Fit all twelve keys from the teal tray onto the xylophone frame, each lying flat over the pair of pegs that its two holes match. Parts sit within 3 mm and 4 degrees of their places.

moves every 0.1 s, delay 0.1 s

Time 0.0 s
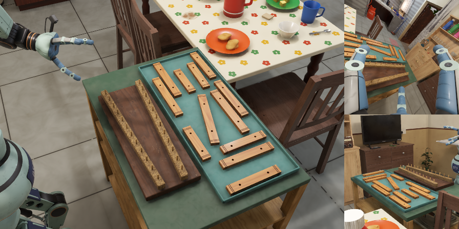C547 R422689494597518482484488402142t500418647i571541647m429541647e363607455

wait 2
R500499500
Re500504493
Re500508489
Re499510487
Re499510486
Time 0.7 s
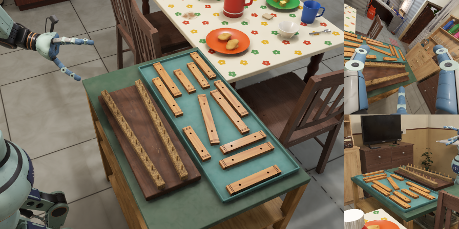C547 R422689495597518482484488402142t500418647i571541647m429541647e363608452

Re499512485
Re499514484
Re499515483
Re499516483
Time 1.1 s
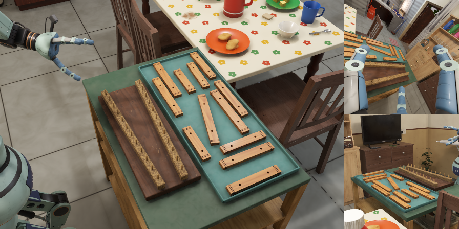C547 R422689495597518482484488402142t500418647i571541647m429541647e363614446

R500499500e499517483
Re499518484
R500499500e500518485
Re500518485
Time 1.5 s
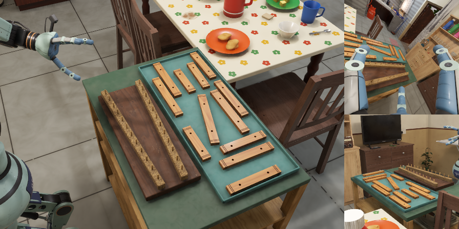C547 R422688495597518482484488402142t500418647i571541647m429541647e362621439

Re500519486
R500500499e501520487
Re502520487
Re502520488
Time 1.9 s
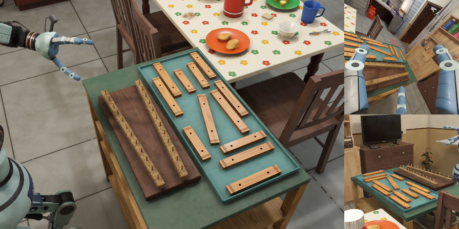C547 R422688494597518482484488402142t500418647i571541647m429541647e363629433

Re503520489
Re504521490
Re505522490
Re505522491
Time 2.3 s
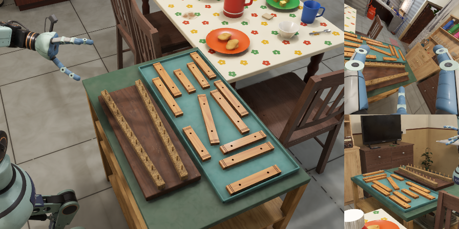C547 R422688494597518482484488402142t500418647i571541647m429541647e364638428

R500501500e505519493
Re504515495
R501501500e504511497
Re503509498
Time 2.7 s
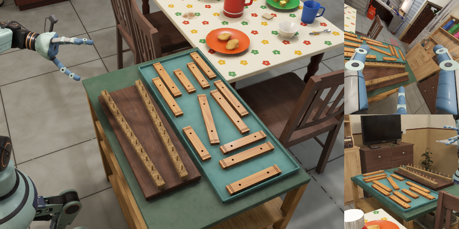C547 R422688495597518482484488402142t500418647i571541647m429541647e366646424

hold
hold
hold
hold
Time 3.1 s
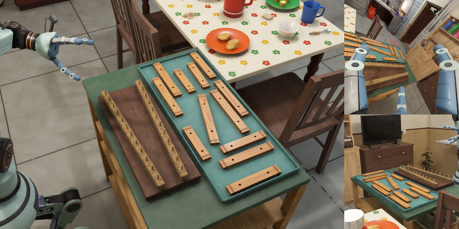C547 R422688494597518482484488402142t500418647i571541647m429541647e367649423

hold
B502501501
B509507503
B520515505
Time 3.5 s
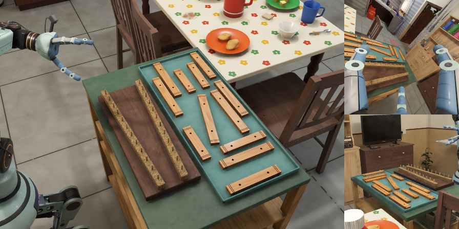C547 R422688495597518482484488402142t500418647i571541647m429541647e367649424

B529523508
B535528510
B535528510
B531524509
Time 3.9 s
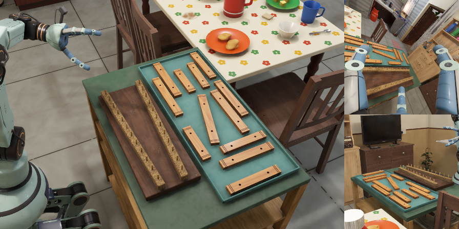C547 R429688511597518485487488402142t500418647i571541647m429541647e374649436

B522517506
B512509503
hold
hold
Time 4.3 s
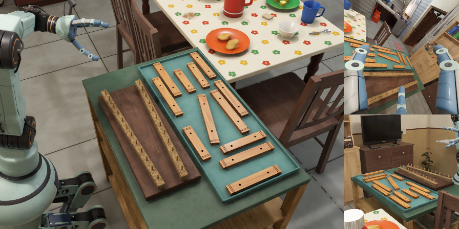C547 R433689522597518486488487402142t500418647i571541647m429541647e380649448

hold
hold
hold
hold
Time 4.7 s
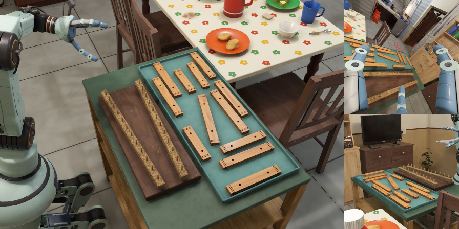C547 R433689521597518486488488401142t500418647i571541647m429541647e380649448

R502500499502501501500t500502500i498499500m502499500
R504500497504503501500t500512500i490494500m510494500
R507500494507505502500i490494500m510494500
R510500492510507503500t500510499i491495499m509495499
R513500491512509504500t500507499i491495499m509495499
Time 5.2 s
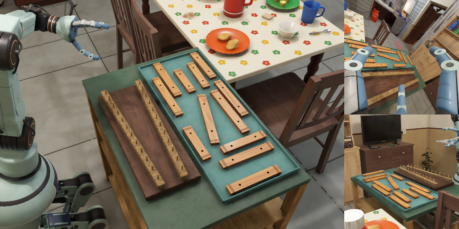C547 R434689520596521483484493401128t500428647i562536647m438536647e380649448

R514500490514511504500t500506500i490495500m510495500
R514500489515512503500t500506500i489494500m511494500
R514500489514512503500t500506500i489494500m511494500
R514500490514512502500t500507500i490494500m510494500
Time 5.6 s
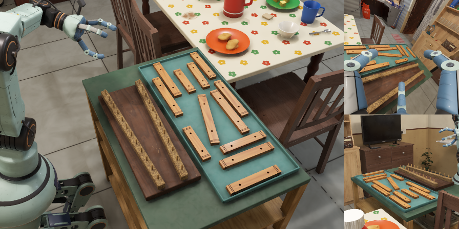C547 R439689516592529475471510405109t500435646i553531647m447531647e378648447

R514500490514512502500t500508500i490494500m510494500
R514500489514512501500t500508500i490494500m510494500
R514500489514513501500t500509500i490494500m510494500
R514500490514513501500t500509500i490494500m510494500
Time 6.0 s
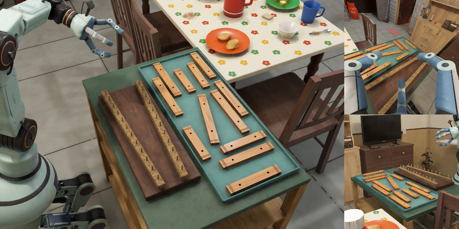C547 R446689510585539465452530418082t500445646i540523647m460523647e377648448

R514501490514513500500t500511500i496497500m504497500
R514501489514513499500t500512500i496497500m504497500
R513502490513513499500t500512500i497498500m503498500
R514503490513514499500t500502500i495497499m505497499
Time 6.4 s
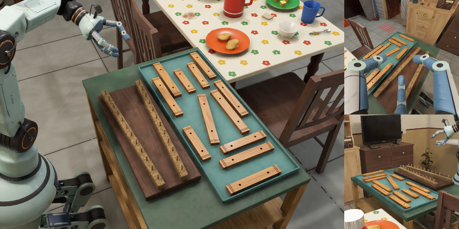C547 R452690505577548458437545437061t500458647i532518647m468518647e375648450

R514504490513514499500t500508498i485492496m515492496
R514505490512514499500t500503499i496498499m504498499
R515506490512515499500t500511498i491495497m509495497
R515508490512515498500t500500501i507504502m493504502
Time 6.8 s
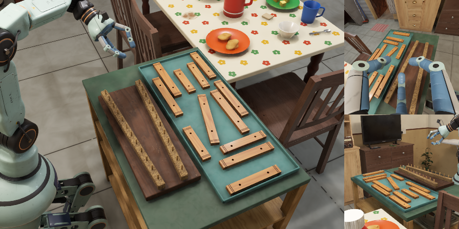C547 R458692501568556452427556461040t500467645i522512644m478512644e375648454

R515509490511515498500i507504502m493504502
R515510490511515498500
R516510490511515497500
R515510490511515497500
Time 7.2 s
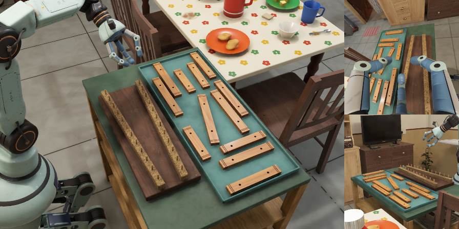C547 R464696496558563448423562490048t500467646i528516646m472516646e377648459

R515511490511515497500
R515511490510516497500
R515510491510515497500
R516510491510515496500
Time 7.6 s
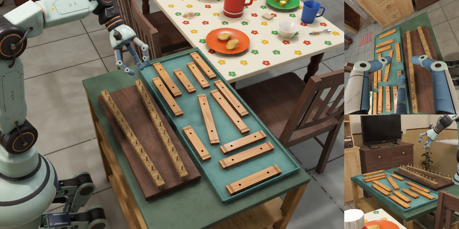C547 R471701491548569446426565518050t500467646i529516646m471516646e380649463

R516510490510516496500
R516510490510515496500
R516511491510515496500
R515510491510515495500
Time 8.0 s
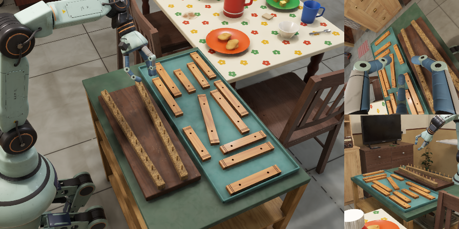C547 R478706487539575447438564544050t500467646i529516646m471516646e385650467

R516510491510515495500
R516510490510515495500
R516510490510516495500
R516510490509516495500
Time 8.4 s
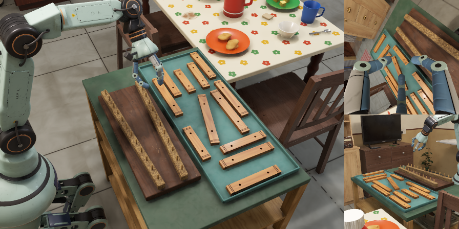C547 R484710483533580450455560567050t500467646i529516646m471516646e390652469

R517510491509515495500
R517510490510515495500
R516510490510516495500
R516510490509516495500
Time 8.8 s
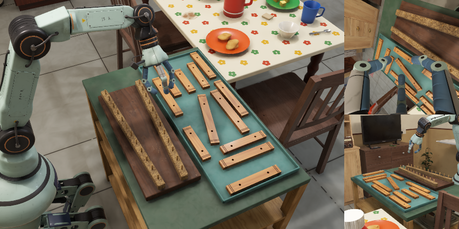C547 R491715479527585455477551583050t500467646i529516646m471516646e395655470

R517510490509516495500
R517510490509516495500
R517510490509515495500
R518510490509515494500
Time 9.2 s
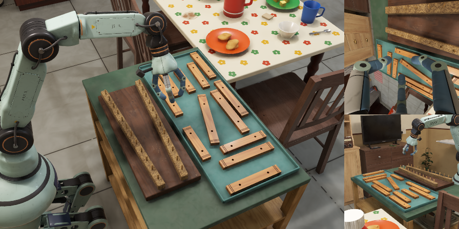C547 R498719475523589461503540592050t500467646i529516646m471516646e402657470

R518510489509516494500
R517510489509516495500
R517510489509516495500
R518510489509516494500
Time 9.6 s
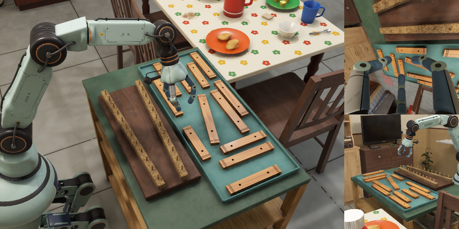C547 R506724470522592468527526593050t500467646i529516646m471516646e408660469

R518509489509516494500
R517509489509516495500
R517509489509515495500
R518510489509516495500
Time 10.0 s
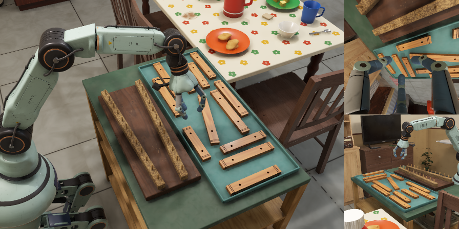C547 R514728466522594475551511585050t500467646i529516646m471516646e414664468

R518510488509516495500
R518510488509516495500
R518509488509516495500
R518509488509516495500
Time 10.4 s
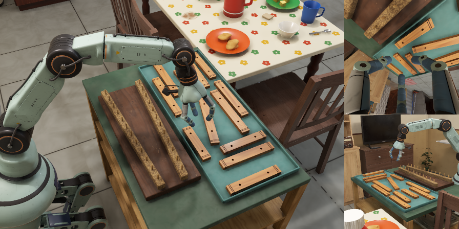C547 R521732461523596482570496571050t500467646i529516646m471516646e420668465

R518510488509516495500
R518510488510516495500
R518509487510515495500
R518509487510515495500
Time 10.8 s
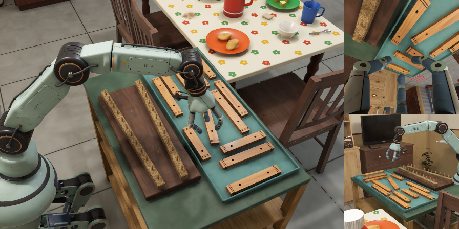C547 R529737456527596489585482550050t500467646i529516646m471516646e426672461

R518510487510516495500
R518510487509516496500
R518509487510516496500
R518510487510515495500
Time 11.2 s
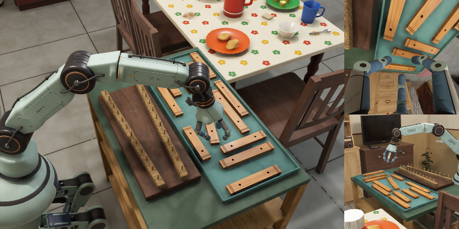C547 R537741450531595496592471525050t500467646i529516646m471516646e431677457

R517510487510515495500
R517510486510515496500
R518510486511515496500
R518510486511516496500
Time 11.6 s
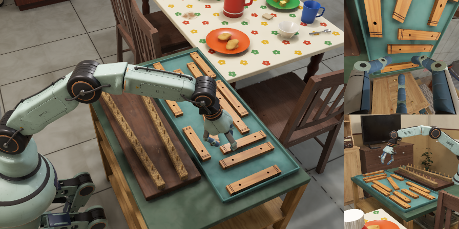C547 R545745445537593503593463499050t500467646i529517646m471516646e435683453

R517509486511515496500
R517510486511515496500
R516510487510514496500
R510506492506508497500
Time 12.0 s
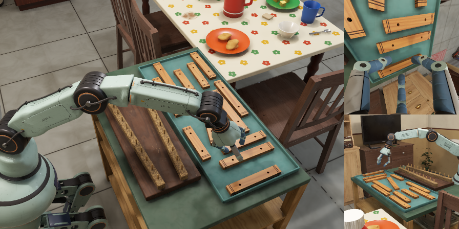C547 R552749440542590508588461474051t500467646i529517646m471516646e440690448

R504501497502503499500
hold
hold
R507505494505506498500
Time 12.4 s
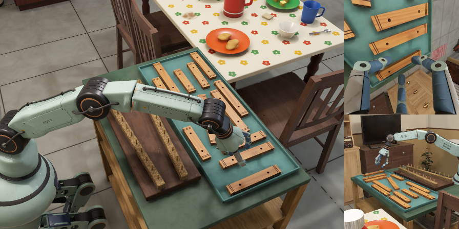C547 R555750437545589510584461462051t500467646i529517646m471516646e441692446

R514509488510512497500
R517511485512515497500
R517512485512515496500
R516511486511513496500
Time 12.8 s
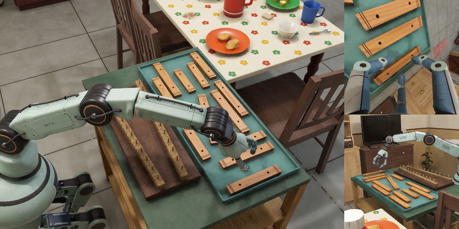C547 R560754433550586513576464446051t500467646i529517646m471516646e444697443

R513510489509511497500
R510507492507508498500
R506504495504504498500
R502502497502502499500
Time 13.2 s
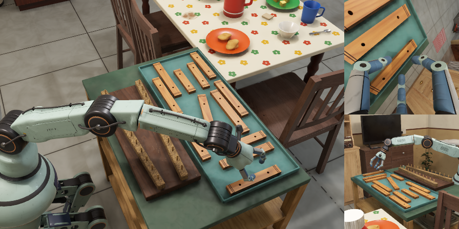C547 R566757428555582515565470430051t500467646i529517646m471516646e447705439

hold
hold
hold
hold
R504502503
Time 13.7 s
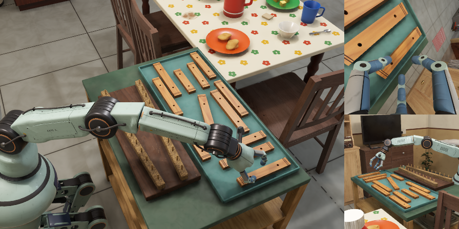C547 R567758427556581516562471428051t500467646i529517646m471516646e447705438

R509505506
R513509509
R514510510
R510508507499500499500e511548497
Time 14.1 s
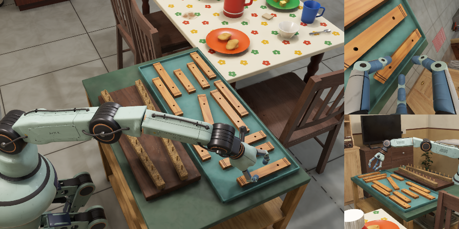C547 R570760430556581516563471428051t500467646i529517646m471516646e450713438

R504504503e505526498
hold
hold
hold
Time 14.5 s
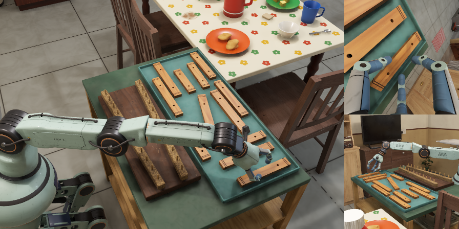C547 R572762431557581515562470428051t500467646i529517646m471516646e453726437

hold
R499500501501500500500e499493500
R499500504503500501500e497484504
R497499508505501501500
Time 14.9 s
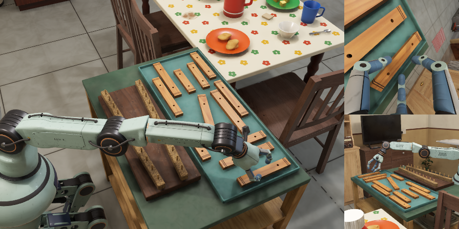C547 R572762432557581516562470428051t500467646i529517646m471516646e453725437

R495499513506502500500
R492499519508504498500
R490499524509506496500
R488500529508508493500
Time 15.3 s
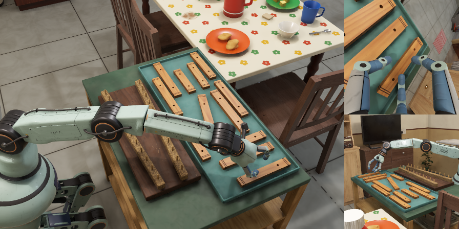C547 R571762437558579522560477423051t500467646i529517646m471516646e449709441

R485500535507510491500
R483500537505513490500
R483501540502515490500
R483502541498516490500
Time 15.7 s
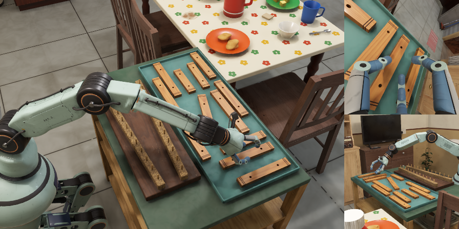C547 R565761451571568520544479413051t500467646i529517647m471516646e440689452

R483501541496516491500
R484501541495517493500
R484501541493517494500
R485502540492518496500
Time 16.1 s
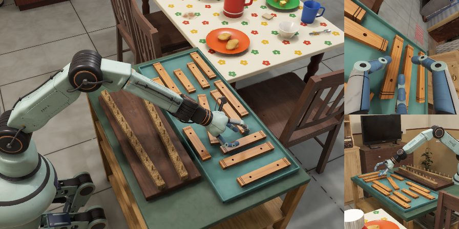C547 R559761469582558498519470406051t500467646i529517647m471517646e432680466

R486501539493518498500
R488501538494518500500
R489500537494519501500
R489500537496519502500
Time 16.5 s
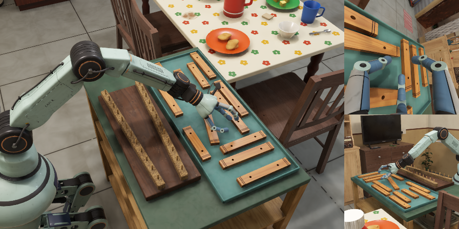C547 R552761485579553471493460409051t500467646i529516647m471517647e431683480

R490500536498519503500
R491500533501519504500
R491500531503518504500
R492499526505516504500
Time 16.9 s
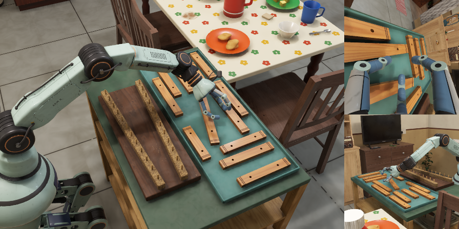C547 R547761499565556449470457415051t500467646i529516647m471517647e434696493

R493500521506513503500
R496500514505509502500
R498500508503505501500
hold
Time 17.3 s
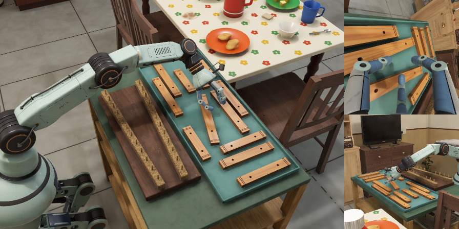C547 R544761509552563442456461419051t500467646i529517647m471517647e438711500

hold
R500500500500500500500
hold
hold
R497501497
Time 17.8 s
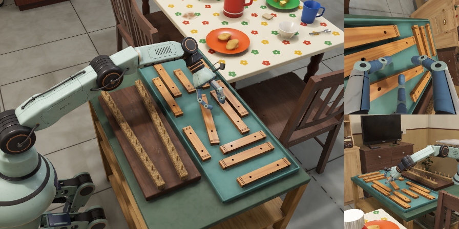C547 R544761510550564442455462419051t500467646i529517647m471517647e438714501

R492502494
R487503490
R484504488500500501500
R483505487
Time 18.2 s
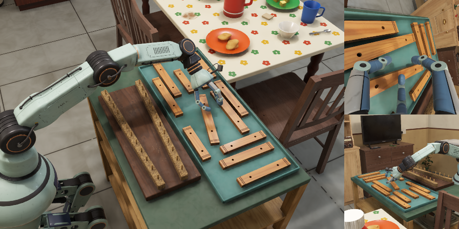C547 R540762507551564442455462419051t500467646i529517647m471517647e436705499

R484506488
R489508492
R495509497
R495507499501502501500
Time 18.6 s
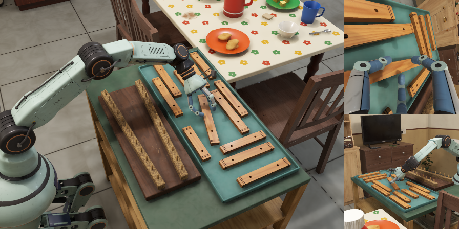C547 R534765503550564442455462419051t500467646i529517647m471517647e432696496

R490503499501503501500
R481500498502505502500
R475500497503508503500
R473500497504509503500
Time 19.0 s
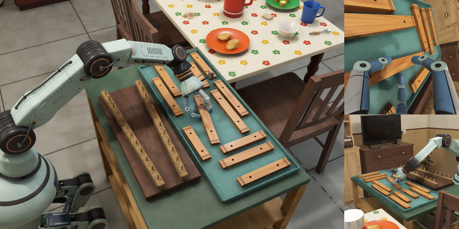C547 R531767502548565441453462420051t500467646i529517647m471517647e431694496

R474500498504509503500
R479500498503507502500
R486501498t500500501
R493501499500502501500
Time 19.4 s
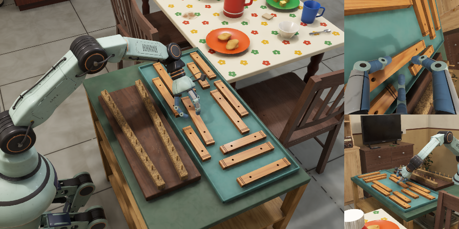C547 R518767501538570440444465425051t500467646i529517647m471517647e428688495

R498500500500501501500
Rt500499500
hold
hold
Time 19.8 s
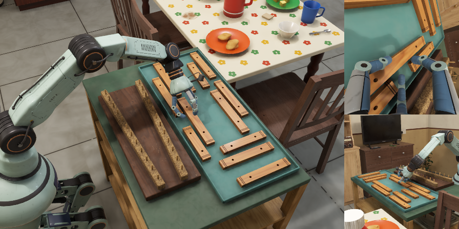C547 R516766501536571439443465425050t500467647i529517647m471517647e427687495

R502501497500501501500
R505501494500503501500
R509500491499505501500
R511500489499507501500
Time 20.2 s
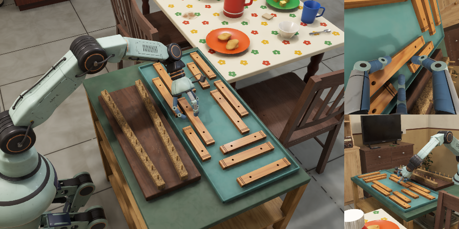C547 R518767499534571438441464427051t500466647i529517647m471517647e428688495

R509500490499506501500
R507500492500504501500
R503503496
R501506499t500501500
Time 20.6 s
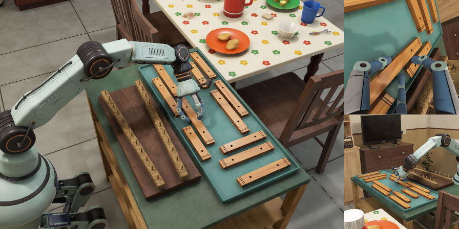C547 R521767495528571436437463432051t500466647i529517647m471517647e432694494

R500508501
R500507500
R500504500
Rt500499500
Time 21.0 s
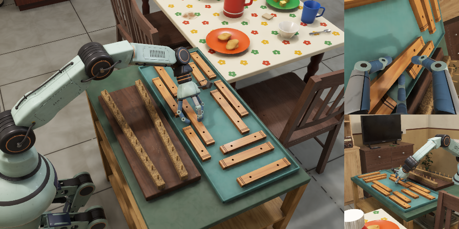C547 R521769495528571436437463432050t500467647i529517647m471517647e433695494

hold
hold
Rt500498500
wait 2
Rt500510501i491495500m509495500
Rt500502500i496498499m504498499
Rt500505499i492496498m508496498
Rt500505498i493496497m507496497
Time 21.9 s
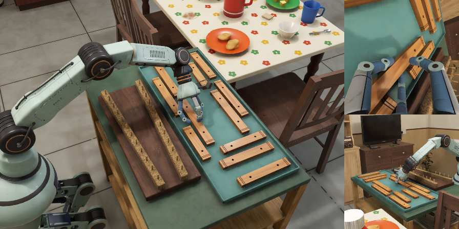C547 R521770495528571436437463432040t500472646i524514646m476514646e433695494

R500497500i494496499
R500491500i496497499
R497481501500499500500m505495499
R493469503500498500500t500505499i498499500
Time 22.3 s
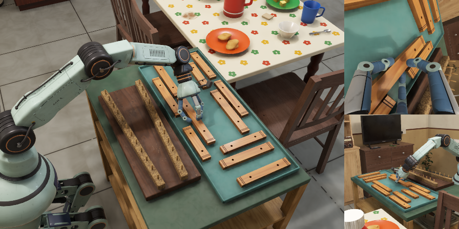C547 R521767495528571436437463432033t500473646i518510644m478514645e433695494

R486461506500494500500
R477459510500488500500m505494498
R472466512500484500500
R470479513500482500500
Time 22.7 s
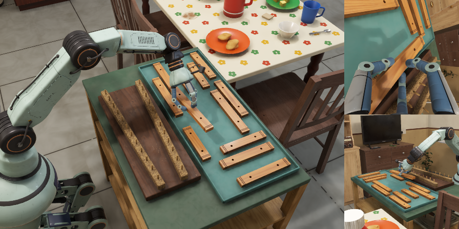C547 R514751499536571440446463424031t500473646i516509644m479514646e424682492

R471491513500482500500
R470497513500481500500
R470499513500481501500
R470500513500482501500
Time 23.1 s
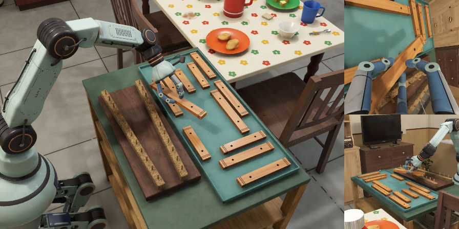C547 R502748504552571452470463412031t500473646i516509644m479514646e409666486

R471500513500482501500
R470500513500481500500
R470500513501481500500
R471500513501481501500
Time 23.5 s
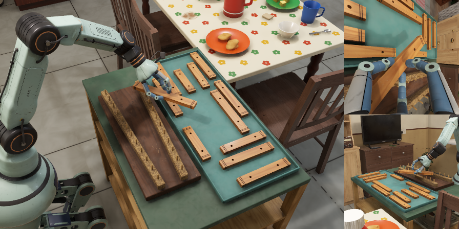C547 R489748511563571469495463407031t500473646i516509644m479514646e398658480

R471500512500481501500m504493497
R471500512500481501500
R471499513500481501500
R471500513500482500500
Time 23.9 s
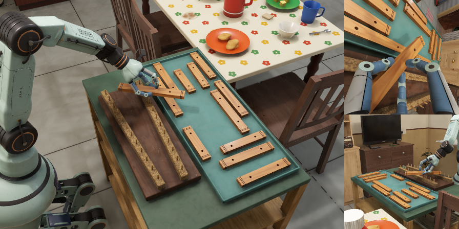C547 R477748517569571488522463410031t500473647i516509644m478513646e388652472

R471500513500481500500
R471500513501481501500
R471500512501481501500
R471500512500481501500
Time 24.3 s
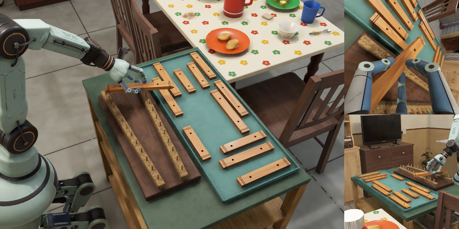C547 R464747523570571508547464419031t500473647i516509644m478513646e381649464

R473500512500482501500
R476500511500484500500
R481500509500487500500
R487500506500492501500
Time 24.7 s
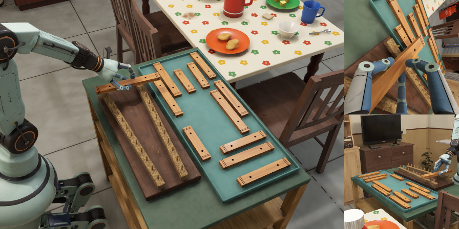C547 R452748529566571525565463434031t500473647i516509644m478513646e375647457

R493500503500496501500
hold
R500500500500499500500
hold
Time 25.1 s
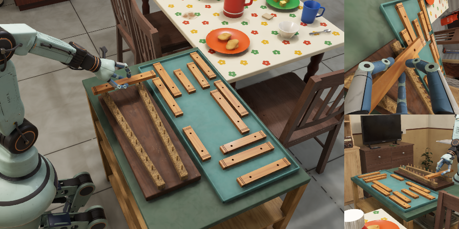C547 R450748530564572529569464438031t500473647i516509644m478513646e374647455

hold
hold
R498502502501500500500
R496504504502501500500
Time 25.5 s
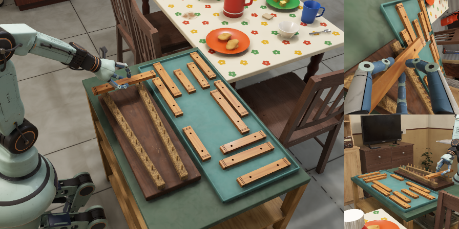C547 R450748530563572529570464438031t500473647i516509644m478513646e374647455

R496505504502501500500
R497505504
R498503502501500500500
hold
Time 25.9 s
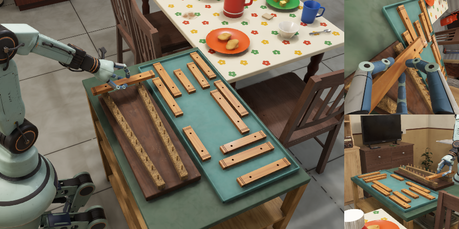C547 R448750532564571530569465437031t500473647i516509644m478513646e375647456

hold
hold
hold
R500504499
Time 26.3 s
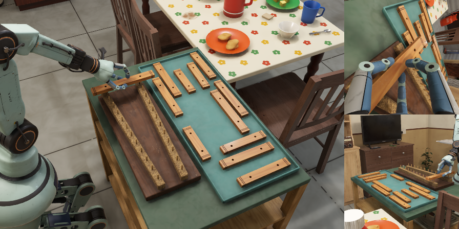C547 R448750532564571531569465436031t500473647i516509644m478513646e375647456

R501509498t500506498m504493499
R501513499
R501516500
R501516500
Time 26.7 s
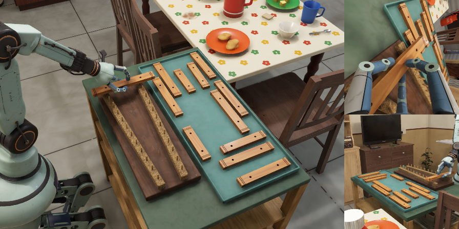C547 R448753531564571531569465436031t500474646i516509644m478514647e376648458

R500515500m506496497
Rt500502499m507498497
R500508504i498491499
Rt500501500i498488499m508499498
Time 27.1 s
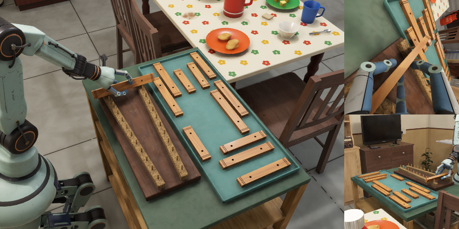C547 R449757530565570531568465436032t500479645i517520645m478509646e379648461

hold
hold
R500498503
R500493502
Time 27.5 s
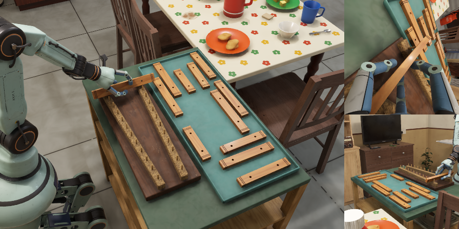C547 R449757530565570530568465435031t500480645i516521645m478509646e379648462

R499489502
R499486502t500501500i497489498m507498497
R500485501t500503499i497494498m505498498
R500484499t500501500i500500501m501499500
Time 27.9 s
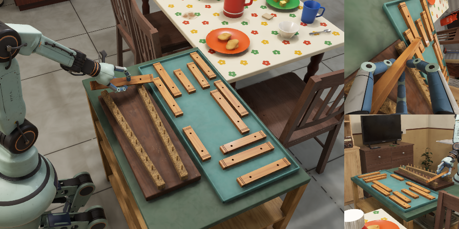C547 R449752531564571530569465436023t500479645i515510645m484509645e377648458

R500484499t500501500i501500501m499499501
R500484499
R500487499t500502500
R500489499i499499500
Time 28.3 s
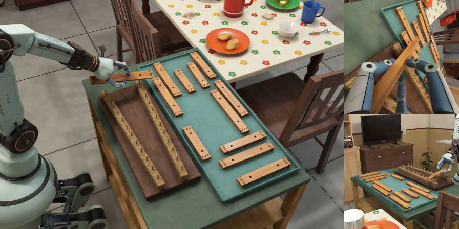C547 R449746531564571531569465436024t500479645i516510645m482509646e373647454

Rt500501500i500499500
R500498500
Ri501500500
Rm500501500
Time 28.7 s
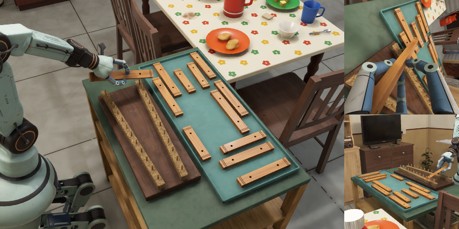C547 R449743530564571531569465436024t500479646i516509645m482509646e372647452

Rt500500501
Ri501501501
Rt500499500
Ri501501501
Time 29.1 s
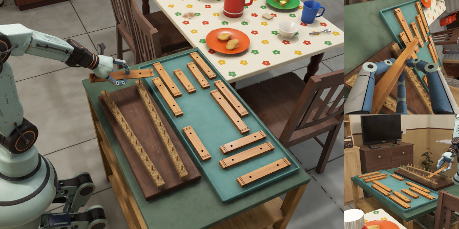C547 R449743530564571531569465436025t500479647i517510646m482510646e372647452

R501500500
R505500502501498500500t500501500
R510500505501496500500t500500501m499501500
R519500509502492499500t500497500i503501499m497502500
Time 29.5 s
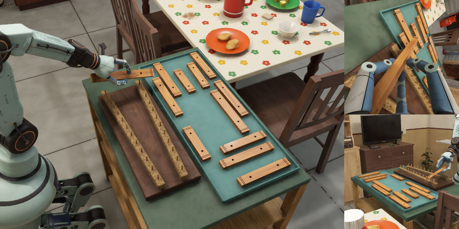C547 R450743531563571532570466437027t500478646i517510646m481510646e372647452

R527500512503489499500t500495500i505502500m495503500
R533500515503485500500t500488499i511506500m490506500
R538499518503483500500t500491500
R538498517502482500500m494504500
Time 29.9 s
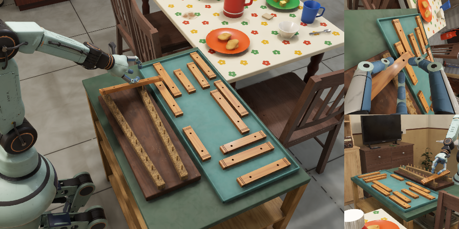C547 R462744537556569546581468450042t500469647i524514646m475514646e376648459

R536498516501481500500t500499500
R533498515501481500500
R532498515500482501500
R531499515500482500500
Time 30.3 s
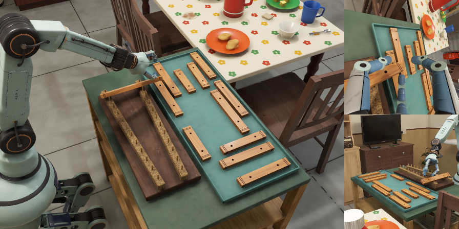C547 R477744545540568561592469474051t500466647i529516646m471517646e388651468

R530502515499482500500
R529507514498482501500
R528512513498482501500
R526515513498482501500
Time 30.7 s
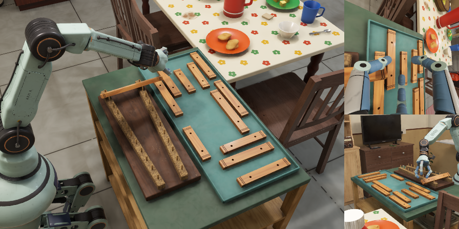C547 R489746551521571567596471500051t500466647i529516646m471517646e404659475

R526517513497483500500
R525518514496483500500
R525518514496482499500
R525518513496482498500
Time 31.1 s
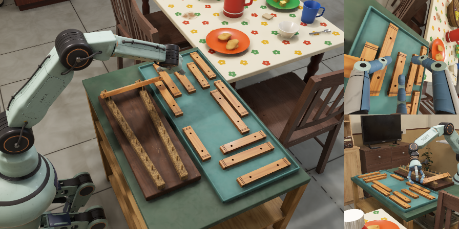C547 R498752556505574567593472524051t500466647i529516646m471517646e421673481

R524518512496484497500
R520516512496486496500
R516513510497488495500
R512510507498492496500
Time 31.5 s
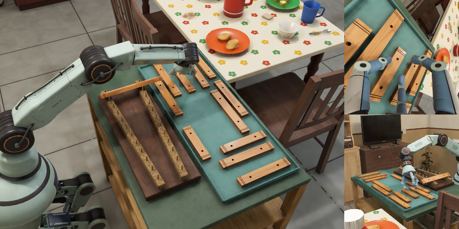C547 R509761562490579560581471550051t500466647i529516646m471517646e435694488

R507506504499496497500
R503502502
R501500501500499500500
hold
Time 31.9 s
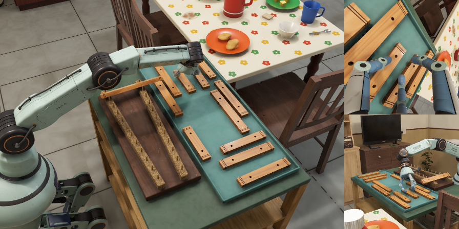C547 R511763563490580559577469556051t500466647i529516646m471517646e439702490

R500500500500500500500
hold
hold
hold
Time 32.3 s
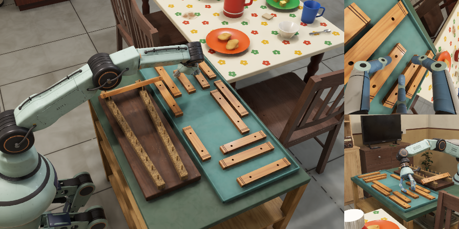C547 R511763563489580558577470556051t500466647i529516646m471517646e439703490

R500502496
R500504492500501500500
R499509488
R499514487
R500514491
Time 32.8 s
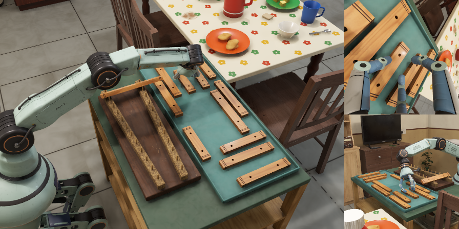C547 R511765560490580559578470555051t500466647i529516646m471517646e439701489

R500512497
R500507500
hold
hold
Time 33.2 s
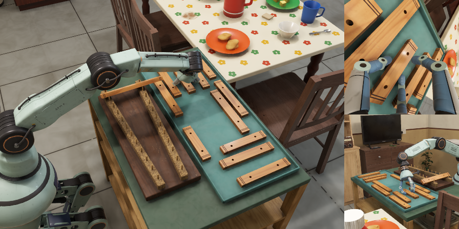C547 R511770558490580559578470555051t500467646i529516646m471517646e439701488

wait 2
Rt500510500i491495500m510494500
Rt500503499i496498499m503498499
Rt500506499i493496498m507496498
Rt500505499i494497498m506496498
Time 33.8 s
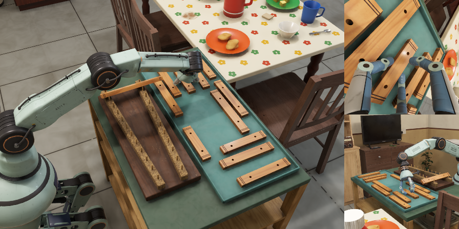C547 R511770558490580559578470555041t500471646i524514646m475515646e439701488

R500498498500501500500t500506499
R499494494500502500500i496498499
R499487487500504500500t500505498i497498499m505495498
R498479479500507500500t500506498
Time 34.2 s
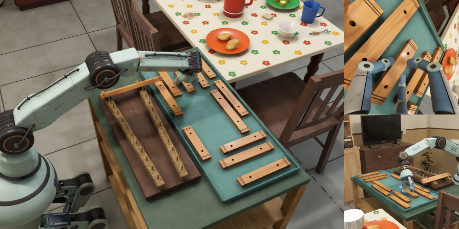C547 R511768556491580559579470554035t500473646i518511644m477515646e438699487

R498472471500510500500
R498468464500512500500m505494498
R497469459500513500500
R496472455500514500500
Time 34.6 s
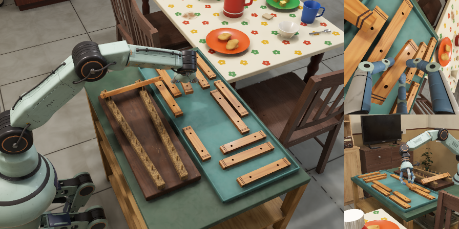C547 R510756543501580560586469540033t500474646i517510644m477515646e432684480

R496481452500515500500
R497490450499516501500
R497497448499517501500
R497500447499518500500
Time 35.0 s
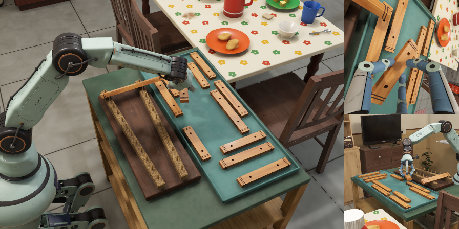C547 R509749521514580558593469519033t500474646i517510644m477515646e421670471

R496500447499517500500
R496500448500516500500
R497500448500517500500
R497500448499517500500
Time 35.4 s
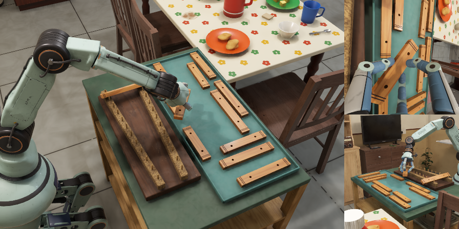C547 R508749498529580553595469494033t500474646i517510644m477515646e412662464

R496500448499517501500
R496500447499518501500
R497500448499517500500
R497500449500517500500
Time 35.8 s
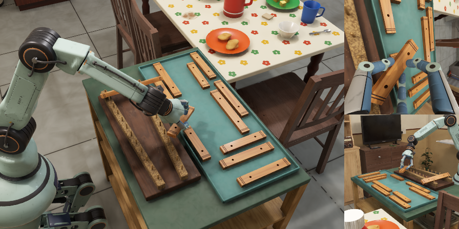C547 R507749478540580545591470473033t500474646i517510644m477515646e405658460

R496500448500517500500
R496501448499517500500
R497500449499517500500m505493498
R497500448499518500500
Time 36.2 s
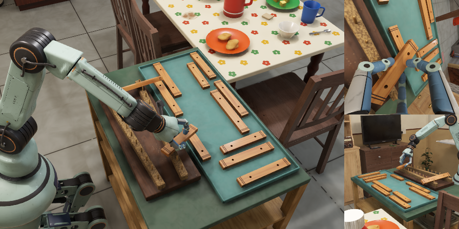C547 R505749452551580532580469448033t500474646i517510644m477515646e402656457

R497500451499516500500
R497500457499514500500
R498500468500511500500
R499500478500508500500
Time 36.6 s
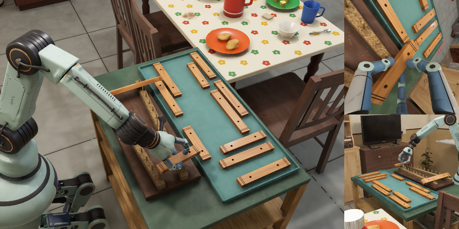C547 R504749434557580520568469433033t500474646i517510644m476514646e401655454

R499500488
R500500496499502500500
hold
hold
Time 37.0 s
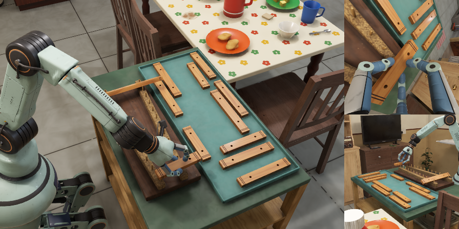C547 R504749427558580516562469428033t500474646i517510644m476514646e401655453

hold
hold
R493499498500502500500
R486499496499503500500
R483499496499504499500
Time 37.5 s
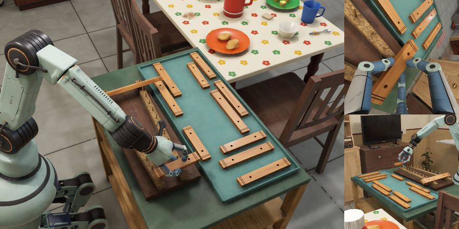C547 R502749427559580514561469427033t500474646i517510644m476514646e400655453

R485499496499504499500
R491499497
R497499499500501501500
hold
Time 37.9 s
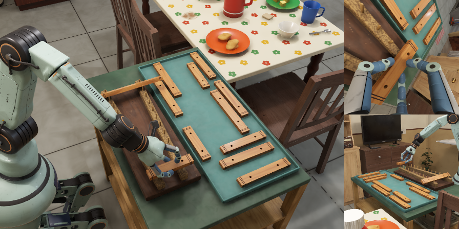C547 R497748425560579511557467425033t500474646i517510644m476514646e395653455

R500500501
hold
hold
hold
R500505500500500499500
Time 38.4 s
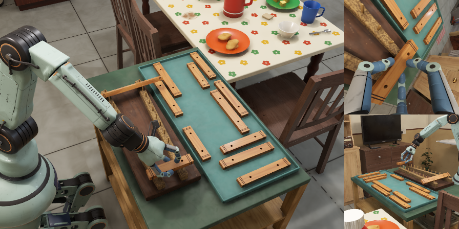C547 R497748425559580511557468425033t500474646i517510644m476514646e395653455

R500510500
R500514500
R500515500
R500514500
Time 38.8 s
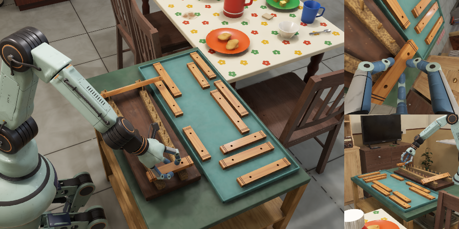C547 R497752425560579511557467425033t500474646i517510644m476514646e397653454

R500512500
hold
R499502500
hold
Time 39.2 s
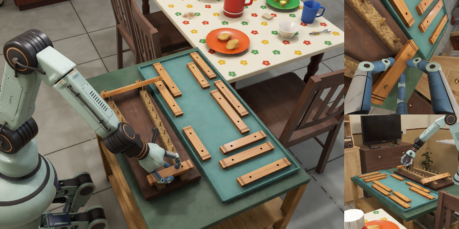C547 R497757425560579511557467425033t500474646i517510644m476514646e399654453

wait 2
Rt500503499m503496499
R500498500t500501500m501500500
R500493501499500498500t500498500i502501500m498501500
R499487502497501497500t500496500i504502500m496502500
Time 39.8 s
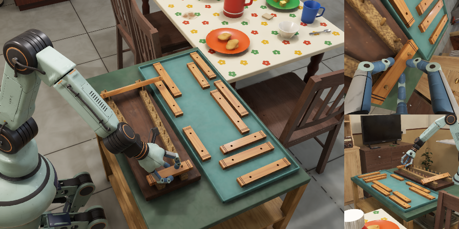C547 R497757425560579511557467425034t500473646i517510644m476515647e399654453

R496476508494503494500t500494500i508505501m495502500
R493468516491503492500i509505502
R488465529491502491500i508504502m498501500
R485468539492501491500i505503502
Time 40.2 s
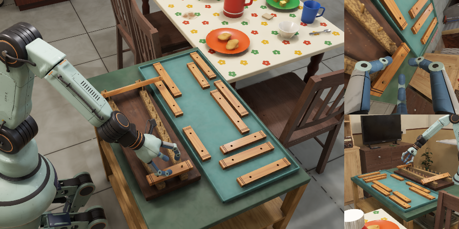C547 R496747429567575502551456426046t500468646i523513645m472517647e389651459

R482478546493499493500i503502501
R480489550494497495500
R481496552495496496500
R481499552495496497500
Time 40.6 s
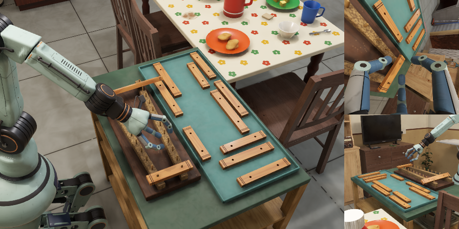C547 R488737448574567495546443432050t500467646i528516646m471517647e370647464

R480501552495495498500
R480501552496494498500
R480501552496493499500
R481500552496493499500
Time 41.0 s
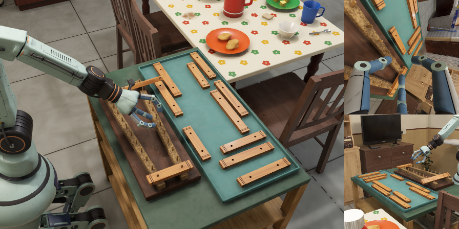C547 R481737467577563494548436439051t500467646i528516646m471517647e362646458

R481501553496494499500
R481501553496494499500
R481501553495494499500
R481501553494494499500
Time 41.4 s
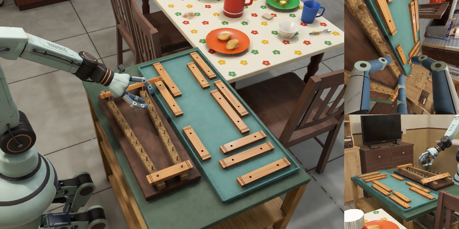C547 R471737493579561497552431450051t500467646i528516646m471517647e366646453

R481502552494495499500
R481504553493496499500
R482510553491498499500
R482515551490499499500
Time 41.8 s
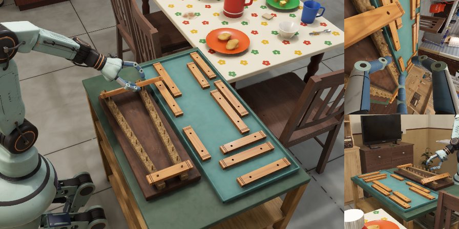C547 R463738516580559496554425461051t500467646i528516646m471517647e377648458

R484519545489499499500
R487520536490500499500
R492518523493501499500
R497514511496500500500
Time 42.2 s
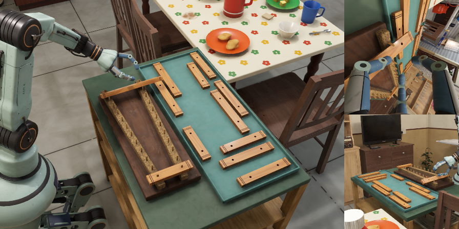C547 R456745535581557487553419474051t500467646i528517646m471517647e386653479

R499508503
hold
R500500500500500500500
hold
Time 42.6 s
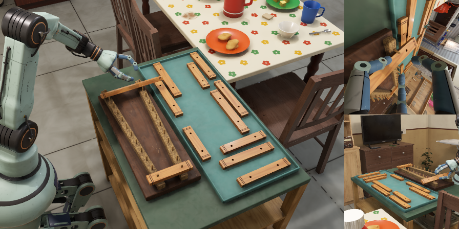C547 R455749538581556485552418477051t500467646i528517646m471517647e387655484

R501500500
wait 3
R500502498501500501500
R500505495503500502500
R501508492506500503500
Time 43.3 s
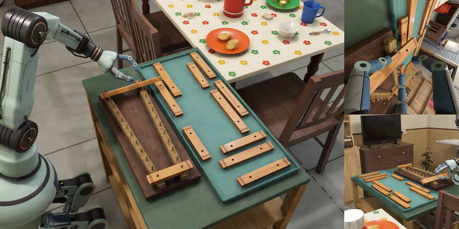C547 R455750537581557485553419476051t500467646i528517646m471517647e387655484

R502511490507501504500
R503512491
R503510493502500501500
R502506497
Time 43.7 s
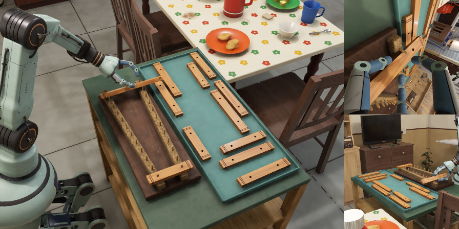C547 R456754534578561489556423469051t500467646i528517646m471517647e388654481

hold
hold
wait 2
Rt500510500i491495500m509494500
Rt500503499i496498499m504497499
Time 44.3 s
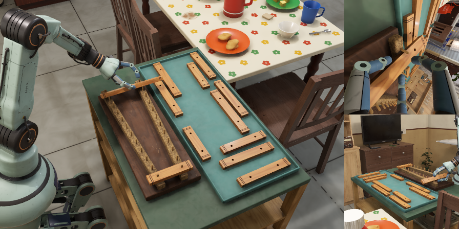C547 R456755533578561490556423469050t500467646i528516646m471517647e388655481

Rt500503500i497498500m503498500
R500500499t500499500i496498500m505497500
Ri497498500m504498500
Ri497498500
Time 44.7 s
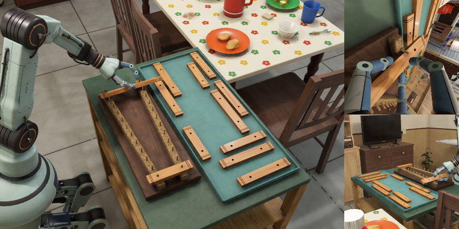C547 R456755533578561490556423469039t500470647i523513646m477513647e388655481

Rt500503499i499499499m502499499
Rt500507498i495497498m506496497
R500499501499500500500
R500498501497500499500t500507498
R499496501495500498500m505495498
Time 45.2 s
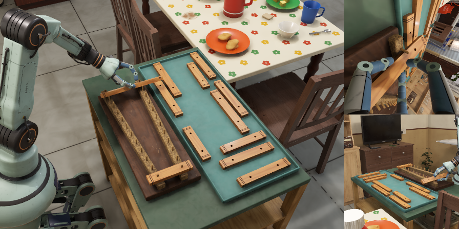C547 R456755533578561489556423470033t500472646i517510645m480513646e388655482

R499493501494500497500
R500490501495500497500i499499500
R500488501
R500486500501500500500
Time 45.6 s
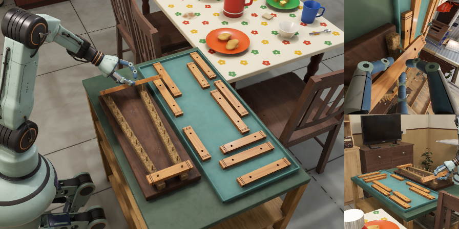C547 R456752534580557485553419476031t500472646i516509644m480513646e388655483

R500487499503500501500
R499488499506500503500
R496491499510500505500
R493493498513500506500m504493498
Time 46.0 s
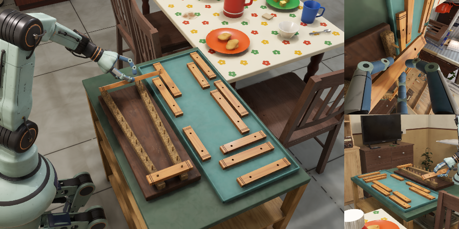C547 R456746534579561489556422470031t500472646i516509644m480513646e386653478

R491496498516500507500
R491497498517500508500
R490498498516500508500
R490498498516500508500
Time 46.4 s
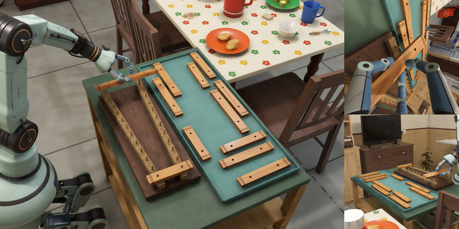C547 R452745533573569502562435455031t500472646i516509644m479513646e382650467

R490499498517500508500
R492501497516500508500
R495504497514500507500
R498506498511500505500
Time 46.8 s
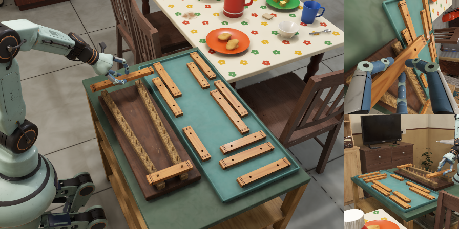C547 R448745533564574521569458441031t500472646i516509644m479513646e377648457

R499506499507500504500
R499504499
R500501499501500501500
R500500500
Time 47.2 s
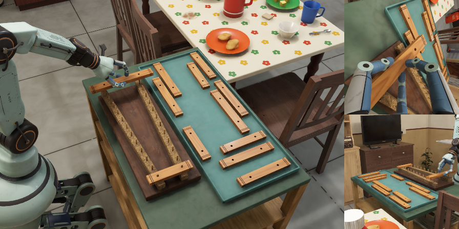C547 R447748532560575528570467437031t500472646i516509644m479513646e375647455

hold
hold
hold
R500503499500500499500
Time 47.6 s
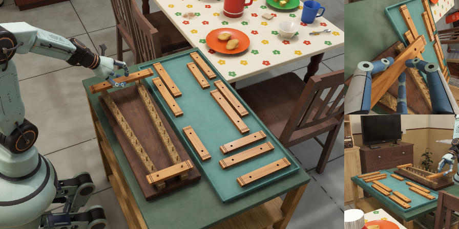C547 R447748532560575528570467437031t500472646i516509644m479513646e375647455

R500507498
R500510499501500499500
R499512500
R499513500
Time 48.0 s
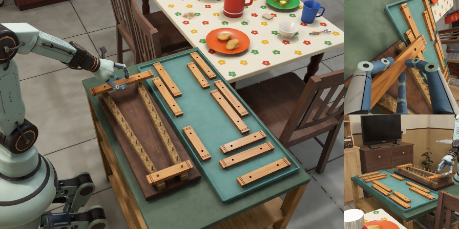C547 R447751532561574529570467437031t500472646i516509644m479513646e376647457

R500513500
R500511500
R500509500
hold
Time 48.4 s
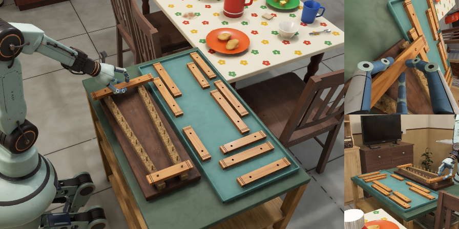C547 R447756532561574529570467437031t500472646i516509644m479513646e378648460

R500501499
hold
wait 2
Rt500503499m502496499
R500498500t500499500m501500500
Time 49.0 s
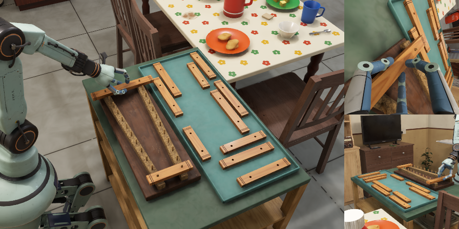C547 R447757532561574529570467437031t500472646i516509644m479513646e378648461

R500493500501500499500t500498500i502501500m498501500
R501487499502501498500t500496500i504502500m496502500
R507478493504502497500t500494500i510506501m492504500
R517473487506503496500t500497500i510506502m493503500
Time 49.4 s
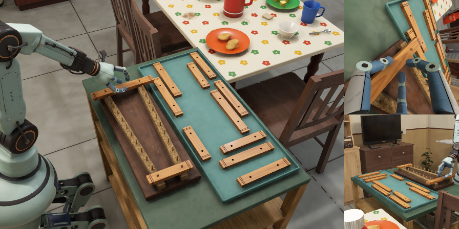C547 R448753531563572530569467435037t500469646i518510644m477514647e377648459

R530479479505504497500i509505502m496502500
R540490473503506499500i505503501
R546497471501505501500i503502501
R547499470500504501500
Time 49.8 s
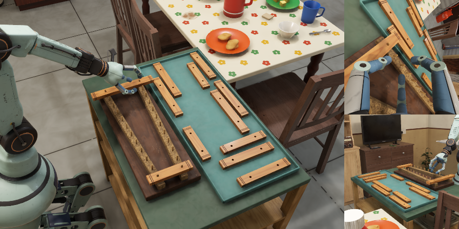C547 R462745522567568530563469429050t500466647i527515646m471517647e372647455

R546500470500504501500
R543500471500503501500
R536499477
R527499483500501500500
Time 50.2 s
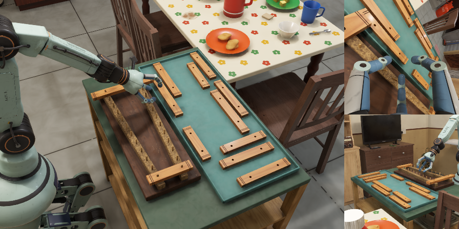C547 R481746509566570528561471426051t500466646i528516647m471517647e377648461

R523499485
R523499485500501501500
R531499480
R541499474500499501500
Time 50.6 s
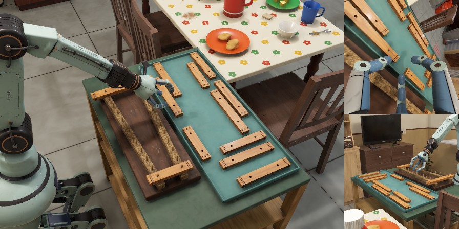C547 R492746502566570528561472426051t500466646i528516647m471517647e383649464

R547500470500498501500
R547499470500498501500
R546499470500497501500
R547499470500496500500
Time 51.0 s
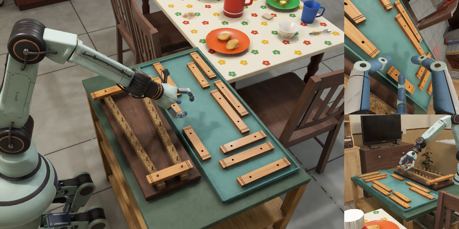C547 R512745489563571530564474428051t500466646i528516647m471517647e396654465

R547500470500495499500
R547501470500494499500
R546505470500493500500
R546511471499493500500
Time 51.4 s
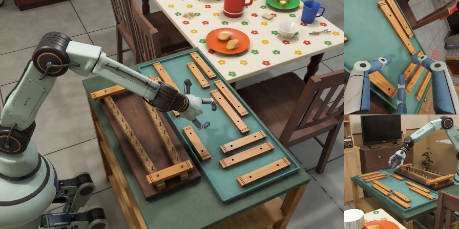C547 R532746476560572535570474433051t500466646i528516647m471517647e413662461

R545516471499493499500
R544520472499492499500
R543521473498491498500
R543522473497491497500
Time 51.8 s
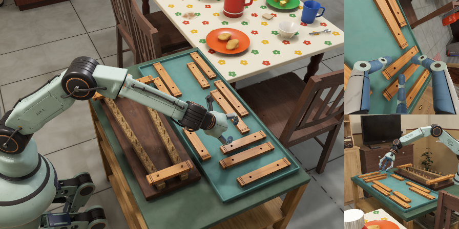C547 R551753464555573541578473443051t500466646i528516647m471517647e432678453

R538520476497492496500
R532516480497493495500
R522511487498495495500
R513507492499498496500
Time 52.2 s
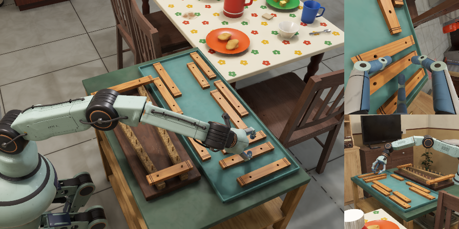C547 R565761455553572544582468453051t500466646i528516647m471517647e447703444

R506502497
R502500499500500499500
hold
hold
hold
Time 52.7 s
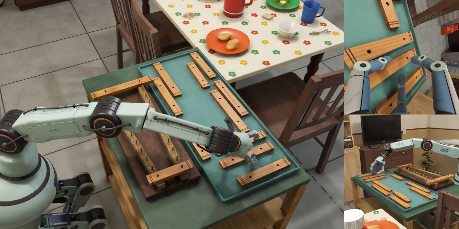C547 R568763453555571545582465455051t500466646i528516647m471517647e449709442

R500507499
R500513498500499500500
R501516499
R500515500
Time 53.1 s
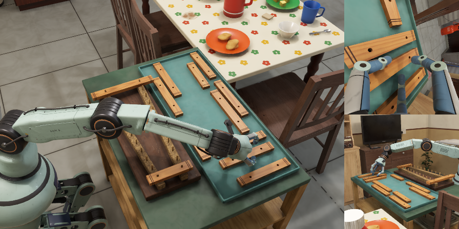C547 R568766452554571545583465456051t500466646i528516647m471517647e449710442

R500510500
hold
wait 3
Rt500511500i495497500m505497500
hold
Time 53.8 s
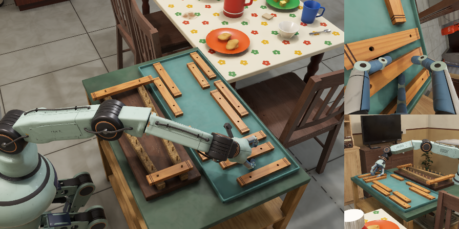C547 R568770452554571545583465456050t500467646i528516647m471517647e450712442

Rt500501500
Rt500494500i495497500m501500500
Rt500503499i498499499m503498499
Rt500509498i495497497m507496497
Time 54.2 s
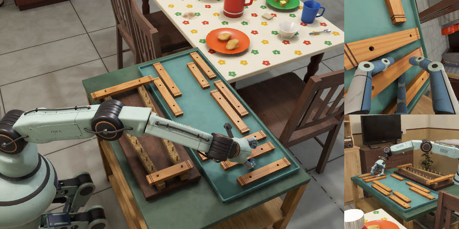C547 R568770452554571545583465456041t500471647i523513647m475515647e450712442

R500497500t500511498i495497497m508495497
R499491500t500507498
R496482501m507493497
R491472503
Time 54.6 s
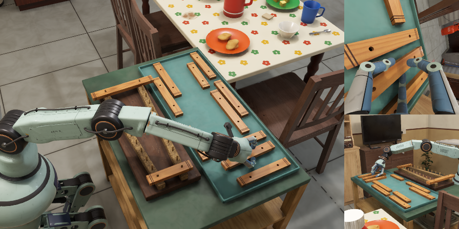C547 R568768452554571545583465456033t500476646i518510644m477516646e450711442

R482466506500501500500m506492497
R471464509
R461468513500501500500
R455477515
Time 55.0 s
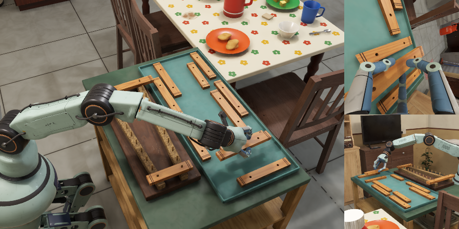C547 R561755455555571545582465455033t500475646i517510644m477516646e442694445

R452487515500501501500
R451495515
R450499516500501501500m505493497
R450500517
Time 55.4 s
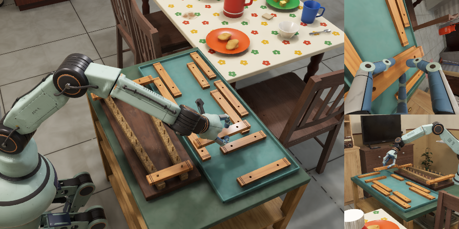C547 R540748461556570544581464453033t500475646i517510644m477516646e426672452

R449500517500501501500
R449501516
R449501516
R450500516499501501500
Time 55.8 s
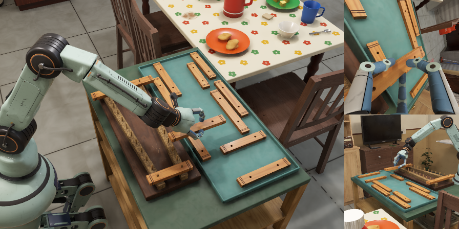C547 R521748468557570543580464451033t500475646i517510644m477516646e409659457

R450500516
R450501517500501501500
R450501517
R450500516
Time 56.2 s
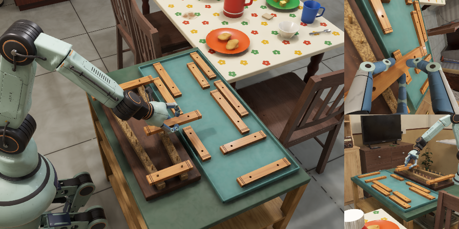C547 R496748476558571541579464450033t500475646i517510644m477516646e391651461

R453500515500501501500
R458500514
R467500511
R479501507
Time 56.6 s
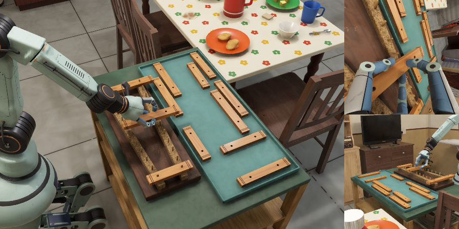C547 R476748482558571540578464449033t500475646i517510644m477516646e372647463

R489501503
hold
hold
hold
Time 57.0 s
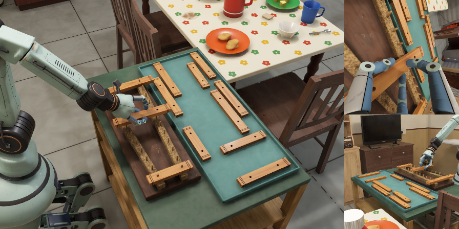C547 R470748484558571540578465449033t500475646i517510644m477516646e367647462

hold
hold
R499502501501499501500
R498504500501498501500
R498508499501497501500
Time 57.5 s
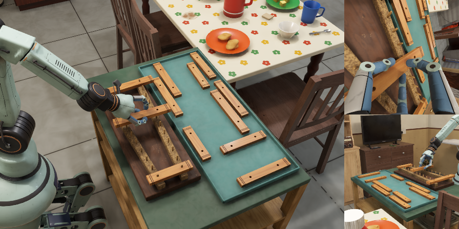C547 R469748484557571541579466449033t500475646i517510644m477516646e367647462

R499511500
R500513500
R499513500500499500500
R500512500
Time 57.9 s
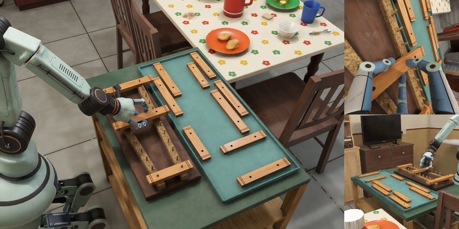C547 R469753484555571543581467451033t500475646i517510644m477516646e372647463

R500510500t500506498m504493498
R500506500
hold
hold
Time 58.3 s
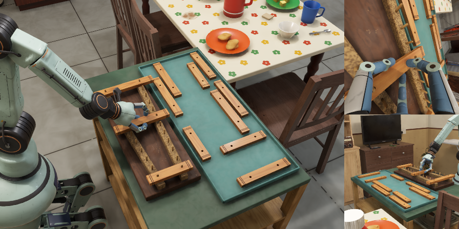C547 R469757484555571544581467452033t500475646i517510644m477516646e376648462

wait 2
Rt500503499m502496499
R500498500t500501500m501500500
R503494500t500498500i502501500m498501500
R509490499500501500500t500496500i504502500m496502500
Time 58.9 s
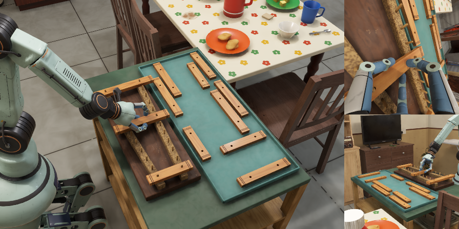C547 R469756484555571544581467452034t500475647i517510644m476517647e376648462

R519483497t500492500i508505501m494503500
R528478495500502500500t500494499i508505502m496501500
R539479493500503500500i507504502m498499500
R547483492500503499500t500499500i505503502
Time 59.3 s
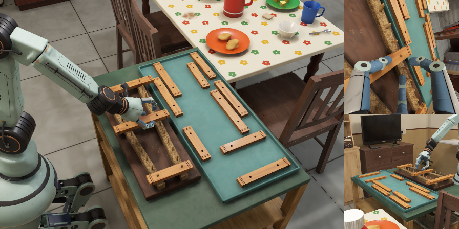C547 R476750483556571543580467451047t500467647i524514645m471519647e376648463

R552490492500503499500
R553496492500504499500
R554499492500504499500
R553500492500503499500
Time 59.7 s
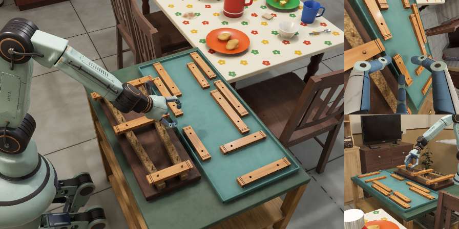C547 R501745479558571539577467446051t500466647i528516647m471517647e390651462

R554501492499503499500
R553501492499504499500
R554505492500504499500
R553511492500504499500
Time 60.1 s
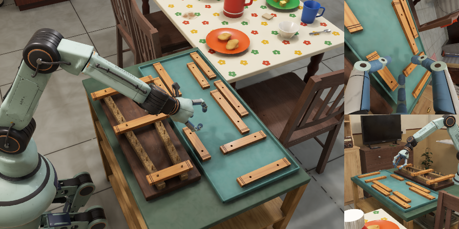C547 R524746475560572536575466443051t500466647i528516647m471517647e408659460

R551517492500504499500
R550520493500503499500
R550521493500503498500
R548521493500503498500
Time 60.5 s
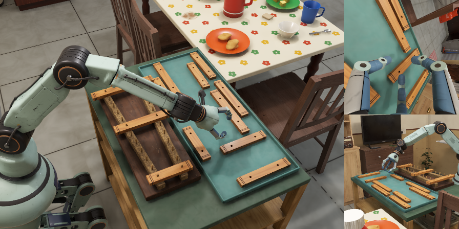C547 R546754472561572533572466440051t500466647i528516647m471517647e426672458

R544520493500503499500
R538518494500503499500
R527512496
R516508499
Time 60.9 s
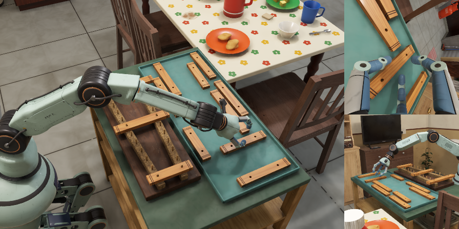C547 R562761469563572531570466437051t500466647i528516647m471517647e440690456

R507504500500501499500
R502501500
hold
hold
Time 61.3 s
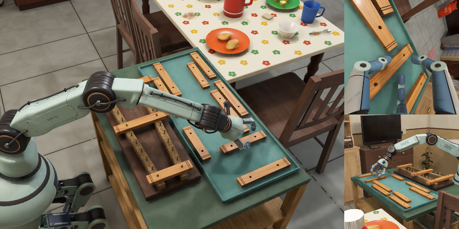C547 R567763468564571530569465436051t500466647i528516647m471517647e443695456

hold
R500506499
R500513499500500499500
R501516499
R500514500
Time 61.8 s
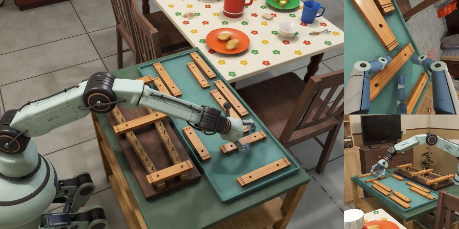C547 R567766468564571530569465436051t500466647i528516647m471517647e444695455

R500509500
hold
hold
hold
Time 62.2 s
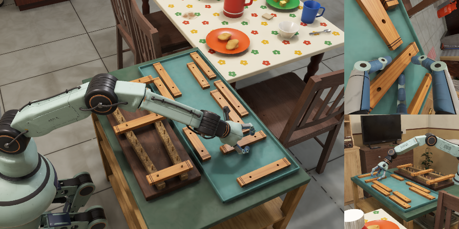C547 R567769468564571530569465436051t500466647i528516647m471517647e444697455

hold
Rt500511500i496498500m509494500
hold
Rt500505500i496498500m504497500
Rt500498500i496497500
Ri496497500m500500499
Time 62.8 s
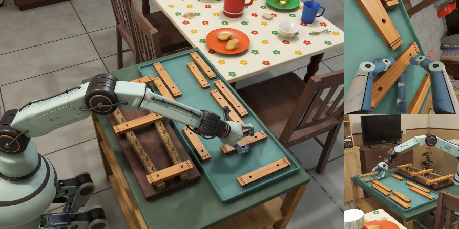C547 R567770468564571530569465436040t500473647i525514647m476514647e444697455

Ri496497500
Rt500505499i497499499m505497499
Rt500509497i495497497m509495497
R498498500t500506498i498499498m506496498
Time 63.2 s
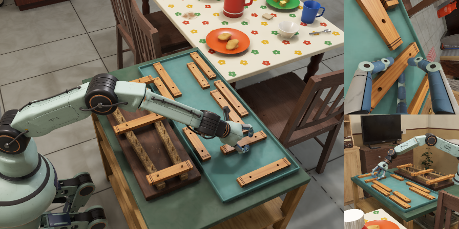C547 R567770468564571530569465436037t500472647i521512646m476514647e444697455

R494494499t500505498i498499499m505495498
R487486497
R478478496t500505499
R470471495m505494498
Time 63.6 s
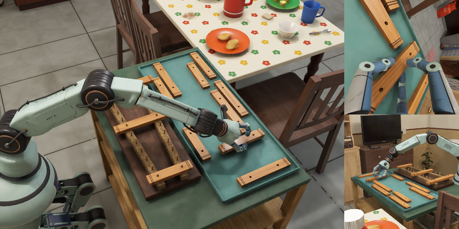C547 R563766467564570530568464436033t500474646i518510645m478515646e442693456

R463467494i499499500m506493498
R460466494t500506498i498499499m506493497
R458468494
R455474493
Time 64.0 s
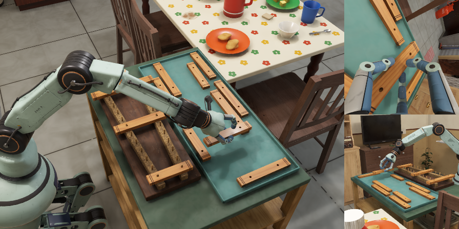C547 R547751465565570530568464436031t500474647i517510644m479514647e429675456

R451483492m505493497
R448491492
R446497491
R447500492
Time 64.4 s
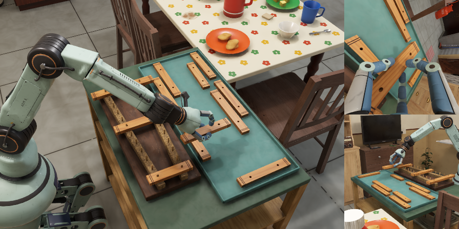C547 R526745461565570530568464436031t500474647i516509644m479514646e411661457

R447501492
R446502492
R446503491
R449505492m505492498
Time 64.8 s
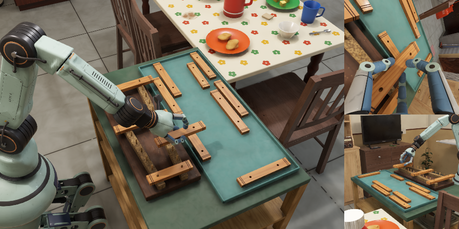C547 R503745458565570530568464436031t500474647i516509644m479514646e395653459

R456506493
R466507495
R477506496
R488504498
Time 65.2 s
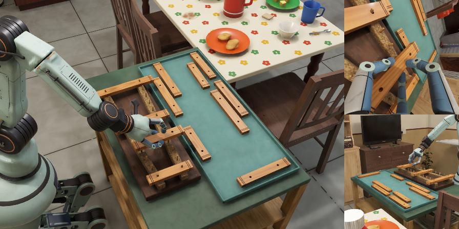C547 R485747455565570530568464436031t500474647i516509644m478514647e382649462

hold
R499500500
hold
hold
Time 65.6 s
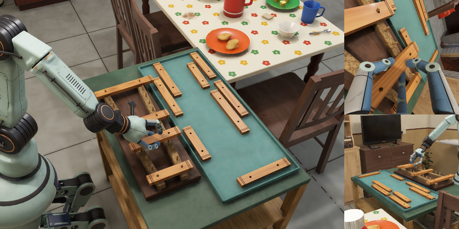C547 R483748455564570530568465436031t500474647i516509644m478514647e380649462

hold
R499504500500501501500
R498509500501502501500
R499513500501502500500
R500515500
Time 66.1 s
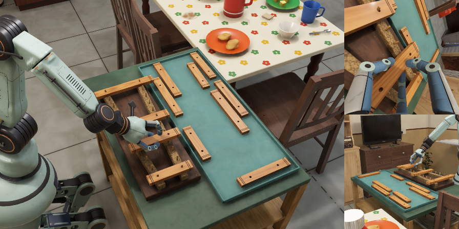C547 R483750454564571529568466435031t500474647i516509644m478514647e381649462

R500515500
R499512500
R499507500
hold
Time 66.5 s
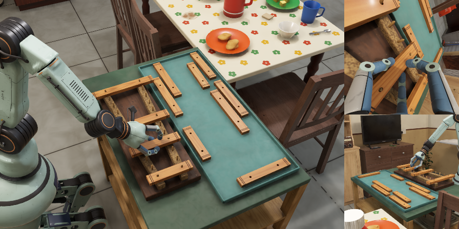C547 R483756455565571529567466434031t500474647i516509644m478514647e385650461

hold
hold
Rm506491497
hold
hold
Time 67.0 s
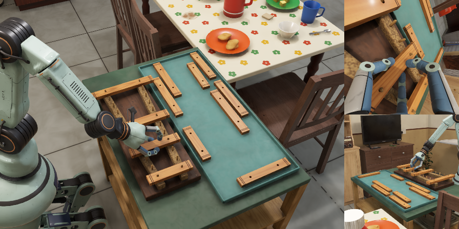C547 R483756455565571529567466434031t500474647i516509644m478514647e386650461

R500499500t500503499m503496498
R501498500t500501500m500501500
R502493500499501499500t500498500i502501500m498501500
R503487502499503497500t500496500i504502500m497502500
R507479504498507496500t500492499i509505501m494503499
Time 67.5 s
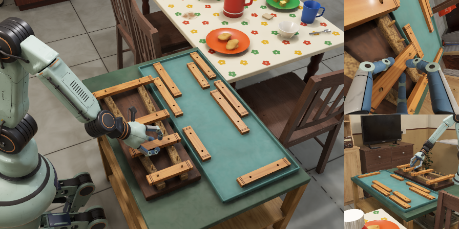C547 R483755454565570528567465434033t500473647i516509644m477515647e385650461

R512474505497511496500i509505502m495502500
R517479507498515497500t500497500i508505502
R520489508500518499500i505503502
R521496507500519501500i503502501
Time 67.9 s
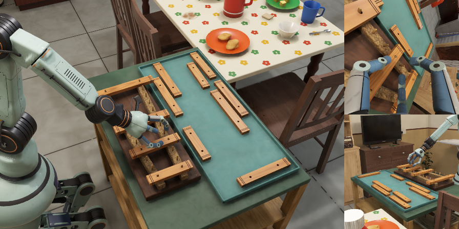C547 R488746456572567515554459426048t500466646i525514645m472517647e377648463

R521498507501519502500i502501501
R521499507501519501500
R520499507501519501500
R519499506501518501500
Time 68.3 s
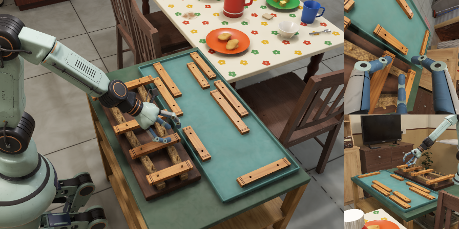C547 R497745459572569495531461413050t500466647i528516647m471517647e382649463

R518498506502518500500
R518499506502519500500
R517500506501519500500
R517501506501519500500
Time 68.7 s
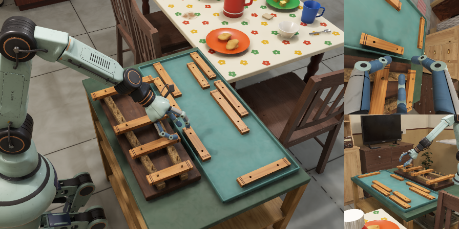C547 R505745461567570477506463407051t500467647i529516647m471517647e391652465

R517503505501519500500
R517509505501519500500
R516514506500518500500
R516517506500518501500
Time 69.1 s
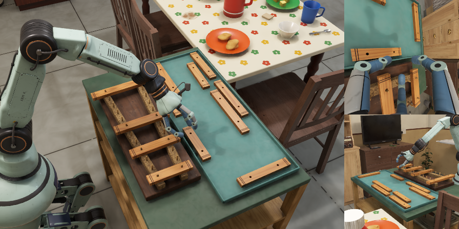C547 R511746462559571462483465408051t500467647i529516647m471517647e403658469

R515518505500519501500
R515519505499519500500
R515519505499518499500
R514517504500517499500
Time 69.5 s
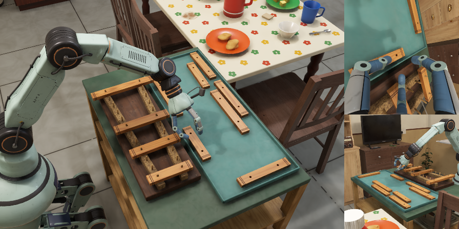C547 R518754465543571445455464418051t500466647i529516647m471517647e418668475

R511515503500514499500
R507512503500510499500
R504507502500506499500
R502503501
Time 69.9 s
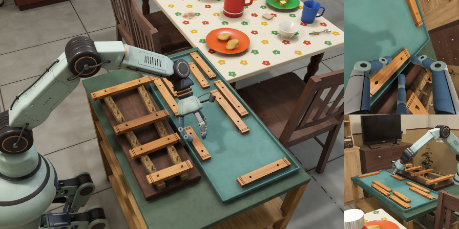C547 R523761466531571437439464430051t500466647i529516647m471517647e428680480

hold
R501500500500500500500
hold
hold
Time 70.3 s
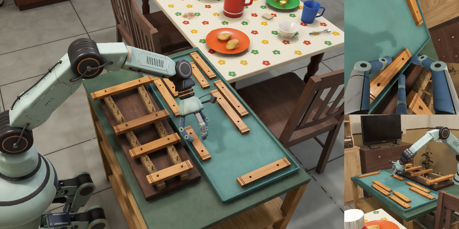C547 R523762466530571436437465431051t500466647i529516647m471517647e429681480

hold
R500504500
R500508500
R500511500499500500500
R500510500
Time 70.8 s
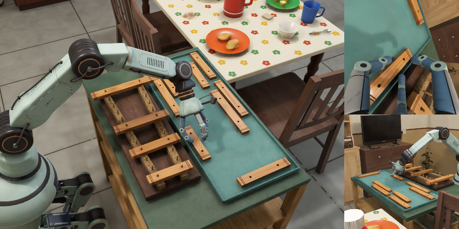C547 R523763466530571436437465431051t500466647i529516647m471517647e430682480

R500506500
hold
R504501501
R508501503m498499500
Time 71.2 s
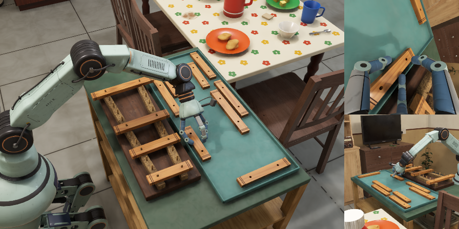C547 R523766466530570436437464431050t500466647i529516647m472517647e431683481

R513501506
R516501507
R514500506m497498500
R510500505
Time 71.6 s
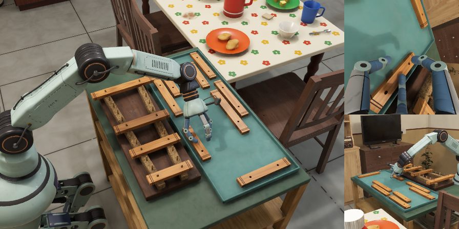C547 R528766468530570436437464431050t500466647i529516647m472518646e434688482

R504501503
R498501500
R496500499500500500500m497498501
R495500499
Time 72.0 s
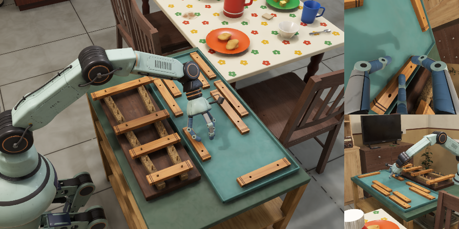C547 R530766469530570435437464431050t500466647i529516647m472517646e435690483

R497504499m496500501
R499507499
R500510500m494501502
R501511499
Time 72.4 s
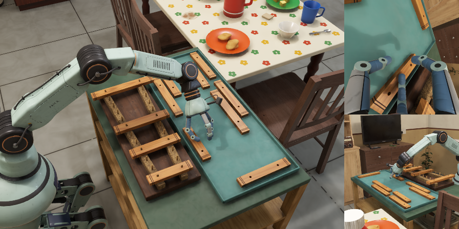C547 R529767469530570435437464431048t500466647i529516647m475516645e434689482

Rm489499503
Rm487500504
Rm485500504
R501507498m483500505
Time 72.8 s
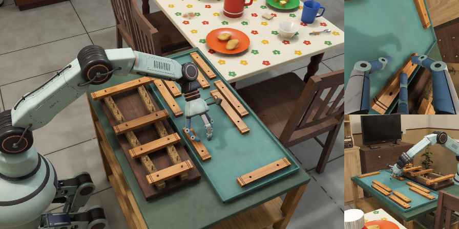C547 R529768470529570435437463432047t500466647i529516647m480519644e435690483

Rm482500505
Rm480500505
Rm478500505
Rm476500505
R501506497m474499505
R501503498m473499505
R501498498m471499504
R500490499m471499504
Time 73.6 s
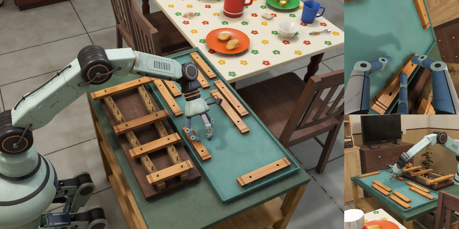C547 R529767470529570435437463432047t500466647i529516647m478518645e435690483

R499484500m472498502
R499485500m479499500
R499488500m488496499
R500493500m509499499
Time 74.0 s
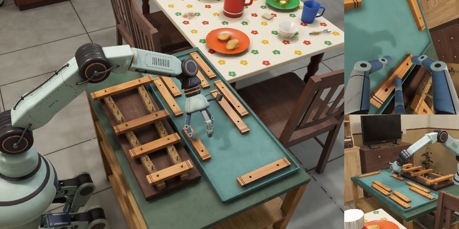C547 R529762469530570435437464431063t500466647i529516647m451515649e433687482

Rm518499499
Rm520500499
Rm514503499
hold
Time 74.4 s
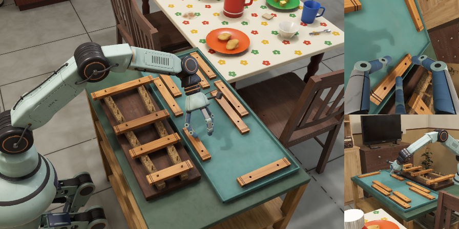C547 R529760469530570435437464431055t500466647i529516647m463514648e433686482

Rm504502499
hold
hold
R498501499501500499500
R495502497502500497500
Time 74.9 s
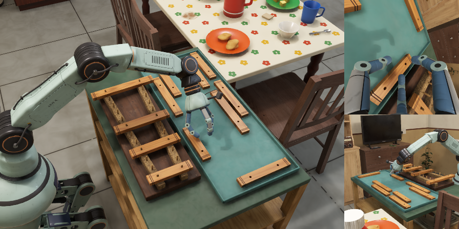C547 R529760469530570435437464431051t500466647i529516647m471517647e433686482

R492502494503500495500
R490504493504500493500
R488506493504500493500
R487509493503500494500
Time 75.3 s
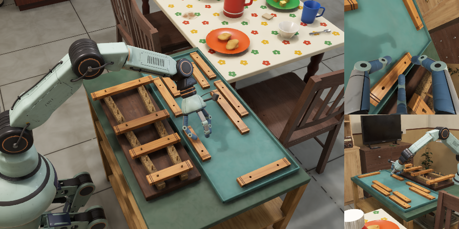C547 R526761467535571438434471430051t500466647i529516647m471517647e429681480

R492510496
R498509499
R500506500
hold
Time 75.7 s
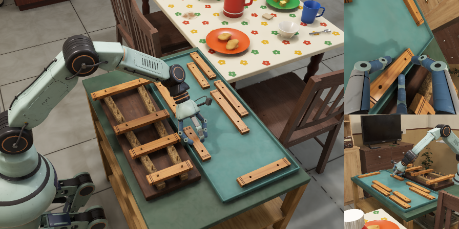C547 R522765466539570440433477429050t500466647i529516647m471517646e426677479

hold
Rm498500501
Rm497500501
hold
Rm496500501
hold
R501501500
R503502501m495500501
R505503502
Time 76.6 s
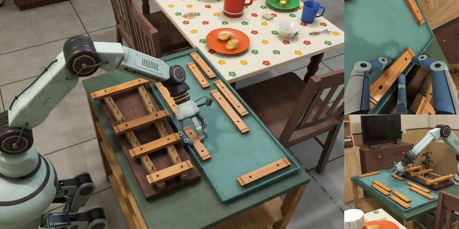C547 R522765466539570440433477429050t500466647i529516647m473517646e427678479

R508503504
R511503505499500502500m494497501
R514504506498500505500
R517505507496499507500m493496501
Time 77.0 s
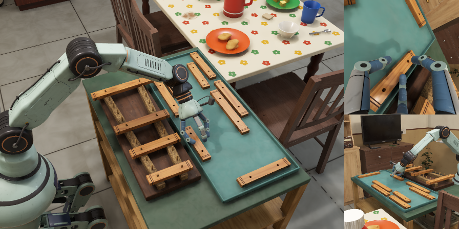C547 R525765467538570440433476430050t500466647i529516647m473519646e429681480

R515505507496499507500m493495501
R511504505498500505500
R506503502499500502500m492494502
hold
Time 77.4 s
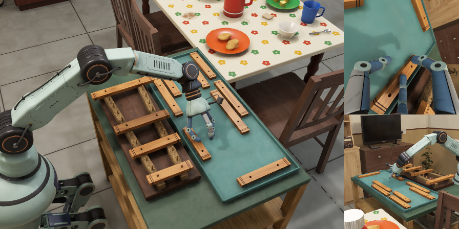C547 R531766470530571436437465431051t500466647i529516647m473520646e435690482

Rm491493502
Rm490493501
Rm490492501
Rm489492501
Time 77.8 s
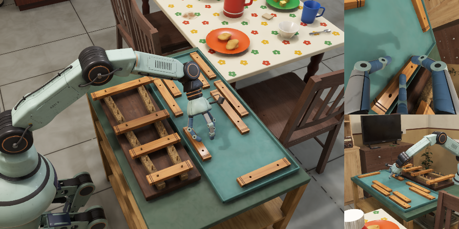C547 R531766470530571436437464431050t500466647i529516647m473519646e436691483

hold
Rm489492501
R501503500m488492501
R500498501
R498493503m488492501
R490491513502501497500
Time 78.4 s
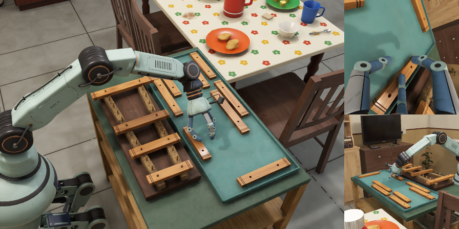C547 R531766470530571436437464431050t500466647i529516647m471515647e435690483

R481492524503501495500m492496500
R475493533503500493500m497500500
R475496535504500492500m505504500
R479500530503501494500m508505500
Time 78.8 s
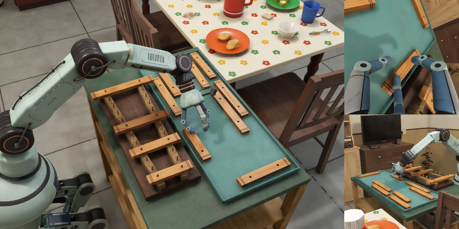C547 R524762479535570438435470430055t500466647i529516647m461509647e429683485

R483504524502501496500m508506500
R490508514m506504499
R496510505
R500511499
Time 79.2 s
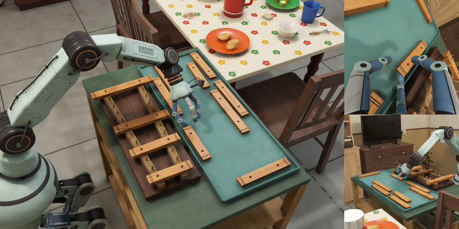C547 R517763489539570440433477430051t500466647i529516647m469516647e424680489

R502508497
R506504495500502500500
R509502495500505500500
R514501494500509500500
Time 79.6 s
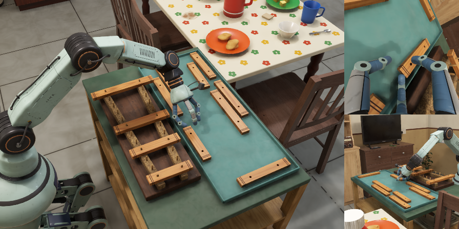C547 R518767488538570440432477430051t500466647i529516647m471517646e426682489

R517500492500511500500
R518500490500510500500
R519500490500509500500
R519500490500509500500
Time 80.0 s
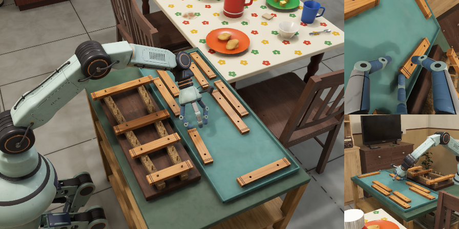C547 R523767486530570435424477440051t500466647i529516647m471517646e433691490

R519501489500509500500
R519501488500508499500
R518500488499507499500
R515500489499506500500
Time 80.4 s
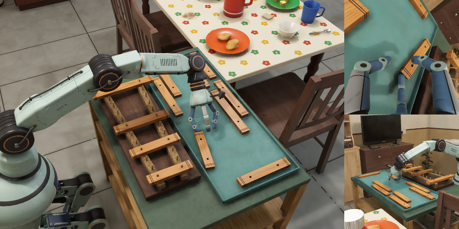C547 R532767480520571432415477452051t500466647i529516647m471517646e441706489

R511500492500505500500
R505500495
hold
hold
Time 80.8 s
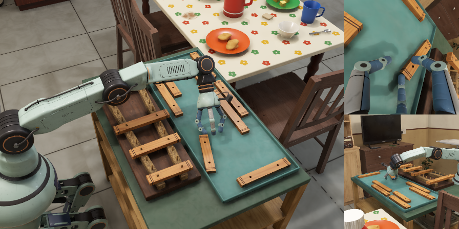C547 R537767477515571431412477458051t500466647i529516647m471517646e446720488

hold
hold
R501496500
R500491498
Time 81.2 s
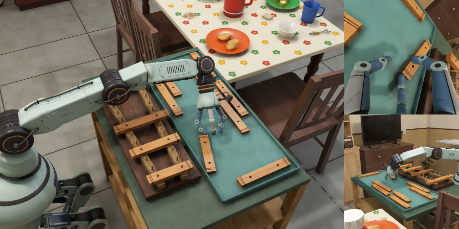C547 R537767477515570431412477458051t500466647i529516647m471517646e446720488

R497490489500501501500
R494490478499502503500
R491494467499504506500
R490498460500505507500
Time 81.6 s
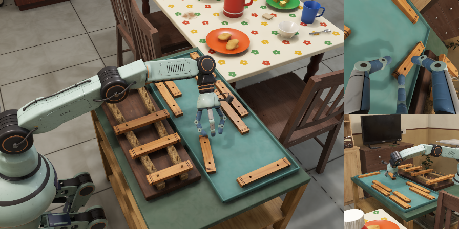C547 R535763470512570430412474460051t500466647i529516647m471517646e446715486

R491500463500505507500
R492500469500505506500
R494501478500504505500
R496500487
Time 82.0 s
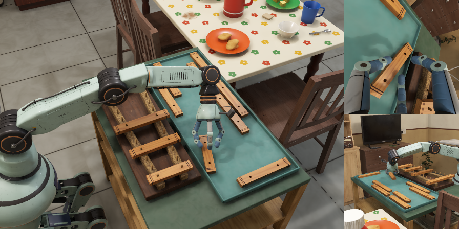C547 R531763455500571429412466466051t500466647i529516647m471517646e447710479

R498500494
hold
hold
hold
hold
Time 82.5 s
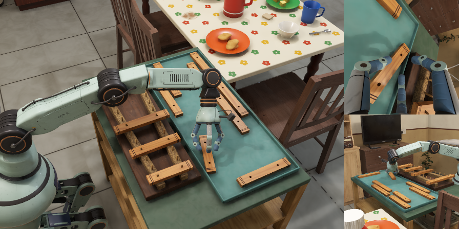C547 R530763453498571429412465467051t500466647i529516647m471517646e447709477

R501506501499500501500
R501513501
R501517501
R500514500
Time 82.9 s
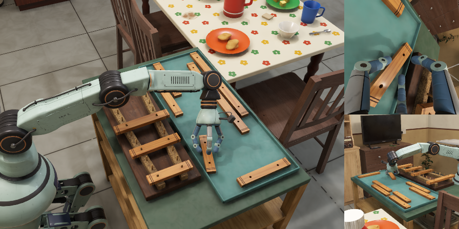C547 R530766453497570429413464467051t500466647i529516647m471517646e448712477

R500509500
R500504500
hold
hold
hold
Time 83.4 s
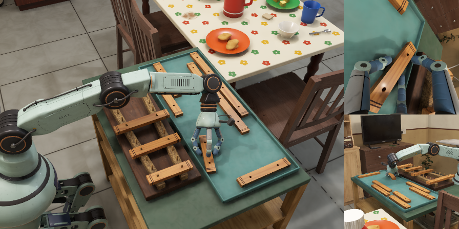C547 R530769453498570429413464467050t500467647i529516647m471517646e448713477

Rt500505500i495498500m509495500
hold
Rt500506500i495497500m505497500
Rt500506500i496497500m504498500
Rt500501500i496497500m499500500
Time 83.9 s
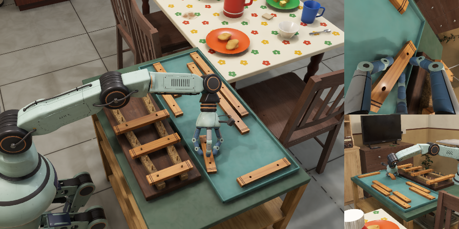C547 R530770453498570429413464467040t500471647i524514647m477513647e448713477

Rt500503498i497498498m505496498
Rt500505497i494497497m509494496
hold
R500497500500499500500t500506498
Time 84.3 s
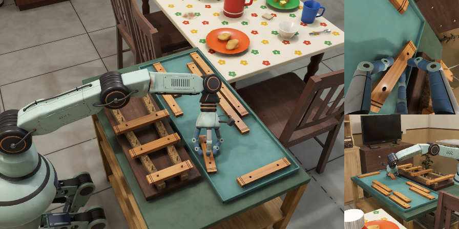C547 R530770453498570429413464467034t500473646i519511645m479514646e448713477

R498493500499497500500m505493498
R496485499499494501500
R494476498498490501500
R492469496498486501500
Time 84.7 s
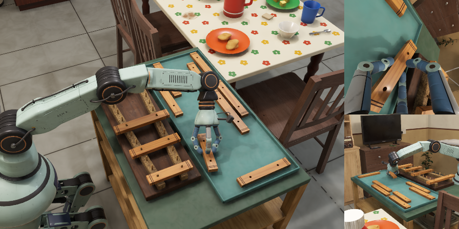C547 R529765452502569428415462462032t500473646i517510644m480514646e446707477

R490465496498484500500
R489465495498483499500
R488467495498482499500
R488475495498481500500
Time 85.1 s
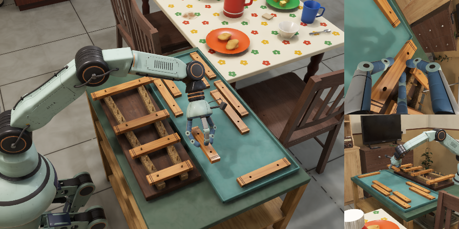C547 R526751451520566428427461444032t500473646i517510644m480514646e434685476

R488484495498481501500m505492497
R489493494498482502500
R489497494498482502500
R488499495499482502500
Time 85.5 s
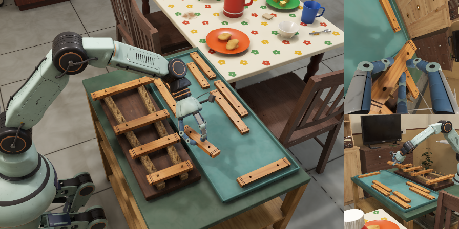C547 R521745448539565434446458427032t500472646i516510644m479513646e421670472

R488500495499482502500
R488500493499482502500
R488500493500481502500
R488499493500482502500
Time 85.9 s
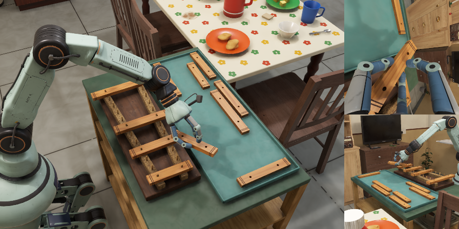C547 R516745446553565446469456416032t500472646i516510644m479513646e410661468

R487499493500482501500
R487500493500482501500
R486500493500481501500
R486500492500481501500m504492497
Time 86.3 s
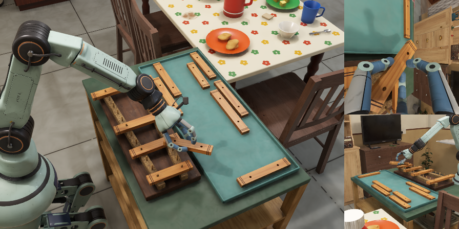C547 R511745444565566463494455411032t500472646i516510644m479513646e399655464

R485500492501482501500
R484500492501482501500
R485500491501482501500
R485501491501482501500
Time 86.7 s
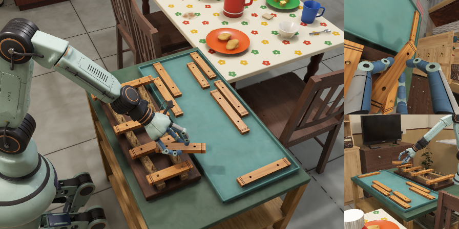C547 R505744441572567483520456412032t500472646i516510644m478513646e390651462

R484502491501482502500
R484501491501481502500
R484503491502482502500
R486504491503483502500
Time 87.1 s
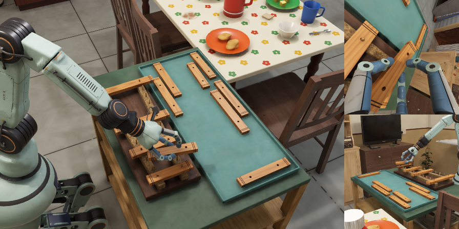C547 R498745438573569504544458421032t500472646i516510644m478513646e387650461

R488506492503485503500
R491507494503489503500
R495505496502493502500
R497503498501496501500
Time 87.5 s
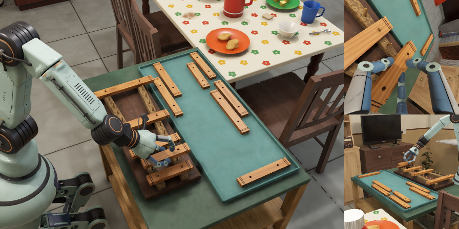C547 R493747435568570521560464429032t500472646i516510644m478513646e390651458

R499501499501498500500
hold
R500500500
hold
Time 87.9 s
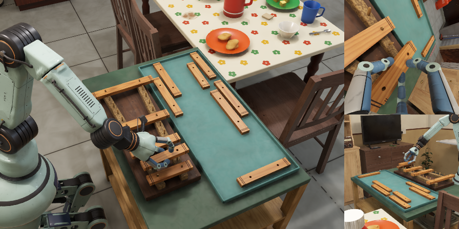C547 R493748435567570524562464430032t500472646i516510644m478513646e391651457

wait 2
R500502500500501501500
R500505500500502501500
R500508500500503501500
R500510500
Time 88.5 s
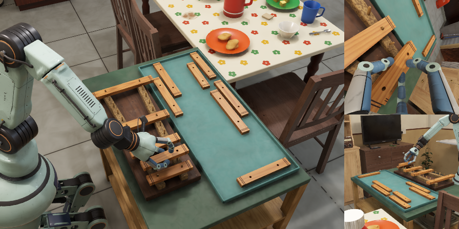C547 R493748435567571523562465430032t500472646i516510644m478513646e391651457

R500510500500501500500
R500508500
R500504500
hold
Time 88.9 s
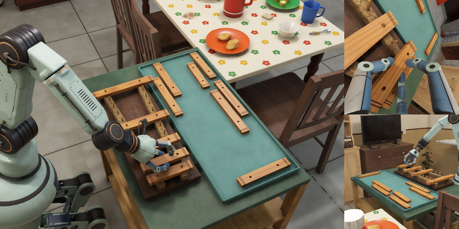C547 R493753435567571522560465428032t500472646i516510644m478513646e393652456

hold
R500500500
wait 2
Rt500503499m503496499
R501498500t500501500m501500500
R504495500t500498500i502501500m498501500
R509491500t500496500i504502500m496502500
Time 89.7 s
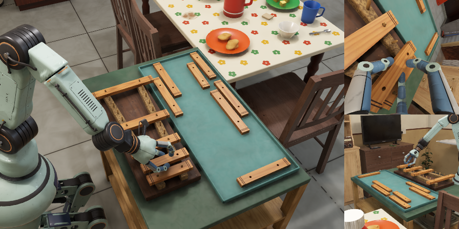C547 R493753435567571522560465428033t500472647i516510644m478513647e394652456

R520487500500500499500t500494499i509505501m493503499
R531486500t500495500i509505502m494503500
R541490499501500499500t500498500i508504502
R549495499501500498500m499501500
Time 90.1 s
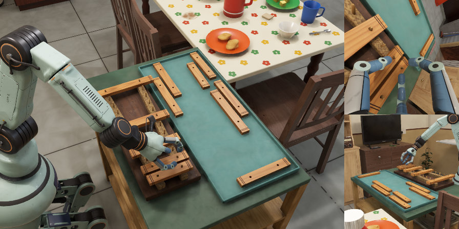C547 R501748435567571522560465428046t500466646i523514645m472516646e396653455

R553498500t500501500i503502501
R554499500500500498500
R553500500501500497500
R553501499501500497500
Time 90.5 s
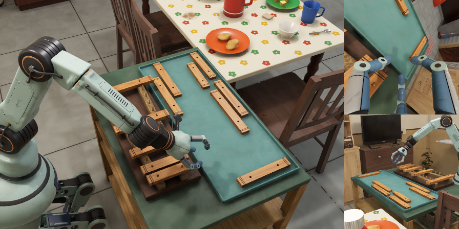C547 R523747435568570522560465428050t500466646i528516646m471517646e410660451

R552505499i501500500
R551510500500500497500
R550516500
R550519500501500497500
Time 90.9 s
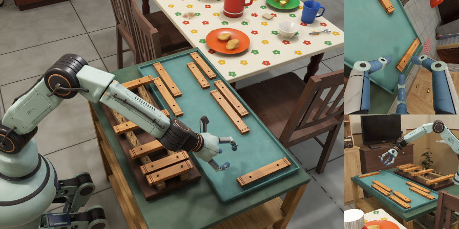C547 R546749434570568523559463428051t500466646i529517646m471517646e426673446

R549520499501500497500
R548521500
R542519500500500497500
R534515499
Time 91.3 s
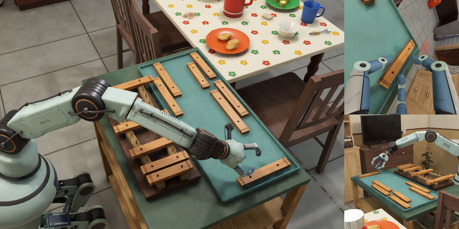C547 R567757434571566524559463428051t500466646i529517646m471517646e441693442

R523510499501500498500
R512507500
R505503500
hold
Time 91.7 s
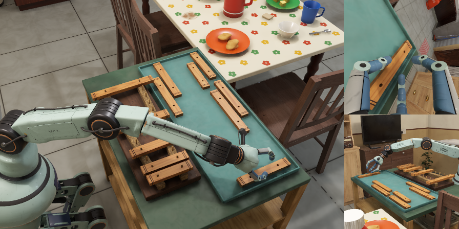C547 R577762434572565524558462428051t500466646i529517646m471517646e448708439

hold
hold
hold
R501504500
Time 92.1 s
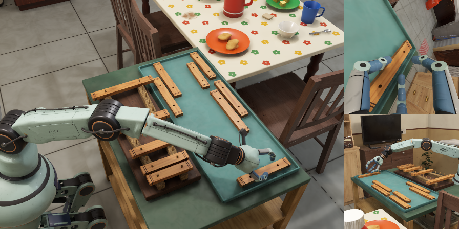C547 R578762434573564524558462428051t500466646i529517646m471517646e449709439

R501508500499499500500
R501511500
R500510500
R498505504
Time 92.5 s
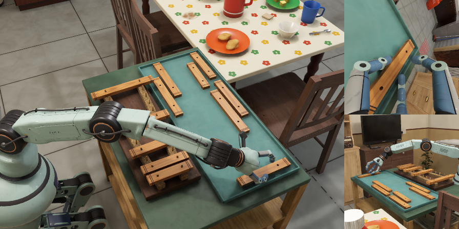C547 R578766434572565524558461429051t500466646i529517646m471517646e449711439

R496502509500500502500
R493499517499500504500
R491501521498500506500
R492500519498500505500
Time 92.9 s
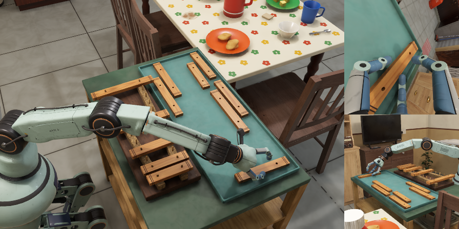C547 R576767439570567524560463429051t500466646i529517646m472518646e449708441

R495501513499500503500
R497500506m498498501
R499500502500500501500
hold
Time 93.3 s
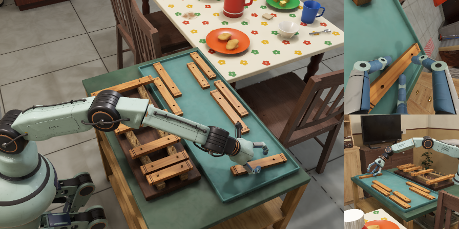C547 R574767443567570523561464430051t500466646i529517646m472518646e448705445

Rm498498500
Rm498498500
Rm498497500
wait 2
R504501499500501500500
R507501497
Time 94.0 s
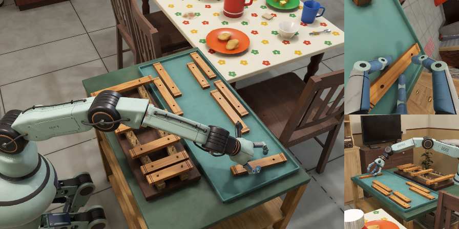C547 R574767443567571523561464430051t500466646i529517646m471517647e448705445

R509500496501502501500
R509500496
R505502498500501500500m501501500
R502505499m501502500
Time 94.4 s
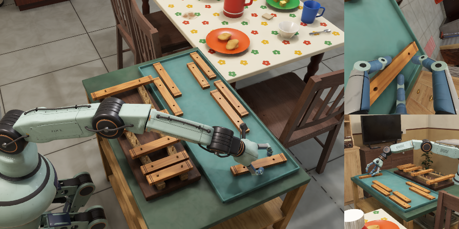C547 R577767442567571522560465428051t500466646i529517646m470515647e450712444

R500506500
R500507500
R500504500
hold
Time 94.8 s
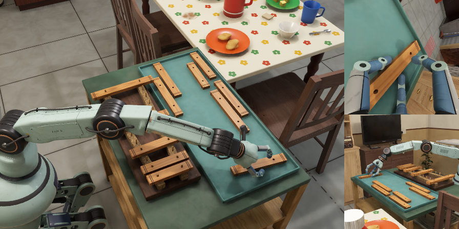C547 R577770442567571521560465428051t500466646i529517646m471517647e450713444

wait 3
Rt500511500i491495500m509495500
Rt500502500i496498499m504498499
Rt500505499i492496498m508496498
Rt500505498i493496497m508495497
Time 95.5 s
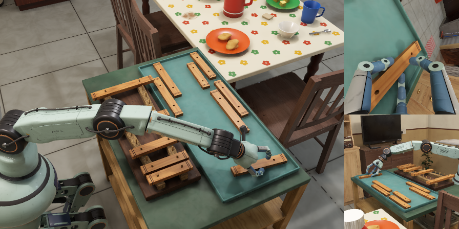C547 R577770442567571521560465428040t500472647i524514646m475514647e450713444

R498498501
R495494502i496498499
R489486504
R480478506500499500500
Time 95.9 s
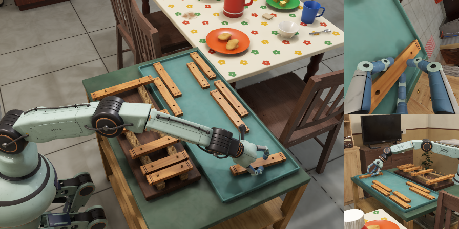C547 R576768442567571521560465428033t500473646i518510644m479514646e450710444

R471471509
R464467510500499500500
R460466512500498500500
R459466513500498501500
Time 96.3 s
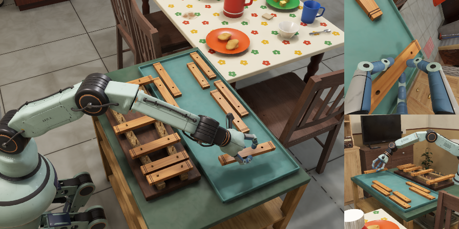C547 R563756446568570522560465429033t500473646i517510644m479514646e440690448

R456472513500498501500m503494499
R453483514500498501500
R450491516500498501500
R449496516500498501500
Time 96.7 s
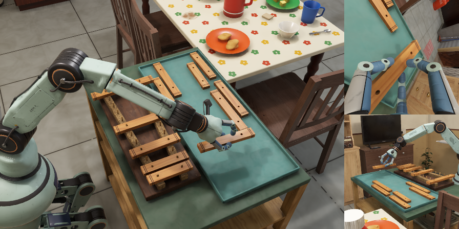C547 R543746452567570524562464430033t500473646i517510644m478513646e424671453

R449499516500497501500
R448501516
R448501516500498502500
R448500516500497502500
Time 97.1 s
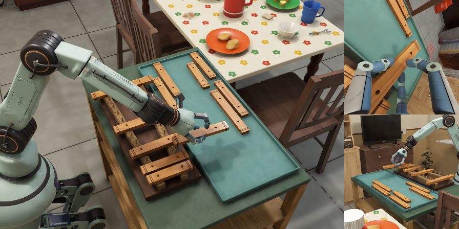C547 R521745459566570525564464432033t500473646i517510644m478513646e407659458

R449500516500497501500m505495497
R448501516
R449502516500498501500
R449503516500497501500
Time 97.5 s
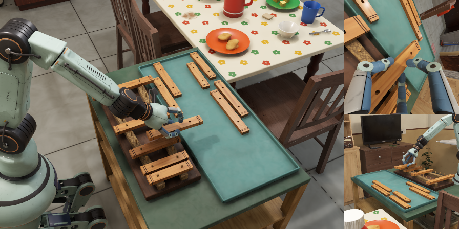C547 R498745466565571527566464434033t500473646i517510644m478513646e389651461

R452504515
R457506514501498501500
R467507511501498501500
R479505507
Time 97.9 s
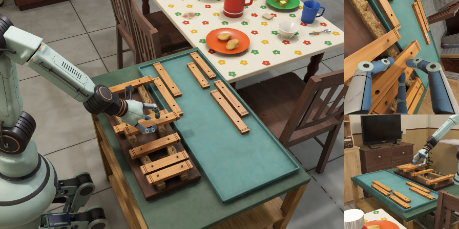C547 R478747473564571529568465436033t500473646i517510644m478513646e372647463

R489503504500499501500
hold
hold
hold
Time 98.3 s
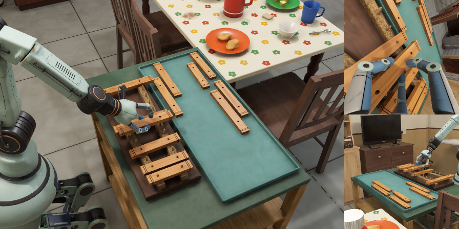C547 R474748474564571530569465436033t500473646i517510644m478513646e368647463

R500500500
hold
hold
R500504500501500500500m504494498
R500509499502501499500
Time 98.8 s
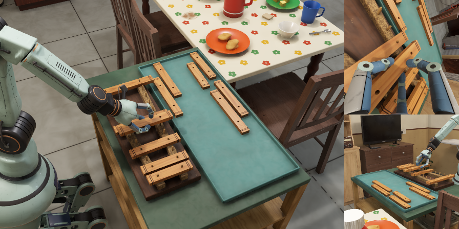C547 R474748474563571530569465436033t500473646i517510644m478513646e368647463

R500512499
R499511499
R499507500
hold
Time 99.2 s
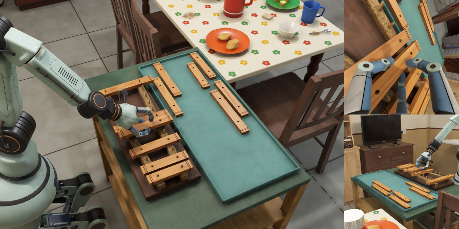C547 R474753474564570531568466435033t500473646i517510644m478513646e372647463

R500500500
hold
hold
Rt500504499m503495498
R500498501t500501500m501498500
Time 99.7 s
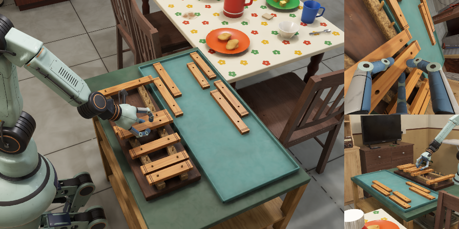C547 R474753474564570531568466435033t500473646i517510644m478513646e372647463

R502495503500499500500t500499500i501501500m499501500
R505491508500497500500t500497500i503502500m497502500
R511487518500494500500t500495500i505503501m496502500
R517486528500491500500t500497500i506503501m496502500
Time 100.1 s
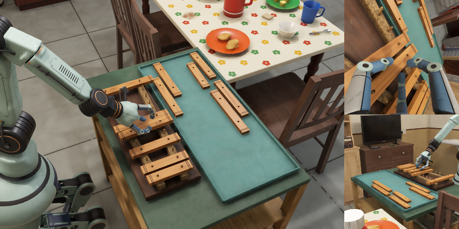C547 R476750476563570533570466438037t500471646i519511644m476514646e372647463

R523489537500487500500t500498500i507504501m496502500
R526495543500485500500t500499500i506503502
R528498545500484500500i505503501
R528499545501484500500t500499500i503502501
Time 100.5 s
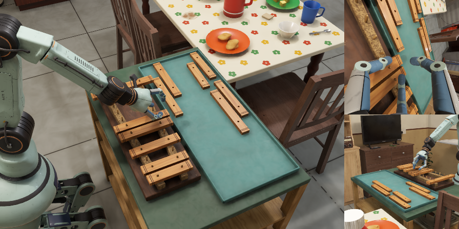C547 R486747493556571544581466452048t500467646i526515646m472516646e380649462

R528500545501484500500
R528500546500484500500
R528499547500484499500
R529500547501484499500
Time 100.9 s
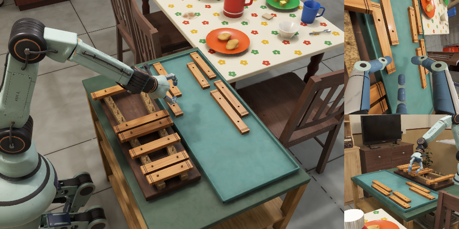C547 R497747513543571555590466473050t500467646i528517646m472517646e396654465

R529501547501484500500
R529503546501484500500
R528509545501484499500
R527515544501485499500
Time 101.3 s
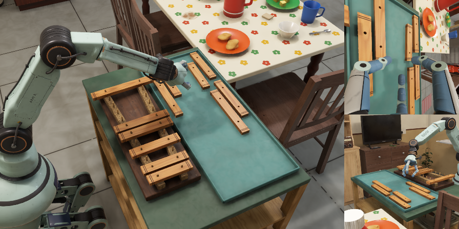C547 R508747531531571563594466492050t500467646i528517646m471517646e413664472

R527519544501485499500
R527520544501485499500
R525520540501486499500
R523519537501488499500
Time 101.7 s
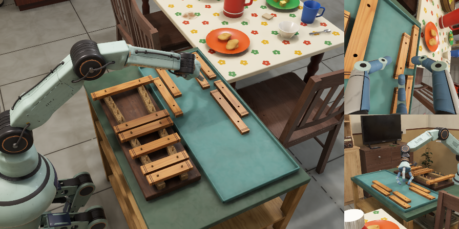C547 R521755552515571569593466516050t500467646i528517646m471517646e431683480

R519516530501490499500
R513512521501493500500
R508507512501496500500
R504504507
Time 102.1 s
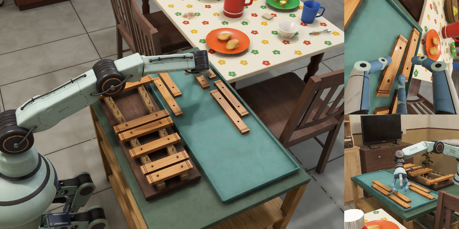C547 R527761563506571570590466527050t500467646i528517646m471517646e443708487

R502502503501499499500
hold
hold
hold
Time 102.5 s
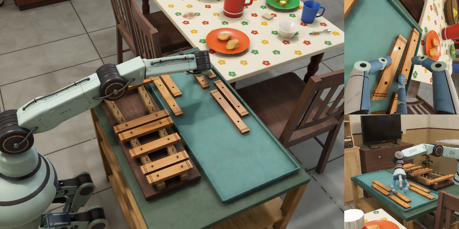C547 R528762565505571571589465529050t500467646i528517646m471517646e444714488

hold
R500504501
R500509501500501500500
R500511501
R500509500
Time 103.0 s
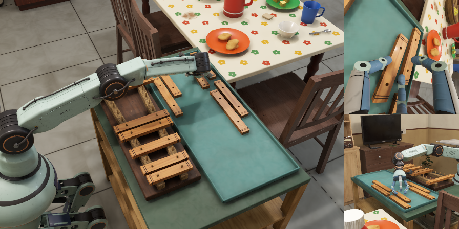C547 R528765565505571571589465528050t500467646i528517646m471517646e444714489

R497506498500499500500
R493502496500497500500
R486500493500495500500
R482500491500492500500
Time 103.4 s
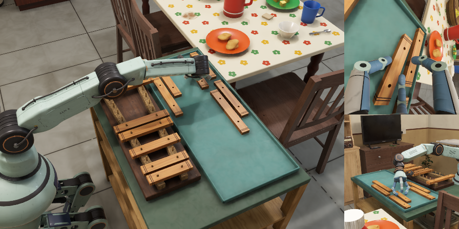C547 R526767564503571571588465531050t500467646i528517646m472517646e444712488

R480500489499491500500i501500501m499499501
R480500489499491500500
R485499493500493501500
R490500495500496501500
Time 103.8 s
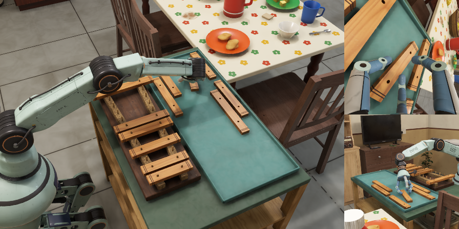C547 R517767560495571571584464541051t500467646i529517647m471517647e441703486

Rm499499500
R498501499
hold
Rm498498500
Rm498497500
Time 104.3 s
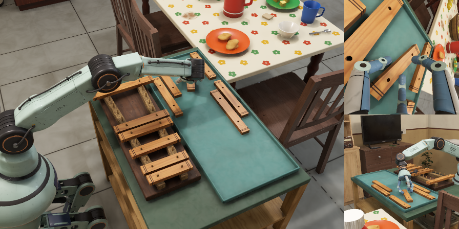C547 R515767559493571570583465543051t500467646i529517647m472518647e440701485

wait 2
R502500506500501500500m498497500
R504500511500502500500
R505500513500503501500m498498500
R505500511500503501500m500501500
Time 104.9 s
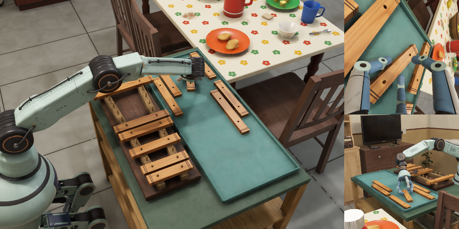C547 R517767562494571570584465542051t500467646i529517647m470515647e441703486

R503502507m501502500
R501506503
R500507500
R500506500
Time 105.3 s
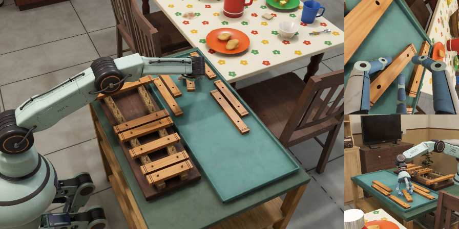C547 R518768564495571570585466540051t500467646i529517647m471517647e442706488

hold
R500501500
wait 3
Rt500510500i491495500m509495500
Rt500503500i495497499m504498499
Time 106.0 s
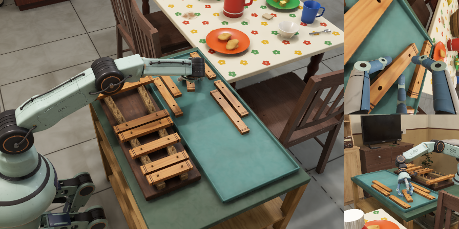C547 R518770564495571571585466540051t500467646i529517647m471517647e442706488

Rt500503500i496498500m503498500
Rt500501500i498499500m501500500
Rt500505499i495497499m505497499
Rt500507498i492495497m508495497
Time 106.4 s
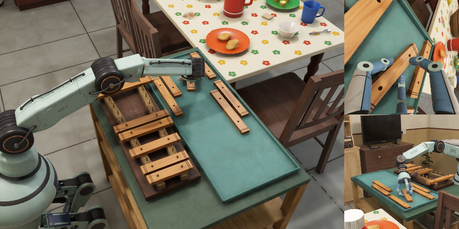C547 R518770564495571571585465540040t500472647i523514647m475514647e442706488

R500498498500501500500
R499494494500502500500t500506498
R497486487500504500500
R494478478500506500500
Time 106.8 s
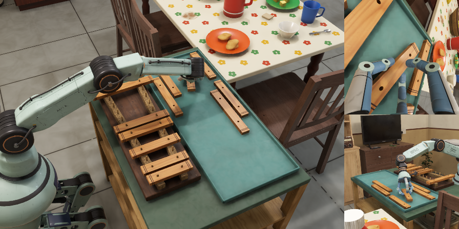C547 R517768563497571571586466538031t500474646i516509644m478515646e441704487

R491470469500508500500m505494498
R489466463500510500500
R489465459499511500500
R488467457499512500500
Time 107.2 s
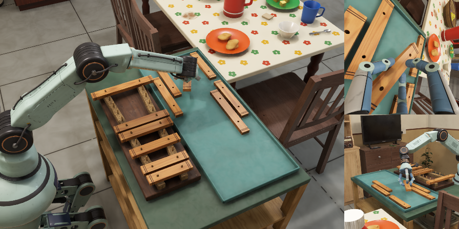C547 R514755549507570571590465526031t500474646i516509644m478515646e433685480

R488474455499513501500
R487484451499514501500m504493498
R487493448499515500500
R486498448500515500500
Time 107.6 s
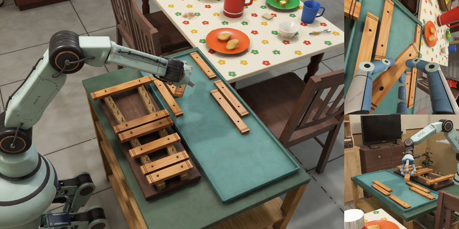C547 R510746531519571568593465510031t500474646i516509644m478515646e419668471

R486500448500515501500
R486500447499515501500
R487500448499515500500
R487501448499515500500
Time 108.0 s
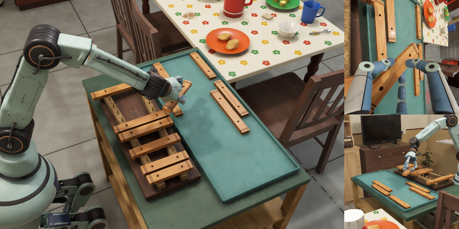C547 R503745505536570561593465485031t500474646i516509644m478514646e406658465

R487501448499515501500
R487500448499515501500
R487500447499515500500
R487500447500515500500
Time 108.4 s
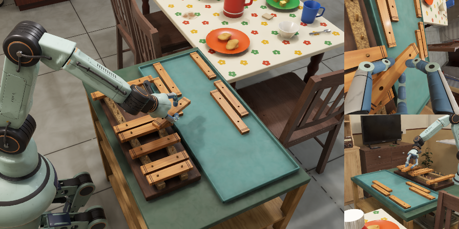C547 R497745482549571551587465465031t500474646i516509644m478514646e396653461

R487501447500515501500
R487502447499515501500
R488504451499514500500
R489506456499513500500
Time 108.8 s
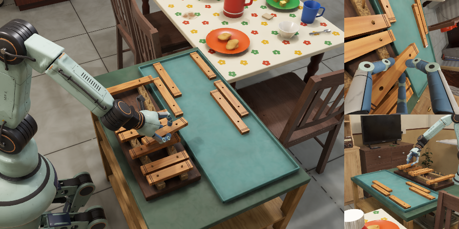C547 R491746459559571539577466447031t500474646i516509644m478514646e389651460

R492507465500511501500
R495505477500507501500
R498503488499504500500
hold
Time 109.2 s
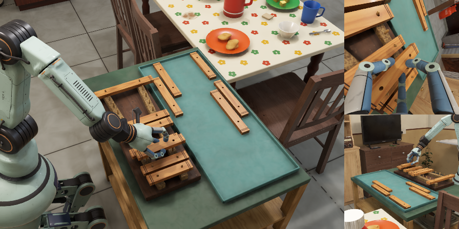C547 R488748445563571531570466437031t500474646i516509644m478514646e388650459

hold
hold
hold
Rm504492498
hold
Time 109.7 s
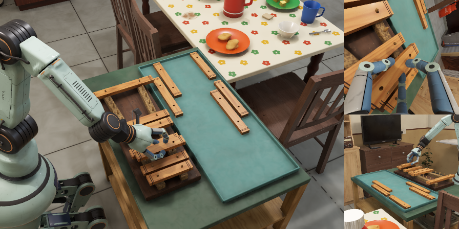C547 R488748445564571530569465436031t500474646i516509644m478514646e387650459

hold
R499504500
R498509500501501500500
R498511500
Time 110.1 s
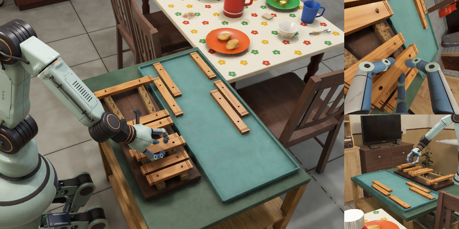C547 R488749445564571530569465436032t500474646i516509644m476513647e388650459

R499511500
hold
R500502500m506494497
hold
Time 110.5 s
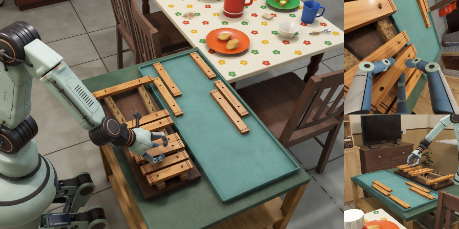C547 R488753445564571530568466436032t500474646i516509644m476513647e390651458

hold
hold
Rt500502499m503497499
R500498501t500501500m500500501
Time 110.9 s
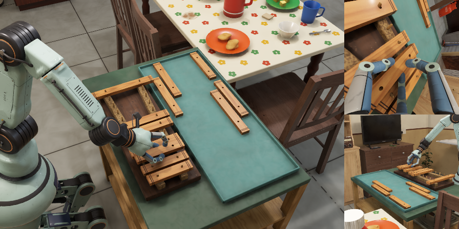C547 R488753445564571530568466436031t500474646i516509644m477514646e390651458

R501495504t500498500i502501500m498501500
R503491509t500496500i504502500m496502500
R507487521501498500500t500493500i509505501m495503499
R511485533501497500500i510506502m495502499
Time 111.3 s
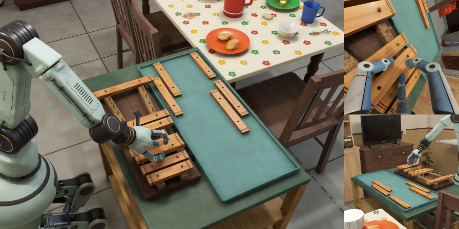C547 R488751447564571530568466435036t500472646i517510644m474516647e388651459

R515489544502497500500i508505502m498499499
R517496553503496500500i505503501m505493498
R518499554502496500500i503502501m503497500
R518499553502496500500
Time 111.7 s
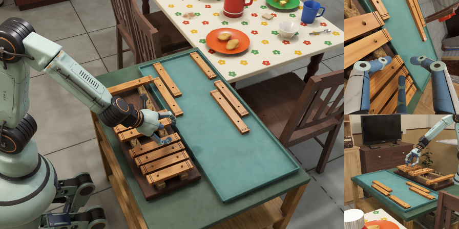C547 R494746464562570534571467438052t500467646i527515646m468519646e387650461

R518499553502496499500
R518500553502496499500
R518500552503497500500m501500500
R518500553503497500500
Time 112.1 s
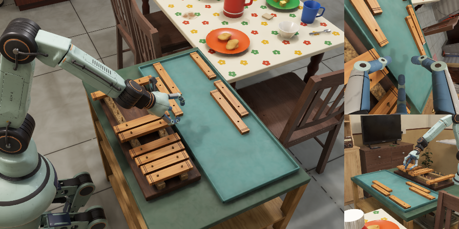C547 R501746485561570538574468441051t500466646i528516646m470517647e393652463

R518500553502496499500
R518500553502496499500
R519499553502496500500
R519499553502496500500
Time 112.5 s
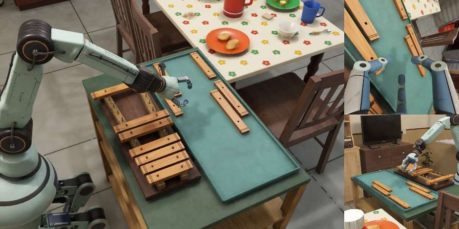C547 R509746508559568543577469444051t500466646i528516646m471517647e401656468

R518500552502496500500
R518500553503496499500
R519499554503497499500
R519500554502497500500
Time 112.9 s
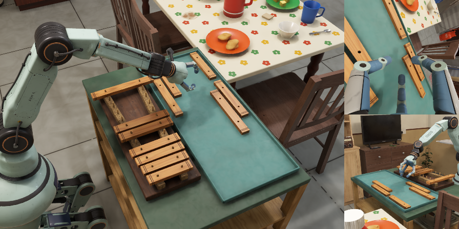C547 R518746533556567549580471448051t500466646i528516646m471517647e411663475

R518502553502496500500
R518506552502496500500
R518511551502497499500
R518517551502497499500
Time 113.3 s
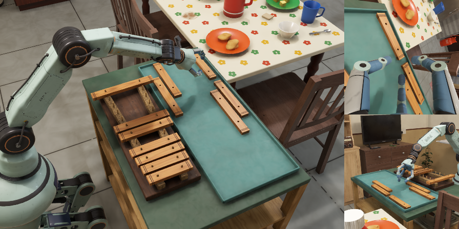C547 R525747553553566553583473451051t500466646i528516646m471517647e421674485

R518520550502496500500
R517522548502496500500
R516521544502497499500
R513518537502498499500
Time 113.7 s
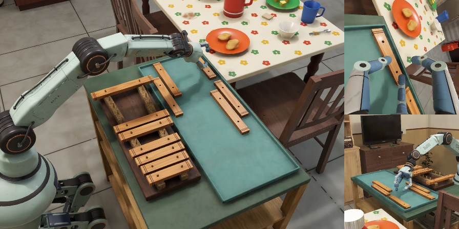C547 R532754575550566556585474455051t500466646i528516646m471517647e430693497

R510513525
R506508514502499500500
R503503505
R501501501
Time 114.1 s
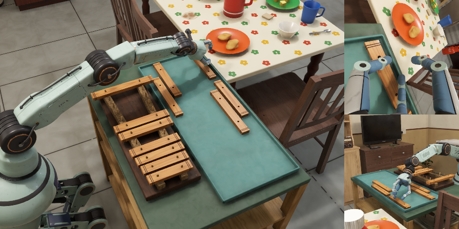C547 R537761590549564559586475456051t500466646i528516646m471517647e435710503

hold
hold
hold
R500504501499500499500
R500509501
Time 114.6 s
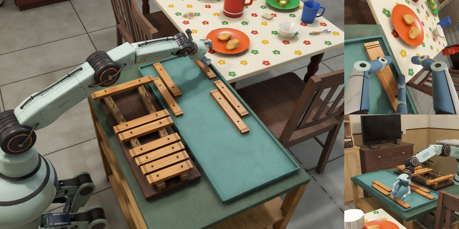C547 R537761590549564560586475456051t500466646i528516646m471517647e435711504

R500511501
R500509500
R500505500
R500502500
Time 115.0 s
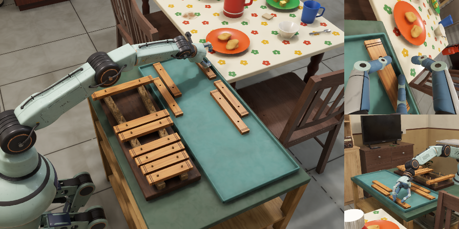C547 R537766590549564559586474457051t500466646i528516646m471517647e435712504

R497500498500498500500
R493500496500496500500
R488500494499493500500
R485501492499490501500m499499500
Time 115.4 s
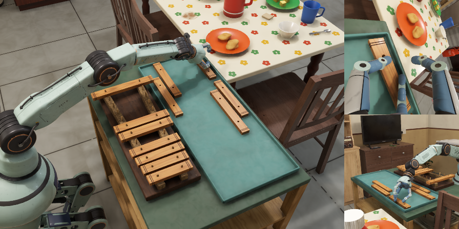C547 R535766589547564561588474460050t500466646i528516646m472518646e435710503

R483500491499487502500
R483500490498486502500
R483501489498484501500m497498500
R483501490498483501500
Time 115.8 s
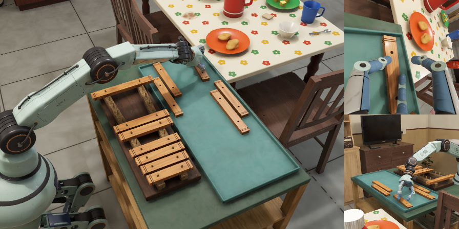C547 R529766586536566567593474475050t500466646i528516646m472517646e435703499

R483500490498483501500m497498501
R483500489498484502500m497499501
R483501489498484502500m497499501
R484501489498484501500
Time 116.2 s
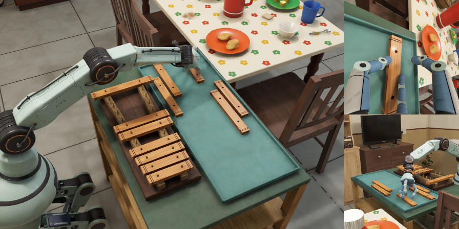C547 R519765581516568572597475503050t500466646i528516646m472517647e436701495

R484501490498486501500
R484501491499488501500m496498500
R487501492499491501500
R491501494499494501500
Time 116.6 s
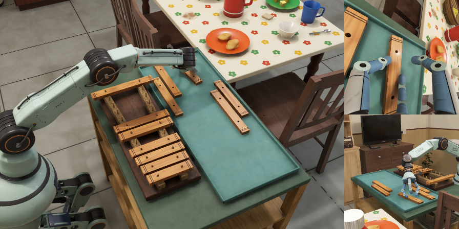C547 R512765577501569572594476522050t500466646i528516646m472517646e437700493

Rm496498501
hold
Rm496498501
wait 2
R502501497500498499500
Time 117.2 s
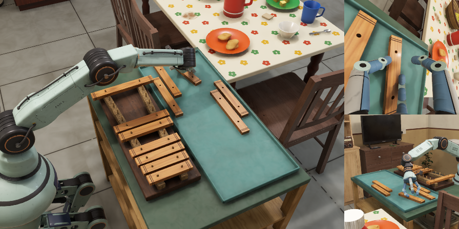C547 R511765576498570572594476526051t500466646i528516646m471517647e437700492

R506499492501496498500
R512497485502493496500m495498500
R516496479504490495500
R518495476505489494500m500501500
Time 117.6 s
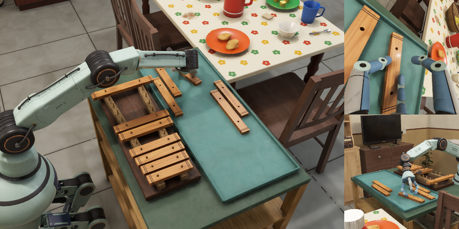C547 R513765572496569572591473531051t500466646i528516646m469515647e439702491

R517495478504489494500m503502500
R513496484503491496500
R508498489502495498500
R504499495502498499500
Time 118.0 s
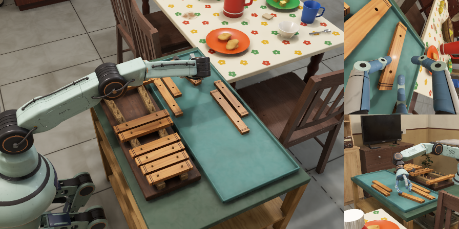C547 R520763563490565575583464543052t500466646i528516646m470517647e445712486

R501499499m501500500
R500500501500500500500
hold
R500500500
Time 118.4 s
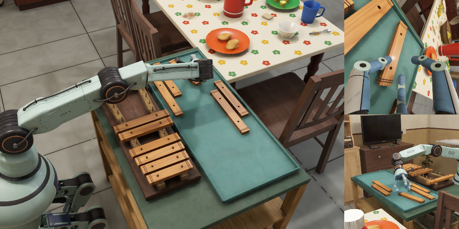C547 R521762562489564576581462544051t500466646i528516646m471517647e446714485

hold
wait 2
R500504500
R500509499500500499500
R500511499
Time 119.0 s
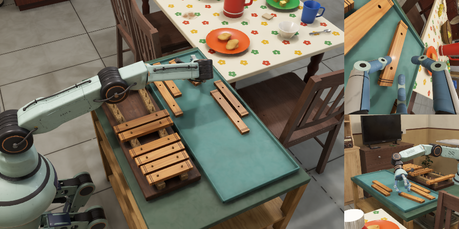C547 R521763562489564576581462544051t500466646i528516646m471517647e446714485

R500509499
R497506497500499500500
R494502495499497500500
R490500491497495500500
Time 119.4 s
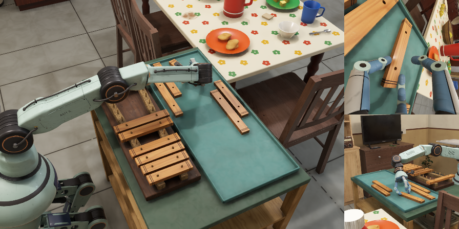C547 R520767561489564576581461545051t500466646i528516646m471517647e446714485

R487500488496493499500
R485500487496491499500
R485500488495491499500
R488500490496493499500
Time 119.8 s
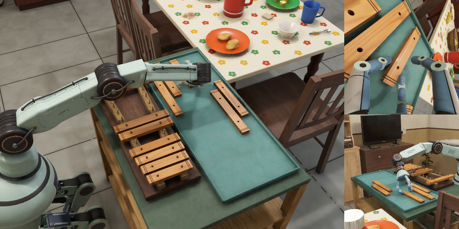C547 R514767556482569570575463555051t500466646i528516646m471518647e444709484

R492500493498496500500
R496500496
Rm499499499
hold
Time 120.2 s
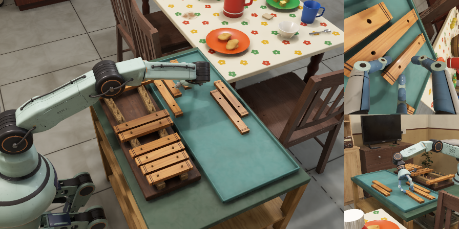C547 R511767553479570568572464560051t500466646i528516646m471518647e443706483

Rm499498499
Rm499499500
hold
Rm500499501
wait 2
R499496501
R499492503500502500500
R497493512499505500500
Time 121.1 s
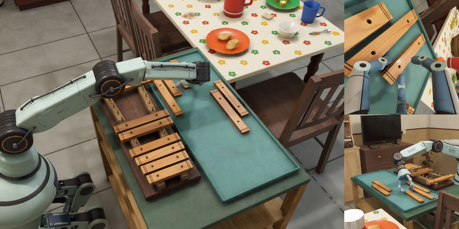C547 R511766553478570568572464560051t500466646i528516646m471516647e443706483

R494497522499507500500m500501500
R493500527500506501500
R494502526500504501500
R495506524500503500500
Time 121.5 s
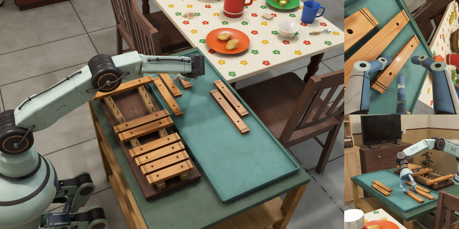C547 R509764561484571569577465554051t500466646i528516646m471516647e440702487

R496509519
R497511511
R499510503
R500506500
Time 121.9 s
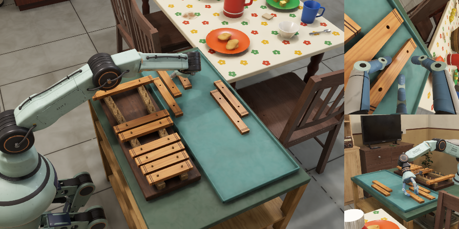C547 R507768569485571569578466552051t500466646i528516646m471517647e439704491

hold
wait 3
Rt500511500i491495500m509495500
Rt500503500i496498499m504498499
Rt500503500i497498500m504498500
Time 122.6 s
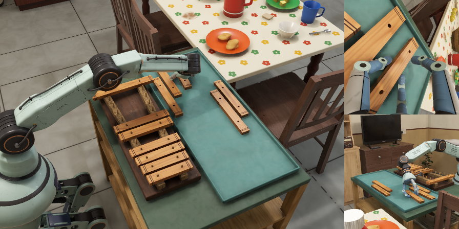C547 R507769569485571569578465552050t500467646i528516646m471517647e440704491

Ri496498500
Rt500505499i496498499m505497499
Rt500507498i493496497m508495497
R500497500500501500500i495497498
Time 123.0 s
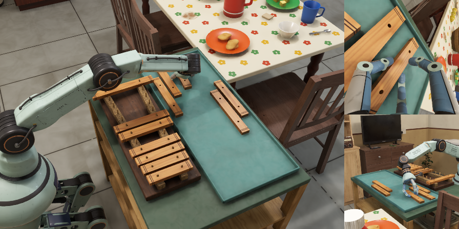C547 R507769569485571569578465552038t500472646i522513646m476514647e440704491

R500491500500503500500
R498481496500506500500t500505499
R496471489500510500500m505494498
R493464478500514500500
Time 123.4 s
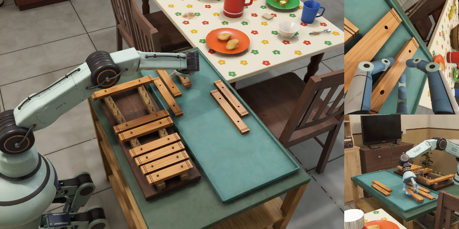C547 R507766569489571570580465548032t500474646i517510644m478514646e438699490

R490463467500516500500
R487468458500517500500
R486480452499517500500
R485490449499518500500
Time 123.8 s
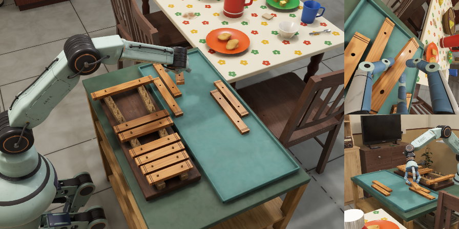C547 R504751556505570571589465528032t500474646i517510644m478514646e424676481

R484496448499519501500
R484499447499519501500
R485500447499519501500
R485501448499518500500t500506498m504493498
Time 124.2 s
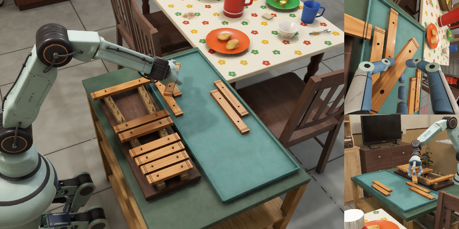C547 R498748533525571566594465502032t500474647i517510644m478514646e409661471

R484501448499518500500
R484501447500519501500
R485500448500519501500
R485500448499519501500
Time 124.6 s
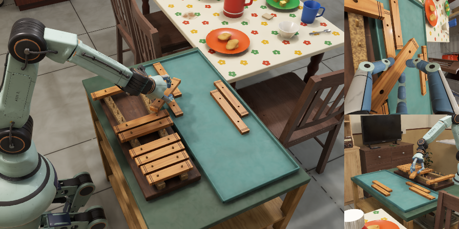C547 R492748513540571558591465480032t500474646i517510644m478514646e394653465

R485500448499520500500
R486501448499520500500
R486501448499519501500
R487501451500518501500
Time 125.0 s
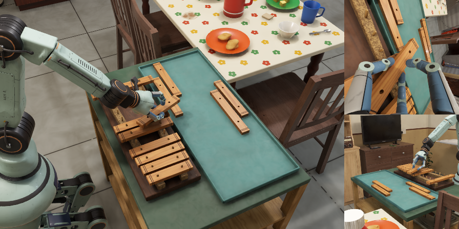C547 R485748489555571544582465454032t500474646i517510644m477514646e381649463

R488500455500516500500
R491500465499513500500
R494500477499509500500
R498500488499505500500
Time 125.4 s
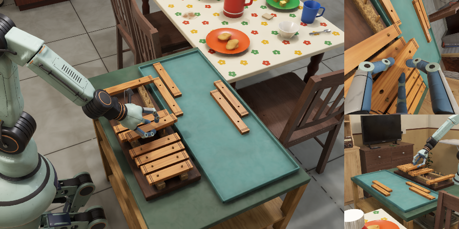C547 R479748467565571528566465434032t500474646i517510644m477514646e373648463

R500500495
hold
hold
hold
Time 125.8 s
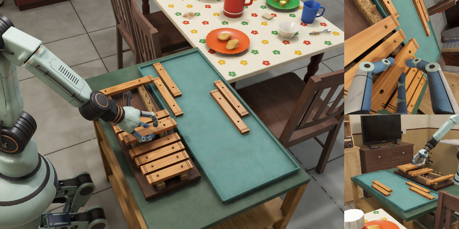C547 R479748464566571524563465431032t500474646i517510644m477514646e372647464

hold
R500501500501501500500
R499503500502503500500
R499506500
R499509500501502499500
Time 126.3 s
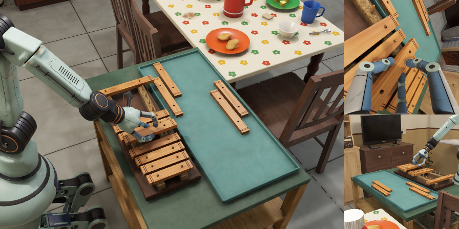C547 R479749464566571524562466429032t500474646i517510644m477514646e372647463

R500510500
R500508500
R500505499
hold
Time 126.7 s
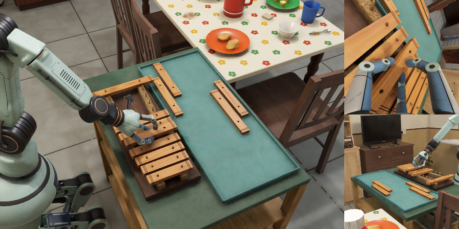C547 R478752464567570523560466428032t500474646i517510644m477514646e375648463

hold
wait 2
R500499500t500503499m502497499
R500498501t500501500m500500501
R501495503500499500500t500498500i502501500m498501500
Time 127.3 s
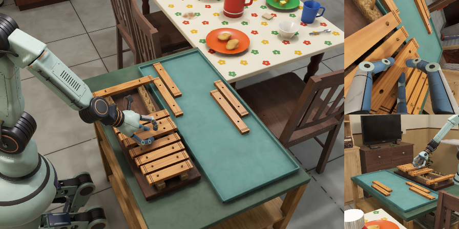C547 R478753464567570523560466428033t500473647i517510644m477514647e375648463

R501491508500497500500t500496500i504502500m497502500
R502487519500493500500t500493500i509505501m495503499
R504485530500488500500t500495500i509505502
R505490540500484500500i508505502m497501500
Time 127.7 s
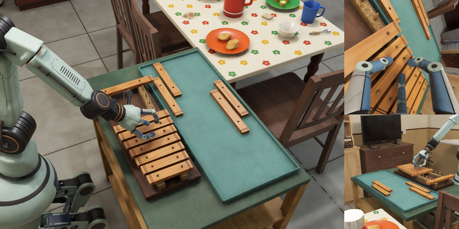C547 R479748470566570528566466433043t500468647i522513645m473516647e373648463

R506495546500482500500
R506498548500482500500i503502501
R506499549500482500500
R506500549500481500500
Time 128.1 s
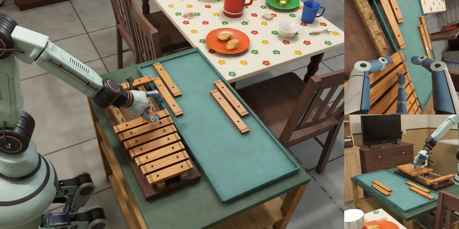C547 R481746490556570543580465452050t500467647i528516647m471517647e377648462

R507500549500480500500
R507500548501481500500
R506500549501481500500
R506500549500481500500
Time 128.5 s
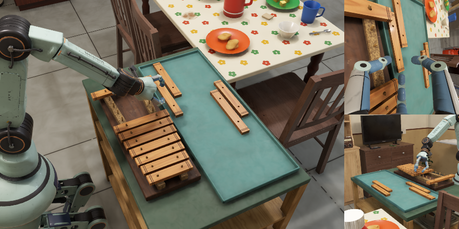C547 R484746511542571557591465476051t500467647i528517647m471517647e386650464

R507500549500481500500
R507500549501481500500
R506502550501481500500
R506507549501481499500
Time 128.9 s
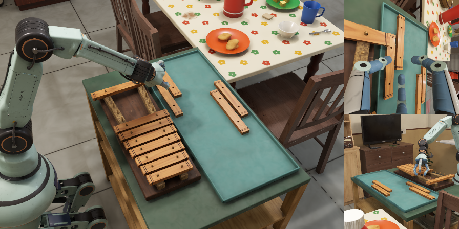C547 R486746533524571566594466503051t500467647i528517647m471517647e399655468

R507512549501481499500
R507518549500482500500
R507521548500482500500
R506522542501484500500
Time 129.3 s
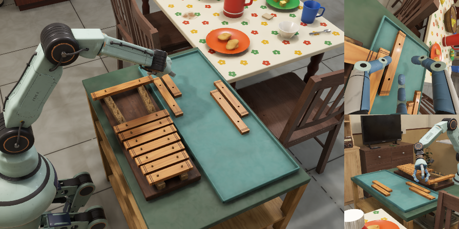C547 R488752554505572570590466529051t500467647i528517647m471517647e413665477

R504521533501488500500
R502518520501493499500
R501514509501497499500
R501507502
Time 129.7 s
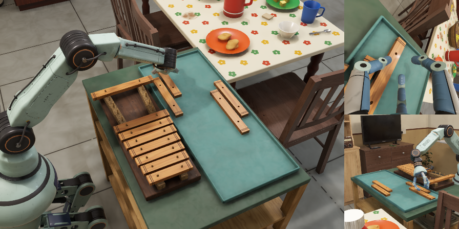C547 R490761567494571570584465542051t500467647i528517647m471517647e423677486

R501502500
hold
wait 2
R500504500500499500500
R500509499
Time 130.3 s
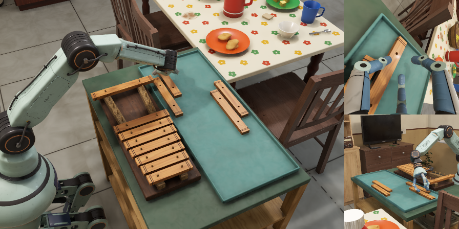C547 R490762567494571570584465542051t500467647i528517647m471517647e424679486

R500511499
R500509500
R504506503
R510502505
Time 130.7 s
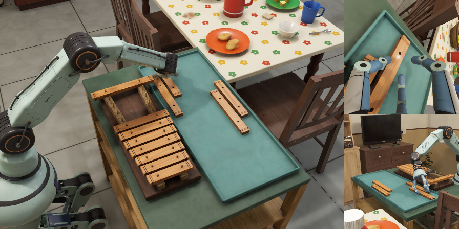C547 R490766566494571570583465543051t500467647i528517647m471517647e425680487

R518500508
R523501510
R521501510
R514501507
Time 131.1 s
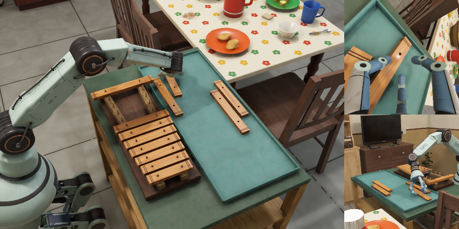C547 R497766570493571570583465543051t500466647i528517647m471517647e430687489

R507500503
R502500501
hold
hold
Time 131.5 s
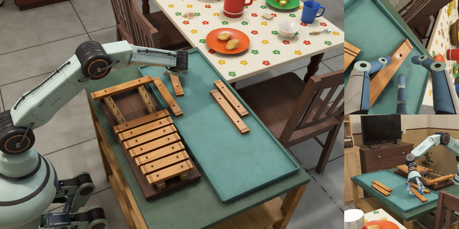C547 R500767571493571570583465543051t500467647i528517647m471517647e432691490

hold
R500500496
R500500491
R500500486501501500500
R500500484
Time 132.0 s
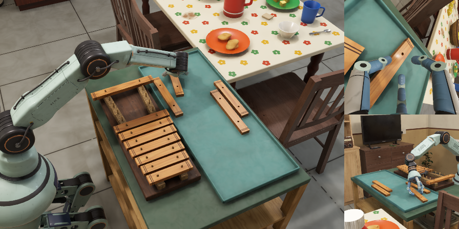C547 R500767569494571570583465543051t500467647i528517647m471517647e432690489

R499500485
R499500488
R500503494
R500506499
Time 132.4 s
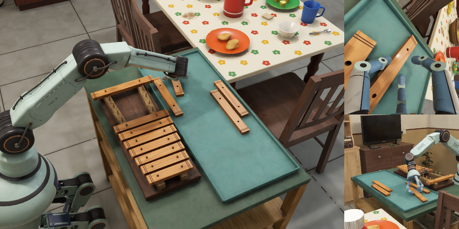C547 R500767563495570571584464542051t500467647i528517647m471517647e431687486

R500507500
R500507500
hold
R500501500
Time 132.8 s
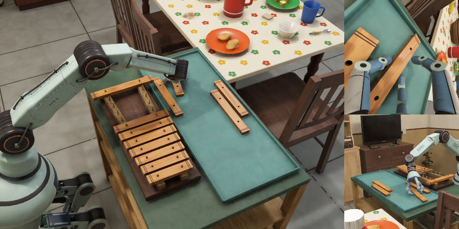C547 R500769563494570571584465542051t500467647i528517647m471517647e432688486

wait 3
Rt500510500i496497500m509495500
hold
Rt500505500i495497500m505497500
Rt500498500i495497500m500500499
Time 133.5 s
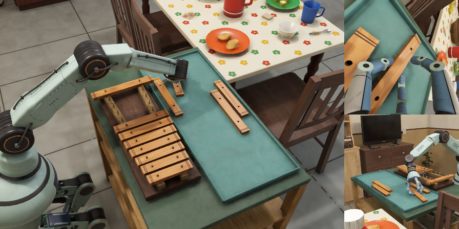C547 R500769563494570571584465542041t500473647i526515647m476514647e432688486

Ri495497500m500499499
Rt500504499i498499499m504497499
Rt500509497i495497497m509494497
Rm509494497
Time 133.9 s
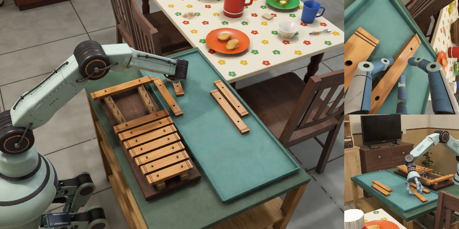C547 R500769563494570571584465542038t500472647i521512647m476514647e432688486

R500497500500501500500t500507498
R500491500500503499500m507493497
R498481497501507499500
R494471493501511499500
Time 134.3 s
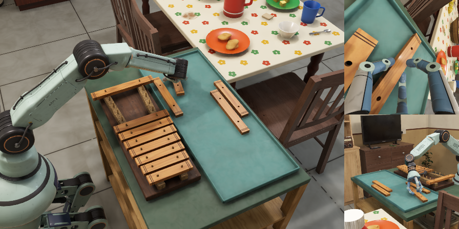C547 R500768563496570571584464540032t500474647i517510644m479515647e431686486

R490464486500515499500
R484462479500517499500
R481469474500518500500
R479480471499519502500
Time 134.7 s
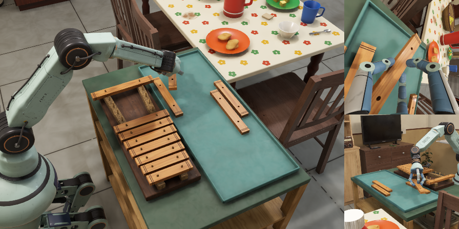C547 R497754557512569571590462521032t500474647i517510644m479515647e418670480

R479490470499519503500
R479496470499518503500m506492497
R479500470498518503500
R478500469498519503500
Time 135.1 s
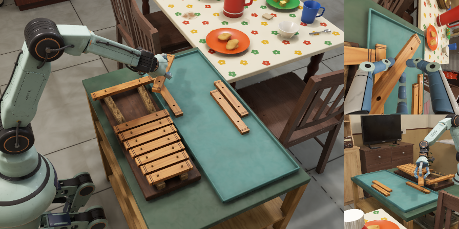C547 R488748544530570565594465495032t500474647i517510644m479515647e402658473

R478500469499519502500
R478500468499519501500
R477501467499519501500
R476501466499519500500
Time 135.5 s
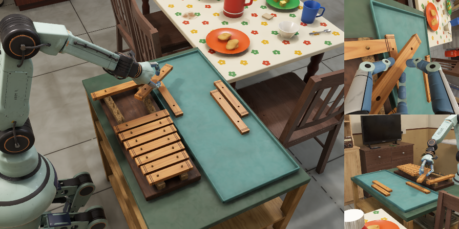C547 R479748530545572553589467469032t500474647i517510644m478515647e387651466

R476501466499519499500
R476501466499519499500
R477502466500518499500
R478502469500516499500m506491497
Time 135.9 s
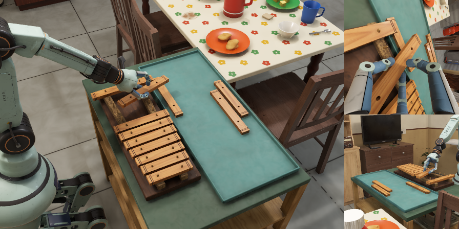C547 R469747515558572537577466445032t500474647i517510644m478515647e373647459

R483503475499513499500
R489502483499509499500
R494502492500505499500
R498502497
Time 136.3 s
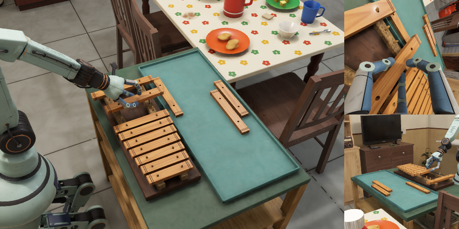C547 R461748504566571525564465432032t500474647i517510644m478514647e364646453

hold
R500500500
hold
hold
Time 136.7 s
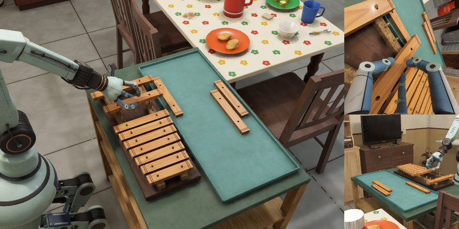C547 R461748503567571524562465430032t500474647i517510644m478514647e363646452

hold
R499502500500501500500
R499505500501502500500
R499508500501503500500
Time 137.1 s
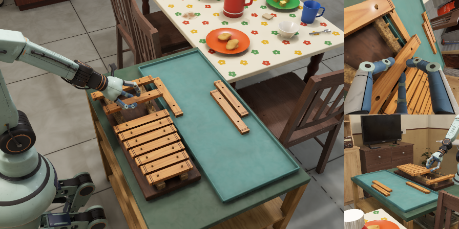C547 R461748503567571524562465430032t500474647i517510644m478514647e363646452

R499511500
R499513500
R500513500
R500512500
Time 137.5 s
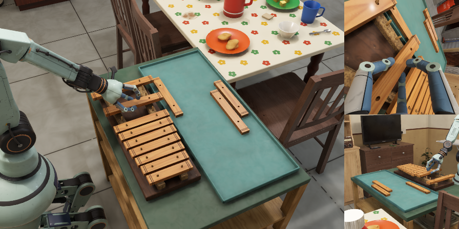C547 R460753503568570522560465428032t500474647i517510644m478514647e367646454

R500509500
hold
R500501500
hold
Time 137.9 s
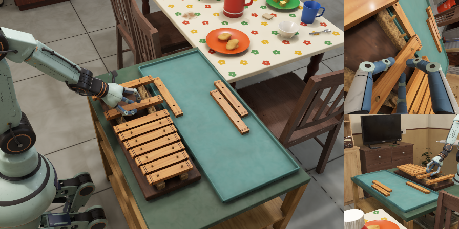C547 R460757503567570522560465428032t500474647i517510644m478514647e370647456

hold
hold
Rt500503499m503496499
R500498500t500499500m501500500
R501493500501499499500t500498500i502501500m498501500
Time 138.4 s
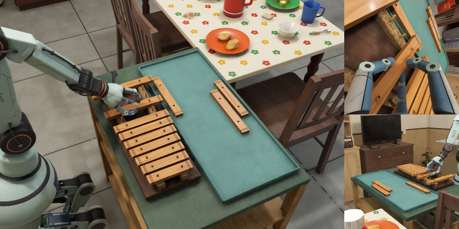C547 R460757503567570522560465428032t500474647i517510644m478514647e370647457

R503486501501497498500t500496500i504502501m496502500
R507477504499493498500t500494499i508505501m493503499
R512472507498489499500i508505502m495502500
R516480508496486502500i507504502
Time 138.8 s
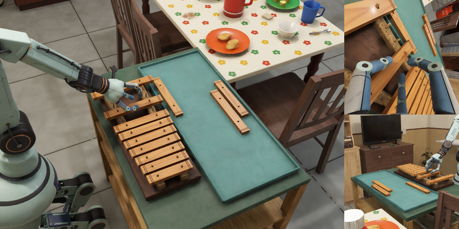C547 R462749504567569527565463433044t500468647i522513645m473516647e366646454

R518490509494483504500t500499500i505503501
R518497510493482505500i503502501
R517499510495482505500
R516500510495481505500
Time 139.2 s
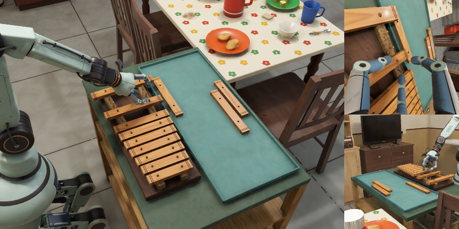C547 R470745508555575536581463455051t500466646i528516646m471517647e369647458

R516500509496481504500
R516500508497482504500
R516499508498481504500
R515500508498481503500
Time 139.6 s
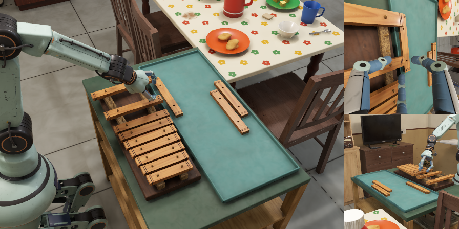C547 R476745512538581545593467481051t500466646i528517647m471517647e379649462

R514501508499481502500
R513500508500481502500
R514500507501481502500
R514500507501481502500
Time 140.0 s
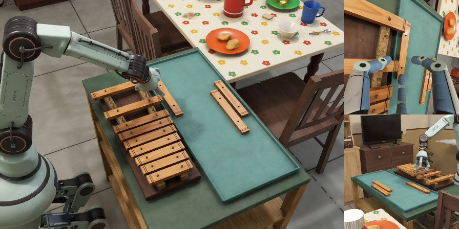C547 R481745516522582552595470506051t500466646i528517647m471517647e392652466

R513500507502481501500
R512500506503481500500
R512501506503481500500
R513504506503481501500
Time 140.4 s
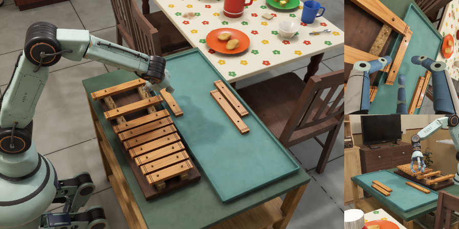C547 R487745519503581559589471536051t500466646i528517647m471517647e405658467

R513507506504481501500
R513511506504481501500
R512515506505481501500
R511518506505481501500
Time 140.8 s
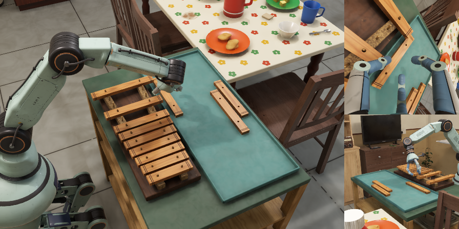C547 R492749522484578561576470558051t500466646i528517647m471517647e419668469

R512519505506482501500
R511520505506483501500
R509520504505486501500
R505519503503491501500
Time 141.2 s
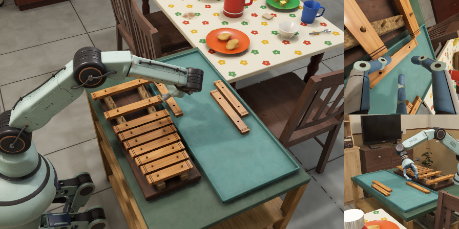C547 R496757524466572560559466574051t500466646i528517647m471517647e434683471

R502515501502496501500
R501509500
R501503500500500500500
R500500500
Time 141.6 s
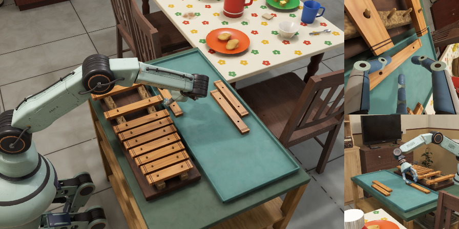C547 R497762524462570560554465576051t500466646i528517647m471517647e439691472

hold
hold
hold
R500504500
R500509500
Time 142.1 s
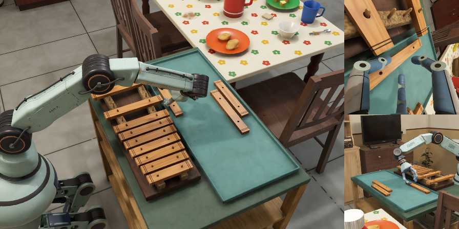C547 R497762524462571560554465576051t500466646i528517647m471517647e439691472

R500511500
R501510501
R506505503
R512501505
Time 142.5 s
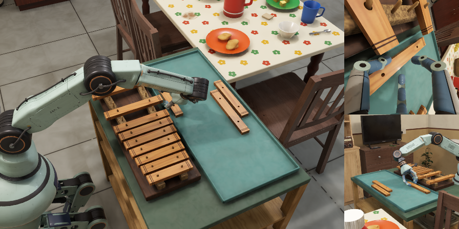C547 R497766525462571560554465576051t500466646i528517647m471517647e440692473

R514501507t500501500
R513501507
R508500504
hold
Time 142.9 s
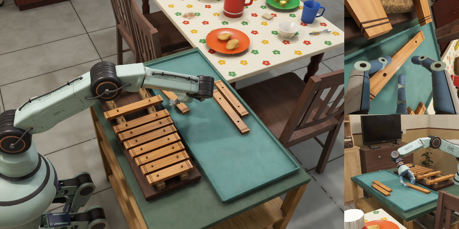C547 R503766527462571560554465576050t500467646i528517647m471517647e443699474

hold
hold
hold
R496500504
R492500509500499500500
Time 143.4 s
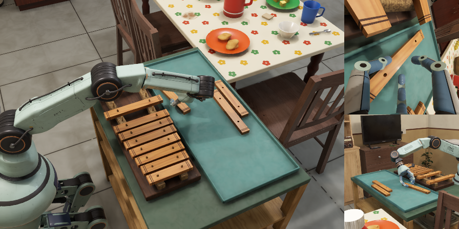C547 R503766527462571560554465576050t500467646i528517647m471517647e444700474

R488500513500498500500
R486500515500497500500
R487499513
R490500510500499500500
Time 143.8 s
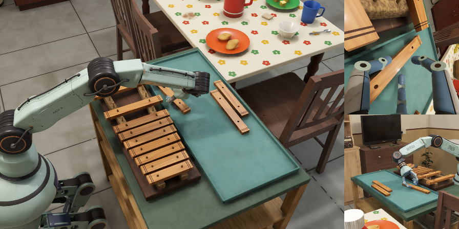C547 R497766533460571559552465578050t500467646i528517647m471517647e442697476

R494503506500499500500
R498506502
R500507500
R500507499
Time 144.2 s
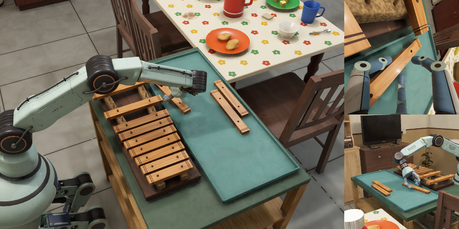C547 R495768535460571558551465578050t500467646i528517647m471517647e440696478

hold
hold
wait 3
Rt500510500i496497500m505497500
hold
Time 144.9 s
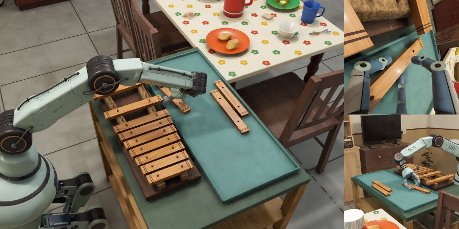C547 R495769535460571558551465578050t500467646i528517647m471517647e441696478

Rt500505500i496497500m505497500
Rt500499500i495498500
Ri495498500m501499499
Rt500502500i499500500m502498499
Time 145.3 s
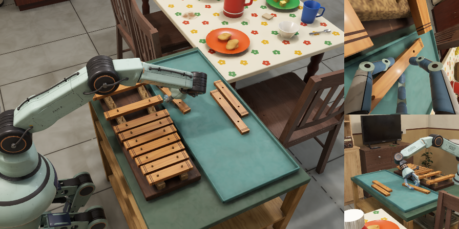C547 R495769535460571558551465578039t500473647i523513647m475515647e441696478

Rt500506498i496498498m507496497
Rt500505498i498499498m506496498
R500497500t500504499i498498499
R500491500500500499500
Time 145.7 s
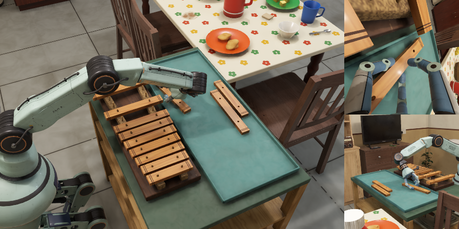C547 R495769535460571558551465578035t500475646i520512645m477515646e441696478

R499481500501501497500t500504499
R498468500501503496500
R496461498501508496500i499500499m504495498
R494461496501514496500t500505498i498499499m505495498
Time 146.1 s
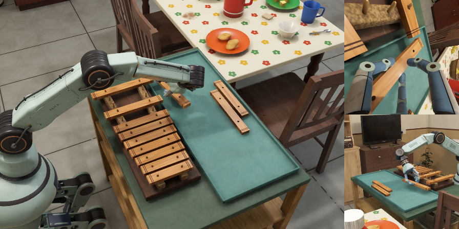C547 R495759535465572560552462576034t500474647i519511645m477515646e437690477

R491469495500517498500t500506498m506494498
R488481494499518501500i498499499
R487492494499518503500t500506498m506493497
R487497493499519503500
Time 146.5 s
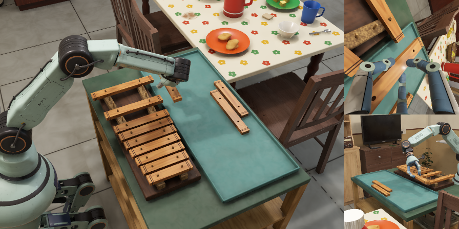C547 R491748533482572567570461560032t500475646i517510644m477515647e424673473

R487499493499519502500
R486499493499518502500
R486499493499518502500
R486500493498518502500
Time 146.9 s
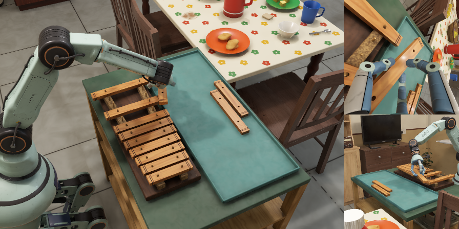C547 R486748530499573569585464539032t500475646i517510644m478514646e412663470

R485500492498519502500
R485499492499519501500
R485499492499518501500
R484500492499518501500
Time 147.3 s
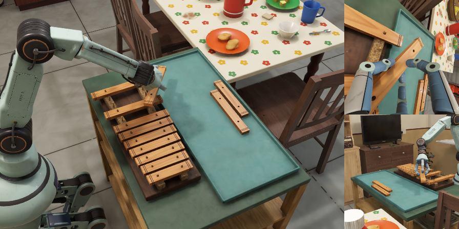C547 R480748526517574565593467514032t500475646i517510644m478514646e400656468

R484500492499519500500
R483499492500519500500
R483499492500518500500
R483500491500518499500
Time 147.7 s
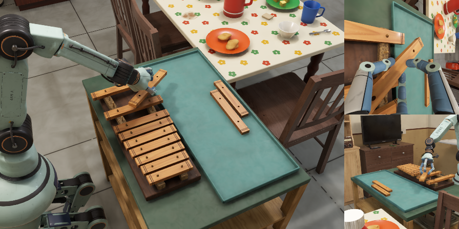C547 R473748523534574558594467487032t500475646i517510644m478515646e387650465

R482500491500519499500
R481500490500519499500
R480500490501519499500m505492498
R479501489501519499500
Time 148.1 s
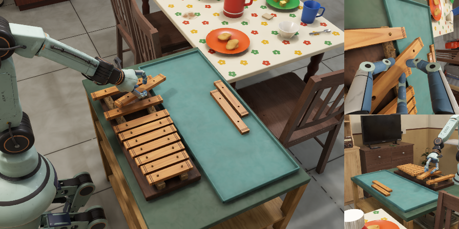C547 R466748518550573546586466462032t500475646i517510644m478515646e375648460

R481500490502517499500
R483501491501515499500
R485502493500512499500
R490501495500508500500
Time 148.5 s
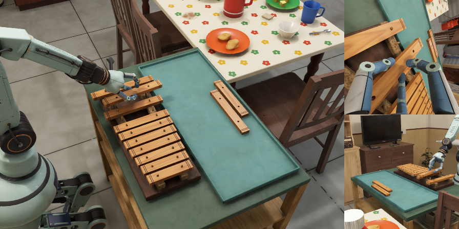C547 R458748514561572533573465441032t500475646i517510644m477514647e367646454

R495500497501505500500
R498501499
hold
hold
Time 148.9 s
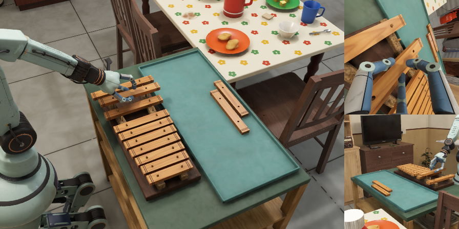C547 R456748513564571530569465436032t500475646i517510644m477514647e365646451

hold
hold
R499505500499500499500
R498509501498500498500
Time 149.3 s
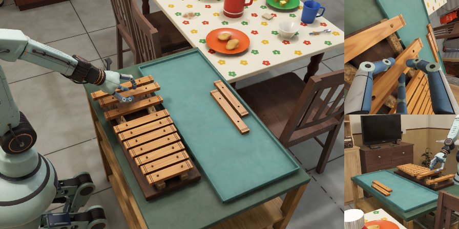C547 R456748513564571530569465436032t500475646i517510644m477514647e365646451

R498511501
R499511500
R499508500
hold
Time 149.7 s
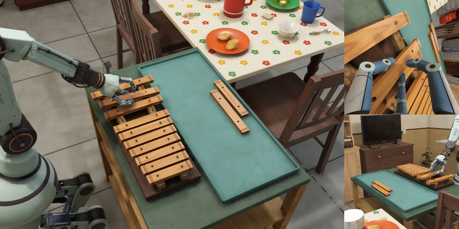C547 R456753513565571529568463437032t500475646i517510644m477514647e369647454

R500500500
Rm507494497
hold
hold
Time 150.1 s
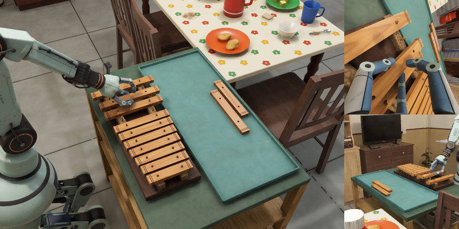C547 R456753513565571529568463437032t500475646i517510644m477514647e369647454

Rt500503499m503497498
R501498500t500499500m500499500
R504495499501501499500t500498500i502501500m498501500
R509491498502501499500t500496500i504502500m496502500
R520487498503501499500t500493500i508505501m494504500
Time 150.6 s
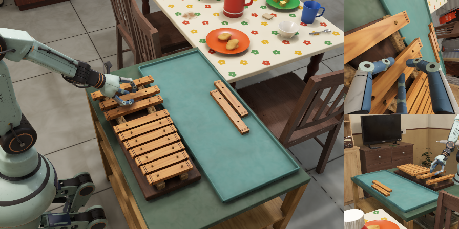C547 R456752513565570529568463437034t500473647i517510644m476514647e369647454

R532486497503502500500i509505502m496502500
R543490497503502502500t500496500i508504502
R550495496503502504500t500499500i505503502
R554498496503501504500i503502501
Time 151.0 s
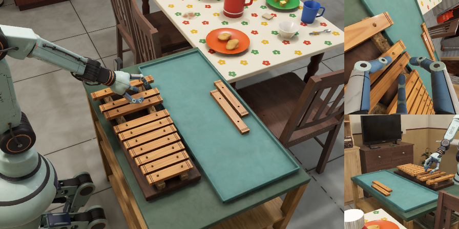C547 R466747512566569530567465434048t500467647i525514645m471517647e372647458

R553499496503500504500
R553499496503498503500
R554498496503497503500
R554498496502497502500
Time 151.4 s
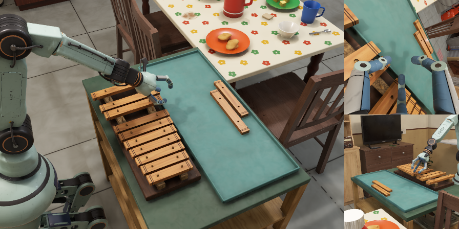C547 R489747510561572533568473432051t500466647i528516646m471517647e387651465

R554499496502496502500
R554499497503495501500
R554500496503495501500
R554504496502494501500
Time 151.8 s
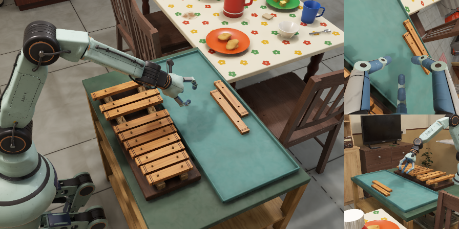C547 R516747508555573540574479436051t500466647i529517646m471517647e406659468

R553508497502493500500
R552513497502492500500
R551517497502492500500
R550520497501492498500
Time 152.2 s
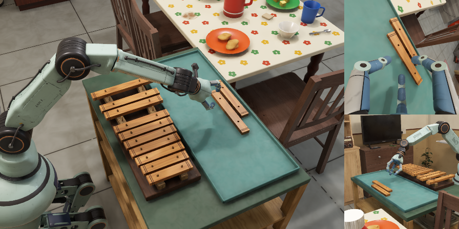C547 R539750507549573547581483444051t500466647i529517646m471517647e427674468

R548520497501492496500
R541518498500493495500
R532514499500494495500
R521509500501496496500
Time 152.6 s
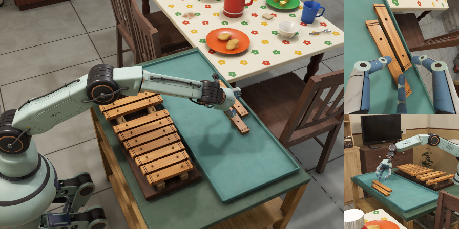C547 R558758505545572553586481453051t500466647i529517646m471517647e444698465

R512506500501498497500
R506502500
hold
hold
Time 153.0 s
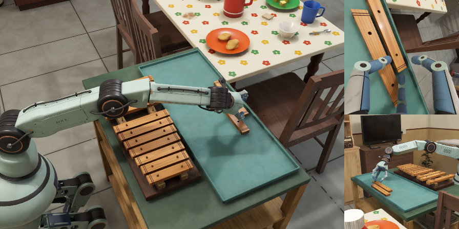C547 R565761505545570555587478457051t500466647i529517646m471517647e450710464

hold
hold
R500504500
R501509500499500500500
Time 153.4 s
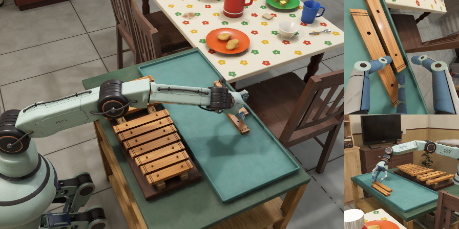C547 R565761505546570555587477457051t500466647i529517646m471517647e450710464

R501510500
R500509500
R499506500
hold
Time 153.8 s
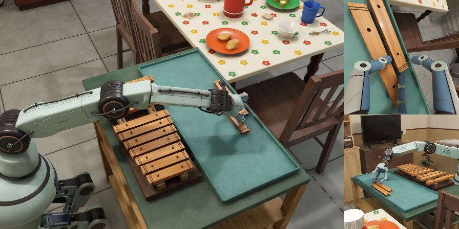C547 R565765505545570555587477457051t500466647i529517646m471517647e450712464

R496500498500498500500
R491500496500495500500
R486500493500491500500
R482500490500487500500
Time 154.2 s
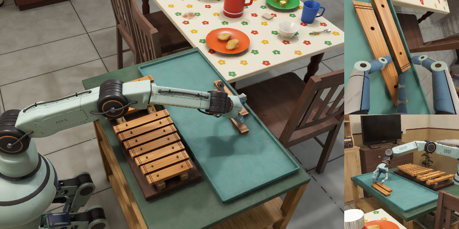C547 R563766504544570556589477460051t500466647i529517646m472517647e449709463

R481500489500485500500
R481500489500483500500m498499500
R480501488500482501500m498499500
R480501488500481501500
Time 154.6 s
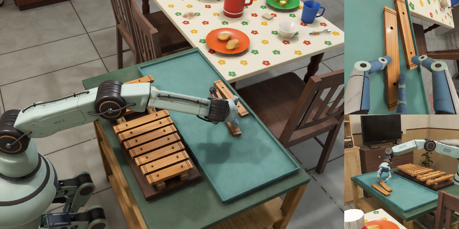C547 R555765500531570564595476480051t500466647i529517646m472517647e449708459

R481501487500481501500
R482501488500482501500m498499500
R481501488500483500500
R481501489500485500500
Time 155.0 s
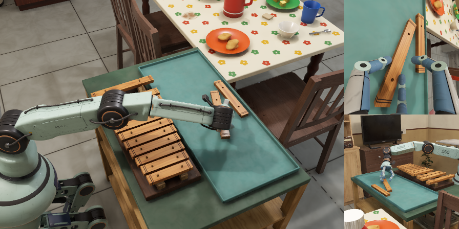C547 R546765495512570570597477506051t500466647i529517646m472517647e452714454

R484500491500490501500m497499500
R489500494500493501500
R494500497m498498500
R498501499
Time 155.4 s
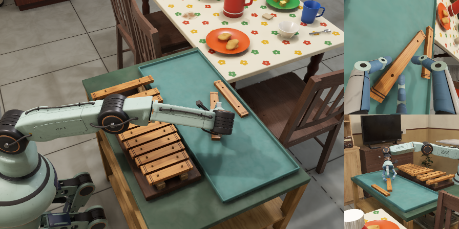C547 R540765491502570571595476521052t500466647i529517646m470517646e452716452

hold
hold
Rm500499500
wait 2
R501498504500501499500
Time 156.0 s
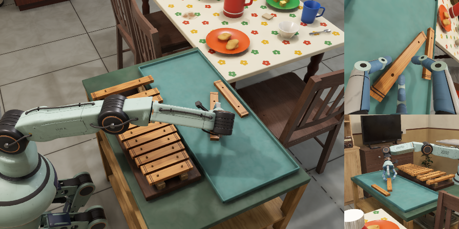C547 R539765491500570571594477523052t500466647i529517646m470517646e452716452

R502495509500502496500
R503496518499504493500
R504499525498506491500m501500500
R504503528498504493500m501501500
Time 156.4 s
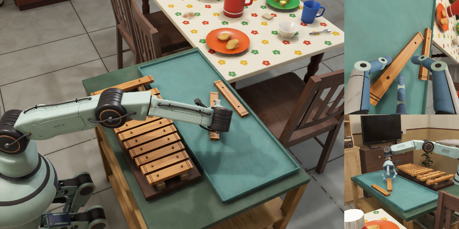C547 R540764495506570571594472520051t500466647i529517646m470516646e450709455

R504507525499502496500
R504512515
R502513505
R500508500
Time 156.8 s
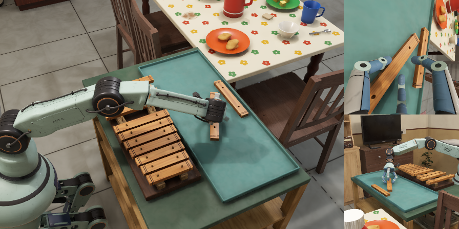C547 R542767505514571569592466517051t500466647i529517646m471517646e448705460

hold
hold
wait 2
Rt500511500i491495500m509494500
Rt500504499i497498499m503498499
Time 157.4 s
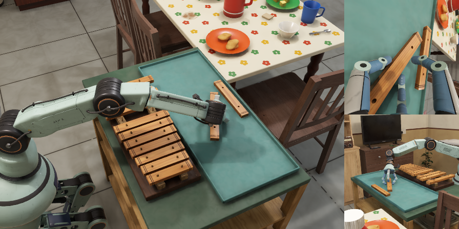C547 R542769505514571569592465517051t500467647i528517646m471517646e448705460

Rt500506498i493496498m507496498
Rt500506498i493496498m507496498
R500496500
R499490500500500499500
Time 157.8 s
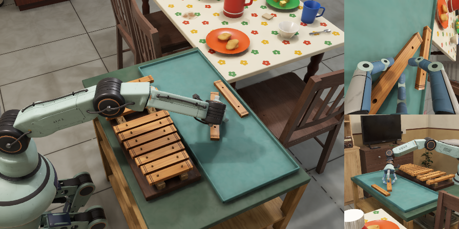C547 R542769505514571569592465517035t500473646i520512645m477514646e448705460

R495481501500502499500m506495498
R488469502501504499500t500505499i498499500m506494498
R477462505501508501500
R467463506502513503500t500506498m505494498
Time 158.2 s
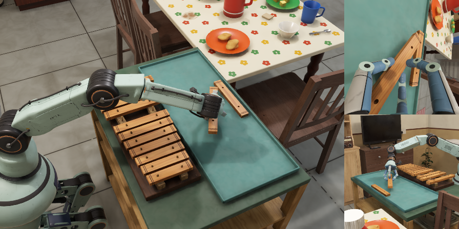C547 R538759505518570569593464512032t500474647i517510644m478514646e444697461

R462471508502517503500
R460480508501519503500
R458489508501519504500
R457496508501518504500
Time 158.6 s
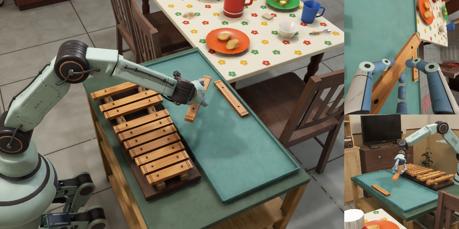C547 R522748509533569565594468487031t500474646i516509644m478514646e424672464

R455500509500519503500
R452500509499519503500
R449500510499519502500
R445500511498518501500
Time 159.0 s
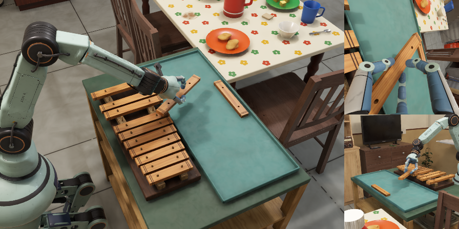C547 R503748512547570553587471460031t500474646i516509644m478514646e404657466

R444500512498517500500m505493497
R444501512498516500500
R444501511498514499500
R445501511498511499500
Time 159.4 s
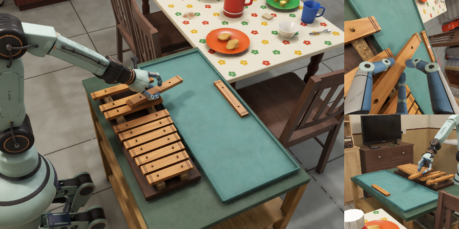C547 R479747517560571537574469440031t500474646i516509644m478514646e382649464

R447503510498509500500
R452503509498508500500
R463502508498505500500
R475501506498503500500
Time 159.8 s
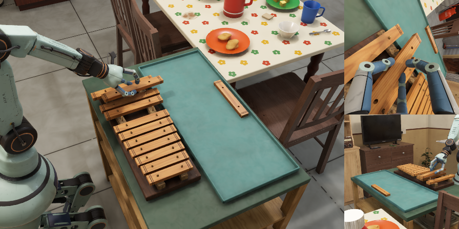C547 R457747521566571527564466431031t500474646i516509644m478514646e372647455

R487501504
R496501502
hold
R500500500
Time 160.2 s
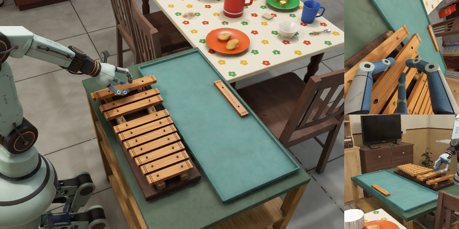C547 R452748522566571524563465431031t500474646i516509644m478514646e371647452

Rm504493498
hold
hold
R499502500501501499500
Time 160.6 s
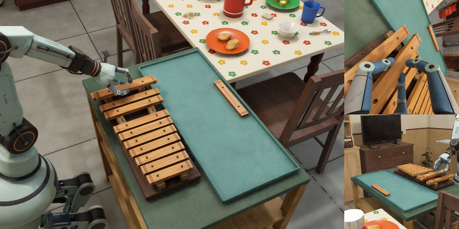C547 R452748522566571525563465431032t500474646i516509644m477514646e371647452

R498503500502502498500
R498506499502503498500
R498508500501503498500
R499509500
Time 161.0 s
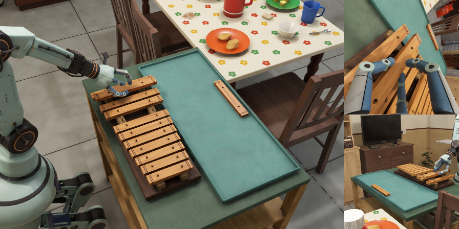C547 R451750522568569524560465428032t500474646i516509644m477514646e372647453

R499509500501500500500
hold
hold
R500500500
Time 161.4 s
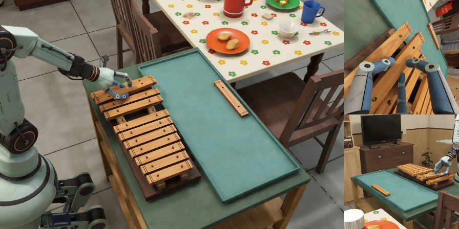C547 R451753522569568524559465427032t500474646i516509644m477514646e374647456

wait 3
Rt500503499m503497499
R501498500t500501500m501500500
R504495501t500498500i502501500m498501500
R510491501499501499500t500496500i504502500m496502500
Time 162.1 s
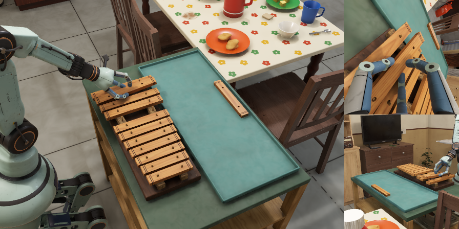C547 R451752522569568524560466427033t500473647i516509644m476514647e374647455

R522487501499502499500t500493500i510506501m494503500
R534485502499503499500i510506502m496502500
R545489503498504499500t500497500i508505502
R552495504498504499500i505503501
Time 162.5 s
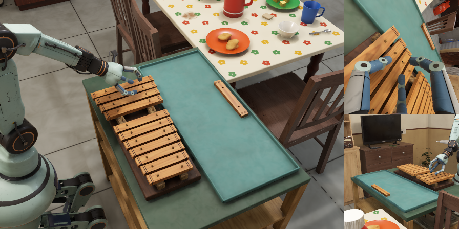C547 R462746523570568521557464426048t500466647i525515646m471517647e375647457

R556499505498504498500
R555500504498504498500i502501500
R555499504498505498500
R555499504498505498500
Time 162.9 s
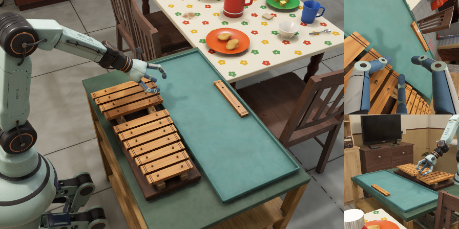C547 R486746524572568514552461424051t500466647i528517646m471517647e386651468

R556500505498504498500
R556500505498504498500
R555499504498504498500
R555500504498504498500
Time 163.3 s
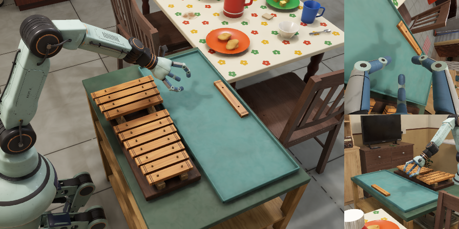C547 R508746526574567508547458422051t500466647i529517646m471517647e401658477

R555503504498504498500
R554507504497504498500
R553513505498504498500
R553518504498504498500
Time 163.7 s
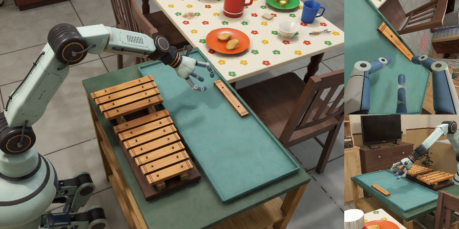C547 R534748527575566500541454421051t500466647i529517646m471517647e416671485

R552521504498504498500
R551521505498504498500
R544519504498503498500
R534516503498502498500
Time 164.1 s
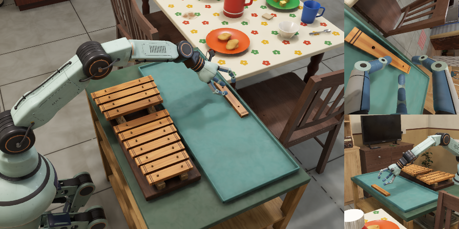C547 R556757529576565494535451420051t500466647i529517646m471517647e432692492

R523511502499502498500
R513507501
R505503501
hold
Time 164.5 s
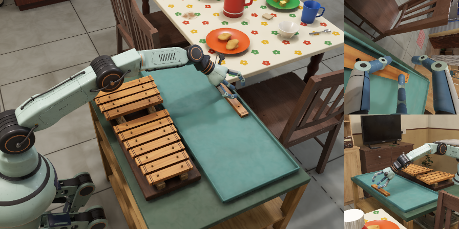C547 R565761529576564491533450420051t500466647i529517646m471517647e440710495

hold
R501500500
hold
hold
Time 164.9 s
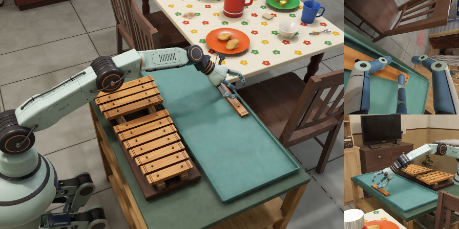C547 R565761529577563492533450420051t500466647i529517646m471517647e440710495

hold
R499504500
R499509500
R499511500
R500510499
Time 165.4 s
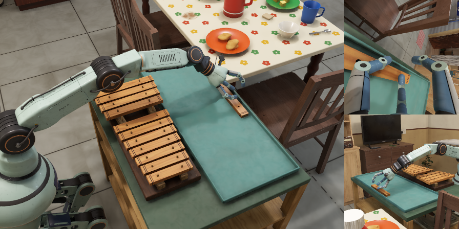C547 R565763529577563492533450420051t500466647i529517646m471517647e440710495

R500506500
hold
R496500499500502501500
R492500496500504501500
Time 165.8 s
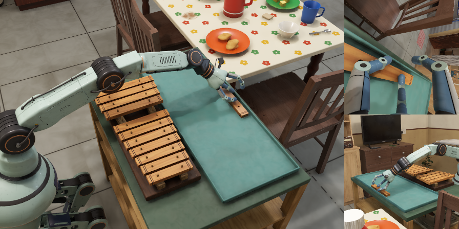C547 R565766529577563492533450420051t500466647i529517646m471517647e440711495

R486500494500508501500
R482500493501513502500
R480500494501516502500
R480500493500518502500
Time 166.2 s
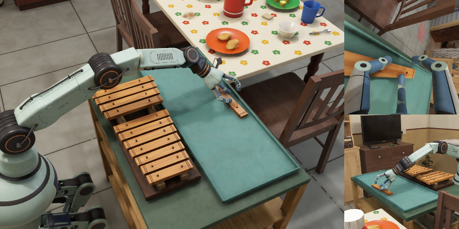C547 R559766527574565483524451416051t500467647i529517646m471517647e438707496

R480500493500519503500t500499500
R480501494500519503500
R480501494500519502500
R479501494501519502500
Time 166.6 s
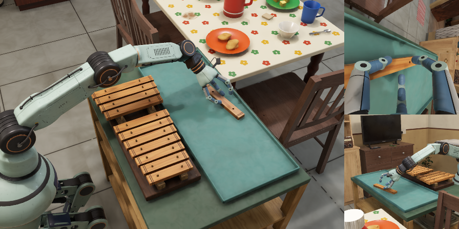C547 R550765523565567465502452412050t500468646i529517646m471517647e437709500

R479501493501518502500t500498500
R481501493500515502500
R485501495500511502500t500498501
R489501497500507501500
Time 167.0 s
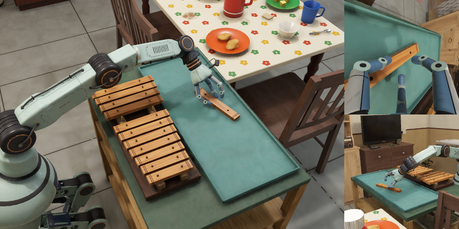C547 R541765520552569451481453414051t500467646i529517646m471517647e436713503

R494501498
hold
hold
hold
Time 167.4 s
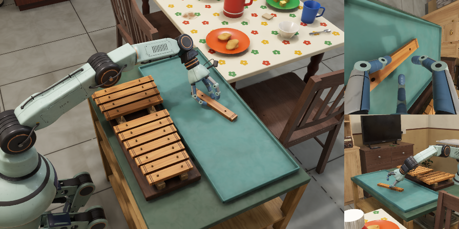C547 R538765519549570447475453415051t500466647i529517646m471517647e436713504

hold
R502502499501499500500t500499500
R505502498503499499500
R507501497505498497500
R508500497506497496500
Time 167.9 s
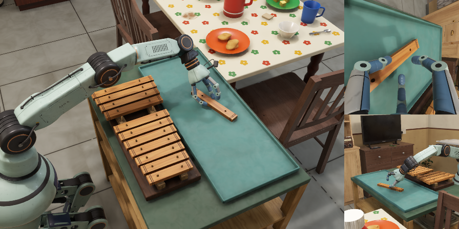C547 R539766519549570449475455414051t500467647i529517646m471517647e436712503

R506499498506497496500
R505500498504498497500t500501500
R504504499
R502508500501500500500
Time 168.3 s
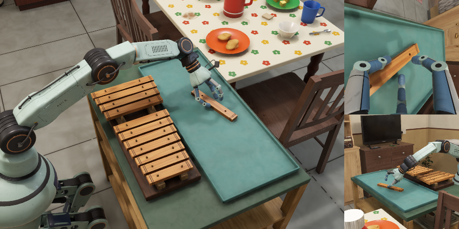C547 R542766518555571456476463410052t500466647i529517646m471517647e435705500

R500510500
R500508500
R500505500
hold
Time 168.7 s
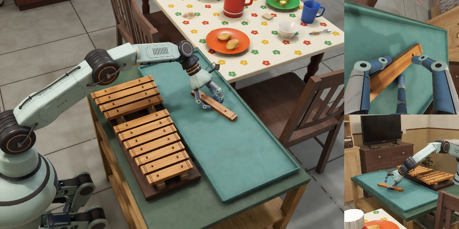C547 R542769518555572457476464410051t500466647i529517646m471517647e436706500

hold
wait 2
Rt500510500i491495500m509495500
Rt500503499i497498499m504498499
Rt500506498i493496498m508495497
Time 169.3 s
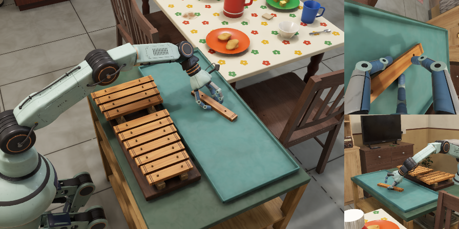C547 R542770518555572457476464410048t500469647i528516646m472516647e436706500

Rt500504498i494497498m506496497
R499497500500499500500t500506499i494496499m507496498
R496494499499498500500m505496499
R490487497498495500500
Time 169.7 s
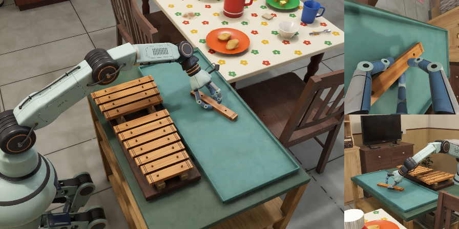C547 R542769518555571457477464410034t500473646i519511645m478514645e435706500

R483480495497491501500t500506499i498499500m505494499
R476471492497487501500m505494498
R470466490497485501500
R466465488498483500500
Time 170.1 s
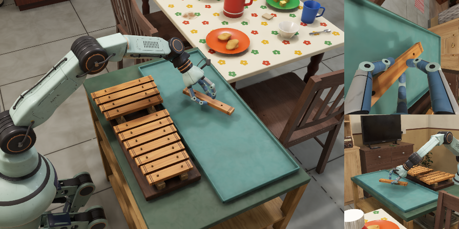C547 R534760516561570463491460409032t500474647i517510645m478515646e428689495

R464466487498482499500
R463473486498482500500
R464483487499482501500
R463491487499482501500
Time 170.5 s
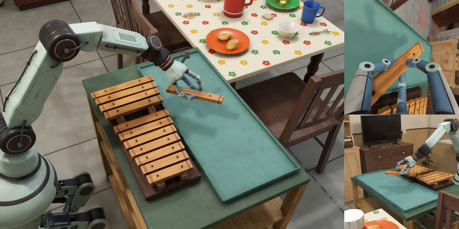C547 R519747511570568479516457411032t500474647i517510645m478514646e411666483

R462497487499483501500
R462500486500483502500m505493498
R461501485501482502500
R458501485501482502500
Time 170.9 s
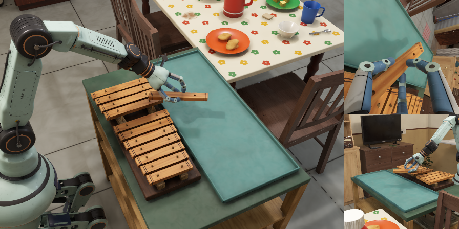C547 R502745506572569499539457419032t500474647i517510645m478514646e395655472

R456501484501482502500
R455501483502482502500
R454503482502483502500
R455506483502484502500
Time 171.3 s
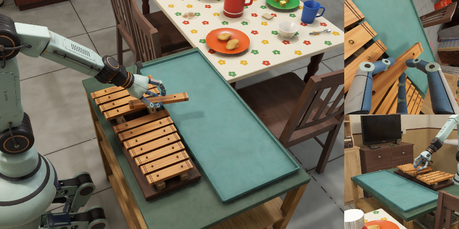C547 R483745499569570520561460431032t500474647i517510645m478514647e378648462

R460509486502487503500
R469510489502490503500
R481508493501494502500m504492497
R491505496500497502500
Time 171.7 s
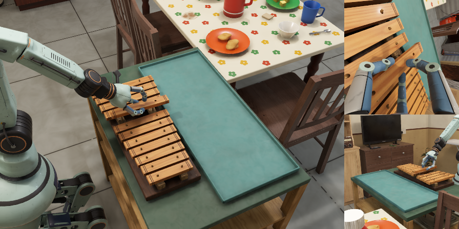C547 R467747494562571533573463442032t500474647i517510645m478514647e363646458

R497502499500499501500
hold
hold
hold
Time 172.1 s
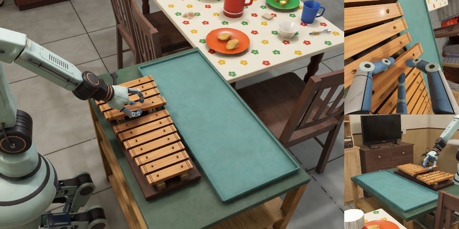C547 R465748494561571535575464444032t500474647i517510645m477513647e362646458

hold
hold
R500502499500499500500
R500504499501498499500
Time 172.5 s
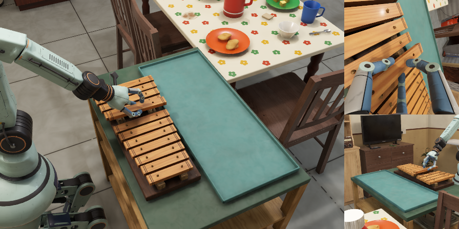C547 R465748494561571535575464444032t500474647i517510645m477513647e362646458

R500507500501498499500
R500508500500498499500
R499509500
R499508500
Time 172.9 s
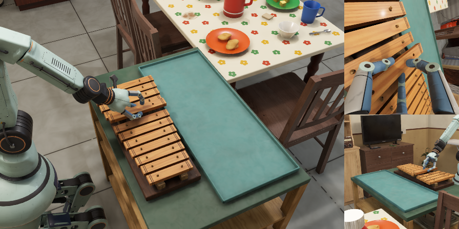C547 R465751493560570537576464446032t500474647i517510645m477513647e365647459

R500505500
hold
hold
hold
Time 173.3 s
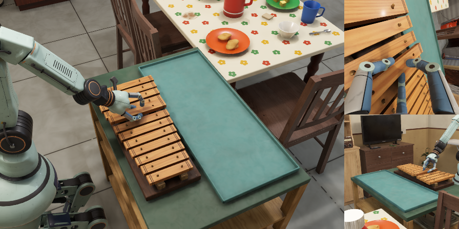C547 R465753493560571537576464446032t500474647i517510645m477513647e367647460

hold
R500499500t500503499m503497499
R500498500t500501500m501500500
R500493500t500498500i502501500m498501500
R500487500t500496500i504502500m496502500
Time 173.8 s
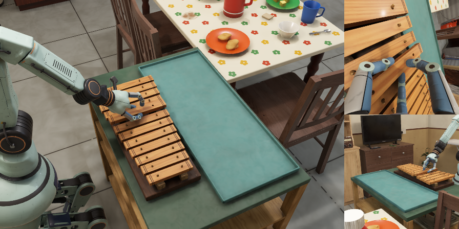C547 R465753494560571537576464446034t500473647i517510645m477514647e366647460

R499476500t500493500i509505501m494503500
R499466500t500494500i509505502m495502500
R500458500t500497500i508505502m497501500
R500458500i505503501
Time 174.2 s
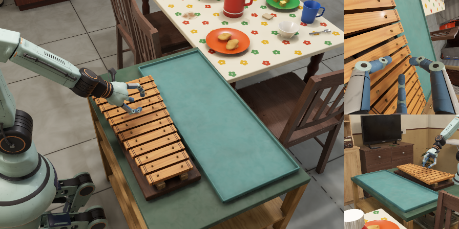C547 R465743494561570537576464446046t500467647i524514645m472517647e358646458

R500459499
R500462499
R500473500
R500483500
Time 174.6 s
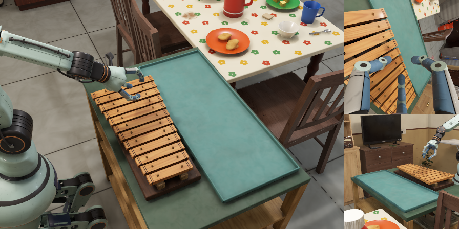C547 R465723493561570537576464446051t500466647i528516646m471517647e347647456

R500492500
hold
hold
hold
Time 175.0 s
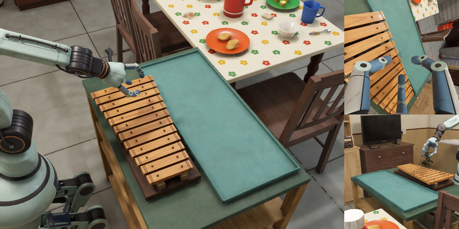C547 R465720493560570537576464446051t500466647i529517646m471517647e346648456

hold
hold
hold
hold
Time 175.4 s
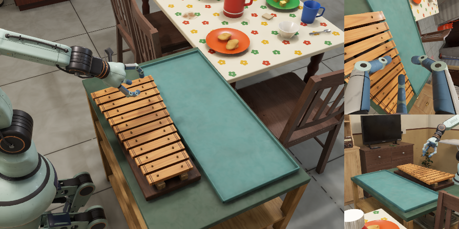C547 R465720493560570537576464446051t500466647i529517646m471517647e346648456

hold
hold
hold
hold
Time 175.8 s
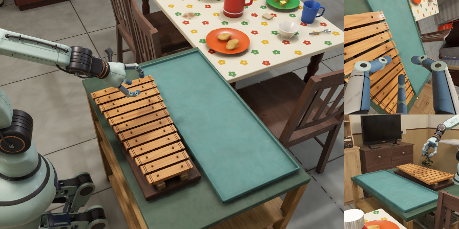C547 R465720493560570537576464446051t500466647i529517646m471517647e346648456

done
